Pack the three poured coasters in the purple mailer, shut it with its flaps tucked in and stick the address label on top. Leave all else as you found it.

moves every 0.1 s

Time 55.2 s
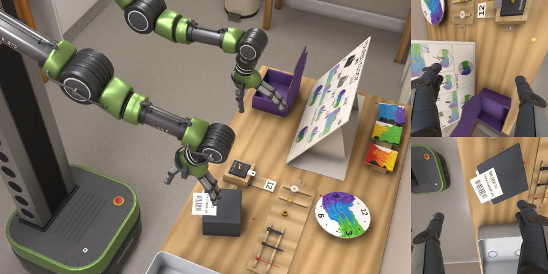C547 R493779459500600500591500459126t500425646i512574647m488574647e431692477 L545778538544588480420548536126t500575645i512426647m488426647e456717578

R496498501 L499499500t500499500i500501500m500501500
L499496499500502499500t500491500i500509500m500509500
L500492496500504498500t500488500i500512500m500512500
L501483490499509497500t500489500i500511500m500511500
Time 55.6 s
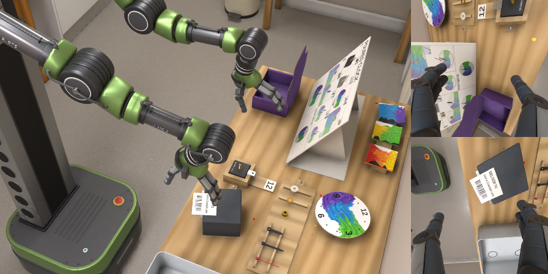C547 R493779459500600500591500459126t500425646i512574647m488574647e432692477 L546777538544587479421549538112t500565646i512436647m488436647e455717578

L503473484498515495500t500498500i500500499m500500499
L505461476497522492500t500490501i500507501m500507501
L507451470497528489500t500497500i500504500m500504500
L507448468496530488500t500492501i500507501m500507501
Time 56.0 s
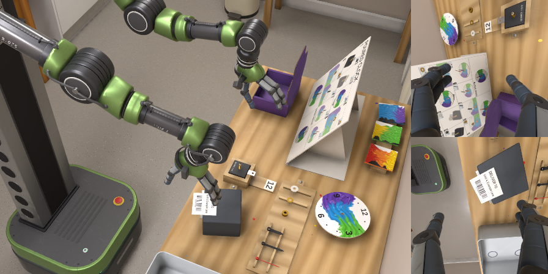C547 R493779459500600500591500459126t500425646i512574647m488574647e432692477 L548765530545583466437556554099t500558646i512442647m488442647e455717577

L506450470497529489500t500480500i500516501m500516501
L504459476497523491500t500496500i500503500m500503500
L502470483498517493500t500507499i500496499m500496499
L501482490499510496500
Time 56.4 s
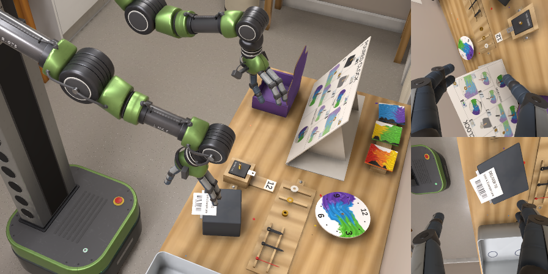C547 R493779459500600500591500459126t500425646i512574647m488574647e432692477 L549753522542577452458563565092t500555647i512446647m488446647e457715575

Lt500507499
L500495498499502499500
L499498500
Li500499500m500499500
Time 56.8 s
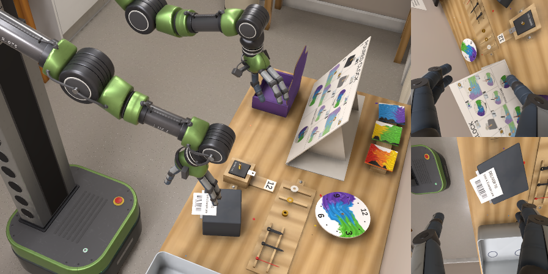C547 R493779459500600500591500459126t500425646i512574647m488574647e432692477 L550751521542576451461564566099t500559646i512443647m488443647e457714574

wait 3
L498499501
L497498501
hold
hold
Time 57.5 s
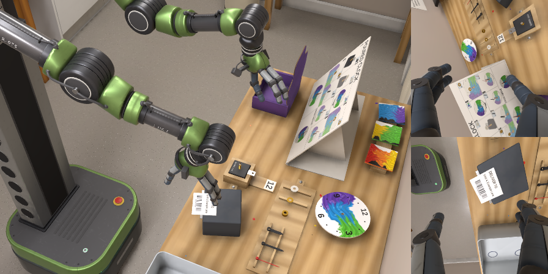C547 R493779459500600500591500459126t500425646i512574647m488574647e432692477 L549751521542576451461564566099t500559646i512442647m488442647e457715575

hold
hold
B500501499
B499503498
B498507495
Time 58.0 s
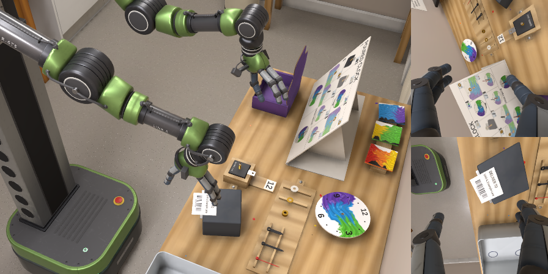C547 R492779459500600500591500459126t500425646i512574647m488574647e432692477 L549751520541576450461564566099t500559646i512442647m488442647e457715575

B498511493
B497515490
B496519488
B496522486
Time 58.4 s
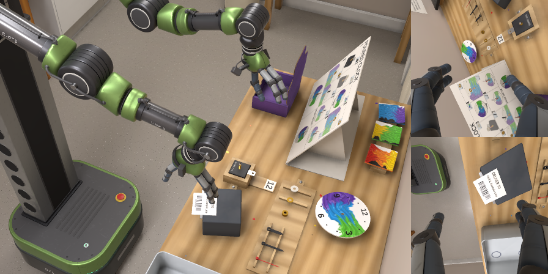C547 R491779461500600500590500456126t500425646i512574647m488574647e430692481 L549751521540576449463564567099t500559646i512442647m488442647e458715578

B495525484
B494529481
B494532479
B494535477
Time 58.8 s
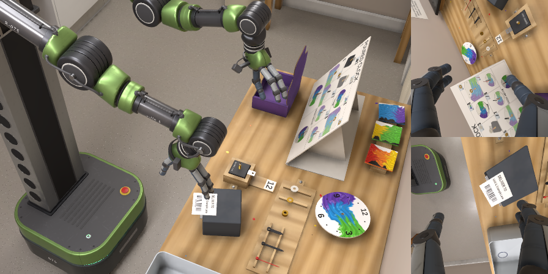C547 R488779466500600500587500451126t500425646i512574647m488574647e429692489 L550751523537576447467564569099t500559646i512442647m488442647e462715584

B493538475
B492542472
B492545470
B491548469
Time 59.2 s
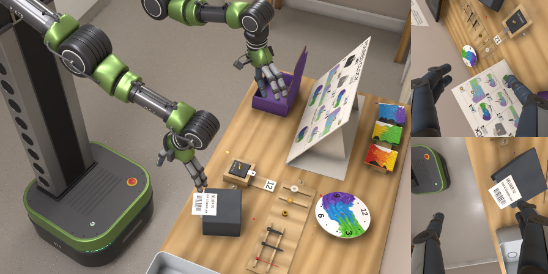C547 R484779473500600500583500444126t500425646i512574647m488574647e427692501 L550751525532576444473564572099t500559646i512442647m488442647e468715593

B491551467
B490554465
B490556463
B490558462
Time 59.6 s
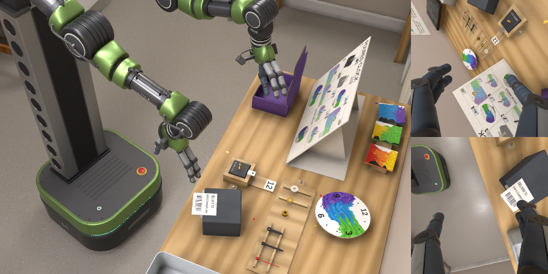C547 R480779482500600500577500437126t500425646i512574647m488574647e427692516 L551751527527576441479564574099t500559646i512442647m488442647e476715603

B490560460
B489563459
B489565458
B488567457
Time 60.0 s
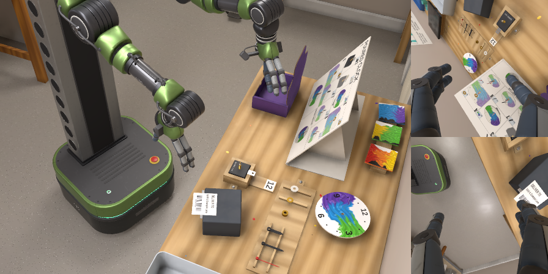C547 R477779495500600500568500427126t500425646i512574647m488574647e428692533 L553751530519576438490564576099t500559646i512442647m488442647e488715614

B488568455
B488570454
B489571453
B488572453
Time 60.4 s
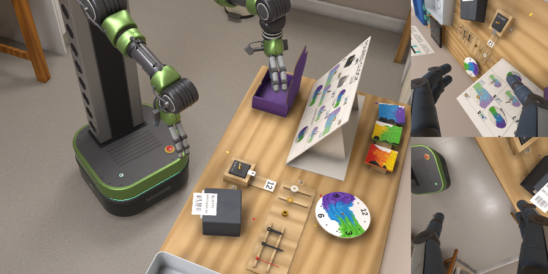C547 R475779507500600500559500419126t500425646i512574647m488574647e432691553 L555751532512576436499564577099t500559646i512442647m488442647e502715625

B488573452
B488574452
B488575451
B487575451
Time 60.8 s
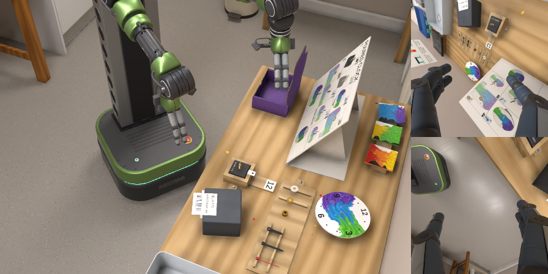C547 R475779522500600500545500411126t500425646i512574647m488574647e438691573 L558751535501576435511564576099t500559646i512442647m488442647e518715634

B487575451
B488575451
B488575451
L500500500 B488575451
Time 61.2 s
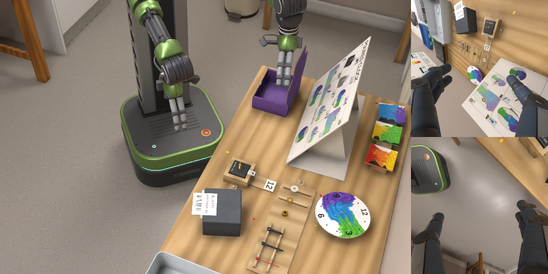C547 R477779537500600500532500405126t500425646i512574647m488574647e448691592 L561751537492576436522564574099t500559646i512442647m488442647e536715641

B487574451
B488574451
B488573452
B488572453
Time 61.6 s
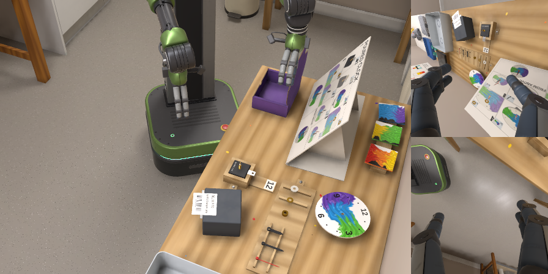C547 R481779550500600500518500402126t500425646i512574647m488574647e460691609 L564751539483576438532564570099t500559646i512442647m488442647e554715645

B488570454
B488569455
B488568456
B489566457
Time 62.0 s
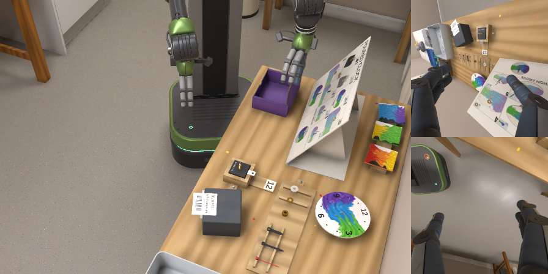C547 R487779562500600500505500400126t500425646i512574647m488574647e474691623 L568751540475576440541564565099t500559646i512442647m488442647e572715647

B489564458
B489562459
B489560460
B490558462
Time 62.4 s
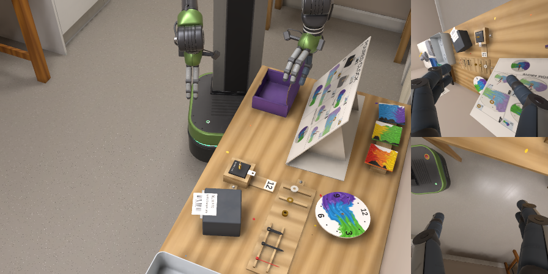C547 R492779571500600500494500400126t500425646i512574647m488574647e487691635 L570751540469576443547564560099t500559646i512442647m488442647e587715646

B490555464
B491552466
B491550468
B492547469
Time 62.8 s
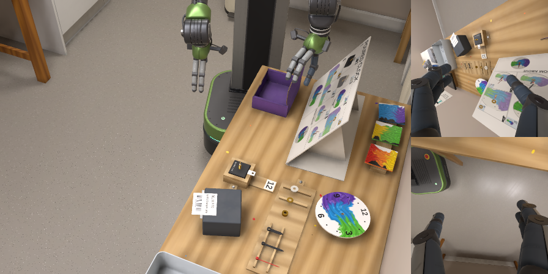C547 R499779580500600500483500401126t500425646i512574647m488574647e500691643 L573751541462576447554564555099t500559646i512442647m488442647e601715644

B492544471
B493541473
B493538475
B493534477
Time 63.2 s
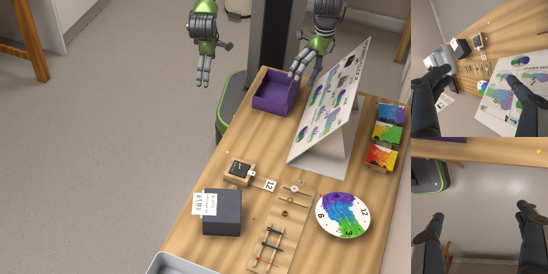C547 R504779586500600500476500403126t500425646i512574647m488574647e511691648 L575751540458576450558564550099t500559646i512442647m488442647e611715641

B494531480
B494527482
B495524484
B496520486
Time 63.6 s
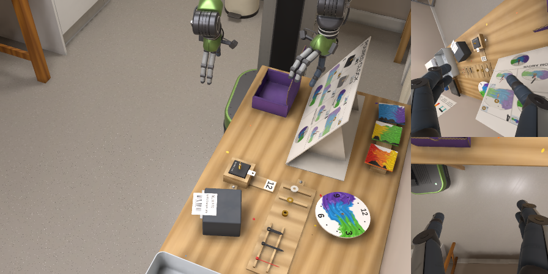C547 R508779589500600500471500404126t500425646i512574647m488574647e518692652 L576751541456576453560564547099t500559646i512442647m488442647e618715639

B497517489
B497514491
B498510494
B499506496
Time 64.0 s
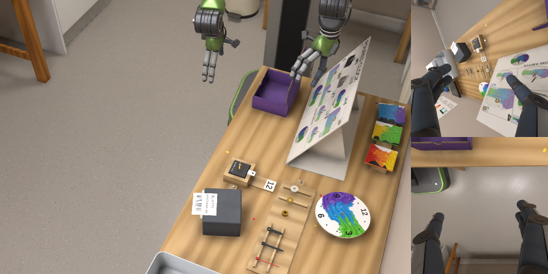C547 R510779591500600500468500405126t500425646i512574647m488574647e522692653 L577751540455576454562564546099t500559646i512442647m488442647e621715638

hold
hold
hold
B501503498
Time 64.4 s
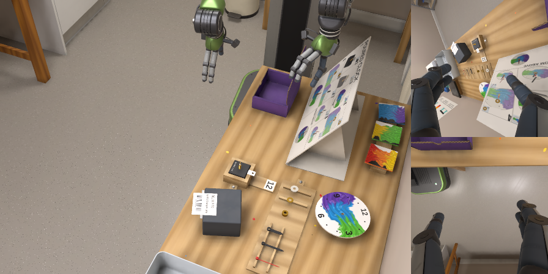C547 R509779591500600500468500405126t500425646i512574647m488574647e522692653 L576751540455576454562564545099t500559646i512442647m488442647e622715638

B505511492
B510522484
B516534475
B521544468
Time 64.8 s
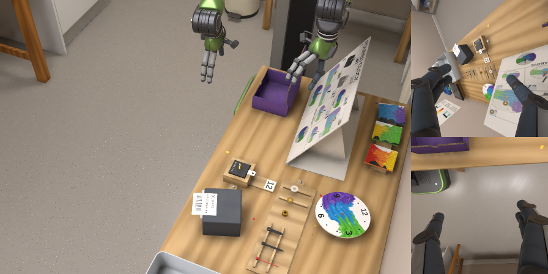C547 R509779589500600500463500407126t500425646i512574647m488574647e525691650 L574750535452576456564564542099t500559646i512442647m488442647e624715631

B525551463
B527556459
B529559456
B529559455
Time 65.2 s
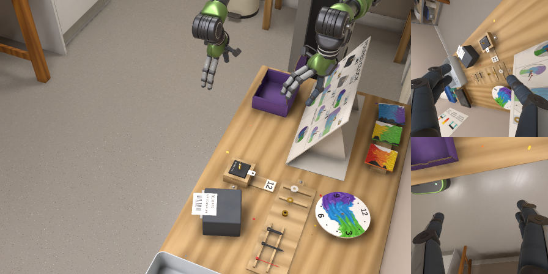C547 R511779581500600500452500412126t500425646i512574647m488574647e533691641 L569751519447576463569564534099t500559646i512442647m488442647e629715610

B528557457
B526552460
B523546465
B518538472
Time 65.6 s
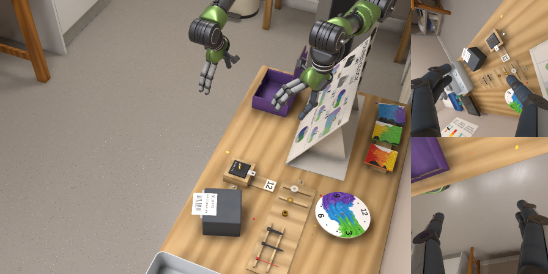C547 R511779575500600501443500418126t500425646i512574647m488574647e540692632 L562751508444576468572564527099t500559646i512442647m488442647e631715590

B513528480
B507516488
hold
hold
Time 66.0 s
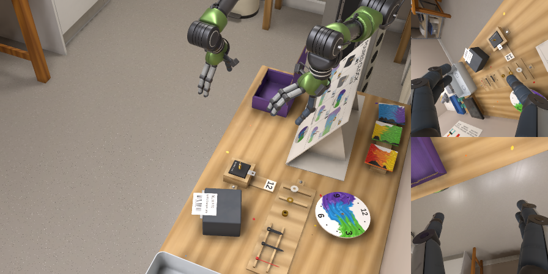C547 R511779572500600501440501420126t500425646i512574647m488574647e542692629 L559751504442576470573564524099t500559646i512442647m488442647e632715583

hold
hold
hold
hold
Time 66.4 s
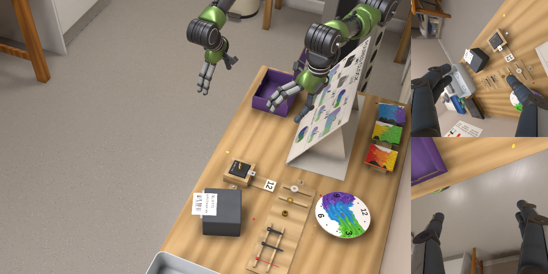C547 R511779574500600500440500420126t500425646i512574647m488574647e542692629 L558751505443576470573564524099t500559646i512442647m488442647e632715583

hold
hold
hold
hold
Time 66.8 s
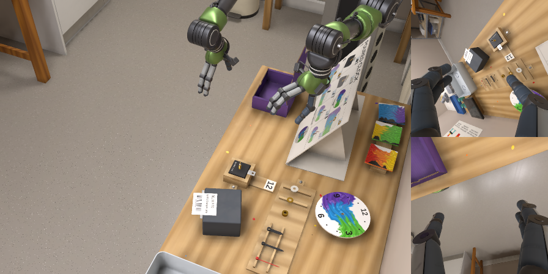C547 R511779573500600500440500420126t500425646i512574647m488574647e542692628 L559751504442576470573564524099t500559646i512442647m488442647e632715582

hold
hold
hold
hold
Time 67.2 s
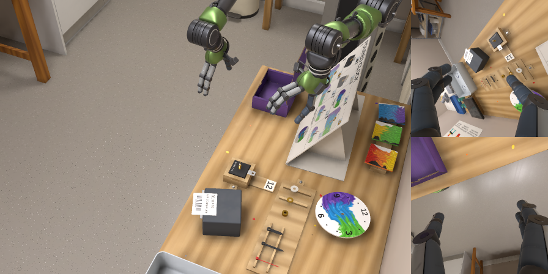C547 R511779573500600500440500420126t500425646i512574647m488574647e542692628 L559751504443576470573564524099t500559646i512442647m488442647e632715583

R502494504e499492498 L501495501e499494498
R502486504e499485498 L501487502e499486498
R502476504e500480500 L501477502e498477498
R502470504e501478502 L501471502e498471498
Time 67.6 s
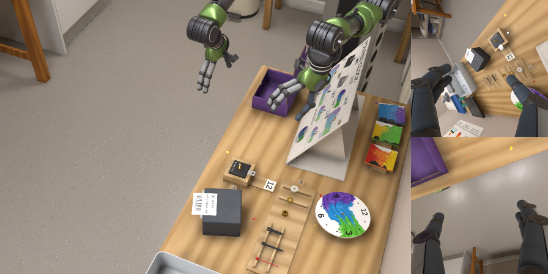C547 R511775573500600500440500420126t500425646i512574647m488574647e542689629 L559747504443576470573564524099t500559646i512442647m488442647e632712583

R503469504e501474501 L501470501e498469498
R503473504e498466497 L501475501e498471498
Re497471495 L501484501e498479498
hold
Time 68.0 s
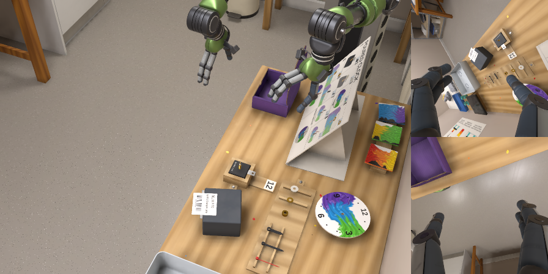C547 R511767573500600500440500420126t500425646i512574647m488574647e542681629 L559739504443576470573564524099t500559646i512442647m488442647e632704583

hold
L500498501
hold
hold
hold
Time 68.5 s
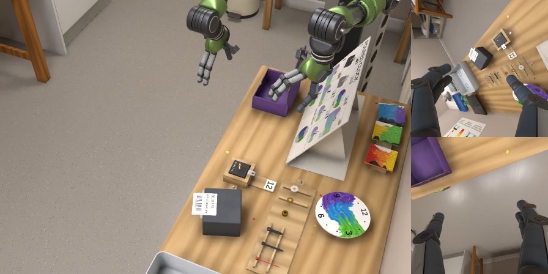C547 R511767573500600500440500420126t500425646i512574647m488574647e542679628 L559739504443576470573564524099t500559646i512442647m488442647e632703583

L505499499
L511501495500501499500
R502497504 L522503487500502497500
L532506480501503496500
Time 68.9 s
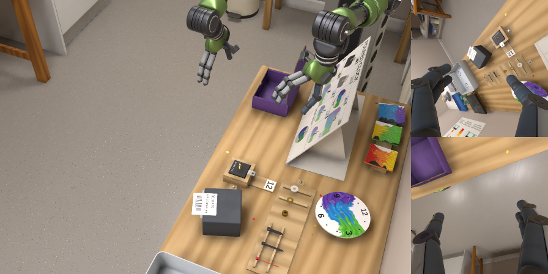C547 R511767573500600500440500420126t500425646i512574647m488574647e542679628 L563740502443577471574563523099t500559646i512442647m488442647e633703582

L545510472501503494500
L555514467502503493500
L564520467502504492500
L568526470502505492500
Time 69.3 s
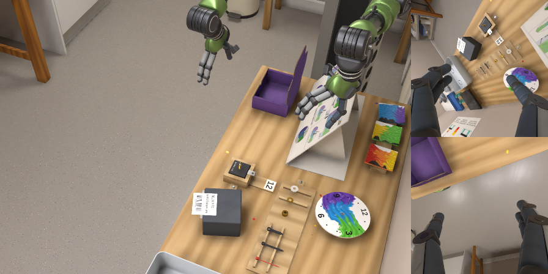C547 R511767573500600500440500420126t500425646i512574647m488574647e542680629 L580745491448582475580557521099t500559646i512442647m488442647e638702576

L571531478501505491500
L571535485501506491500
L571538493501507491500
L569540499501508491500
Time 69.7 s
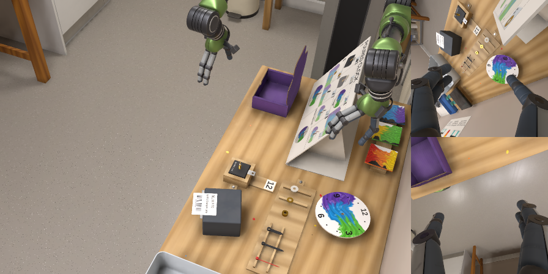C547 R511767573500600500440500420126t500425646i512574647m488574647e542680629 L602757486454587480586549516099t500559646i512442647m488442647e647704574

L565541508501510489500
L560542518501513488500
L551541531501516486500
L544541542500519484500
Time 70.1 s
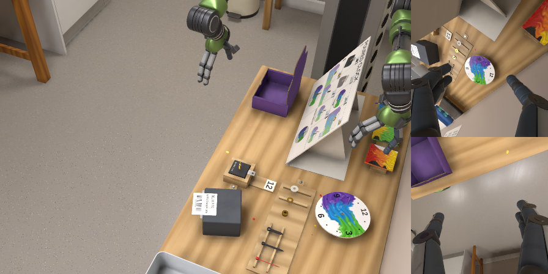C547 R511767573500600500440500420126t500425646i512574647m488574647e542680629 L620769490462592486592539505099t500559646i512442647m488442647e654710579

L538540550500521483500
L536540555499522483500
L535540556499522483500
L534540553499522483500
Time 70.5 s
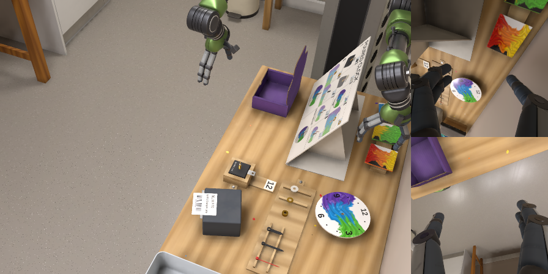C547 R511767573500600500440500420126t500425646i512574647m488574647e542680629 L634784508479598493596519480099t500559646i512442647m488442647e659720595

L530538545499521484500
L524534536500519485500
L516526524500515488500
L509518514500510491500
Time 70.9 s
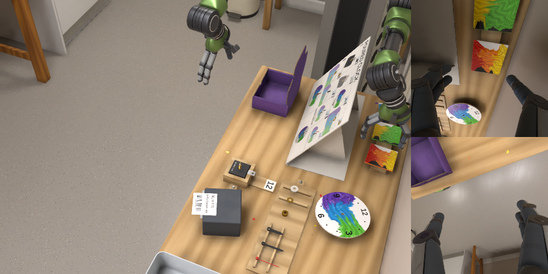C547 R511767573500600500440500420126t500425646i512574647m488574647e542680628 L641795519494600496592504461099t500559646i512442647m488442647e663726607

L504510507499506495500
hold
L501501502
L501499501500500500500
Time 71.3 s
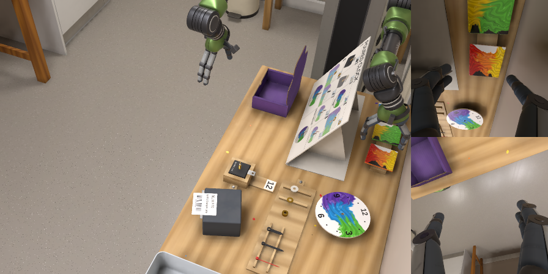C547 R511767573500600500440500420126t500425646i512574647m488574647e542680628 L642797520497600495590501457099t500559646i512442647m488442647e663726609

L501499501
hold
L500502501
L502506500
L504514499
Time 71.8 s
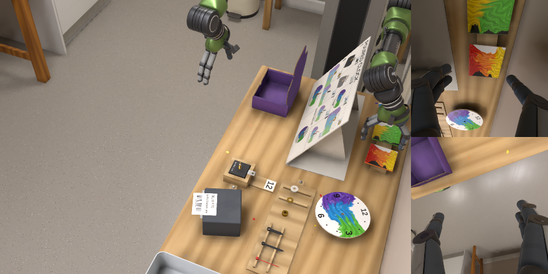C547 R511767573500600500440500420126t500425646i512574647m488574647e542680628 L642797520497600496590501457099t500559646i512442647m488442647e663726609

L507524498
L508531498
L509533498
L507530498500500500500
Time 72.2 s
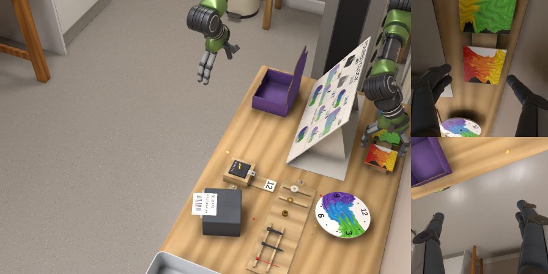C547 R511767573500600500440500420126t500425646i512574647m488574647e542680628 L644805519497600496590501457099t500559646i512442647m488442647e662725606

L505525499
L503519500
L502515500
L501511501
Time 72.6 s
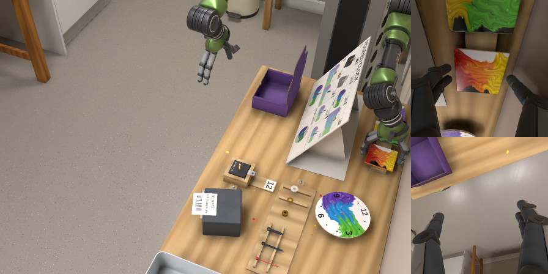C547 R511767573500600500440500420126t500425646i512574647m488574647e542680628 L646813518497600496590501457099t500559646i512442647m488442647e661724603

hold
hold
hold
Lt500496500i500504500m500504500
hold
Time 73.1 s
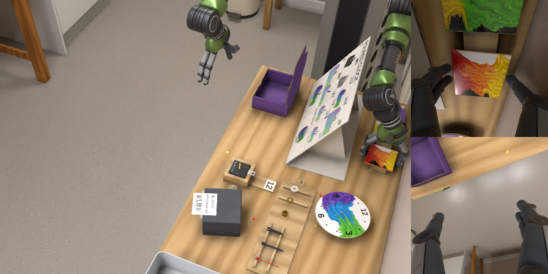C547 R511767573500600500440500420126t500425646i512574647m488574647e542680628 L646815519497600496590501457099t500559646i512442647m488442647e661724602

Lt500496500i500504500m500504500
Lt500496500i500504500m500504500
Lt500496500i500504500m500504500
Lt500496500i500505500m500505500
Lt500501500i500500499m500500499
Lt500494500i500504500m500504500
Lt500486500i500510501m500510501
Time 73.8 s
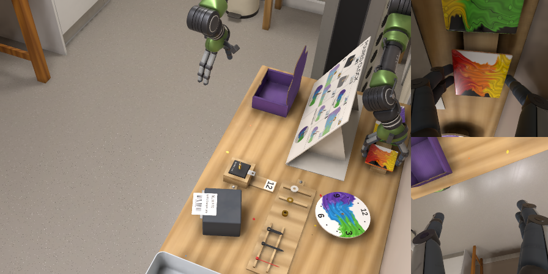C547 R511767573500600500440500420126t500425646i512574647m488574647e542680628 L646815519497600496590501457088t500553646i512448646m488448646e661724602

Lt500480499i500514500m500514500
Li500514500m500514500
Lt500480499i500516500m500516500
hold
Lt500481499
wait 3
L500498501
hold
hold
L499494502
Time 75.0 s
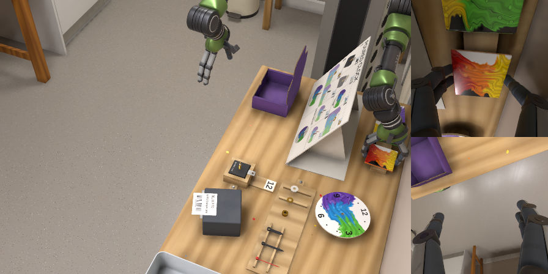C547 R511767573500600500440500420126t500425646i512574647m488574647e542680628 L646815518497600496590501457084t500550645i512449647m488449647e661724602

L498488502
L496479503500498501500
L493470502499497503500
L489461498498494506500
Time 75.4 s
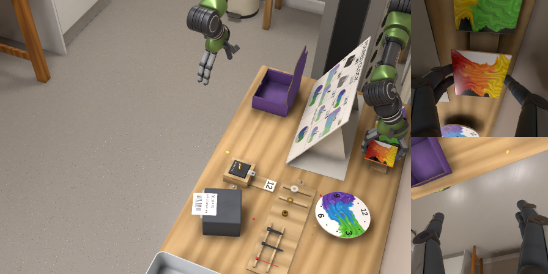C547 R511767573500600500440500420126t500425646i512574647m488574647e542680628 L644809519495600495591503459084t500550645i512449647m488449647e662725604

L485455491497492508500
L479451479497491509500
L474450466497491510500
L469450454497492509500
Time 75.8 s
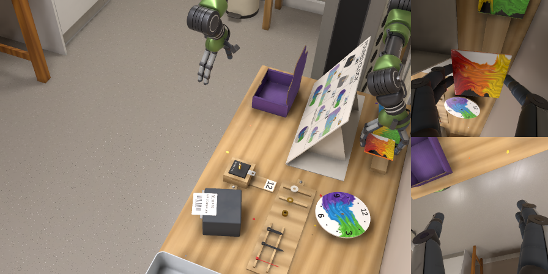C547 R511767573500600500440500420126t500425646i512574647m488574647e542680628 L637794511486599491594511468084t500550645i512449647m488449647e661724603

L465452446498493508500
L462455443499494507500
L459457443499495506500
L454459446499495506500
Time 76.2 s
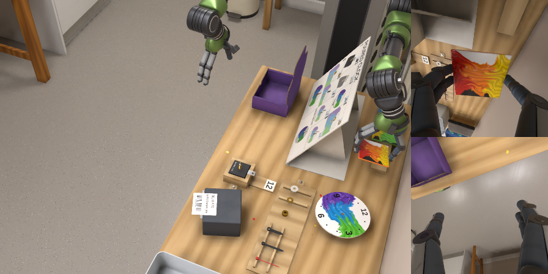C547 R511767573500600500440500420126t500425646i512574647m488574647e542680628 L626782495480597489595517474084t500550645i512449647m488449647e654715586

L451461452499495505500
L446463463499494505500
L441465475500493504500
L435468491501492504500
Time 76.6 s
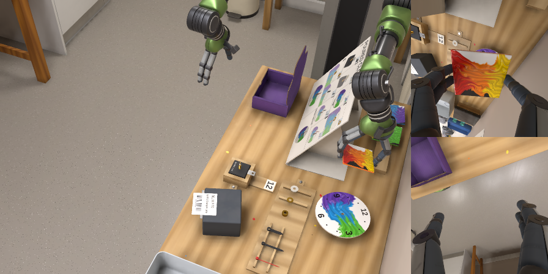C547 R511767573500600500440500420126t500425646i512574647m488574647e542680629 L607769480475596487596522481084t500550645i512449647m488449647e643699570

L430472504501490505500
L428479520502488505500
L429486530502486505500
L436495539503483505500
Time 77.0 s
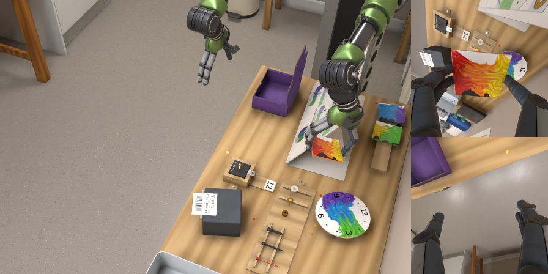C547 R511767573500600500440500420126t500425646i512574647m488574647e542680629 L584763485472595485596527494084t500550645i512449647m488449647e630684565

L445503543504481505500e463458501
Re499495498 L453509548504479505500e469474507
L456513554505478505500e474489516
L458515561505476505500e478505521
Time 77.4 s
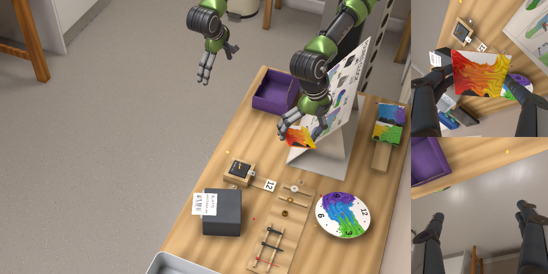C547 R511767573500600500440500420126t500425646i512574647m488574647e542680629 L567767499471594482593532518084t500550645i512449647m488449647e620675567

Re499495498 L459516566506476504500e479512526
L460515569506475503500e482517530
L463515572507476502500e484522532
L467516575507476501500
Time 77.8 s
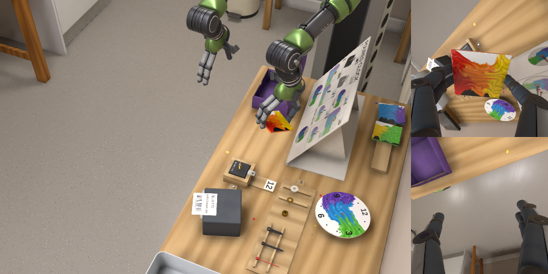C547 R511767573500600500440500420126t500425646i512574647m488574647e542679628 L553773520473594481583533544084t500550645i512449647m488449647e614681577

L472516577508476500500
L479518578508476499500
L487519579508477498500
L497522579508477497500
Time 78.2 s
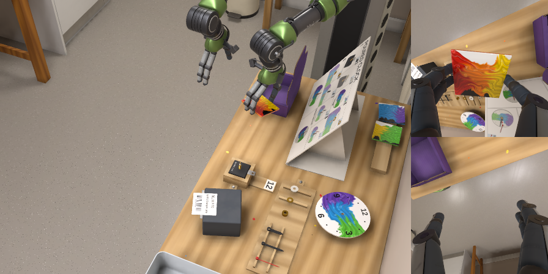C547 R511767573500600500440500420126t500425646i512574647m488574647e542680629 L546779545480596482569527567084t500550645i512449647m488449647e612692589

L505524579509479496500
L514526577509480495500
L522527575509482493500
L529527572508483492500
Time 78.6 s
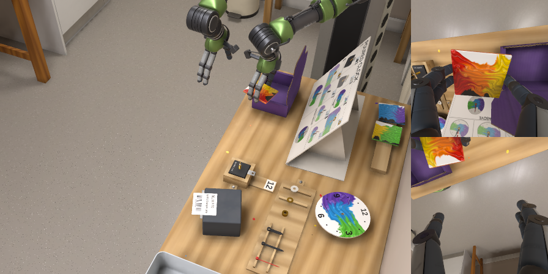C547 R511767573500600500440500420126t500425646i512574647m488574647e542680629 L550788569489599488554516583084t500550645i512449647m488449647e618705602

L534528568508485491500
L536527561507487491500
L535524553506490491500
L530519542505493493500
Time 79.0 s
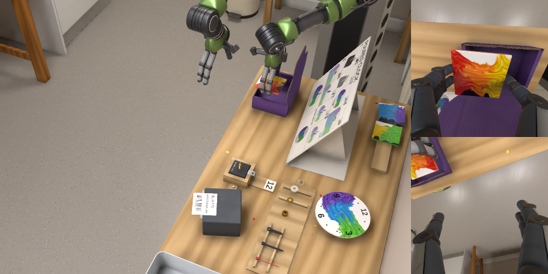C547 R511767573500600500440500420126t500425646i512574647m488574647e542680628 L561796589500600494542505590084t500550645i512449647m488449647e627715611

L523513529504495495500
L515508518
L509504509
L504501504501500499500
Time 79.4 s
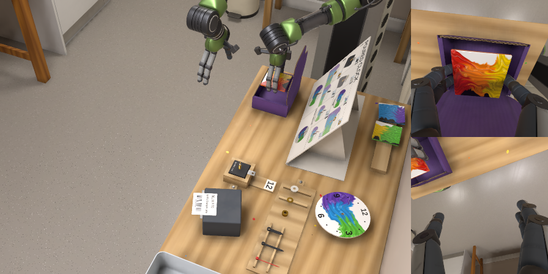C547 R511767573500600500440500420126t500425646i512574647m488574647e542680628 L566799595504600497539501592084t500550645i512449647m488449647e632718615

hold
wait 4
L502499501
L502499500
hold
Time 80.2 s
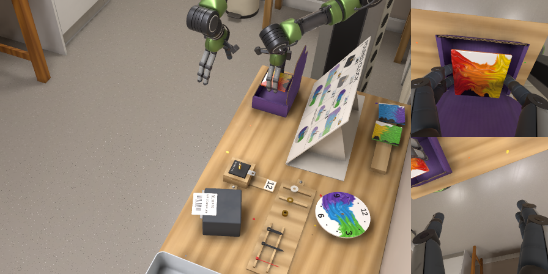C547 R511767573500600500440500420126t500425646i512574647m488574647e542680628 L566799595505600497540501592084t500550645i512449647m488449647e632718615

L502499500
hold
hold
L501504501
L501509501499500500500
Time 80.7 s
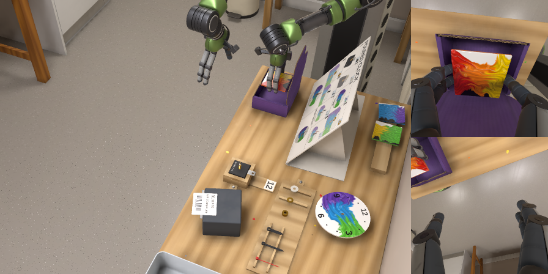C547 R511767573500600500440500420126t500425646i512574647m488574647e542680628 L566800595505600497540501592084t500550645i512449647m488449647e632718615

L501518502
L501526502
L501532501
L501533500
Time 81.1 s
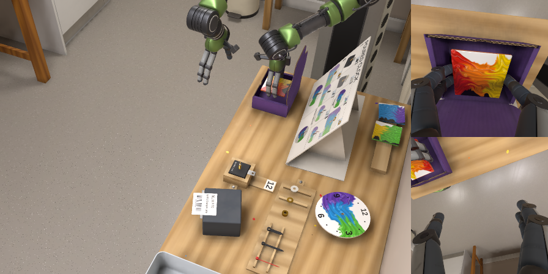C547 R511767573500600500440500420126t500425646i512574647m488574647e542680628 L566807595505600497540501592084t500550645i512449647m488449647e628716613

L501529500
L501522500
L501515501
L502510501t500485500i500512500m500512500
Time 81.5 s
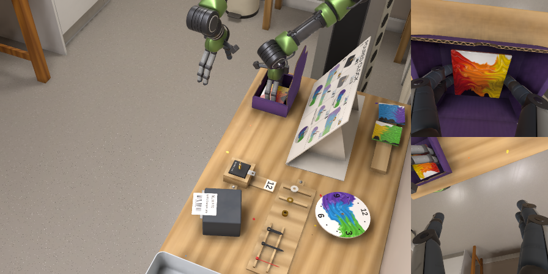C547 R511767573500600500440500420126t500425646i512574647m488574647e542680628 L566816595505600497540501592084t500550645i512449647m488449647e621710610

L502505501t500495500i500504500m500504500
Lt500501500i500499500m500499500
Lt500502500i500498500m500498500
Lt500503500i500497500m500497500
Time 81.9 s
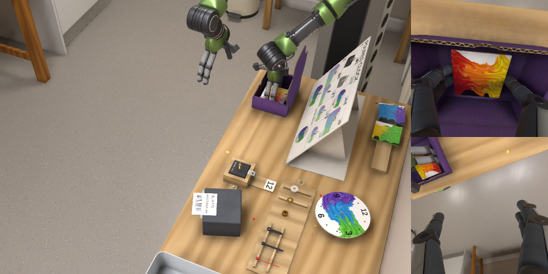C547 R511767573500600500440500420126t500425646i512574647m488574647e542680628 L565817595505600497540501592087t500552645i512448646m488447647e618707608

Lt500504500i500496500m500496500
Lt500504500i500495500m500497500
Lt500504500m500499500
Lt500504500i500495500
hold
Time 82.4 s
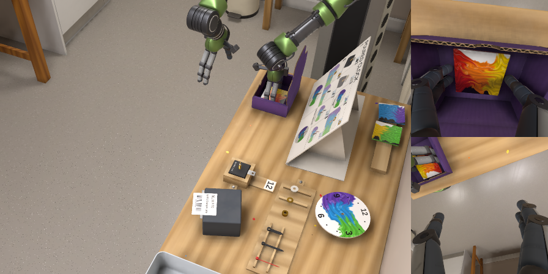C547 R511767573500600500440500420126t500425646i512574647m488574647e542680628 L565817595504600497540501592093t500555645i512445646m488444647e618707608

Li500497500
hold
Lt500502500i500497500
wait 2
L504496502
L505490502i500498501
L505478503i500500501
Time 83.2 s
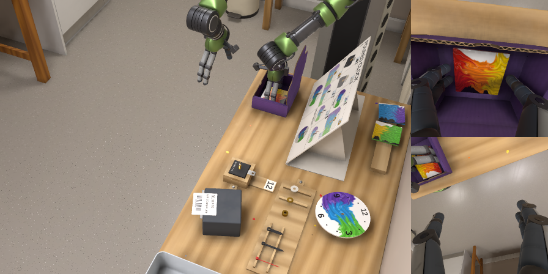C547 R511767573500600500440500420126t500425646i512574647m488574647e542680628 L566817595505600497540501592098t500558645i512441647m488444647e620709609

L503467502500499501500t500499500i500503500
L501460499500500501500
L497459494499501502500t500502500i500500499m500498500
L489464484498503504500t500502500
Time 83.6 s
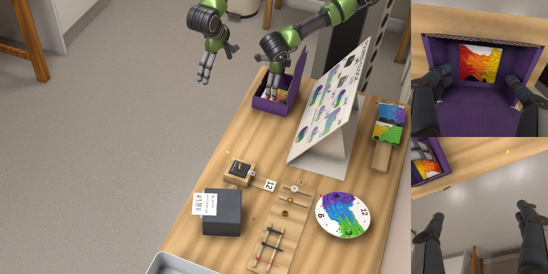C547 R511767573500600500440500420126t500425646i512574647m488574647e542680628 L566806595503600497540502592097t500558645i512443647m488444647e630717614

L482471472497505506500
L475473457495508508500
L472471444494511509500
L474467435493513509500
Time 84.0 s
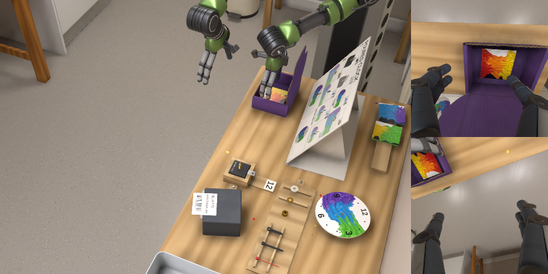C547 R511767573500600500440500420126t500425646i512574647m488574647e542680628 L558797583495600492546509588100t500559645i512442646m488443647e627714610

L478464430493513509500
L485461427493513509500
L490460426493513508500
L497459425492514507500
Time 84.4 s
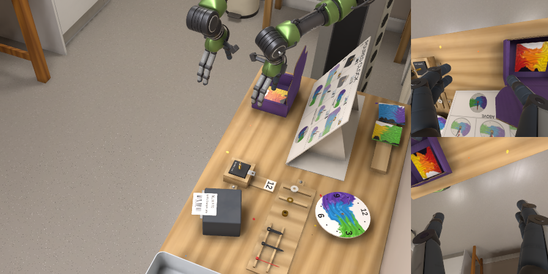C547 R511767573500600500440500420126t500425646i512574647m488574647e542680628 L552785560484598487557520580100t500559645i512442646m488443647e621706599

L502458425492514505500
L508459426493514504500
L513459426493514503500
L519461427493514503500
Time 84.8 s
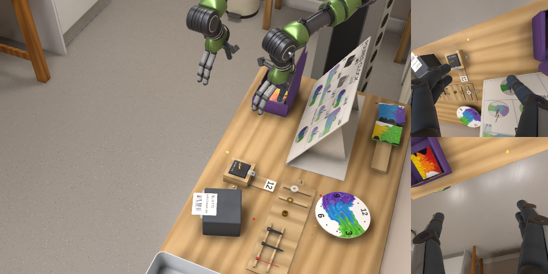C547 R511767573500600500440500420126t500425646i512574647m488574647e542680629 L552772535476596483567529568100t500559645i512442646m488443647e620698588

L524462427493514502500
L531465429493515501500
L537468430494515500500
L545473433494516499500
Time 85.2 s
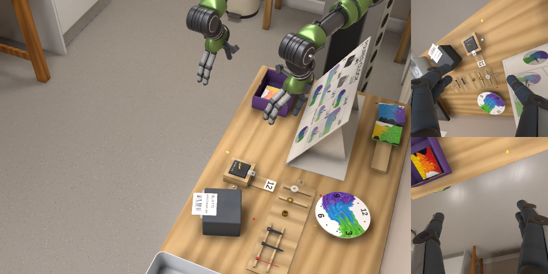C547 R511767573500600500440500420126t500425646i512574647m488574647e542680629 L560761511471594480577535554100t500559645i512442646m488443647e622690577

L551477436494516499500
L559483441494516498500
L565489447495516497500
L571498456495517496500
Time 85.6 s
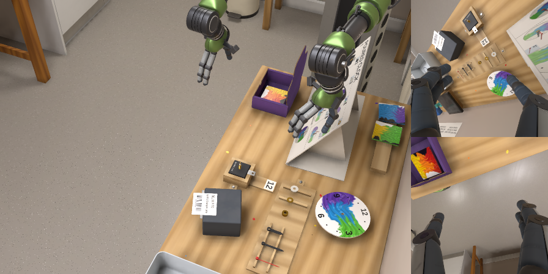C547 R511767573500600500440500420126t500425646i512574647m488574647e542680629 L578755491469593480585537537100t500559645i512442646m488443647e629685567

L573506465495517495500
L573516477496517495500
L571524489496517494500
L568534504497517493500
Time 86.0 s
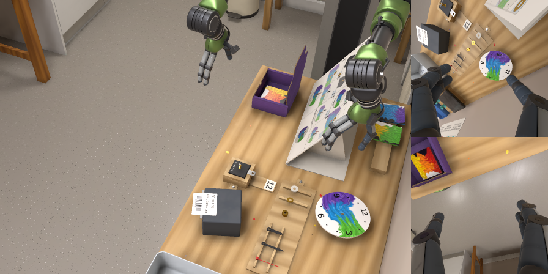C547 R511767573500600500440500420126t500425646i512574647m488574647e542680629 L601759481470594482592533519100t500559645i512442646m488443647e640691565

L564540518497517492500
L558545533498517492500
L552546544499517491500
L546545555499517491500
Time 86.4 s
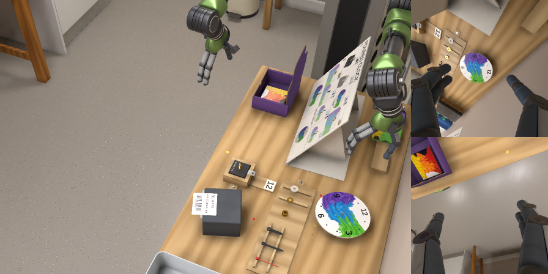C547 R511767573500600500440500420126t500425646i512574647m488574647e542680629 L618771487474595485596527502100t500559645i512442646m488443647e650707577

L541542562500516491500
L536538568500515491500
L534534571501514491500
L533532573501513491500
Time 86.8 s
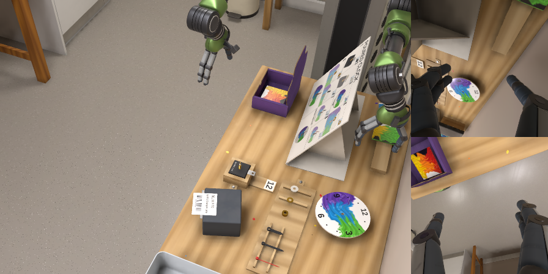C547 R511767573500600500440500420126t500425646i512574647m488574647e542680628 L633786509482598489597516483100t500559645i512442646m488443647e659722598

L534530573501513491500
L536528573502512491500
L538525570502511492500
L537522561502509493500
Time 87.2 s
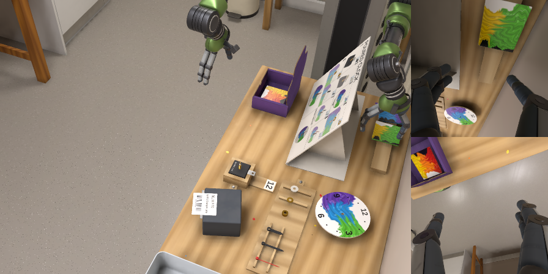C547 R511767573500600500440500420126t500425646i512574647m488574647e542680628 L643795529490599492595508471100t500559645i512442646m488443647e668729620

L534518551502507494500
L527513537501505495500
L520509525501503496500
L511505514
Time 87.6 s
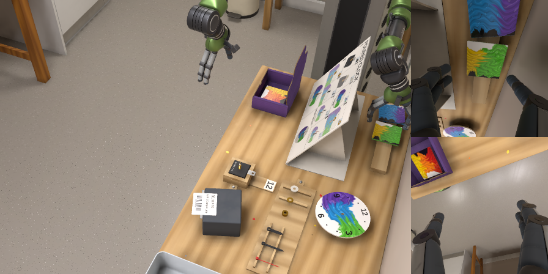C547 R511767573500600500440500420126t500425646i512574647m488574647e542680628 L654801545496600495593502463100t500559645i512442646m488443647e674730633

hold
L502500503
hold
hold
hold
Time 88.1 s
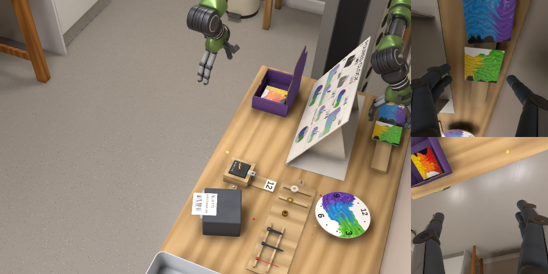C547 R511767573500600500440500420126t500425646i512574647m488574647e542680628 L655802547497600495593501463100t500559645i512442646m488443647e674730635

L501504500
L502511499
L503520497500501500500
L504527496
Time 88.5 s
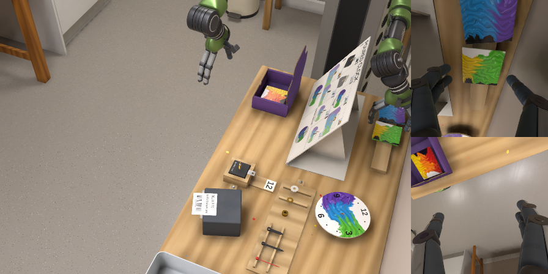C547 R511767573500600500440500420126t500425646i512574647m488574647e542680628 L656805547497600495593501463100t500559645i512442646m488443647e674730634

L504527497
L503523498
L502518500
L501514500
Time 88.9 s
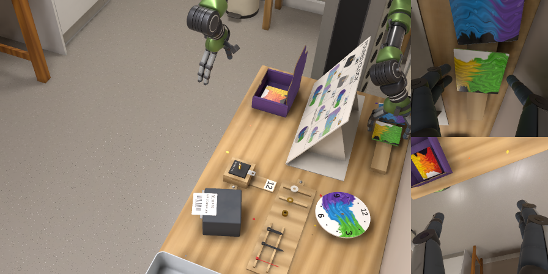C547 R511767573500600500440500420126t500425646i512574647m488574647e542680628 L657813545497600495592501462100t500559645i512442646m488443647e673730631

L500509501
hold
hold
Lt500495500i500505500m500504500
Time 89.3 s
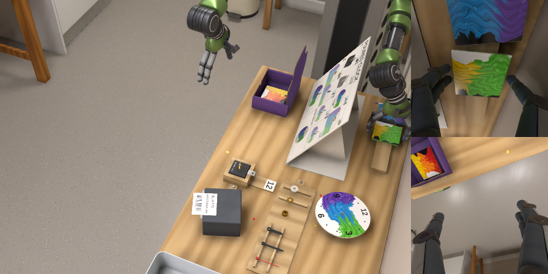C547 R511767573500600500440500420126t500425646i512574647m488574647e542680628 L657815545497600495592501462099t500559645i512442646m488443647e672730630

Li500506500m500505500
Lt500495500i500506500m500505500
Lt500495500i500506500m500505500
Lt500495500i500506500m500505500
Lt500499500i500501500m500505500
Lt500495500i500504500m500503500
Lt500488501i500509501m500508501
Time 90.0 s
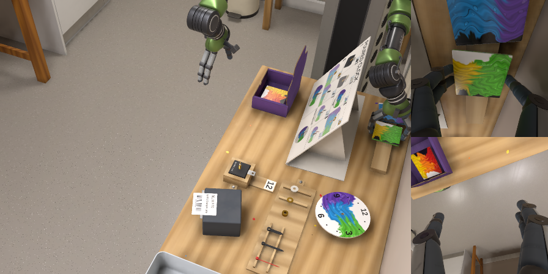C547 R511767573500600500440500420126t500425646i512574647m488574647e542680628 L657815545497600495592501462086t500552645i512449646m488449646e672730630

Lt500480499i500515500m500513500
Lt500480499i500516500m500515500
Lt500480499i500517500m500516500
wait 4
L500499501
hold
hold
L499494501
L498488502500500501500
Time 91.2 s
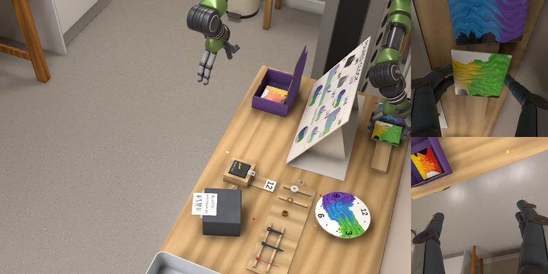C547 R511767573500600500440500420126t500425646i512574647m488574647e542680628 L656815545497600495592501462084t500551645i512449646m488449647e673730631

L496478501500498502500
L492470500499496504500
L488465493498493507500
L483465484497490509500
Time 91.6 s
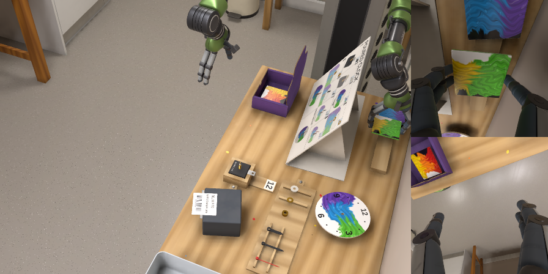C547 R511767573500600500440500420126t500425646i512574647m488574647e542680628 L654806544492600494594505466084t500551645i512449646m488449647e673730632

L477465468496487511500
L470465454496485512500
L465466442496485512500
L463468436496485511500
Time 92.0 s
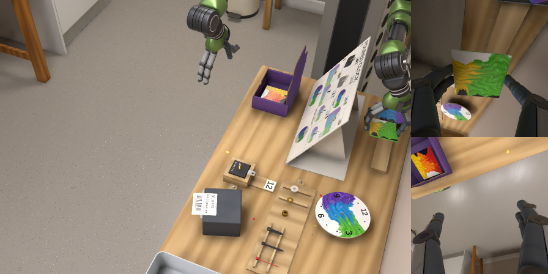C547 R511767573500600500440500420126t500425646i512574647m488574647e542680628 L645796532483598488597515479084t500551645i512449646m488449647e669729623

L462468433496486510500
L462468432497487510500
L461466432497487509500
L462463433497488509500
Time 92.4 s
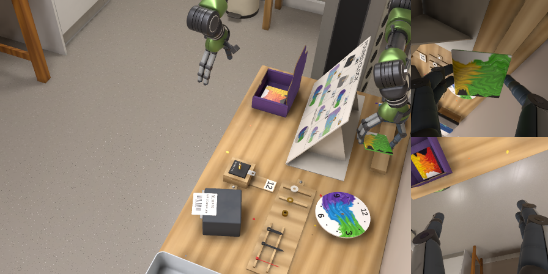C547 R511767573500600500440500420126t500425646i512574647m488574647e542680628 L631785507474595481596526495084t500551645i512449646m488449647e662724602

L462458436497488508500
L461453440498488508500
L461446447499487508500
L460440455500487508500
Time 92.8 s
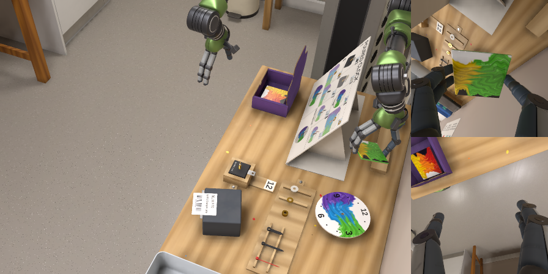C547 R511767573500600500440500420126t500425646i512574647m488574647e542680628 L618771488468592475594534508084t500551645i512449646m488449647e653713583

L457436466500487508500
L454437477500487508500
L450445491501487507500
L446457503502487506500
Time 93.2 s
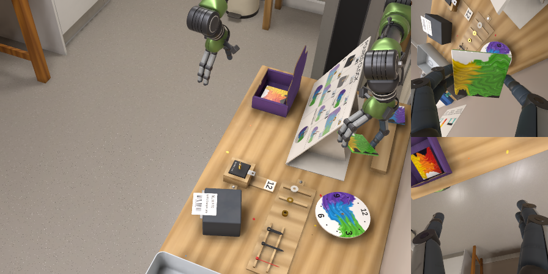C547 R511767573500600500440500420126t500425646i512574647m488574647e542680629 L603752480465589471588542521084t500551645i512449646m488449647e646701572

L441473516503488506500
L437488526504488505500
L436502537504488505500
L437513547505488504500
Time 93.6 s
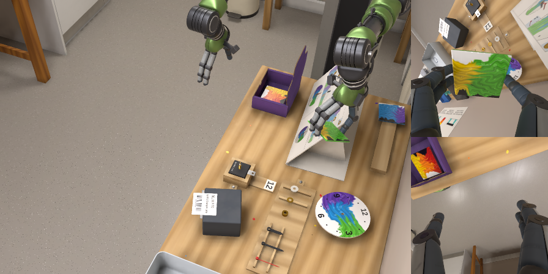C547 R511767573500600500440500420126t500425646i512574647m488574647e542680629 L583749488464588469582545535084t500551645i512449646m488449647e636696572

L441521555505489503500
L446527561506489503500
L452530565506489502500
L457532568507489502500
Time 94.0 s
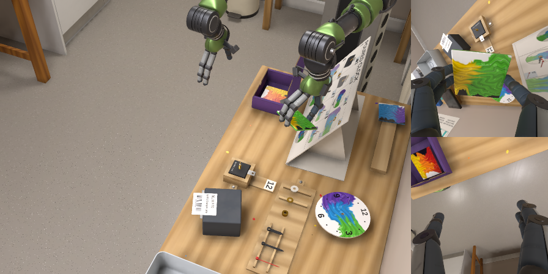C547 R511767573500600500440500420126t500425646i512574647m488574647e542680629 L566757506466589470575545548084t500551645i512449646m488449647e629699580

L461533570507490501500
L465534572508490500500
L470534574508490499500
L474534576508490499500
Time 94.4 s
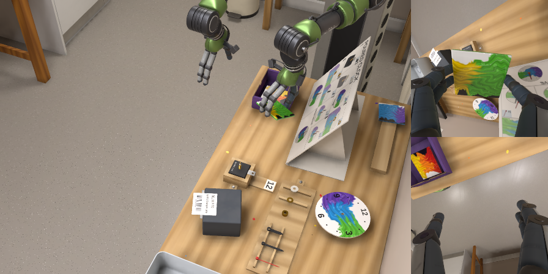C547 R511767573500600500440500420126t500425646i512574647m488574647e542680629 L554769529469592474569540560084t500551645i512449646m488449647e625703589

L479534577508489498500
L483534578509489497500
L489534578509488496500
L495534578510487495500
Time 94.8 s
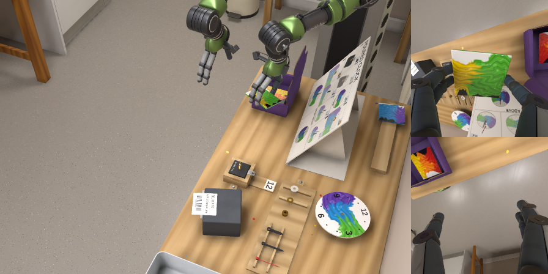C547 R511767573500600500440500420126t500425646i512574647m488574647e542680629 L549780554476595479562532572084t500551645i512449646m488449647e623708599

L503535577510486493500
L511534576511485492500
L522533574512485489500
L530531569512485488500
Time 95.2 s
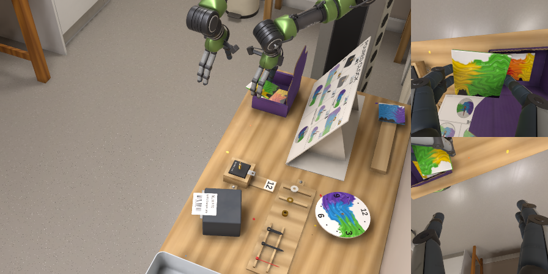C547 R511767573500600500440500420126t500425646i512574647m488574647e542680628 L552791578488598487551517584084t500551645i512449646m488449647e625712608

L535526558510486488500
L536521547509488489500
L530514532506491491500
L523509521505494493500
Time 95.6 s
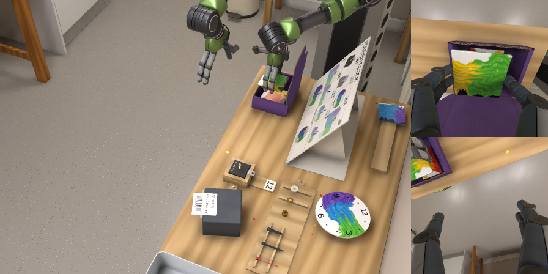C547 R511767573500600500440500420126t500425646i512574647m488574647e542680628 L563798593501600495541504591084t500551645i512449646m488449647e631717614

L514504511
L507502505
L503500502
hold
hold
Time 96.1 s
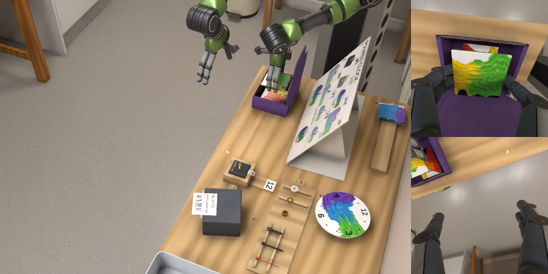C547 R511767573500600500440500420126t500425646i512574647m488574647e542680628 L565799595504600497540501592084t500551645i512449646m488449647e632718615

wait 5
L502503500
L503508500
L504517500499500499500
L504525501
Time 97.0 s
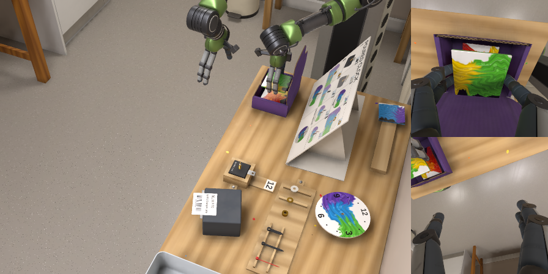C547 R511767573500600500440500420126t500425646i512574647m488574647e542680628 L566802595504600497540501592084t500551645i512449646m488449647e631718614

L503530501
L502530501
L501526500
L501520500
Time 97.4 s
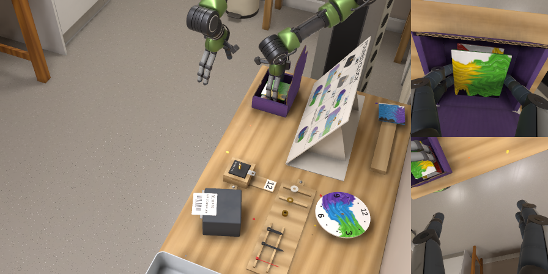C547 R511767573500600500440500420126t500425646i512574647m488574647e542680628 L566812595505600497540501592084t500551645i512449646m488449647e626714612

L502514501
L502510501t500485500i500513500m500512500
Lt500495500i500504500m500504500
Lt500501500i500499500m500499500
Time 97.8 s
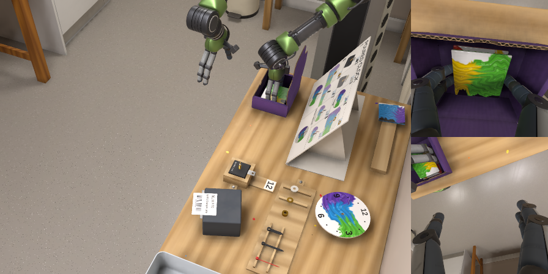C547 R511767573500600500440500420126t500425646i512574647m488574647e542680628 L566816595505600497540501592085t500551645i512449646m488449647e622711610

Lt500502500i500498500m500498500
Lt500503500i500497500m500497500
Lt500504500i500496500m500496500
hold
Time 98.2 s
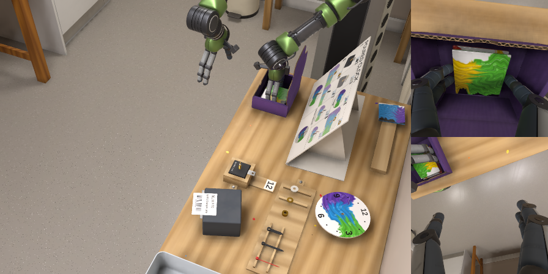C547 R511767573500600500440500420126t500425646i512574647m488574647e542680628 L566816595505600497540501592093t500555645i512445646m488445647e622711610

Li500498500m500499500
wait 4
L502498501
hold
hold
hold
L502494501
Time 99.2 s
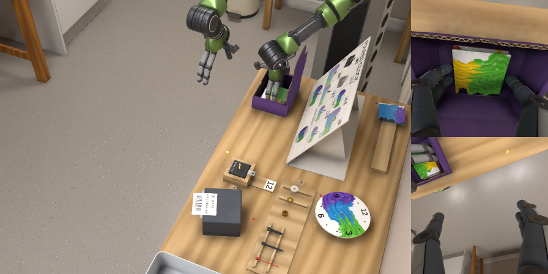C547 R511767573500600500440500420126t500425646i512574647m488574647e542680628 L566816595505600497540501592095t500557645i512444646m488444647e622711610

L502488501501500501500
L502477501
L501467500
L498459497499500501500
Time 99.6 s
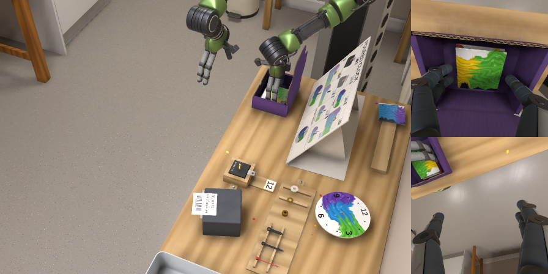C547 R511767573500600500440500420126t500425646i512574647m488574647e542680628 L566810595504600497540501592095t500557645i512444646m488444647e628715613

L494455491497500502500t500503500i500498500m500498500
L486454479495501505500
L479454467492502508500m500498500
L474453455490502511500
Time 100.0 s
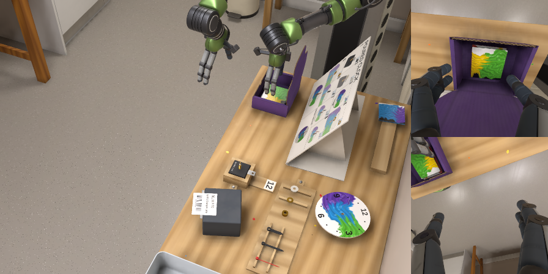C547 R511767573500600500440500420126t500425646i512574647m488574647e542680628 L562796589499600493540507591099t500559645i512443646m488443647e632718613

L474450448488502514500
L478447442487503516500
L483444441486504518500
L491443439485504518500
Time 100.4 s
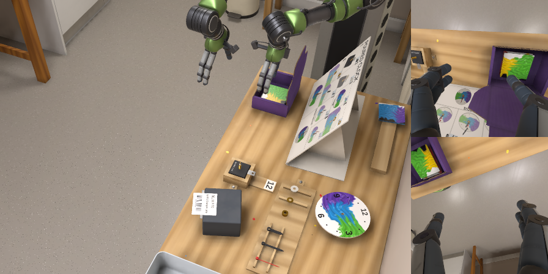C547 R511767573500600500440500420126t500425646i512574647m488574647e542680628 L554780571483596480540525588100t500559645i512442646m488443647e632717610

L499443439484505519500
L508443440483505518500
L516443442482506518500
L526444445481507516500
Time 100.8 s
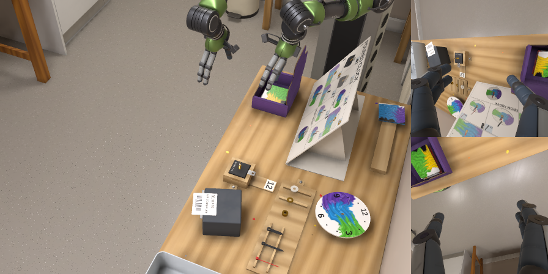C547 R511767573500600500440500420126t500425646i512574647m488574647e542680628 L554764554465588468538545581100t500559645i512442646m488443647e638719607

L534445448480508515500
L544447454479508513500
L553449459478508510500
L561453466477508507500
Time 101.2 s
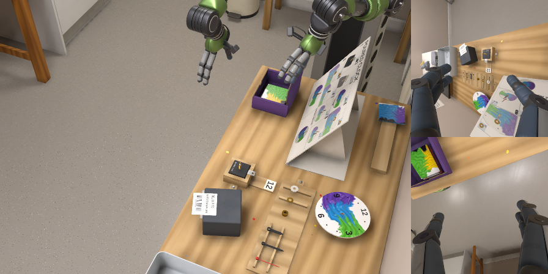C547 R511767573500600500440500420126t500425646i512574647m488574647e542680628 L564746537448572454535567565100t500559645i512442646m488443647e648723608

L568458472477508504500
L574466480478508500500
L579474488479508496500
L582486496482507491500
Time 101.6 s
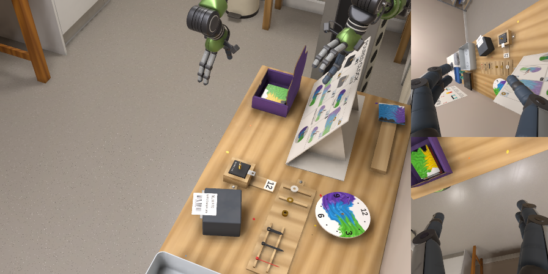C547 R511767573500600500440500420126t500425646i512574647m488574647e542680628 L588732527440555443538583541100t500559645i512442646m488443647e660727614

L583497503485507487500
L582510510490506483500
L579521515494505480500
L574533521499505478500
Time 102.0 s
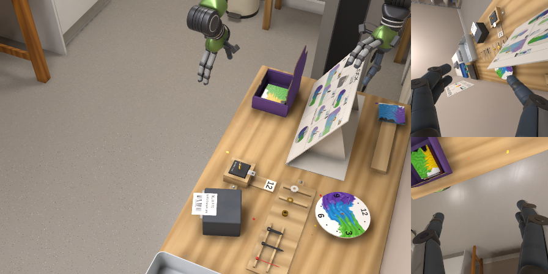C547 R511767573500600500440500420126t500425646i512574647m488574647e542680628 L615733528444557440554580526100t500559645i512442646m488443647e670730625

L568541525503505477500
L562549528506507477500
L556553531509508477500
L551557533511509477500
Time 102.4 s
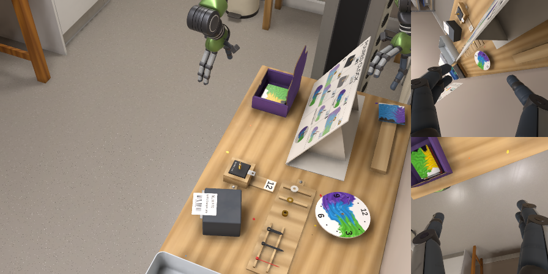C547 R511767573500600500440500420126t500425646i512574647m488574647e542680628 L636748536455572446573564524100t500559645i512442646m488443647e675730637

L545559536512511477500
L541561537513513477500
L537562538514515477500
L533563539515518478500
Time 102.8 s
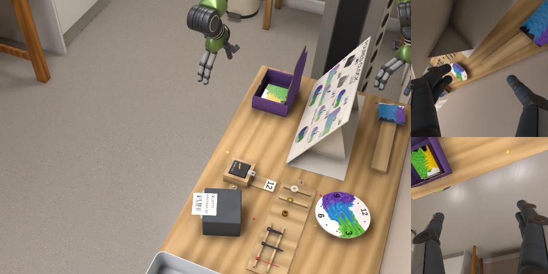C547 R511767573500600500440500420126t500425646i512574647m488574647e542680628 L650767548469588463590540520100t500559645i512442646m488443647e678729646

L530562540515520478500
L527562541515523479500
L525559540514525480500
L522553536513524482500
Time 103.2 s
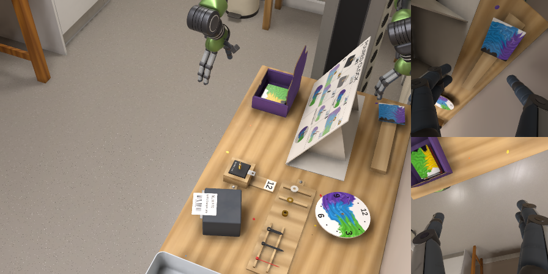C547 R511767573500600500440500420126t500425646i512574647m488574647e542680628 L658785559483597481598518504100t500559645i512442646m488443647e680728651

L518544530512522485500
L512532522509517489500
L508522515506513493500
L504512509
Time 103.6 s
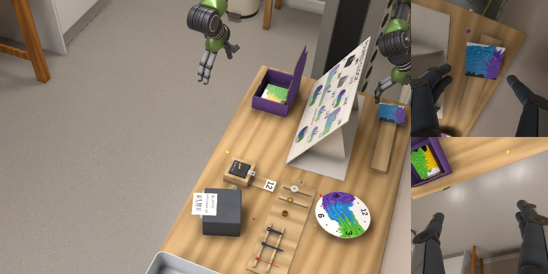C547 R511767573500600500440500420126t500425646i512574647m488574647e542680628 L664799568496600496598503482100t500559645i512442646m488443647e682728653

hold
hold
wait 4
L500500500
L499500500
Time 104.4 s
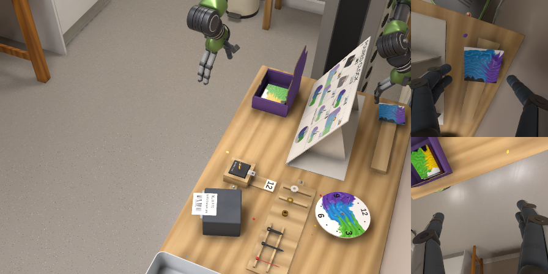C547 R511767573500600500440500420126t500425646i512574647m488574647e542679628 L665802570498600498598502478100t500559645i512442646m488443647e682728653

hold
hold
hold
L501504501
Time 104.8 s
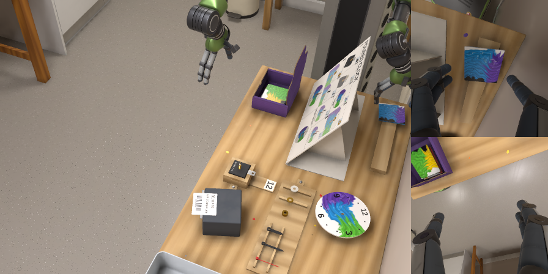C547 R511767573500600500440500420126t500425646i512574647m488574647e542680628 L665802570498600498598502478100t500559645i512442646m488443647e682728653

L502510500
L504520499500500499500
L505526499
L504527499
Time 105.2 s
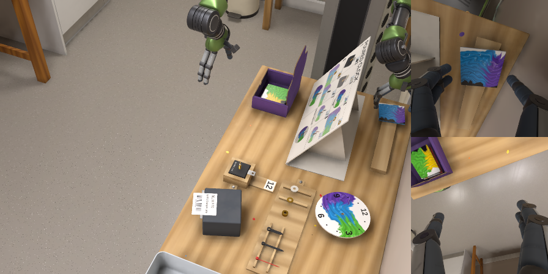C547 R511767573500600500440500420126t500425646i512574647m488574647e542680628 L666808569499600498598501478100t500559645i512442646m488443647e681728651

L503523500
L501518500
L501514501
L500509501
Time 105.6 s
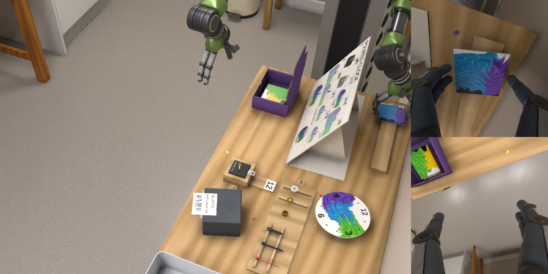C547 R511767573500600500440500420126t500425646i512574647m488574647e542680628 L666814569499600498598501478100t500559645i512442646m488443647e680728650

hold
hold
Lt500495500i500505500m500504500
Lt500494500m500505500
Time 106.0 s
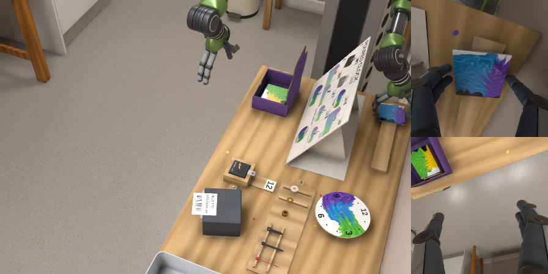C547 R511767573500600500440500420126t500425646i512574647m488574647e542680628 L666815569499600498598501478095t500557645i512444646m488444647e680728649

Lt500494500i500506500m500505500
Lt500494500i500506500m500505500
Lt500494500i500506500m500505500
Lt500499500i500501500m500505500
Lt500493501i500506501
Lt500485500i500511500m500510500
Lt500478499i500516500m500514500
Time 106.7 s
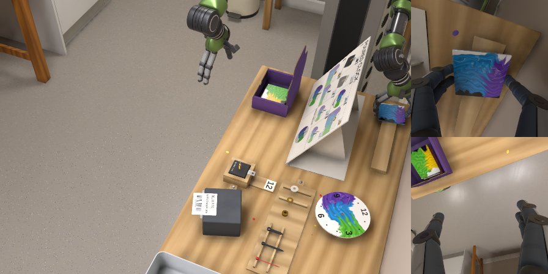C547 R511767573500600500440500420126t500425646i512574647m488574647e542680628 L666815569499600498598501478085t500551645i512449646m488449646e680728649

Lt500480499m500515500
Lt500480499i500517500m500516500
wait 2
L500495501
L499489501
L497479502
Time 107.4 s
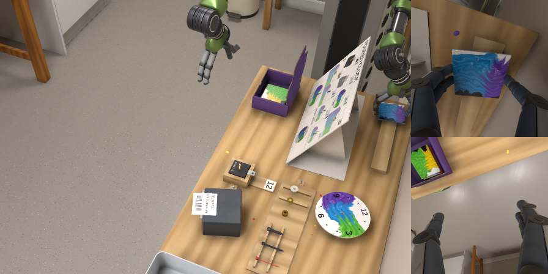C547 R511767573500600500440500420126t500425646i512574647m488574647e542680628 L666813569499600498598501478084t500551645i512449646m488449646e680728650

L494469502499501501500
L489455499499502502500
L484443494498503502500
L480433486497504503500
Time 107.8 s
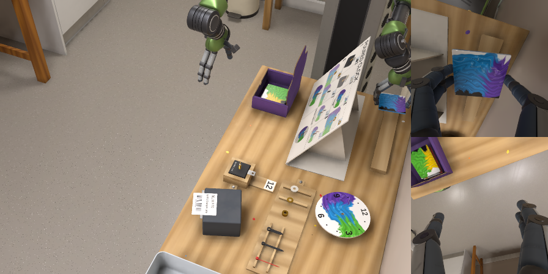C547 R511767573500600500440500420126t500425646i512574647m488574647e542680628 L662799568497600496597502476084t500551645i512449646m488449646e682728652

L478428480496505504500
L477426474495506505500
L477426471494507506500
L477426469493507507500
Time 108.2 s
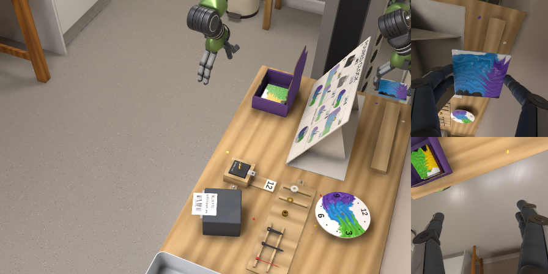C547 R511767573500600500440500420126t500425646i512574647m488574647e542679628 L654776559491599491595506469084t500551645i512449646m488449646e681729648

L477427469493508508500
L472429469492508509500
L466433470491508510500
L456440474490508510500
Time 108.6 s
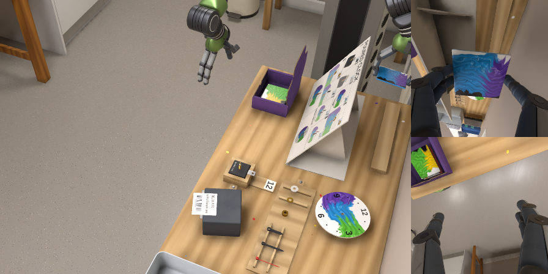C547 R511767573500600500440500420126t500425646i512574647m488574647e542680628 L645753549480597483591512460084t500551645i512449646m488449646e676730639

L446448478490508510500
L436458484491508510500
L428467488491507509500
L423478492492506508500
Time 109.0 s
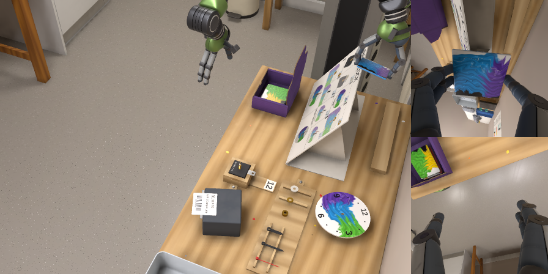C547 R511767573500600500440500420126t500425646i512574647m488574647e542680628 L624740543469592476586516452084t500551645i512449646m488449646e670730628

L420485495493504508500
L419492497494504507500
L421497499495503507500
L429502501496503505500
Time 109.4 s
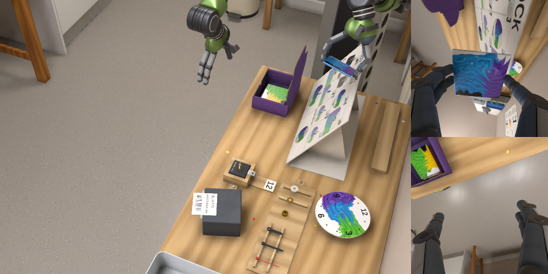C547 R511767573500600500440500420126t500425646i512574647m488574647e542680628 L598738542462588471583519447084t500551645i512449646m488449646e660728620

L440505502496502504500
L456505502
L471504502
L485502502
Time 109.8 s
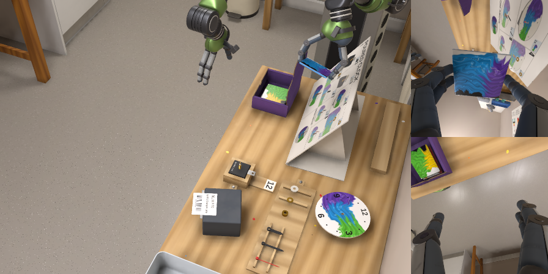C547 R511767573500600500440500420126t500425646i512574647m488574647e542680628 L584740542459586469582519445084t500551645i512449646m488449646e653726617

hold
hold
L500500501500500501500
hold
hold
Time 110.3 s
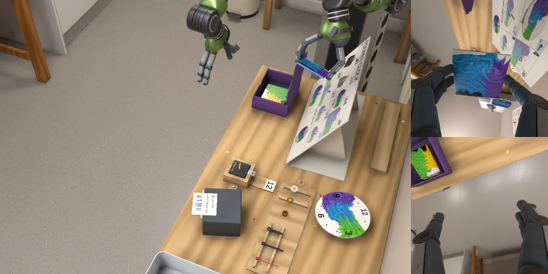C547 R511767573500600500440500420126t500425646i512574647m488574647e542680628 L582740542459586469581520445084t500551645i512449646m488449646e653726617

L501499501
B500499501
B500496503
B499492507
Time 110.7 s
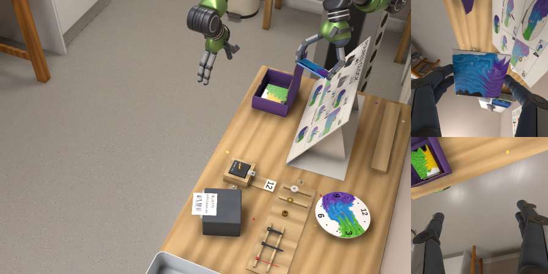C547 R511767573500600500441500420126t500425646i512574647m488574647e542680628 L583740542459586469582520446084t500551645i512449646m488449646e652726617

B499487512
B499483516
B499478520
B498474523
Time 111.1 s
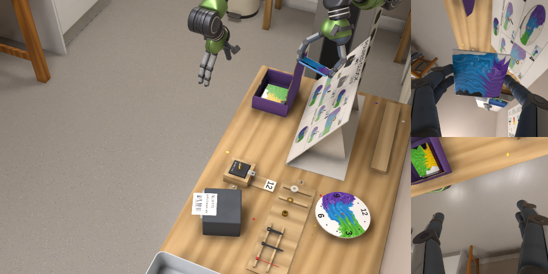C547 R511767572500600500444500417126t500425646i512574647m488574647e539680629 L584740544460586468584520449084t500551645i512449646m488449646e650726622

B498470527
B499466531
B499462535
B498459538
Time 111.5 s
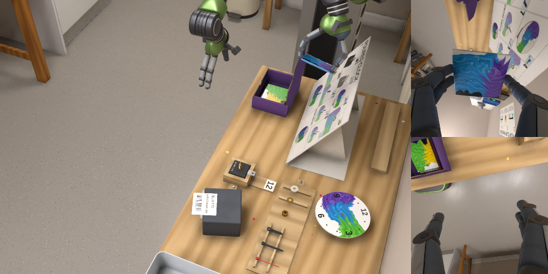C547 R510767569500600500453500412126t500425646i512574647m488574647e533680628 L586740549464586464589520458084t500551645i512449646m488449646e644726632

B498455541
B498451545
B499448548
B499445550
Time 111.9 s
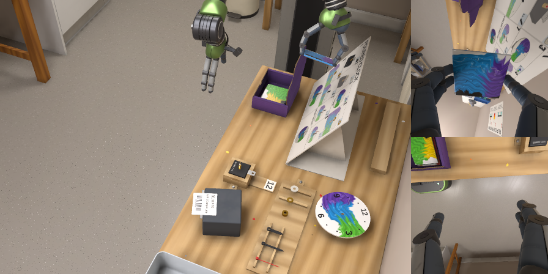C547 R510767565500600500465500406126t500425646i512574647m488574647e525680627 L588740555469586459593520470084t500551645i512449646m488449646e635726645

B498442553
B498439556
B499437558
B499435559
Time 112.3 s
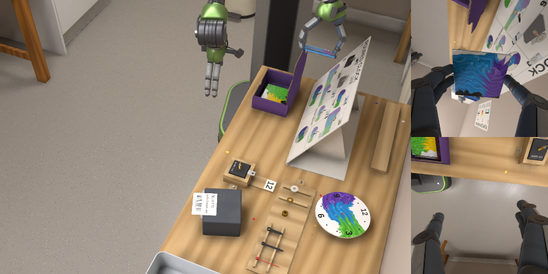C547 R510767561500600500481500402126t500425646i512574647m488574647e515680624 L588740563476586454597520486084t500551645i512449646m488449646e621726660

B498433561
B498431563
B499430565
B499429566
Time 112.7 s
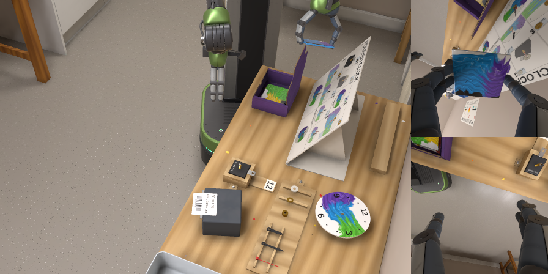C547 R511767556500600500499500400126t500425646i512574647m488574647e505680619 L588740573485586451598520504084t500551645i512449646m488449646e602726673

B499427567
B499426567
B499426568
B499426568
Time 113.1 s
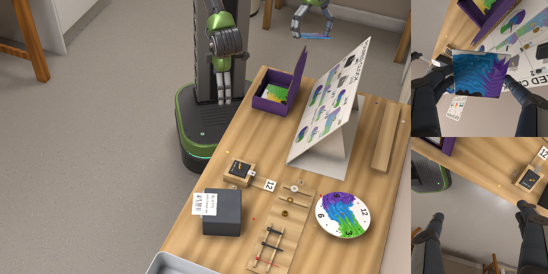C547 R514767550500600500519500402126t500425646i512574647m488574647e495679611 L585740582495586449595520524084t500551645i512449646m488449646e579726684

B499426568
B499427567
B499428566
B499428566
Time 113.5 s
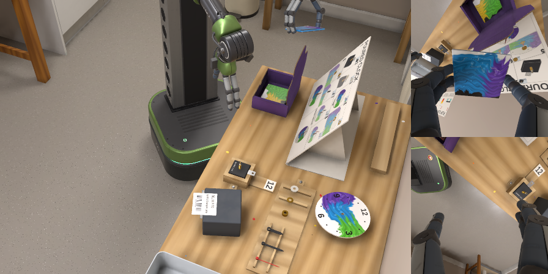C547 R517767546500600500536500407126t500425646i512574647m488574647e487679602 L581740590504586449590520540084t500551645i512449646m488449646e555726689

B499429565
B499431564
B499433562
B499434560
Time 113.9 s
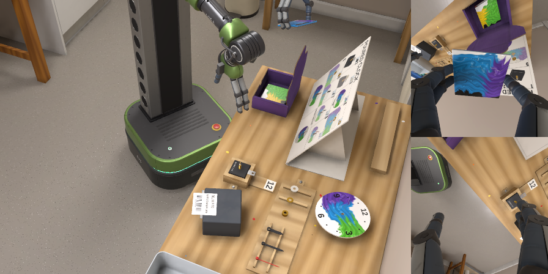C547 R521767542500600500555500416126t500425646i512574647m488574647e481680591 L575740598515586451579520558084t500551645i512449646m488449646e532726690

B498436558
B498439556
B498442553
B499445551
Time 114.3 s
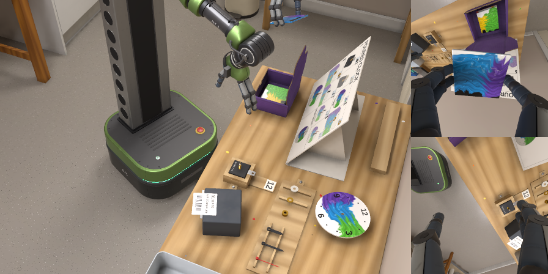C547 R525767539500600500567500426126t500425646i512574647m488574647e477680582 L569740604522586454569520570084t500551645i512449646m488449646e511726687

B499447548
B498451545
B498454542
B498458539
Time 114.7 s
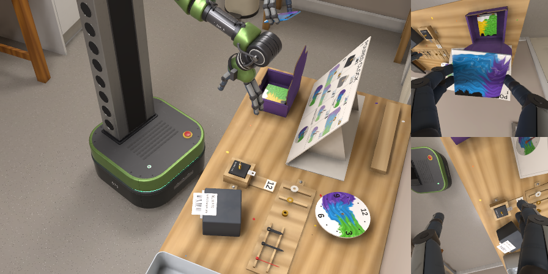C547 R529767537500600500577500436126t500425646i512574647m488574647e476680573 L564740607528586457559520578084t500551645i512449646m488449646e495726682

B498461535
B498466532
B499470528
B499474524
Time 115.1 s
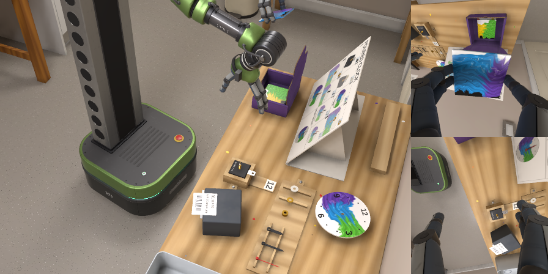C547 R531767537500600500582500443126t500425646i512574647m488574647e475680567 L560740609532586460552520583084t500551645i512449646m488449646e484726678

B499478520
B499482517
B499486513
B499491508
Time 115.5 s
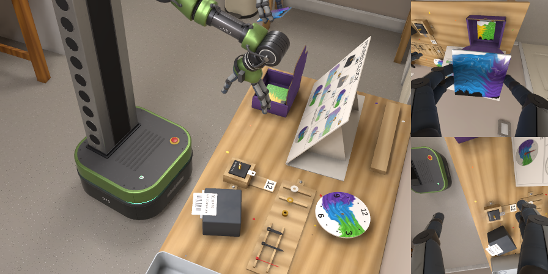C547 R532767536500600500585500447126t500425646i512574647m488574647e475680564 L558740610534586461548520585084t500551645i512449646m488449646e478726675

B499495504
hold
hold
hold
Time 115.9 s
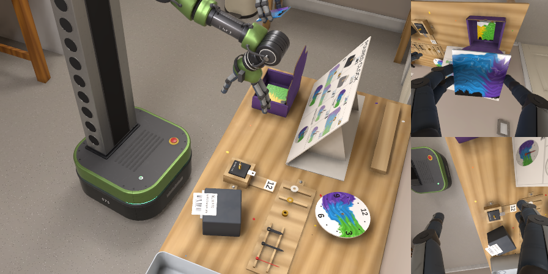C547 R532767537500600500585500447126t500425646i512574647m488574647e475680563 L558740611534586461548520586084t500551645i512449646m488449646e477726674

hold
hold
hold
hold
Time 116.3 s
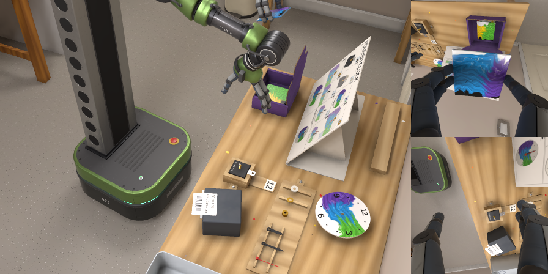C547 R533767537500600500585500447126t500425646i512574647m488574647e475680563 L558740611534586461548520586084t500551645i512449646m488449646e477726674

R497502502e501501499 L499503501e502503499
R497508502e501507499 L499509501e502509499
R497516502e501515499 L499517501e502517499
R497523502e504514498 L499525501e501523499
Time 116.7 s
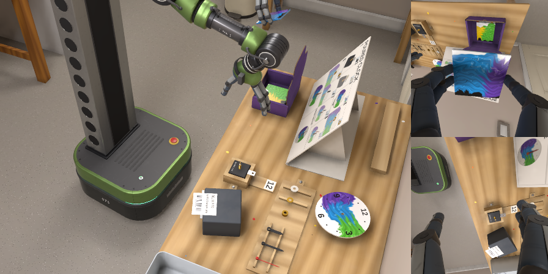C547 R532771537500600500585500447126t500425646i512574647m488574647e475682563 L558743611534586461548520586084t500551645i512449646m488449646e477729674

R497530501e506513497 L499531500e500527500
R497532501e505516497 L499533500e500529500
R497532501e503523498 L499532501e501530500
R498530501e501528499 L499531501e501530499
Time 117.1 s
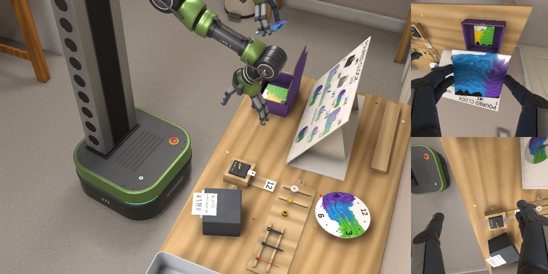C547 R532781537500600500585500447126t500425646i512574647m488574647e476688563 L558754611534586461548520586084t500551645i512449646m488449646e477738675

R498529502e500530500 L499530501e501530499
R497529502e500531500 L499530501e501530499
R497528502e500531500 L499529501e502530498
R497528501e500531500 L499529501e502530498
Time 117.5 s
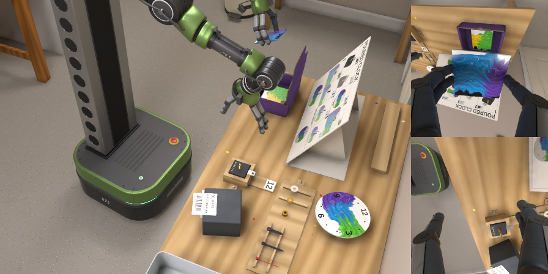C547 R532791537500600500585500447126t500425646i512574647m488574647e477698563 L558764611534586461548520586084t500551645i512449646m488449646e477748675

R497529501e500531500 L499530500e501530499
R497529501e500531500 L499530500e501530499
R497530502e500531500 L499530500e501530499
R498527502e499532500 L499527501e502529498
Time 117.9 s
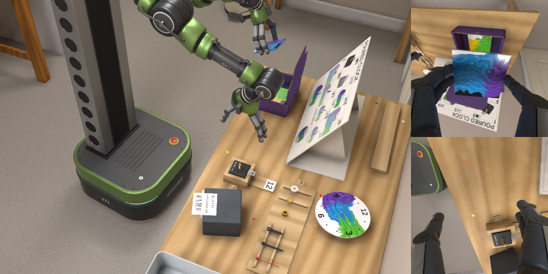C547 R532801537500600500585500447126t500425646i512574647m488574647e477707562 L558774611534586461548520586084t500551645i512449646m488449646e477758675

R498522502e495542503 L499522501e503528497
R498514501e495533502 L499515501e503521497
R497507501e496521502
Re499506500
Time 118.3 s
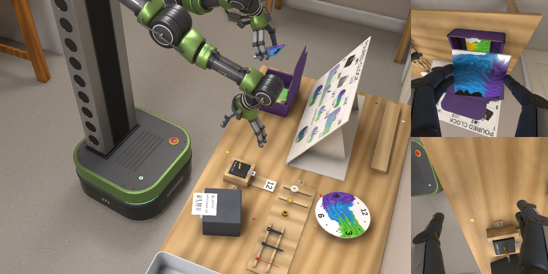C547 R533806537500600500585500447126t500425646i512574647m488574647e475719563 L558779611534586461548520586084t500551645i512449646m488449646e477765674

hold
hold
hold
hold
L501503498502500501500
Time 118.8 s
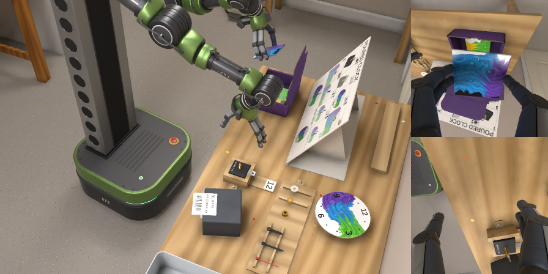C547 R532806537500600500585500447126t500425646i512574647m488574647e475719563 L558779611534586461548520586084t500551645i512449646m488449646e477766674

L503507494504500503500
L508515487508500506500
L513523479511500510500
L519533471516499514500
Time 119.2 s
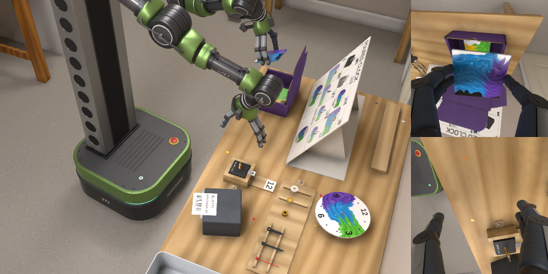C547 R532806537500600500585500447126t500425646i512574647m488574647e475719563 L560783608529590467547516587084t500551645i512449646m488449646e481763669

L521539466519498517500
L518537467520497518500
L513531473519497518500
L507521482515497515500
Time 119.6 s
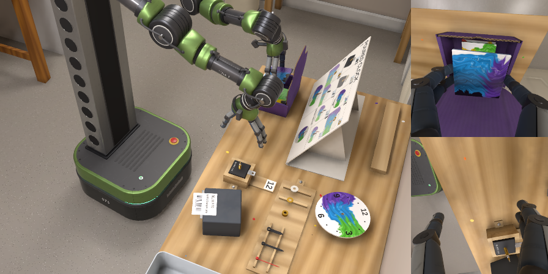C547 R533807536500600500585500447126t500425646i512574647m488574647e475719563 L566796597511599488542506590084t500551645i512449646m488449646e495752652

L503513490511498511500
hold
hold
hold
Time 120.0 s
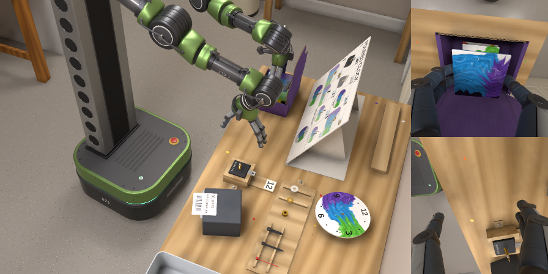C547 R533807536500600500585500447126t500425646i512574647m488574647e475719563 L567799595502600498540501592084t500551645i512449646m488449646e501744645

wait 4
L499499502
hold
hold
hold
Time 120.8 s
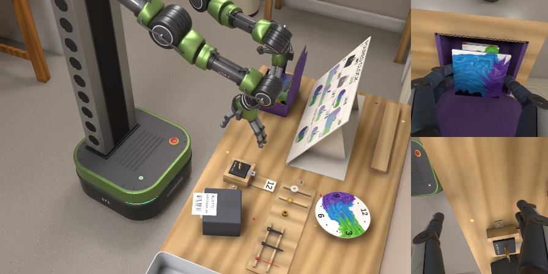C547 R533807536500600500585500447126t500425646i512574647m488574647e475719563 L567800595502600498540501592084t500551645i512449646m488449646e501744645

L498504501500499500500
L498510501
L498521501
L499529501
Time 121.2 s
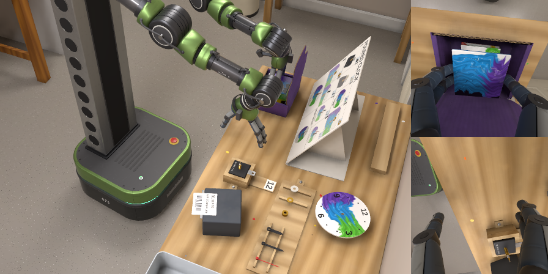C547 R533807536500600500585500447126t500425646i512574647m488574647e475719563 L567804595502600498539501592084t500551645i512449646m488449646e501744645

L499530501
L499526501
L499519502
L499514502t500485500i500512500m500513501
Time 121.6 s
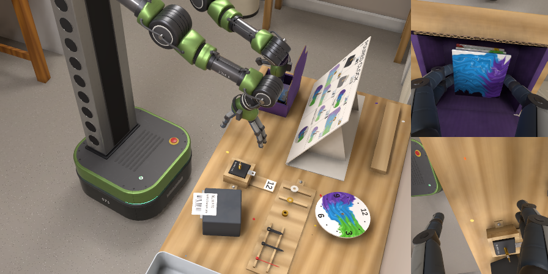C547 R533807536500600500585500447126t500425646i512574647m488574647e475719563 L567812595502600498539501592084t500551645i512449646m488449646e502743645

Lt500495500i500504500m500504500
L499503501t500501500i500499500m500499500
Lt500502500i500498500m500498500
Lt500503500i500497500m500497500
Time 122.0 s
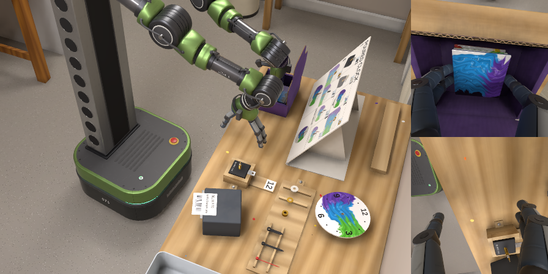C547 R533807536500600500585500447126t500425646i512574647m488574647e475719563 L567814595502600498539501592089t500553645i512447646m488447647e502743644

Lt500504500i500496500m500496500
Lt500504500
Li500499500m500499500
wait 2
R502498503499500498500t500508500i500492500m500492500 L499495501
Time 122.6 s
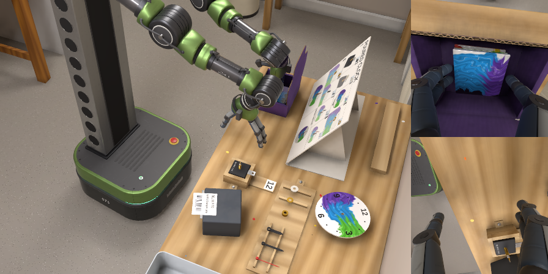C547 R533807536500600500585500447126t500425646i512574647m488574647e475719563 L567814595502600498539501592096t500557645i512444646m488444647e502743644

R508498505498500495500t500512500i500488500m500488500 L499490501
R520496508496500489500t500511500i500489500m500489500 L499480501
R530494512495500483500t500510499i500490499m500490499 L499471502t500495500i500505500m500504500
R542489518492500477500t500511500i500489500m500489500 L500465506498500502500t500487500i500512500m500512500
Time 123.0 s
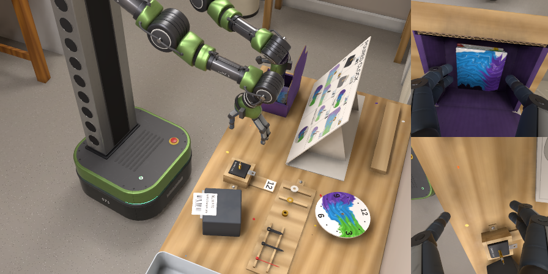C547 R538806538509600497584491447104t500439646i512560647m488560647e472725566 L567809595502600498539501592094t500556645i512445646m488445647e501744645

R549482525491500472500t500511500i500489500m500489500 L503464512494501506500t500487500i500513500m500512500
R550472533489500471500t500512500i500488500m500488500 L507468523487501511500t500487500i500512500m500512500
R544462540488500470500t500511500i500489500m500489500 L510474535481501514500t500487500i500512500m500512500
R533451546486500471500t500511500i500489500m500489500 L512480548474497515500t500488500i500512500m500512500
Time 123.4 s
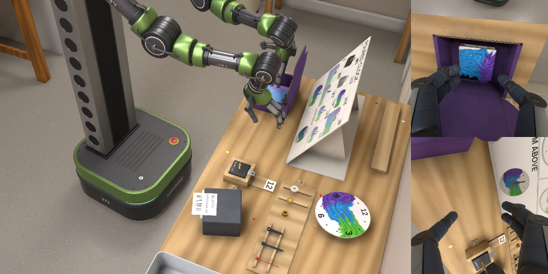C547 R555799546538591486577460450076t500453646i512546647m488546647e466738576 L568799600493599487539515591062t500540645i512460646m488460647e503747652

R520443551486499472500t500511500i500488500m500488500 L512483555468493514500t500489500i500512500m500512500
R506438553485498474500t500512500i500488500m500488500 L510488557465485512500t500497500i500502500m500502500
R496439555486497476500t500512500i500489500m500489500 L508493553465478511500t500491498i500506499m500506499
R492446557486497480500t500508498i500494499m500494499 L506498546469471511500t500499500i500501500m500501500
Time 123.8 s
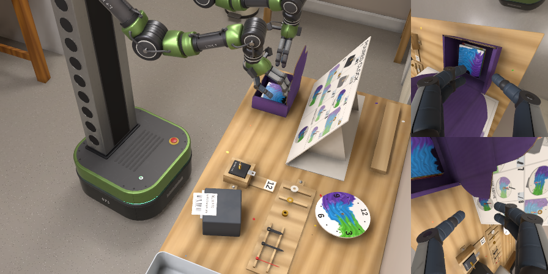C547 R560780563563573474562433460049t500467646i512532647m488532647e455751588 L572795617483586451523551583044t500530645i512469646m488468647e502755670

R494456559488497484500t500503500i500497500m500497500 L505501538472467512500t500493499i500506499m500506499
R504469563489496488500t500507498i500494499m500494499 L506503530475464515500t500502501i500501500m500502500
R514479564491496492500t500516496i500487497m500487497 L506505524477463518500t500496500i500503500m500503500
R524487556492496495500t500503500i500497500m500497500 L507505519480464521500t500503501i500499501m500500501
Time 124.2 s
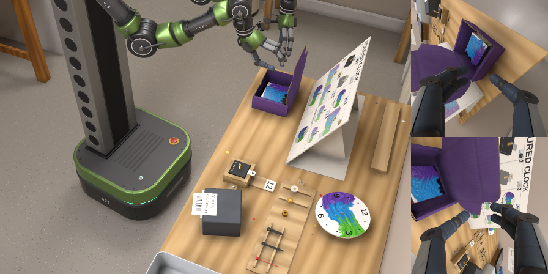C547 R561768582574559468552419472031t500477644i512525646m488525646e450755598 L574795627496565424485574565037t500527645i512473646m488472646e498760682

R529492543494497497500t500494502i500503501m500503501 L508506514481465524500
R527496525496498498500 L509505509483467527500
R521498511 L509506505483469530500
R512499502499499499500i500502500m500502500 L508505501484471533500
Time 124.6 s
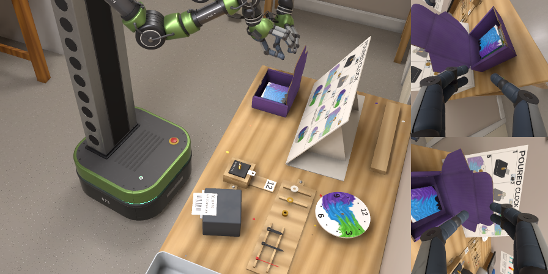C547 R570766593576555466551417478038t500471646i512527647m488527647e456752603 L578797630511550414443574536040t500529646i512472647m488472647e497761687

L507504497484473535500
L506504493484475537500
L504504488484477537500
L502505483483479537500
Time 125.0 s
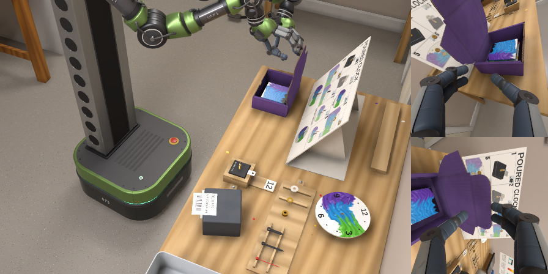C547 R572766593577555467550416478040t500471646i512528646m488528646e457751604 L580798629518541411415552507040t500529646i512472647m488472647e500760689

L498506479482481536500
L495506477482483531500
L492507478484485525500
L492506482488488518500
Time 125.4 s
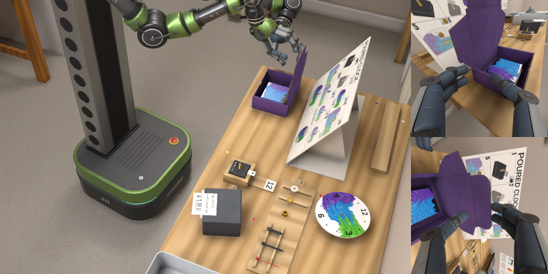C547 R572766593577555467550416478040t500471646i512528646m488528646e457751604 L580800622524530408403512479040t500529646i512472647m488472647e501760688

L493505487492491511500
L495503492495495506500
hold
hold
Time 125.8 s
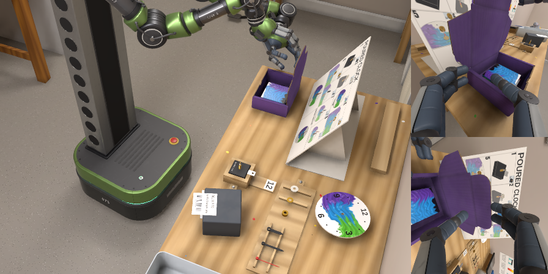C547 R572766593577555467550416478040t500471646i512528646m488528646e457751604 L579802618528526408404500471040t500529646i512472647m488472647e498761688

R499499500
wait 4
R498498500 L498498499
hold
hold
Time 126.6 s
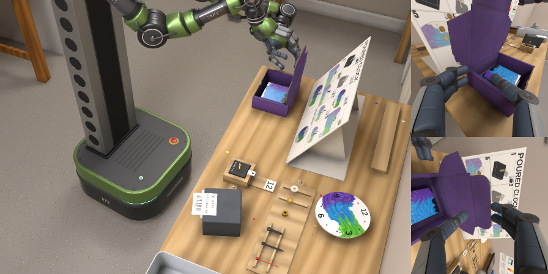C547 R572766593577555467550416478040t500471646i512528646m488528646e457751604 L579802618528526408404500471040t500529646i512472647m488472647e498761688

R497499499 L498499499
hold
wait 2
R503499497 L498502499
R509500495 L498505499
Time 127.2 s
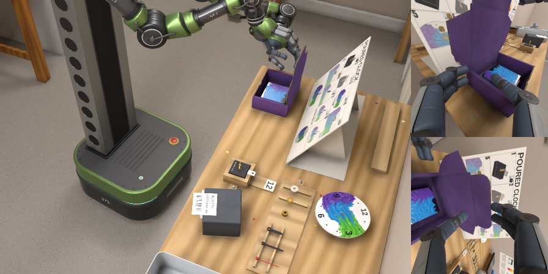C547 R572766593577555467550416478040t500471646i512528646m488528646e457751603 L578802618528526408404500471040t500529646i512472647m488472647e498761688

R517500491 L498509499
R523502488 L499511499
R520509489500499500500 L499511499
R514515492 L499509499
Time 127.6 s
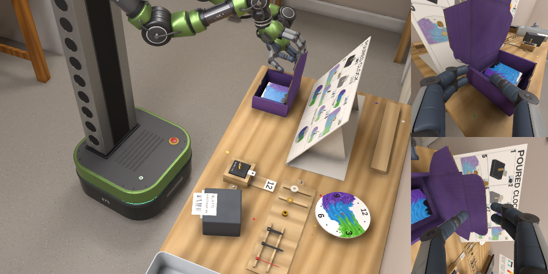C547 R578767590577555467550416478040t500471646i512528646m488528646e461747602 L579805618528526408404500471040t500529646i512472647m488472647e500760687

R506518496500499499500
R501515498498500495500 L498502500
R498511499496500489500 L498502500
R496508501493500482500
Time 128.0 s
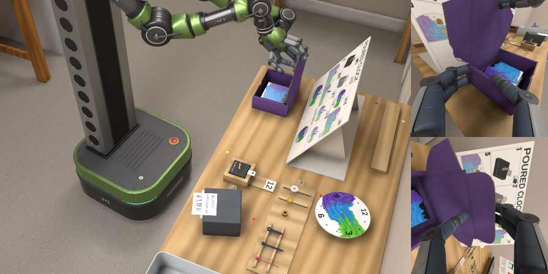C547 R580772589579551466547414480040t500471646i512528646m488528646e460748602 L579806618528525407404500471040t500529645i512472647m488472647e500760687

R493506502489500475500
R489506504487500469500
R487507504485500466500
R487508504485500465500
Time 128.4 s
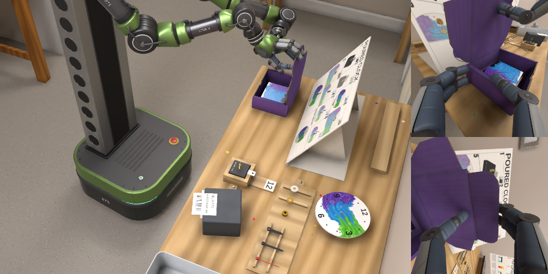C547 R578774590590521461519402492041t500471645i512529647m488529647e446758604 L579806618528525407404500471040t500529645i512472647m488472647e500760687

R488510503485500465500i500499500m500499500 Lt500501500
R489511503486500466500
R490512503488499471500i500498500m500498500
R492513503490499477500
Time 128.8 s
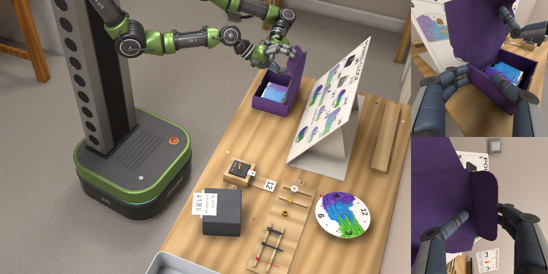C547 R575776591590482460484402507040t500472645i512529647m488530647e436762604 L579806618528525407404500471040t500529645i512472647m488472647e501760687

R494514502493499483500
R495517502495499489500t500497501i500497499m500497499
R496520502498499495500t500496501
R496521501500500501500m500495499
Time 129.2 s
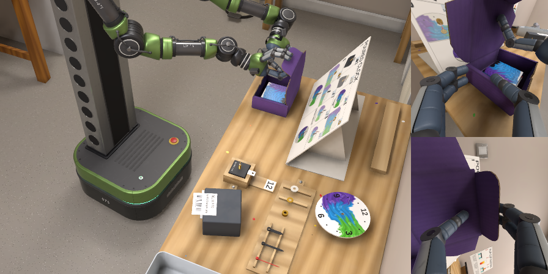C547 R573780592587466463469406513042t500471646i512530647m488530647e436762605 L579806618528525407404500471040t500529645i512472647m488472647e501759687

R496520500503501508500t500499500i500495499
R496518500506501514500
R497514500507500515500t500501500i500494499m500494499
R497510500506500513500i500493499m500493499
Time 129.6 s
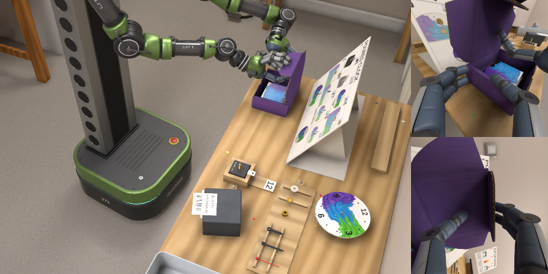C547 R573786592589477462479403509043t500470646i512530647m488530647e435763605 L579806618528525407404500471040t500529645i512472647m488472647e501759687

R498502500504500509500 Lt500502501
R498493500i500493499 L498501500
R497482500m500493499 L498497500
R494474501 L498492500t500505500i500496500m500496500
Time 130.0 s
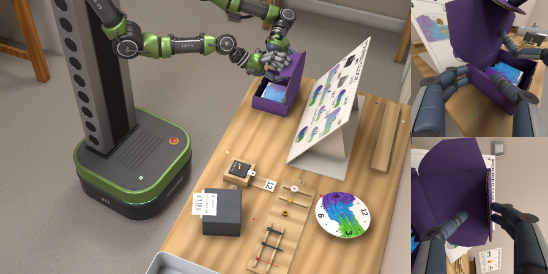C547 R572785592591485461486401506039t500471646i512527647m488527647e434763605 L579806618528526407404500471040t500529646i512472647m488472647e500760687

R486473503502500501500m500496499 L501485500500499501500t500507500i500495500m500495500
R478476504505499501500t500497500i500500499m500501499 L504478500499497504500t500507500
R474482499512498502500t500495500i500506500m500505499 L508474500499495507500t500502500
R474484492519497503500i500508501m500507500 L510472500498493509500t500499500
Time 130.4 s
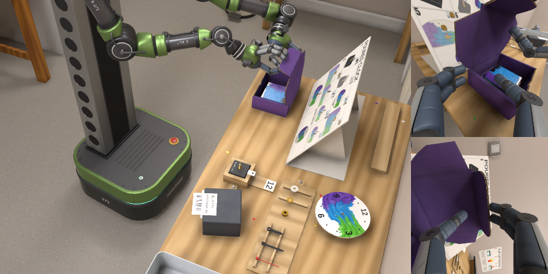C547 R567777593591488461488401501040t500469646i512526646m488526646e428765604 L580801618529526408405496469051t500536646i512467647m488468647e498761688

R478485478527497504500i500507501m500507501 L513471500498492510500
R482485467534496506500 L514471500497492511500
R488489458539495506500 L515471500497491511500
R494494454543494506500 L514472500497492511500
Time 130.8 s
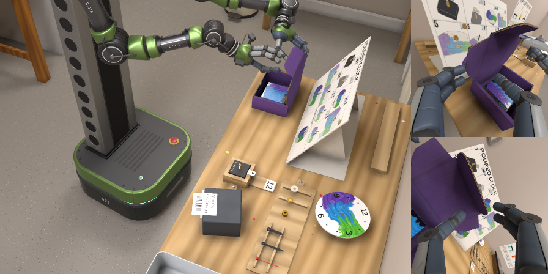C547 R561774584593507464494406467049t500466646i512532647m488532647e423767600 L585792618534528410409484461050t500535646i512467647m488467647e498761688

R501504454544493505500 L512476500498493509500
R506512456545492505500 L508481500498495507500
R508518459546492505500 L505488500499496505500
R509518463546492504500
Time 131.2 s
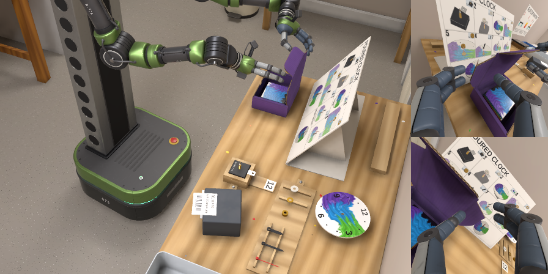C547 R562778570594528480504432427049t500466646i512532647m488533647e429765592 L588785618537530412414475455050t500535646i512467647m488467647e498761688

R507516470547491504500
R505513478547490503500
R502510486547490503500
R501508491545490503500
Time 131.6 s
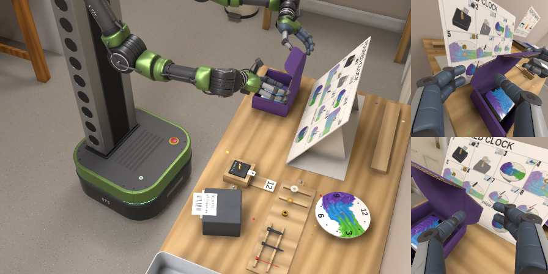C547 R565783563593536506515478404049t500466646i512532647m488533647e438760581 L589785618538530413415474454050t500535646i512467647m488467647e498761688

R500505495540490503500
R499503498534491503500
R499501499525494502500
R498500500517496501500
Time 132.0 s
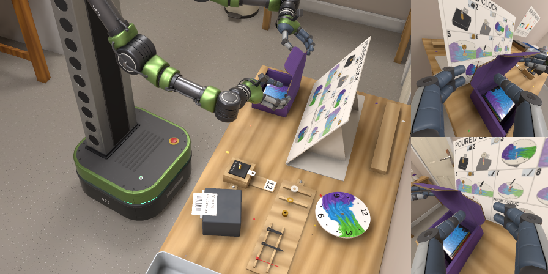C547 R565785562590532529524518405049t500466646i512532647m488533647e446753573 L589785618538530413415474454050t500535646i512467647m488467647e497761688

R498499500509498501500
hold
hold
hold
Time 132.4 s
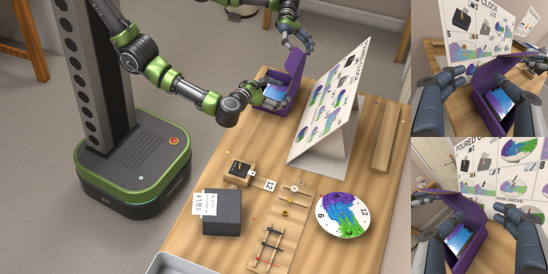C547 R565785562589530533526526407049t500466646i512532647m488533647e448751571 L589785618538530413415474454050t500535646i512467647m488467647e497761688

R499499500
hold
hold
R499500501 L499499501
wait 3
R504498501501500500500 L502499495
R509498503t500501500i500499500m500499500 L505499490t500499500i500501500m500501500
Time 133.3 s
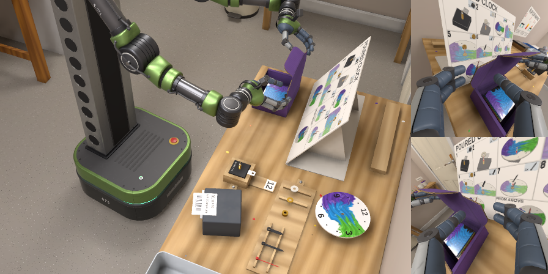C547 R566785562589530533526526407049t500466646i512532647m488533647e448751571 L589785617538530412415474454050t500535646i512467647m488467647e498761688

R515498509t500505499i500497499m500497499 L505499482t500495499i500504499m500504499
R518498514t500501500i500499500m500499500 L503499477t500499500i500501500m500501500
R517499519500501500500m500499500 L499500475t500495499i500504499m500504499
R513499519500502500500t500500501m500501500 L495499478500499500500t500499500i500500501m500501500
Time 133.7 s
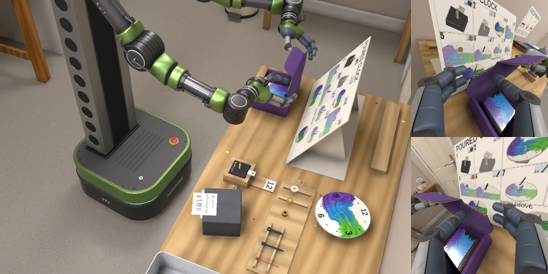C547 R571785567590530533525526407047t500468646i512531647m488531646e452748571 L590785610538530413415474454043t500531645i512470646m488470646e500760686

R507499514498505501500t500504499i500497500m500498500 L495499486502495499500t500496499i500503500m500503500
R501500508497509502500t500504500m500497500 L495499493503492499500t500498500
R497500503495512503500t500503499i500498500m500498500 L495500499506488499500t500497500m500502500
R495500502495515504500t500506499i500495499m500495499 L495500501507485499500i500503500m500503500
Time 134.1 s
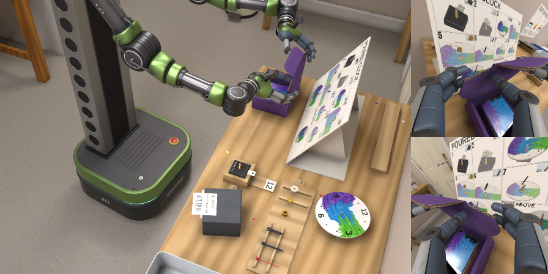C547 R573786569591533523516524404040t500472645i512529647m488529646e449752576 L589786608546533418419477446038t500528645i512472646m488472646e496762685

R494500502494517506500t500503500i500496500m500496500 L494501502508483500500i500502500m500502500
R493500502494519506500t500503500i500495500m500496500 L494500502509482500500t500495499i500505499m500505499
R494500502495516506500t500501500i500499500m500500501 L494500502508484500500t500500501i500501500m500501500
R495499502496513504500t500505498i500497499m500497499 L495499502506487499500t500497499i500503499m500503499
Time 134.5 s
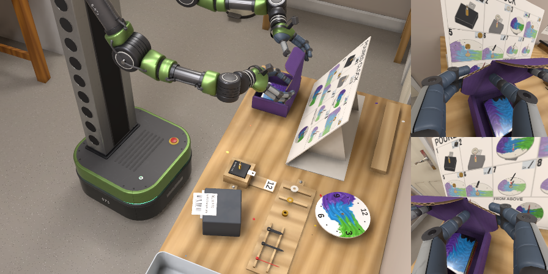C547 R571786569591540504496518402034t500474645i512525646m488527647e441759583 L588786609560541431431483430034t500526645i512475646m488474646e485765686

R497499501497508503500t500507498i500496499m500495499 L496499501504492499500t500493498i500505499m500506499
Rt500505499i500498500m500496499 L498500501502495500500t500489497i500507499m500508498
Rt500505499i500498499m500496499 L499499501501498500500i500506499
R498499500t500504499i500498499m500496499 Lt500491498i500506499m500509498
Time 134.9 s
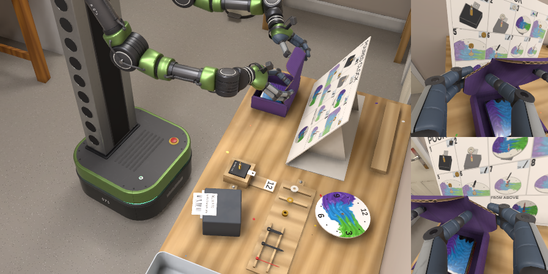C547 R571786569591542499491516402028t500479644i512522646m488525646e438760585 L588786609564542435434485426022t500519643i512481645m488478646e482766686

Rt500505498i500497499m500495498 Lt500495499
Rt500505498m500494498 Lt500499500i500501500m500505499
Rt500504499 Lt500501501i500499501m500503500
R499499501500501500500t500506499i500496499m500492498 L498499500501499500500
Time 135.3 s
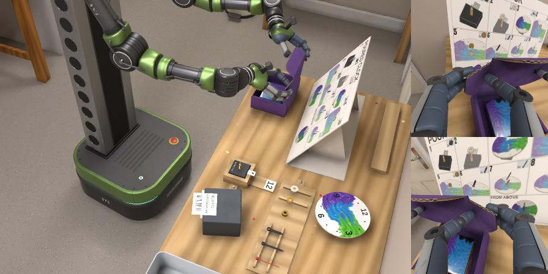C547 R571786569591542499491516402022t500483642i512519645m488524646e438760585 L588786609564542435435485426017t500516643i512483645m488480646e482766686

R499499501499504502500i500496499 L497499500502497501500t500503502i500497501m500501500
R498499502498507505500t500505499i500496499m500492498 L496500499505493502500t500505502i500497501m500499500
R497500503497512508500t500505500i500497500m500492499 L495500499508488503500t500505502i500497501
R496500505496515511500i500497500m500492499 L494500499511485504500t500501501i500500501m500502500
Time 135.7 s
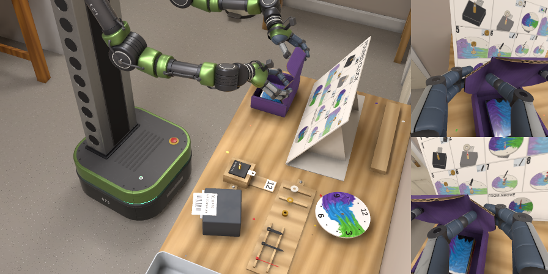C547 R570786570588547491483513402013t500487642i512515644m488521646e437761587 L587787609567547443441488420023t500520645i512481646m488478647e480767686

R496500505494518513500t500504499i500497500m500492498 L494500499513482505500t500495499i500504499m500506499
R497500506493518514500t500504499i500496500m500491498 L494500498514481505500t500490497i500508498m500510497
R498500506493519514500t500504499 L495500498515481505500t500490496i500508497
R498500507493518514500i500497500m500492498 L495500497515482504500t500491497i500507498m500509497
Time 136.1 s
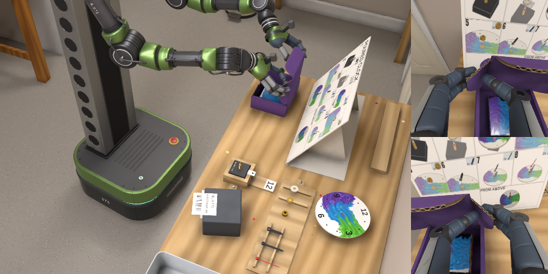C547 R569787571576558471463502407008t500490642i512511644m488518646e436762591 L586787609574558465458499409010t500512642i512488644m488483646e477767685

R499500507494516513500m500492498 L493499495514485504500m500508498
R498500508496511510500t500504500i500498500m500491498 L492499495510489504500
R498499510500504506500t500503500m500492498 L491499494504496504500i500502500m500509497
R497499512504497502500t500500501i500500501m500493499 L490498494498503504500t500499501i500500501m500508498
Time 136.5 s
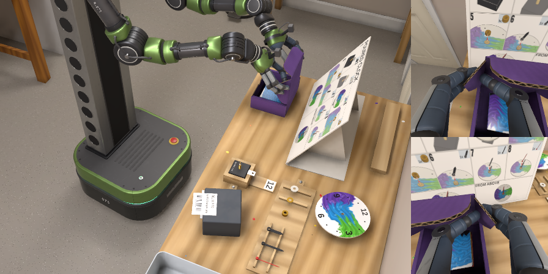C547 R569788573566564460453493412004t500493642i512510644m488517646e439761594 L584788608574564480468507405005t500509641i512491644m488483646e477767682

R497498511507492498500t500498502i500501501m500494499 L490498495494508504500t500501501i500499501m500506498
R497497509509492496500t500492503i500504502m500497500 L491497496491508504500t500499500i500502500m500508498
R498497507510497495500i500503501m500497500 L493498496490502503500t500507503i500496502m500502500
R499497505509503495500t500498501i500499500m500498499 L495498497491496503500t500505503i500498501m500501500
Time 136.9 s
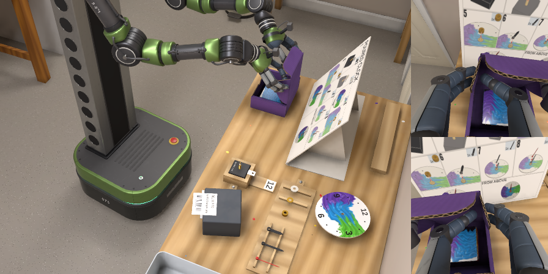C547 R568787576570565470458503409014t500486645i512516647m488519648e438761593 L582787607570565470463497407010t500512644i512486646m488483647e476767683

R500498503507507496500t500505499i500495498m500494498 L497498497492493502500t500501501i500502499m500503499
R500499502505508496500t500509497i500492497m500491497 L498498498494493501500t500494498i500506498m500508497
R499499502t500509496i500490496m500488496 L498499499495495500500t500491496i500508497m500511496
R499499502501503497500t500507497i500491497 L498499500497497499500i500508497
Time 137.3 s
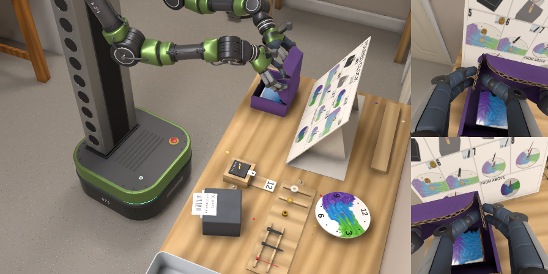C547 R568787576570565468452509413001t500495642i512512646m488514646e436762594 L582787606571564471470491405002t500506642i512489645m488485646e475768684

R498499502i500492497m500491497 L497499500t500495498i500508497m500509497
L497499499499500499500m500508498
hold
Rt500503499i500493498 L498499499
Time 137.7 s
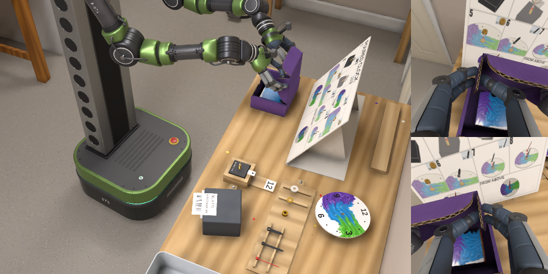C547 R568787576570564468451510413000t500496641i512511645m488514646e436763594 L581787607572563472471491405000t500505642i512490645m488487646e474768685

Lt500497499i500507498
hold
Ri500492497m500492497
Lt500496499
R498499502500499498500 L498499500499501499500
R498499503499499497500 L497499500499501497500m500508497
R496500503498499495500 L495500501497501495500t500496498i500508497
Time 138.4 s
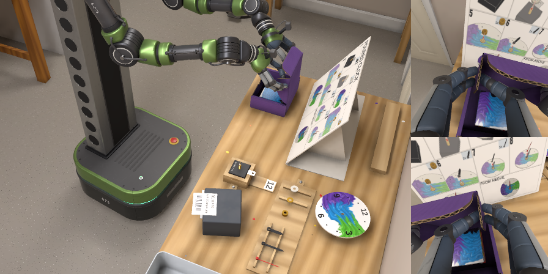C547 R568787576571563468451510413000t500496642i512511646m488513646e435763594 L581787607572563471470490405000t500505642i512490646m488487646e473768685

R494501504497500492500t500504499 L492501501496500492500
R491503505496500489500m500493498 L490503502495500489500
R489504506495500486500 L487505503494500486500
R487506507493500484500 L486506504493501484500
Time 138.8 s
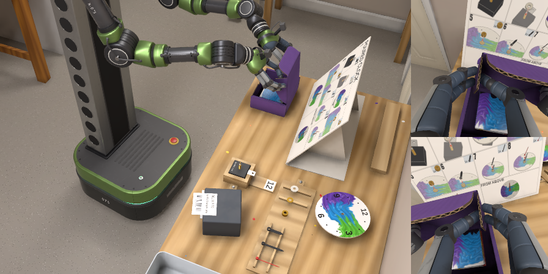C547 R566788577575556465452511413000t500496642i512511646m488514646e430765595 L580788607577555469470489405000t500505642i512490646m488487646e468769688

R486507507493499483500m500492497 L486507505492501483500i500509497
R487508507492499482500 L486509505492501483500
R487509506493500482500 L486510505492500482500
R488510506493500482500i500491497 L487511505493500483500
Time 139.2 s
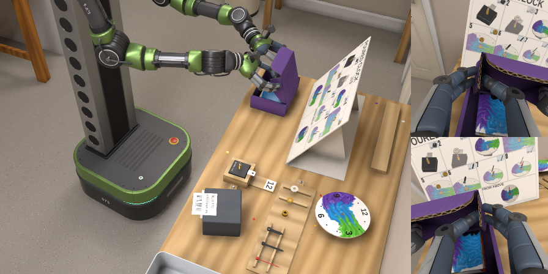C547 R563789579584538462455512412000t500496642i512512646m488513646e422767597 L576790608586538464467487407000t500505642i512489646m488488646e461770693

R488511505493500483500 L488511505493500483500
R489511505493500484500i500490496m500493498 L489512504493500484500
R490512504493500484500 L490512504493500484500i500510496m500507498
R491512504493501484500 L491512504493500485500
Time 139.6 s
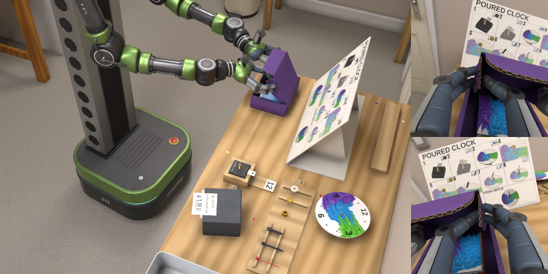C547 R559793581590517460458514410000t500496642i512512646m488513646e418768598 L572793610591516462464486408000t500505642i512489646m488488646e458770695

R492512503493501484500 L491513504493500485500
R493512503493501484500t500504498 L492513503493500484500
R493512502493501485500 L493513503493500484500
R494511502494500486500 L495512502494499486500
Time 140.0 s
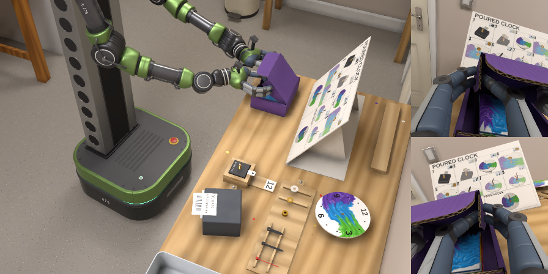C547 R557796582591499459460514410000t500496642i512512646m488513646e419768598 L570796611592498461461486409000t500505642i512489646m488488646e458770694

R495509501495501487500 L496510503494499488500
R496506500496501490500 L497507502496499490500
R497504500497501493500 L497505502497500493500t500495498
R498502500
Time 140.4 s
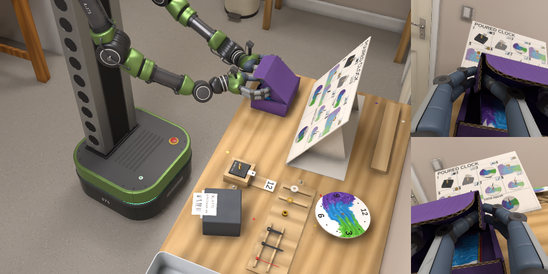C547 R556799582590486459461514409000t500496642i512512646m488513646e423767598 L569799612591486462460486409000t500505642i512489646m488488646e461770692

L499501501499500498500
L499500501
hold
hold
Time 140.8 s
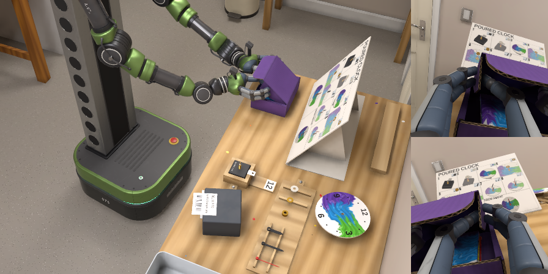C547 R555799582590485459461514409000t500496642i512512646m488513646e424766598 L568799612591484462460486410000t500505642i512489646m488488646e462770692

R499499500498499500500 Lt500497499i500505498m500504499
R498499499497498501500 Lt500499500i500501500m500501500
R498499498494495502500 L498500501t500501500i500499500m500499500
R498500498493494502500m500494498 L496500502t500503500i500498500m500497500
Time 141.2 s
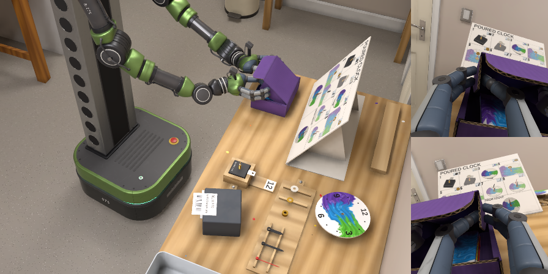C547 R555799582591485463464510407000t500496642i512512646m488513646e424767597 L568799612591484462460486410002t500506643i512487647m488486647e462770692

R498500498493494502500 L491500505t500504500i500497500m500497500
R498500498494495502500 L486500508t500500499i500502499m500502499
Ri500491497 L485500514500500499500t500509501i500495499m500496499
Rt500505498i500491497m500493498 L487499519501501498500t500519502i500485499m500486498
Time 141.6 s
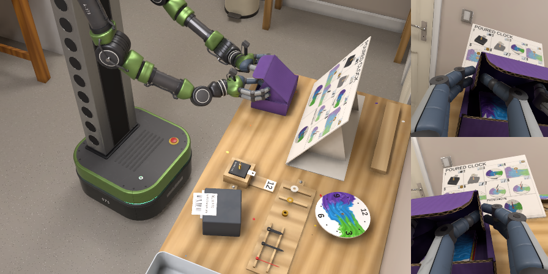C547 R555799581594484468469504405000t500496642i512511646m488513646e423767596 L565799614591484462460486410013t500512643i512483646m488481647e459770694

Rt500506497 L492499522503503493500t500528503i500474499m500475498
L497498522505506487500t500530502i500473500m500472499
Ri500491497 L497499520509510479500t500523501i500481500m500482500
L494498519512513472500
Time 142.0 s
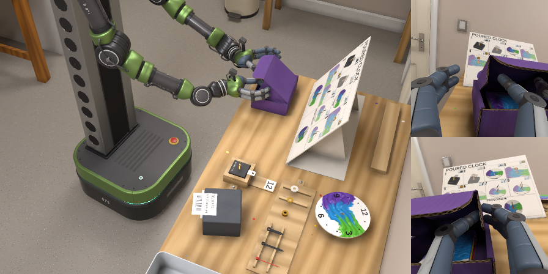C547 R555799581594484469469504405000t500496643i512510646m488512646e423767596 L563799621585473454452499412073t500545646i512456646m488454646e457770695

L490497519515516465500m500498501
L487495519516517461500
L486493518517518459500
L488491517518518458500
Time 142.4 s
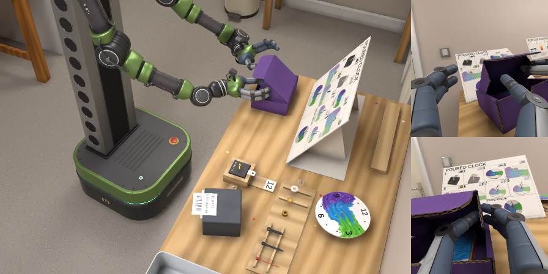C547 R555799581594484469469504405000t500495643i512510646m488512646e423767596 L559797626558452434444536425077t500548646i512454646m488453647e465769692

L494488515519518458500
L501487512519518459500
L512485508519518459500
L524484503519517460500
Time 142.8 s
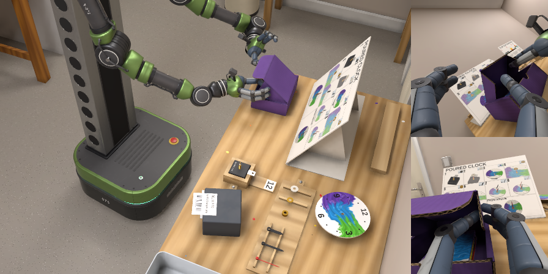C547 R555799581594484468469504405000t500495643i512510646m488512646e423767596 L559793629520450415457573447077t500548646i512454646m488453647e477768692

L537482497519517460500
L547481491520517460500
L554481485520517461500
L557482480520517462500
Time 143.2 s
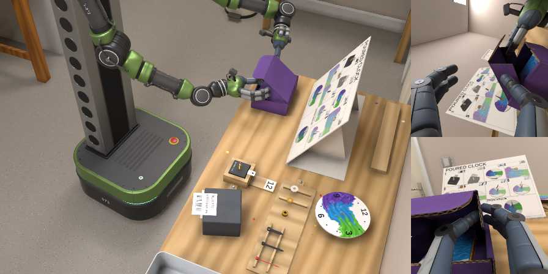C547 R555799581594484468469504405000t500495643i512510646m488512646e423767596 L573788626484469406486595471077t500548646i512454646m488453647e500760691

L555485475521517462500
L549489470521517462500
L537495465522517462500
L524502460522517463500
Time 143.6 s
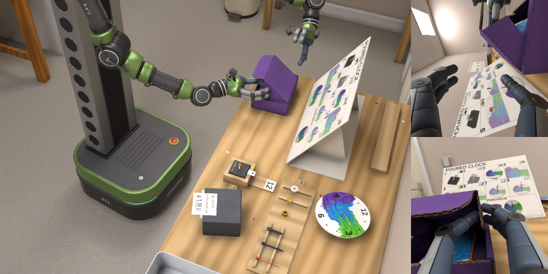C547 R555799581594484468469504405000t500496642i512510646m488512646e423767596 L588786617460502408524597492077t500548646i512454646m488453647e523744684

L508511454522518465500
L495519449521518467500
L483524447519517472500
L477527450516515477500
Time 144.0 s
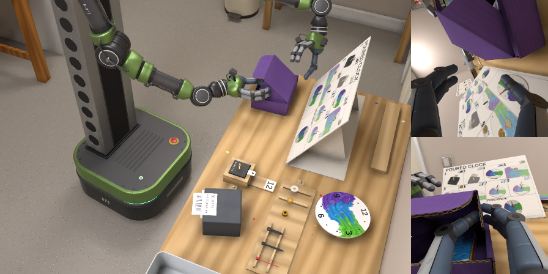C547 R555799581594484468469504405000t500496642i512510646m488512646e422767596 L586793601450538422556583504077t500548646i512454646m488453647e525739673

L476524459512511484500
L479520468508507489500
L482514479
L485510486502502496500
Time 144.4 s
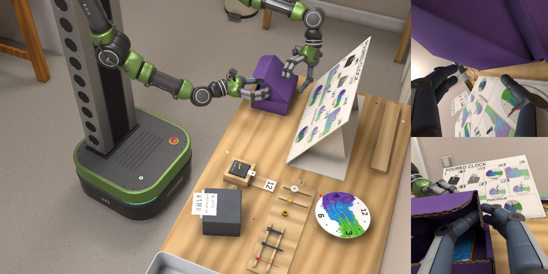C547 R555799581594484468469504405000t500495643i512510646m488512646e423767596 L580800591449550430566575506077t500548646i512454646m488453647e521740665

L487505493500502497500
L489503499500502497500
Rt500508496 L492500501
hold
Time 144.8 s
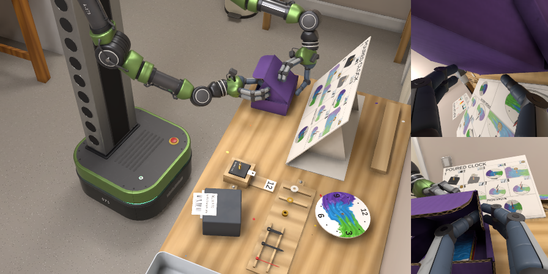C547 R555799581594484468469504405000t500495642i512510646m488512646e423767596 L577801590449552431568573505077t500548646i512454646m488453647e517743665

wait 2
Li500498501
hold
Rt500504498i500495498m500497499
Rt500499500i500499500m500499500
Rt500498500i500502500m500502500 Li500498500
R499499500t500497500i500503500m500503500
Rt500497500i500504500m500504500
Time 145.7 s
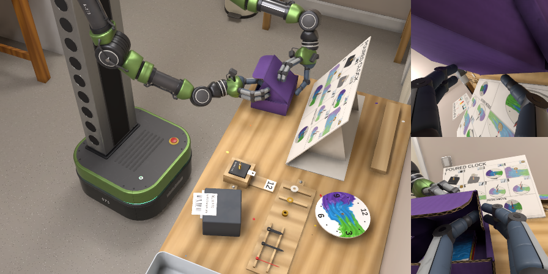C547 R555799581594484468469504405004t500493643i512512647m488514647e422767596 L577801590449552432568573505078t500548646i512453647m488453647e517744665

Rt500493501i500505500m500504500 L498500500500500499500
Rt500492502m500502500
Rt500493502
Rt500495502
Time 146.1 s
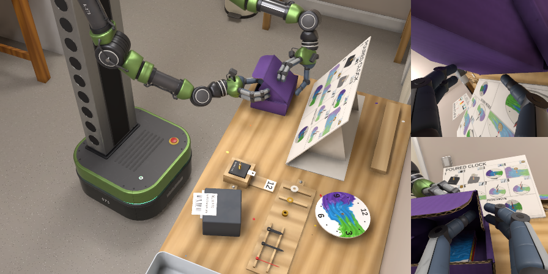C547 R555799581594484469469504405015t500485645i512516647m488517647e422767596 L577801590449552431568573505078t500548646i512452647m488453647e517744665

hold
R498499500
Rt500499500
R494499502 Li500501500
R488499504
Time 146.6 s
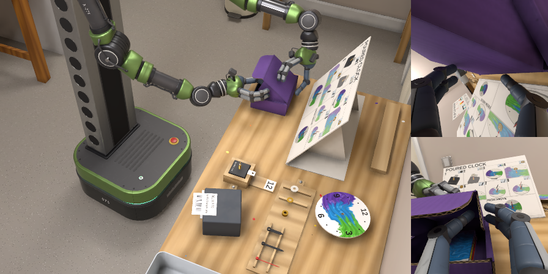C547 R554799582594484469469504405017t500482645i512517647m488517647e422767596 L577801590449552431568573505078t500548646i512452647m488453647e517744665

R478499508
R467499511
R459499514
R454499516 Li500501500
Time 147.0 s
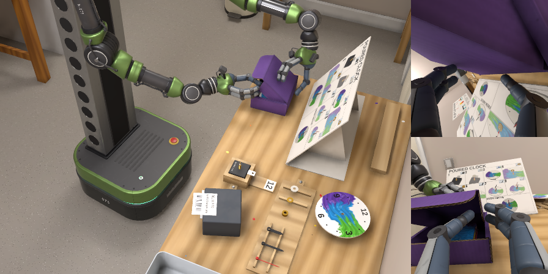C547 R545799585594485469469503405018t500482645i512517647m488517647e412769598 L577801590449552431568573505078t500548646i512452647m488453647e517744665

R456495517501498502500
R463490516503496505500 Li500502500
R476482518505492508500
R489474521507489510500
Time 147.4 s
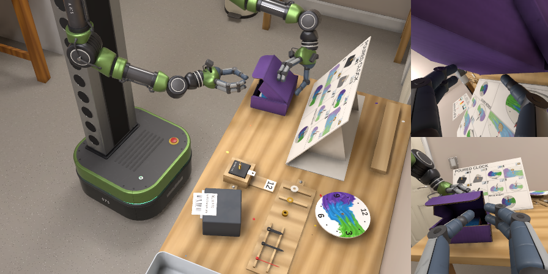C547 R534796591596491473474505404018t500482645i512517647m488517647e397770601 L577801590449552431568573505078t500548646i512453647m488453647e517744665

R503467524509486513500
R514462527510484517500
R524463525509484521500
R533467521508486526500
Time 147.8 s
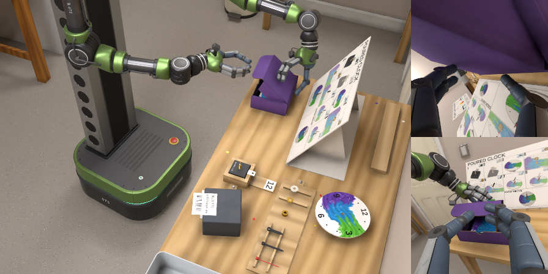C547 R539785600599511490489512401018t500482645i512517647m488517647e396769601 L577801590449552431568573505078t500548646i512453647m488453647e517744665

R534475514506489529500
R529484507506491529500
R519493502505493526500
R510499500504495519500
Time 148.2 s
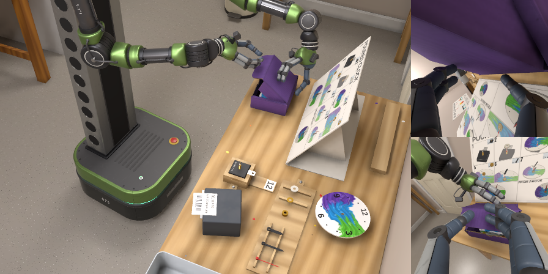C547 R548781603592540502495516401018t500482645i512517647m488517647e409769599 L577802590449552431568573505078t500548646i512452647m488453647e517744665

R503500499503497512500
R500500499501498506500
Li500503500
hold
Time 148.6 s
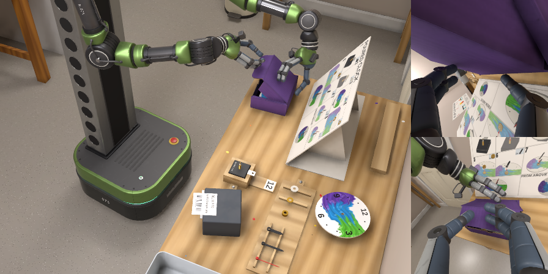C547 R548781602588547504496517401018t500482645i512517647m488517647e414769598 L577801590449552431568573505078t500548646i512453647m488453647e517744665

hold
hold
R500504501 L497500503500498500500
R500508501501501500500 L495500505500496500500
R498513502 L493501506500497498500
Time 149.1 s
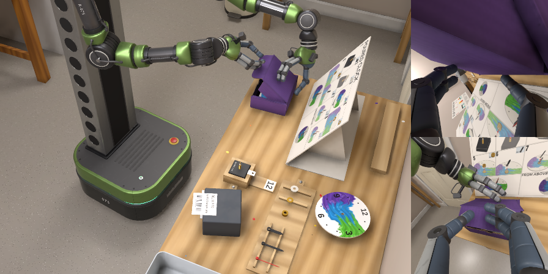C547 R549782603588547504496517402018t500482645i512517647m488517647e414769598 L577801591451552430568573507078t500548646i512453646m488453647e516745666

R495517502 L493501505501499495500
R494520502499501497500 L493501504501501493500
R494522502498500495500 L495501502501502493500
R496522501497500491500 L496501501500503493500
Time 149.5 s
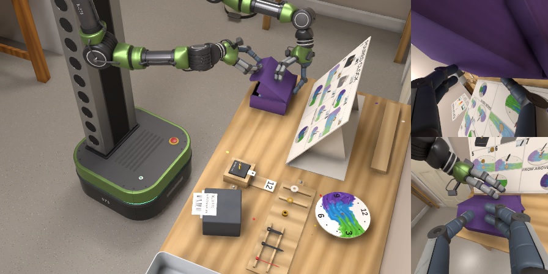C547 R547789603590544503496516401017t500482645i512517647m488516646e412769598 L575802592454556431572569507077t500548646i512455647m488453647e511749668

R499521501496500488500 L497501501500503494500
R501518500494500483500 L497500501i500499500
R503517499492500480500m500502501 L497500501500501497500i500498500
R503515499492500478500 L497500501500501497500
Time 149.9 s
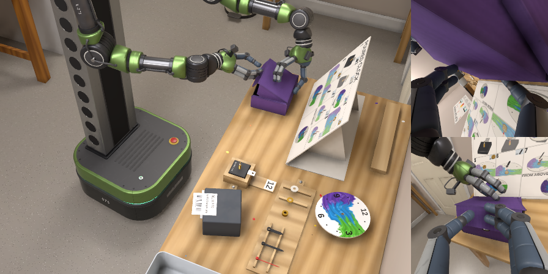C547 R548794603596528501498510401017t500482645i512517647m488515646e409769599 L574803592455558432576565506078t500548646i512454647m488453647e509751668

R503514498492500478500 L497500501500501497500
R502512498493501480500m500504502 L497501501500501496500
R502512499494501482500 L497501501501502495500
R500512500495500485500m500506502 L496502501501502493500
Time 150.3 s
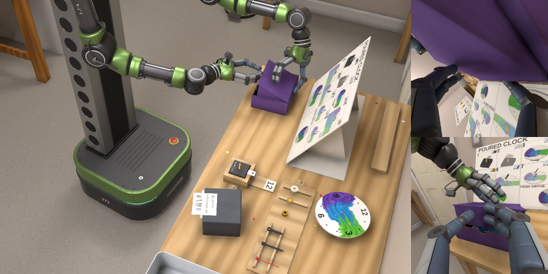C547 R548798603600506499499503400016t500482645i512516646m488514645e411769599 L574803593457561433579561504079t500549646i512453647m488453647e508752669

R499513500495500488500 L496502501501503491500
R498513501496500491500m500507502 L495503501501503490500t500498500
R498513501498500493500i500502500m500508503 L495504501500503489500
R498512501499500495500i500502501 L495503501500503489500t500497500
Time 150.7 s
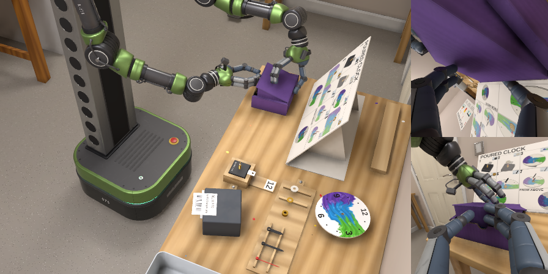C547 R547802603600496499499499400016t500482645i512516646m488514646e413769598 L573804593462565435586552502079t500549646i512453647m488453647e504755670

R498510500499500496500m500509503 L495503501500502491500
R499506500m500509503 L496502501501502494500
Rm500509503
Rm500510503
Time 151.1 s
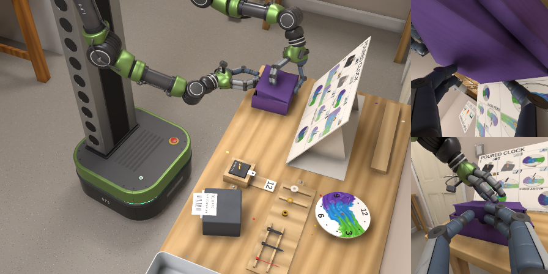C547 R547804603600493499499498400017t500482645i512517647m488515646e415768598 L573804593465568436589546501079t500549646i512453646m488453647e501757671

L497501501500500499500t500497499
Rm500510503
Rm500511503 Lt500496500
Ri500501500 L498501501500500500500t500496500
R498499500i500500499m500512503 L499501501
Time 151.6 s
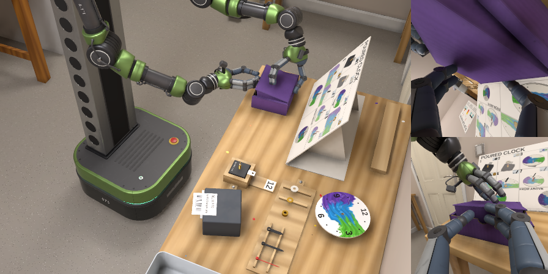C547 R547804603600493499499498400017t500482645i512517647m488515646e415768598 L573804593466568435589545500079t500549645i512453646m488453647e500757671

R494499502 L501501501500500499500
R487499504 L502502501500500498500
R481499507m500511503 L501502501500501496500t500496501
R478498508m500505501 L500502501501501494500i500502501
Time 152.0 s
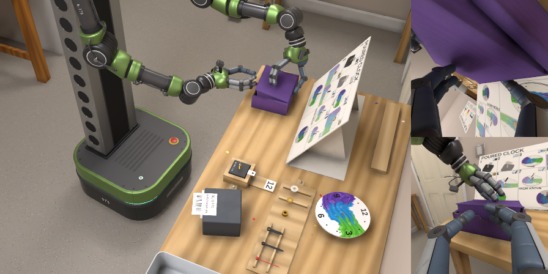C547 R543805605600494499499498400022t500482645i512517646m488526649e411769599 L573805593467569435590544500077t500546645i512450646m488453647e500757671

R478498508m500494498 L498502501501501492500i500504501
R483498506m500491497 L497502501500501491500t500499501
R490499504m500492498 L497503502500501490500t500501500i500506500
L497504501500502490500
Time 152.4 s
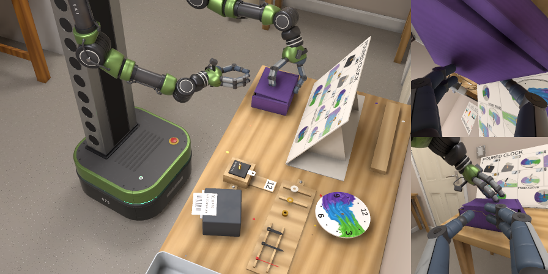C547 R538804607600494499499498400018t500482645i512517646m488518647e405769600 L573806593473572436594535499077t500546646i512451647m488453647e497758672

Ri500500501 L497504501500502490500i500506500
L497504501500501491500t500501500i500506500
L498504501500501492500
L498503501500501494500t500502500i500506500
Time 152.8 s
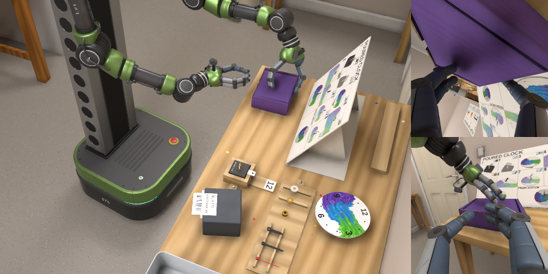C547 R538804607600493499499498400018t500482645i512517647m488517647e405769600 L573807593478574436596527498077t500547646i512452647m488453647e494760673

hold
hold
L499502501500500498500
Li500506500
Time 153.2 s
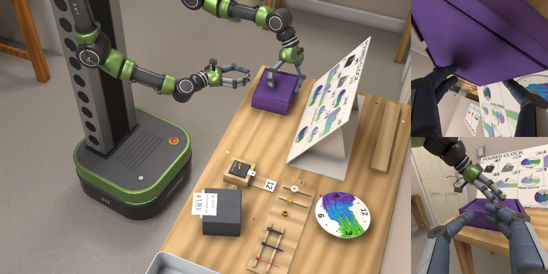C547 R538804607600493499499498400018t500482645i512517647m488517647e405769600 L573806593479574436597525498078t500548646i512452646m488453647e493761674

hold
R499499500t500498500i500502500m500502500
R497499496499500500500 L501498501
R495499490498500501500t500498500 L502493500
R489498478496499501500 L505483500500500500500
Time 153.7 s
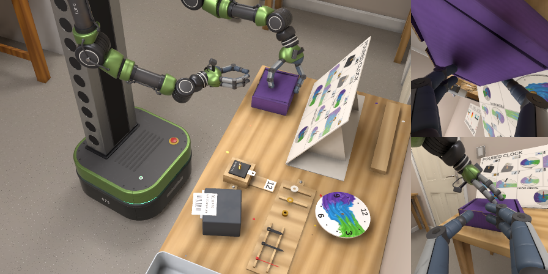C547 R537804606600494500499497400021t500480645i512519647m488519647e405770600 L573806593480574436597525498077t500548646i512454646m488453647e493761674

R483497466494499501500 L508473500498500501500t500497500i500506500m500504500
R475498452490498500500 L509466505495500503500t500496500i500506500
R468500442487498500500 L509466513493499505500t500496500i500505500m500505500
R465501434484497501500 L508469525490499508500t500496500i500505500m500505500
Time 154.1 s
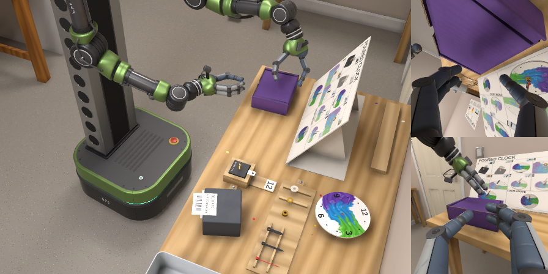C547 R531804592600494502502488401022t500480645i512519647m488519647e401770600 L576797594478571433596527497069t500545646i512462647m488456647e495760674

R464502430482498502500 L507473536488498509500t500496500i500505500m500505500
R465502428480498503500 L505479542489499509500t500495500i500505500m500505500
R468501426478498503500 L503485542491499507500t500495500i500505500m500505500
R470499425477498504500 L501490534t500495500i500505500m500505500
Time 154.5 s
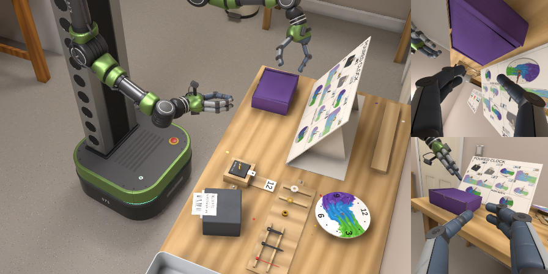C547 R520804570600498506505468405022t500480645i512519647m488519647e401770600 L578790606473561425593535495058t500540646i512467647m488462647e496761680

R471497424476498504500 L500493524497500503500t500495500i500505500m500505500
R470495424475498505500 L499495513t500495500i500505500m500505500
R469493425474498506500 L499498506499500501500t500495500i500505500m500505500
R466491428472498507500 Lt500494500i500505500m500505500
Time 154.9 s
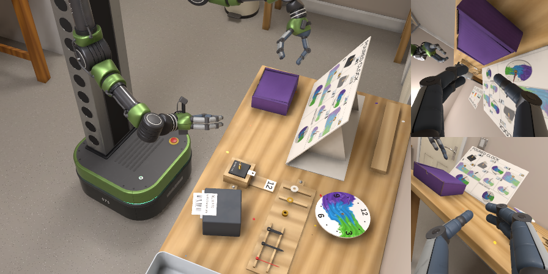C547 R510804546600505509510444418022t500480645i512519647m488519647e406769593 L578788612472558424592538494046t500534646i512473647m488468647e496761682

R464489430471499507500 Lt500494500i500505500m500506500
R463489431471499508500 Lt500494500i500505500m500506500
R464489431472499508500 Lt500494500i500505500m500506500
R466489429473498508500 Lt500494500i500505500m500506500
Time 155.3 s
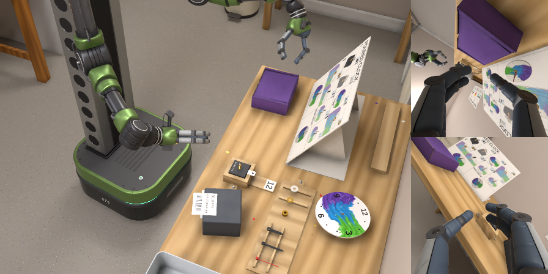C547 R499801524599515507517423439022t500480645i512519647m488519647e408768585 L578788612472558423592538494033t500527646i512478647m488474647e496761682

R469491427475498507500 Lt500494500i500505500m500506500
R473492425477498507500 Lt500494500i500505500m500506500
R475494424479499507500 Lt500494500i500505500m500506500
R478495423480499507500 Lt500494500i500505500m500506500
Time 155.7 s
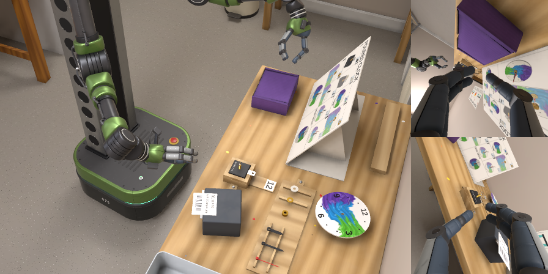C547 R491799503597523505523412459022t500480645i512519647m488519647e410765572 L578788612472558423592538494021t500520646i512484647m488480647e496761682

R480496423480499507500 Lt500494500i500505500m500506500
R482496423481499507500 Lt500494500i500505500m500506500
R484497425481499507500 Lt500494500i500505500m500506500
R487498434483499507500 Lt500494500i500505500m500506500
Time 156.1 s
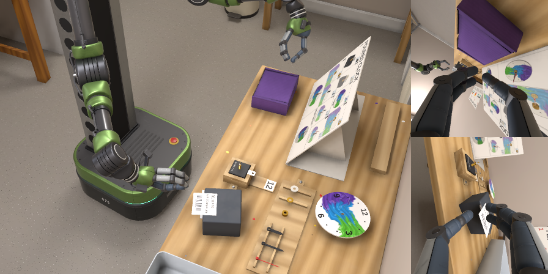C547 R484798475595531500531407481022t500480645i512519647m488519647e413757554 L578788612472558423592538494006t500512646i512490647m488488647e496761682

R490499444485500506500 Lt500494500i500505500m500506500
R494499461488500505500 Li500502500
R497499475490500504500 Lt500495498i500504499m500504498
R499499487 Lt500491496i500507497m500507497
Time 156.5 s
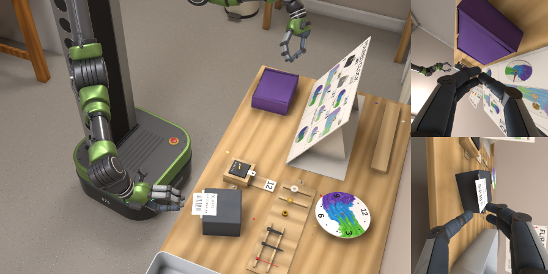C547 R481799459593537496536407495022t500480645i512519647m488519647e414749544 L578788612472558423592538494000t500506646i512494647m488494647e496761682

Lt500488494i500510496m500510496
Lt500492496i500507497m500507497
Lt500499500i500501500m500501500
Li500501500
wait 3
R500498503 L500499502
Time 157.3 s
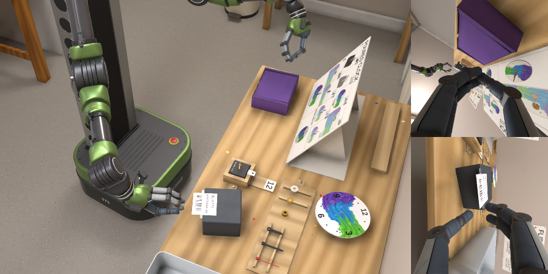C547 R481799457593538495538407498022t500480645i512519647m488519647e415749543 L578788612472558423592538494000t500504645i512496646m488496646e496761682

hold
hold
hold
hold
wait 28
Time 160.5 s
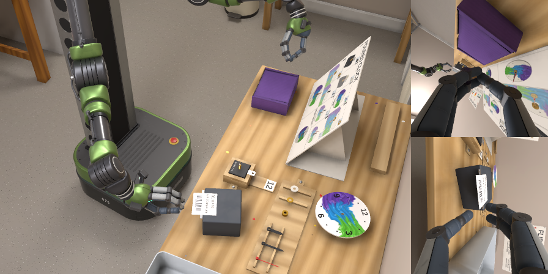C547 R481799458593538495538407498022t500480645i512519647m488519647e415749543 L578788612472558423592538494000t500504645i512496646m488496646e496761682

R503501501499500497500t500502499i500497499m500498499
R507504501499500493500t500507498i500494498m500495499
R513509501499500488500t500502499i500497499m500498499
R517512501499500484500t500506498i500494498m500495498
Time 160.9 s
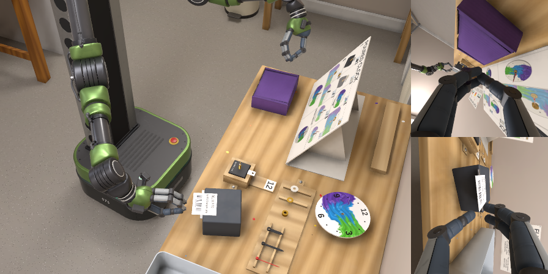C547 R484800458595530495530405498015t500484644i512515646m488516646e415749543 L578788612472558423592538494000t500504645i512496646m488496646e496761682

R519511501499500485500t500498502i500502501m500501501
R518508501499500489500
R517504501
R514501501499500497500t500499500
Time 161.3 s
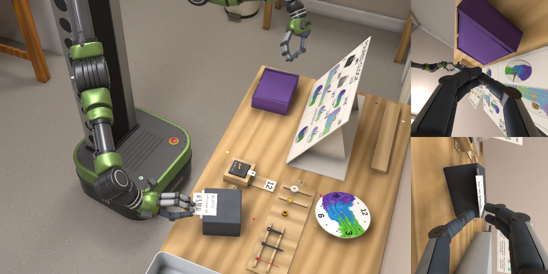C547 R490803458598518495518402499017t500482646i512517647m488517647e417745539 L578788612472558423592538494000t500504645i512496646m488496646e496761682

R510499501
hold
hold
Rt500504500i500496500m500496500
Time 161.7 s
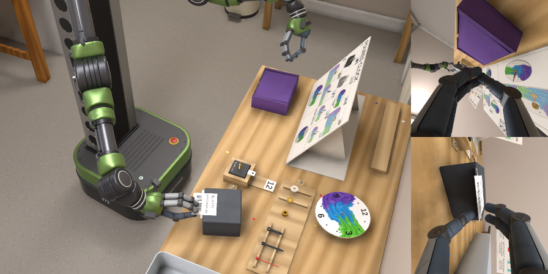C547 R492803458598517495517402500017t500482645i512517647m488517647e418744538 L578788612472558423592538494000t500504645i512496646m488496646e496761682

Ri500495500m500495500
Rt500505500i500495500m500495500
Rt500505500i500495500m500495500
Rt500505500i500495500m500495500
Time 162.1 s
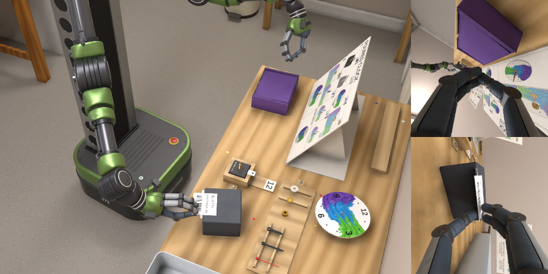C547 R492803458598517495517402500005t500489645i512511647m488511647e418744538 L578788612472558423592538494000t500504645i512496646m488496646e496761682

Rt500505500i500495500m500495500
Rt500505500i500495500m500494500
Rt500502499i500498499m500497499
Rt500512494i500490495m500490495
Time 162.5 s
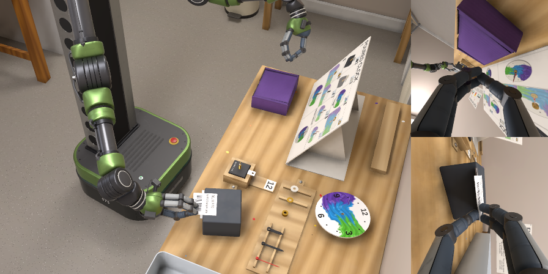C547 R492803458598517495517402500000t500492646i512508647m488507647e418744538 L578788612472558423592538494000t500504645i512496646m488496646e496761682

Rt500522486i500482490m500482490
Rt500526483i500478488m500479488
Ri500479489
Rt500524485
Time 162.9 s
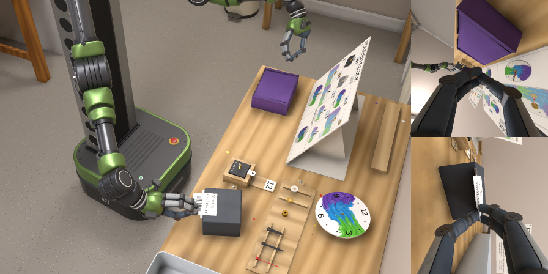C547 R493803458598517495517401500000t500495643i512506646m488506646e418743538 L578788612472558423592538494000t500504645i512496646m488496646e496761682

hold
Rt500523486
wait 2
R498498502
R498496502
R498493502
R498492502
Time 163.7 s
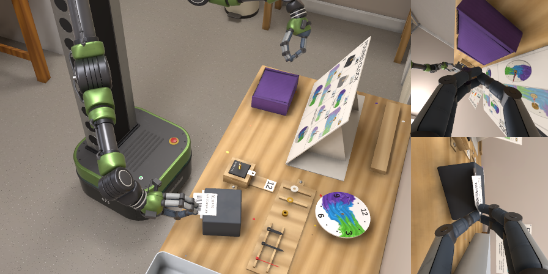C547 R493802458598517495517402500000t500495643i512506646m488506646e418744538 L578788612472558423592538494000t500504645i512496646m488496646e496761682

R498490502
R497489502
R497488502
R497487501
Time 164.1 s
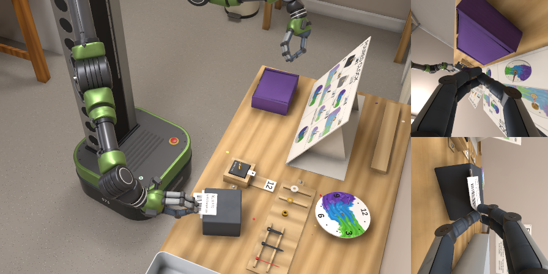C547 R493800458598518495518402500000t500494644i512505646m488506646e418746540 L578788612472558423592538494000t500504645i512496646m488496646e496761682

R496487501m500478488
R496486500
hold
hold
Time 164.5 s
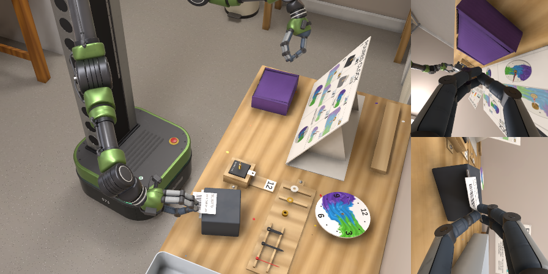C547 R493798458598518495518402500000t500495643i512505646m488506646e417747541 L578788612472558423592538494000t500504645i512496646m488496646e496761682

hold
hold
hold
R501499501
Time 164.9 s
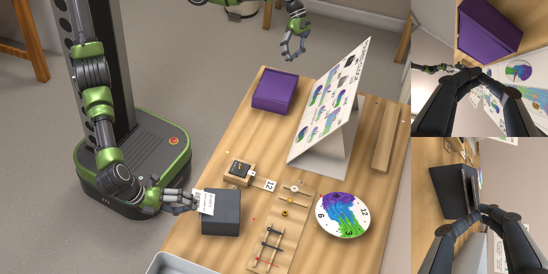C547 R492797458598517495517402500000t500495643i512505646m488506646e417746541 L578788612472558423592538494000t500504645i512496646m488496646e496761682

hold
L499499502
Rt500522487i500480488
hold
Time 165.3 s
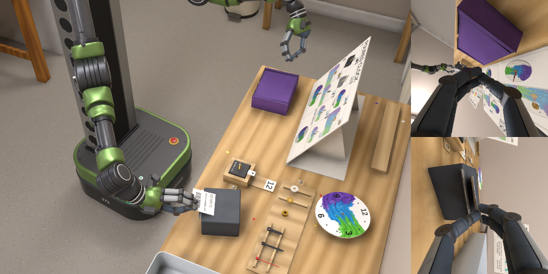C547 R492797458598517495517402500000t500495643i512505646m488506646e417746541 L578788612472558423592538494000t500504645i512496646m488496646e496761682

hold
hold
hold
hold
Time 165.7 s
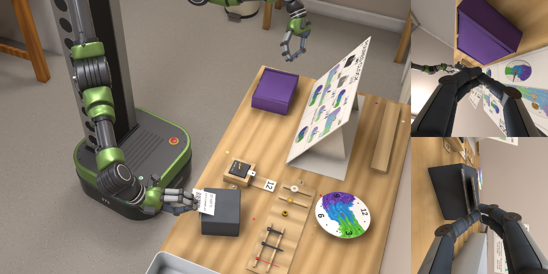C547 R492797458598517495517402500000t500495643i512505646m488506646e417746541 L578788612472558423592538494000t500504645i512496646m488496646e496761682

hold
hold
hold
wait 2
Rt500521488m500478487
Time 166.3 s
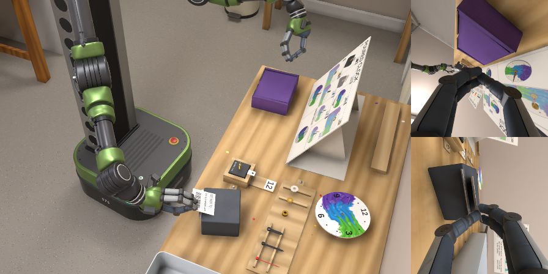C547 R492797458598517495517402500000t500495643i512505646m488506646e417746541 L578788612472558423592538494000t500504645i512496646m488496646e496761682

hold
hold
hold
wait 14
Rt500520489i500479487m500477487
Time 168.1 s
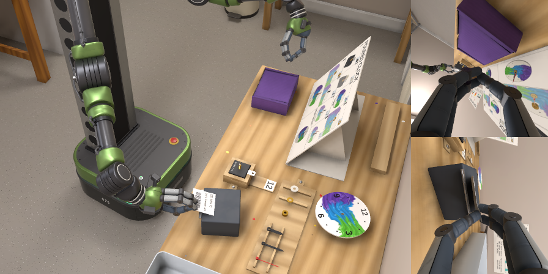C547 R492797458598517495517402500000t500495643i512505646m488506646e417746541 L578788612472558423592538494000t500504645i512496646m488496646e496761682

hold
hold
hold
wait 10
R499494501
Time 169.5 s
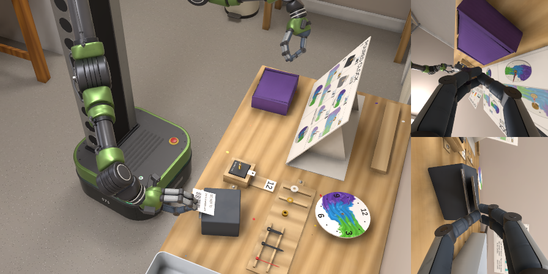C547 R492797458598517495517402500000t500495643i512505646m488506646e417746541 L578788612472558423592538494000t500504645i512496646m488496646e496761682

R500489502
R500481502
R502475504
R508471510500501501500
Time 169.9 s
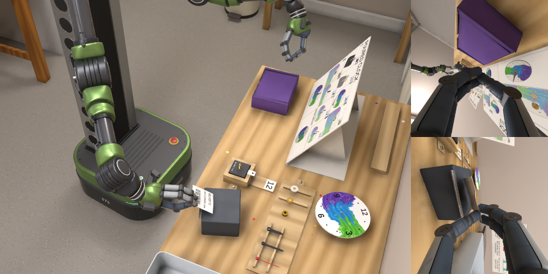C547 R493791458598518495518402500000t500495643i512505646m488506646e417748542 L578788612472558423592538494000t500504645i512496646m488496646e496761682

R515471518
R526474529
R535477538501500500500
R543479548
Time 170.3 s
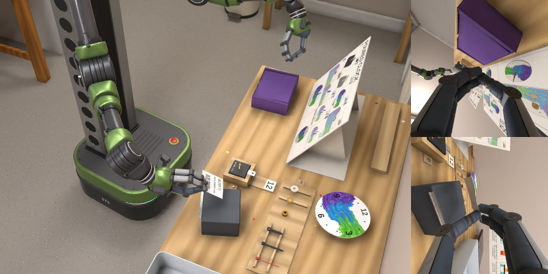C547 R501783467598519494519402499000t500495643i512505646m488506646e418753550 L578788612472558423592538494000t500504645i512496646m488496646e496761682

R548479555
R550480560
R550481563500500500500t500519490i500478487m500477486
R549484565501501501500
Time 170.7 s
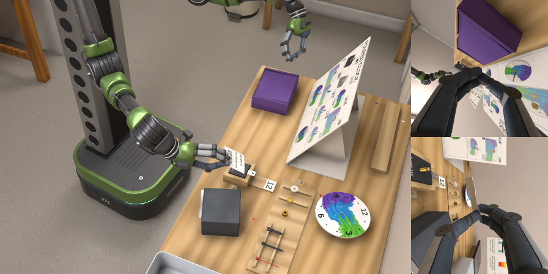C547 R517778485598519494519402499000t500494643i512505646m488506646e422758561 L578788612472558423592538494000t500504645i512496646m488496646e496761682

R547487567501501502500
R544490569500502503500
R541492571500502504500
R539495573500503505500
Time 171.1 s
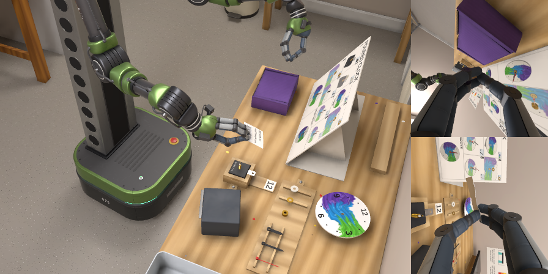C547 R532775507597523491523403497000t500494643i512505646m488506646e424762572 L578788612472558423592538494000t500504645i512496646m488496646e496761682

R537496574500504506500
R537497574499505506500
R537497574499506507500
R536499575499506507500
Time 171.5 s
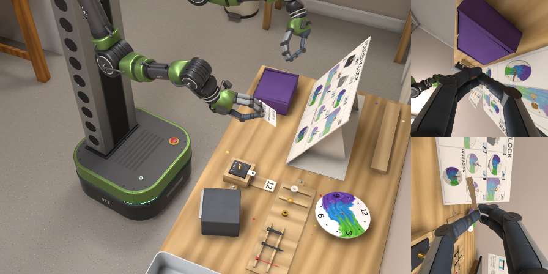C547 R544774530594530485530405497000t500494643i512505646m488506646e426764582 L578788612472558423592538494000t500504645i512496646m488496646e496761682

R534501575499506508500
R531505576499506508500
R529508576499506508500
R526512577499507509500
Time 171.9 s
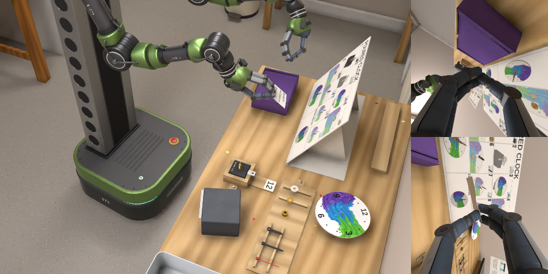C547 R555776554590538478538408495000t500494643i512505646m488506646e431764589 L578788612472558423592538494000t500504645i512496646m488496646e496761682

R523515577499507509500
R520517577499508509500
R517519575499507509500
R514517566499507509500
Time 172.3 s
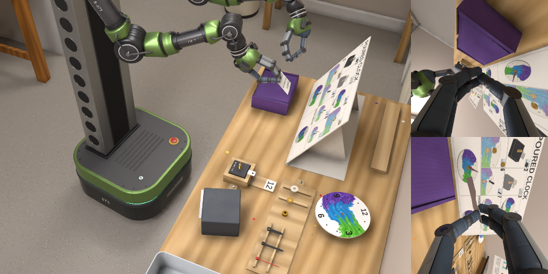C547 R561782578583547470547412493000t500494643i512505646m488506646e438762597 L578788612472558423592538494000t500504645i512496646m488496646e496761682

R511516555499506508500
R508512540499505506500
R504510527499504505500
hold
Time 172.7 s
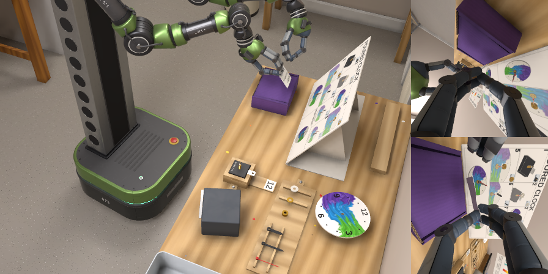C547 R564787591578552465553416491000t500494643i512505646m488506646e445758603 L578788613472558423592538494000t500504645i512496646m488496646e496761682

R500502506
hold
hold
R498499500
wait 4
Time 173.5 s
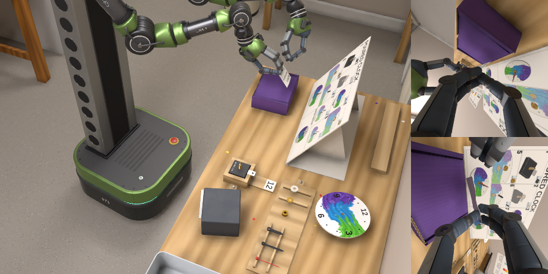C547 R564787592577553464553416491000t500494643i512505646m488506646e446758604 L578788613472558423592538494000t500504645i512496646m488496646e496761682

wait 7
Rt500519491i500478486m500477486
hold
hold
hold
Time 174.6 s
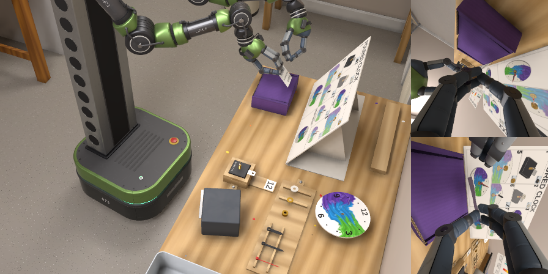C547 R564787592577553464553416491000t500494644i512505646m488506646e446758604 L578788612472558423592538494000t500504645i512496646m488496646e496761682

hold
hold
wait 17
R498505499 L498502497
R497512499 L497506494
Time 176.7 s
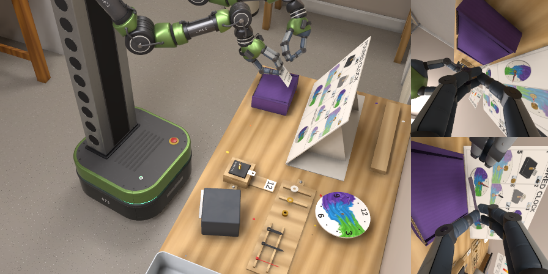C547 R564788592577553464553416491000t500494644i512505646m488506646e446758604 L578788612472558423592538494000t500504645i512496646m488496646e496761682

R496521499500499500500 L496510490
R494525499501499501500 L495513487
R490525501502499503500 L495514486
R487522503503500506500 L495515485
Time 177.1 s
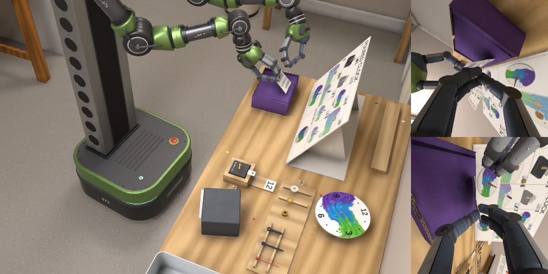C547 R562796592576555466555417490000t500494644i512505646m488506646e444759604 L577793608472558423592538494000t500504645i512496646m488496646e495761681

R486519504504500508500 L495515485
R488517504504500510500 L495515485500499500500
R491513503504500510500 L493515485
R493510502504500509500 L492514485
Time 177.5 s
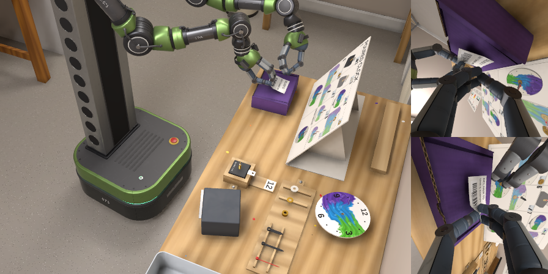C547 R559801594570564468563424487000t500494644i512505646m488506646e444759603 L576798603472557423592538494000t500504645i512496646m488496646e495761680

R496506501503500506500 L491514487
L491512490500500500500
R498500500 L493511493
L495510496
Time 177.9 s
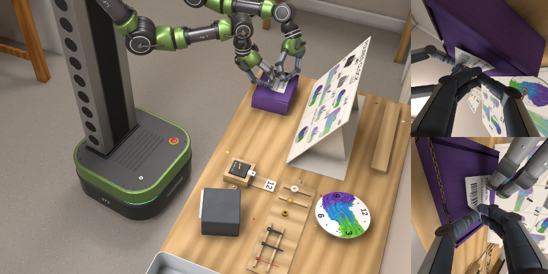C547 R558803594568567469566427485000t500494644i512505646m488506646e446758603 L573802600472557423592538495000t500504645i512496646m488496646e493762679

L497509498
L498509500
L499506500
hold
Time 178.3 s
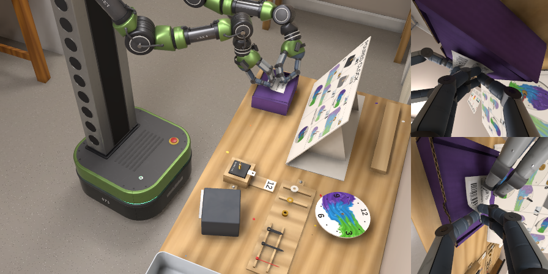C547 R558803594568567469566427485000t500494644i512505646m488505646e446758603 L573804600472557423592538494000t500504645i512495647m488496646e494762679

hold
hold
hold
hold
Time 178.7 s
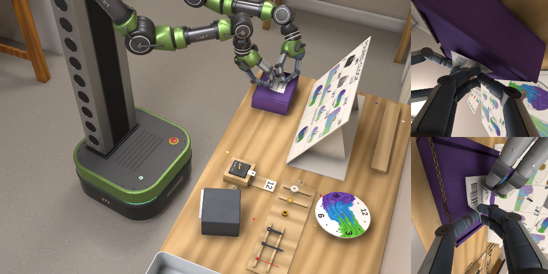C547 R558803594568567469566427485000t500494644i512505646m488505646e446758603 L574804600472557423592538494000t500504645i512494647m488495646e494761679

R499500498
hold
hold
hold
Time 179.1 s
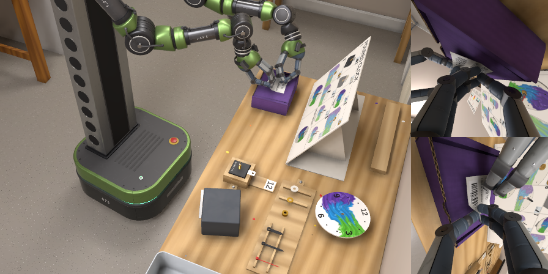C547 R558803594568567470566426485000t500494644i512505645m488505646e446758603 L574804600472557423592538495000t500504645i512494647m488495646e494761679

hold
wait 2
R499500499
hold
hold
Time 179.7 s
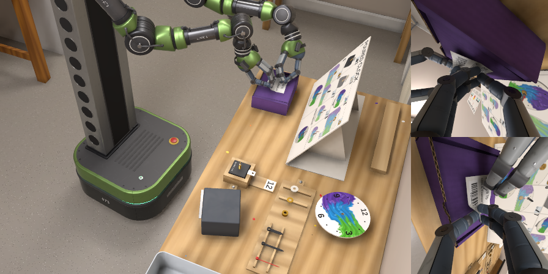C547 R558803594568567470566427485000t500494644i512505645m488505646e446758603 L574804600472557423592538495000t500504645i512494647m488495646e494761679

hold
hold
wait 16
Rt500518491i500479487
Rt500509496i500489494m500489494
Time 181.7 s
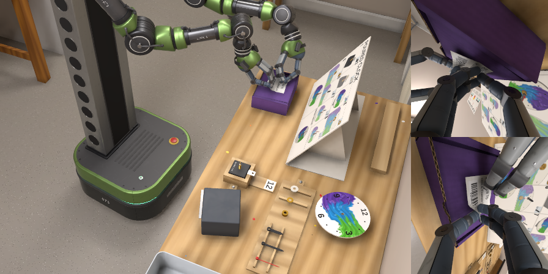C547 R558803593568567470566427485000t500494644i512505645m488505646e446758603 L574804600472557423592538495000t500504645i512494647m488495646e494761679

R500499499t500499500i500501500m500501500
Rt500498500i500502500m500502500 L497505500
Rt500497500i500502500m500503500
Rt500496500i500503500m500503500
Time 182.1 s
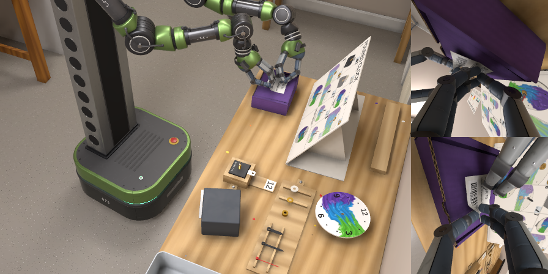C547 R558803593568567469566427485000t500492644i512507646m488508646e446758603 L574804600472557423592538495000t500504645i512494647m488495646e494761679

Rt500490500i500509500m500509500
Rt500484501i500513501m500513501
Rt500483501i500512501
Rt500486501
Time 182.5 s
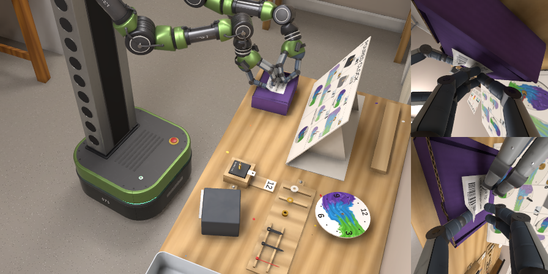C547 R559802593568567469566426485021t500480644i512518647m488519647e446757603 L574804600472557423592538495000t500504645i512494647m488495646e494761679

Rt500488501m500503500
Rt500489502
R498501499t500489502
R498501499
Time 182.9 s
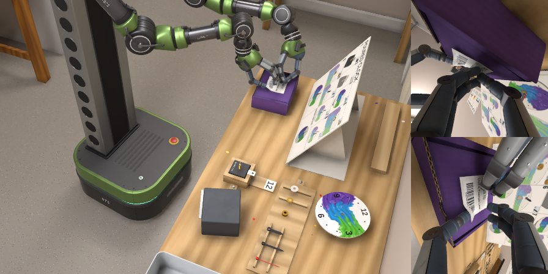C547 R559802593568567469566426485027t500477644i512522647m488522647e447757603 L574804600472557423592538495000t500504645i512494647m488495646e494761679

R499500499
R498500499t500490503
R498499498
R497499498
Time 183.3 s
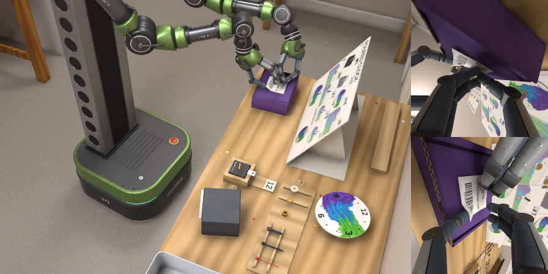C547 R559801593568567469566426485030t500474645i512522647m488522647e447757603 L574804600472557423592538495000t500504645i512494647m488495646e494761679

R496500497
R496500497t500494502
R495500497t500495501
R494500497
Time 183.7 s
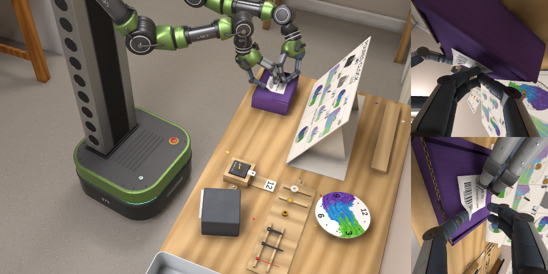C547 R559801593568567470566426485032t500473646i512522647m488522647e446757603 L574804600472557423592538495000t500504645i512493647m488495646e494761679

R493500497t500496501
R493500497t500497501
R492500497t500498500
hold
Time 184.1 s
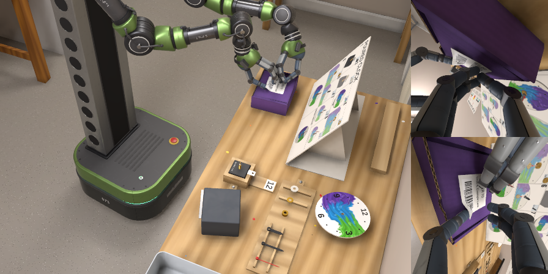C547 R558800593568567470566426485032t500473647i512522647m488522647e445758603 L574804600472557423592538494000t500504645i512492648m488495646e494762679

R493500498t500499500
R495500498t500499500
Rt500500499
hold
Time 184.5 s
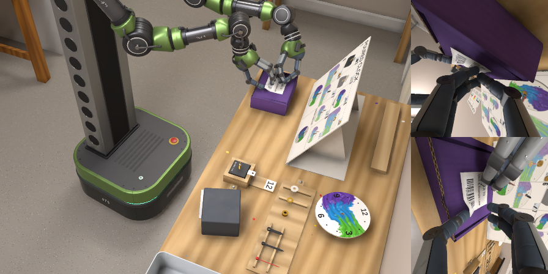C547 R556801592568567469566426485031t500473646i512522647m488522647e444759602 L573804600472557423592538494000t500504645i512492648m488495646e494762679

Rt500502499
Rt500503500
Rt500503500
hold
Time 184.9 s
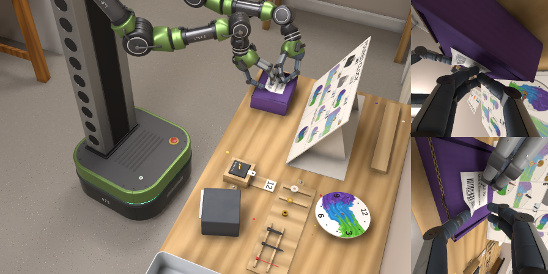C547 R556801592568567469566427485029t500476646i512522647m488522647e444759602 L573804600472557423592538494000t500504645i512491648m488495646e494761679

hold
hold
hold
hold
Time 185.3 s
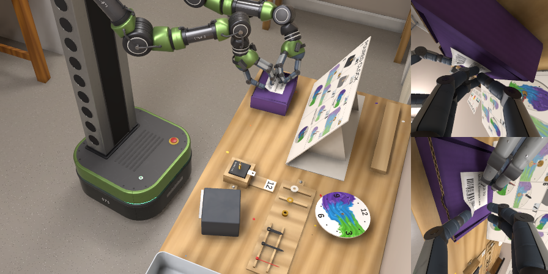C547 R556801592568567469566427485028t500477646i512522647m488522647e444759602 L573804600472557423592538494000t500504645i512491648m488495646e494761679

hold
hold
hold
hold
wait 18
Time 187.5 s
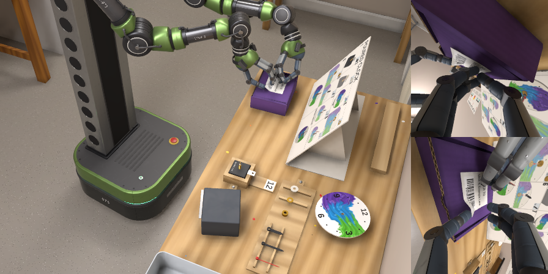C547 R556801592568567469566427485028t500477646i512522647m488522647e444759602 L573804600472557423592538494000t500504645i512491648m488495646e494761679

hold
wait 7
R498499499
R496499499
R494500499
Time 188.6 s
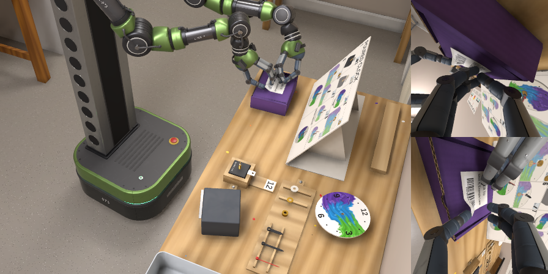C547 R556800592568567469566427485028t500477646i512522647m488522647e444759602 L573804600472557423592538494000t500504645i512491648m488495646e494761679

R493500499
R493499499
R493498498
hold
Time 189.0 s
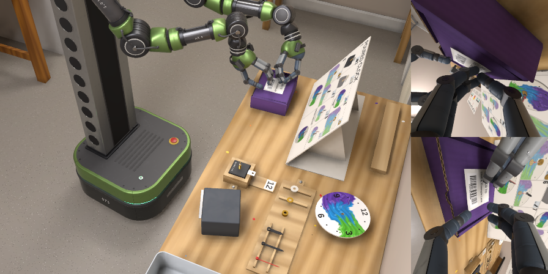C547 R554800592568567470566427485028t500477646i512522647m488522647e442760602 L573804600472557423592538494000t500504645i512491648m488495646e494761679

hold
hold
R499499500
hold
hold
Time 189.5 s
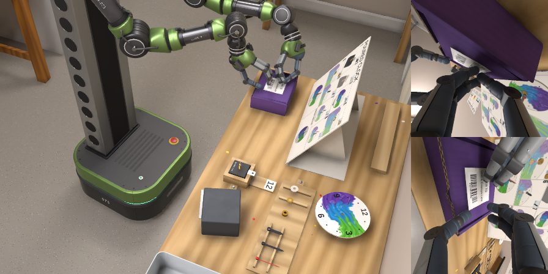C547 R553800591568567469566427485028t500477646i512522647m488522647e442760602 L573804600472557423592538494000t500504645i512491648m488495646e494761679

hold
hold
hold
hold
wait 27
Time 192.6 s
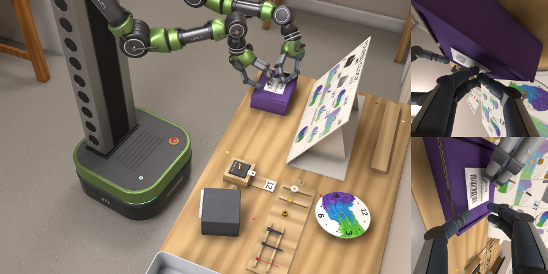C547 R553800591568567469566427485028t500477646i512522647m488522647e442760602 L573804600472557423592538494000t500504645i512491648m488495646e494761679

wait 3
R496499498t500492500i500508500m500508500 L498502501
R491498496500500499500t500489500i500511500m500511500 L498498501
R482496492499500497500 L497495500
R474495488498500496500 L495492499
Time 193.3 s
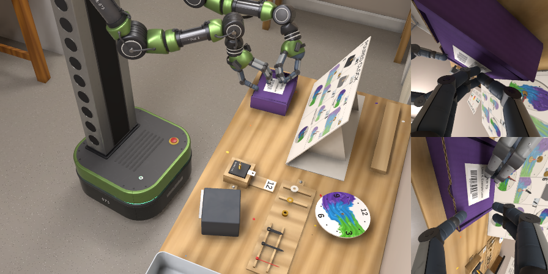C547 R551799590569566469565425486046t500468645i512532647m488532647e439761602 L573803600472557423592539495000t500504645i512494647m488495646e494762679

R465492483497500495500 L488491495
R459491481497500494500 L481493492
R459490480497500494500 L475495489
R462491482498500494500 L474498488
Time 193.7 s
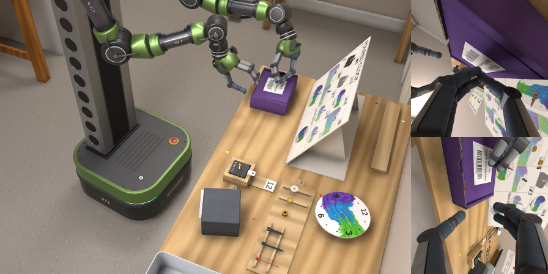C547 R538797584573561467560421488050t500466646i512533647m488533647e426766601 L568801598472557423592538495000t500504645i512495647m488495646e490763679

R471493486498500496500 L479502491
R480496490499500497500 L487506494
R489498494 L494508497
L498509499
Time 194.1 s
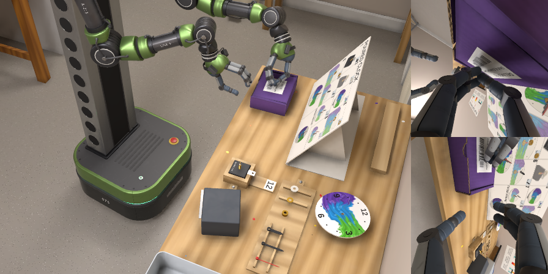C547 R532795581574558467558419489050t500466646i512533647m488533647e417768600 L564803595472557423592538495000t500504645i512495647m488495646e486764680

hold
hold
hold
hold
hold
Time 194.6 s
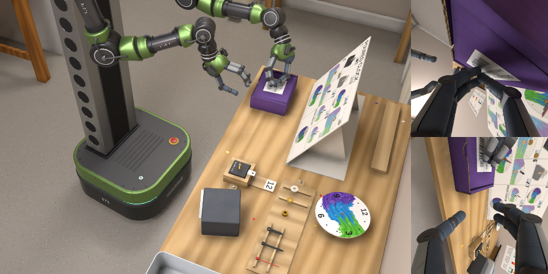C547 R532795581575558467558419489050t500466646i512533647m488533647e416768600 L564804595472557423592538495000t500504645i512495647m488495646e487764679

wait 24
L498497501
L499490503t500499499
L502479510t500504500i500498500m500497500
L506468518t500513500i500489500m500488500
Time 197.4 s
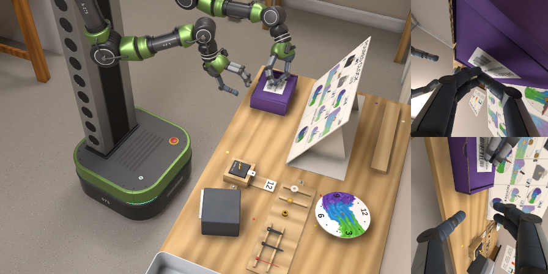C547 R532795581574558467558419489050t500466646i512533647m488533647e417768600 L564803596472557423592538495000t500505645i512495647m488495646e486764680

L509459527t500518501i500484500m500483500
L510455532t500516501i500485500m500485501
L511454534t500509500m500491500
L510457532
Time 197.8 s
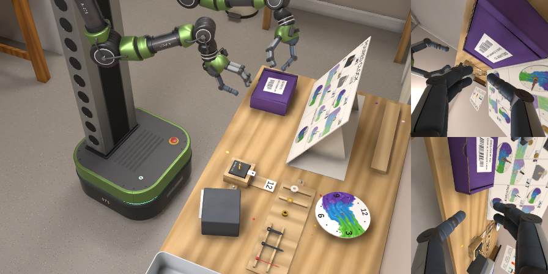C547 R532795581575558467558419489050t500466646i512533647m488533647e416768600 L567790604472557423592538495025t500522646i512480647m488480647e488764682

L508465525m500498500
R499499500 L506475518
L502486510
L500493505
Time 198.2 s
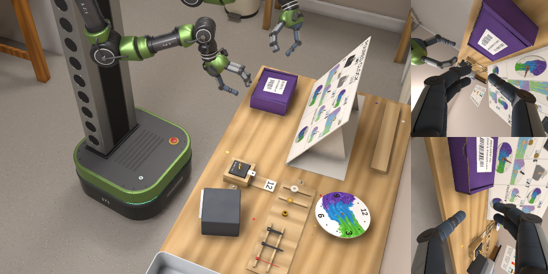C547 R532795581574558467558419489050t500466646i512533647m488533647e416768600 L570779612472557423592538495029t500524645i512477647m488477647e490764683

hold
hold
L499499500
hold
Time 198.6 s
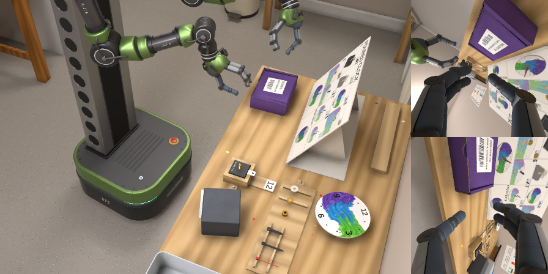C547 R532795581574558467558419489050t500466646i512533647m488533647e417768600 L570779613472557423592538495029t500524645i512477647m488477647e490764683

hold
hold
L499499499
hold
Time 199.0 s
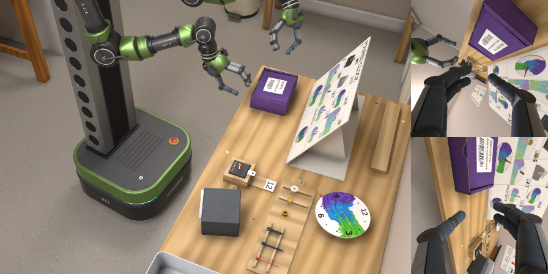C547 R532795581574558467558419489050t500466646i512533647m488533647e417768600 L570779613472557423592538495029t500524645i512477647m488477647e490763683

L498499499
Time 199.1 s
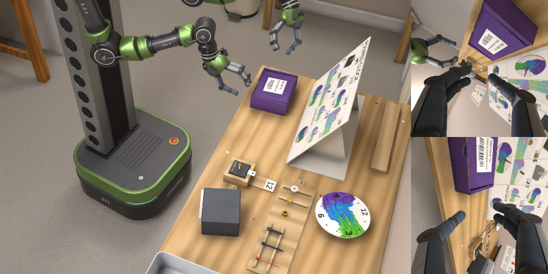C547 R532795581574558467558419489050t500466646i512533647m488533647e417768600 L570779613472557423592538495029t500524645i512477647m488477647e491763683

hold
hold
hold
hold
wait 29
done
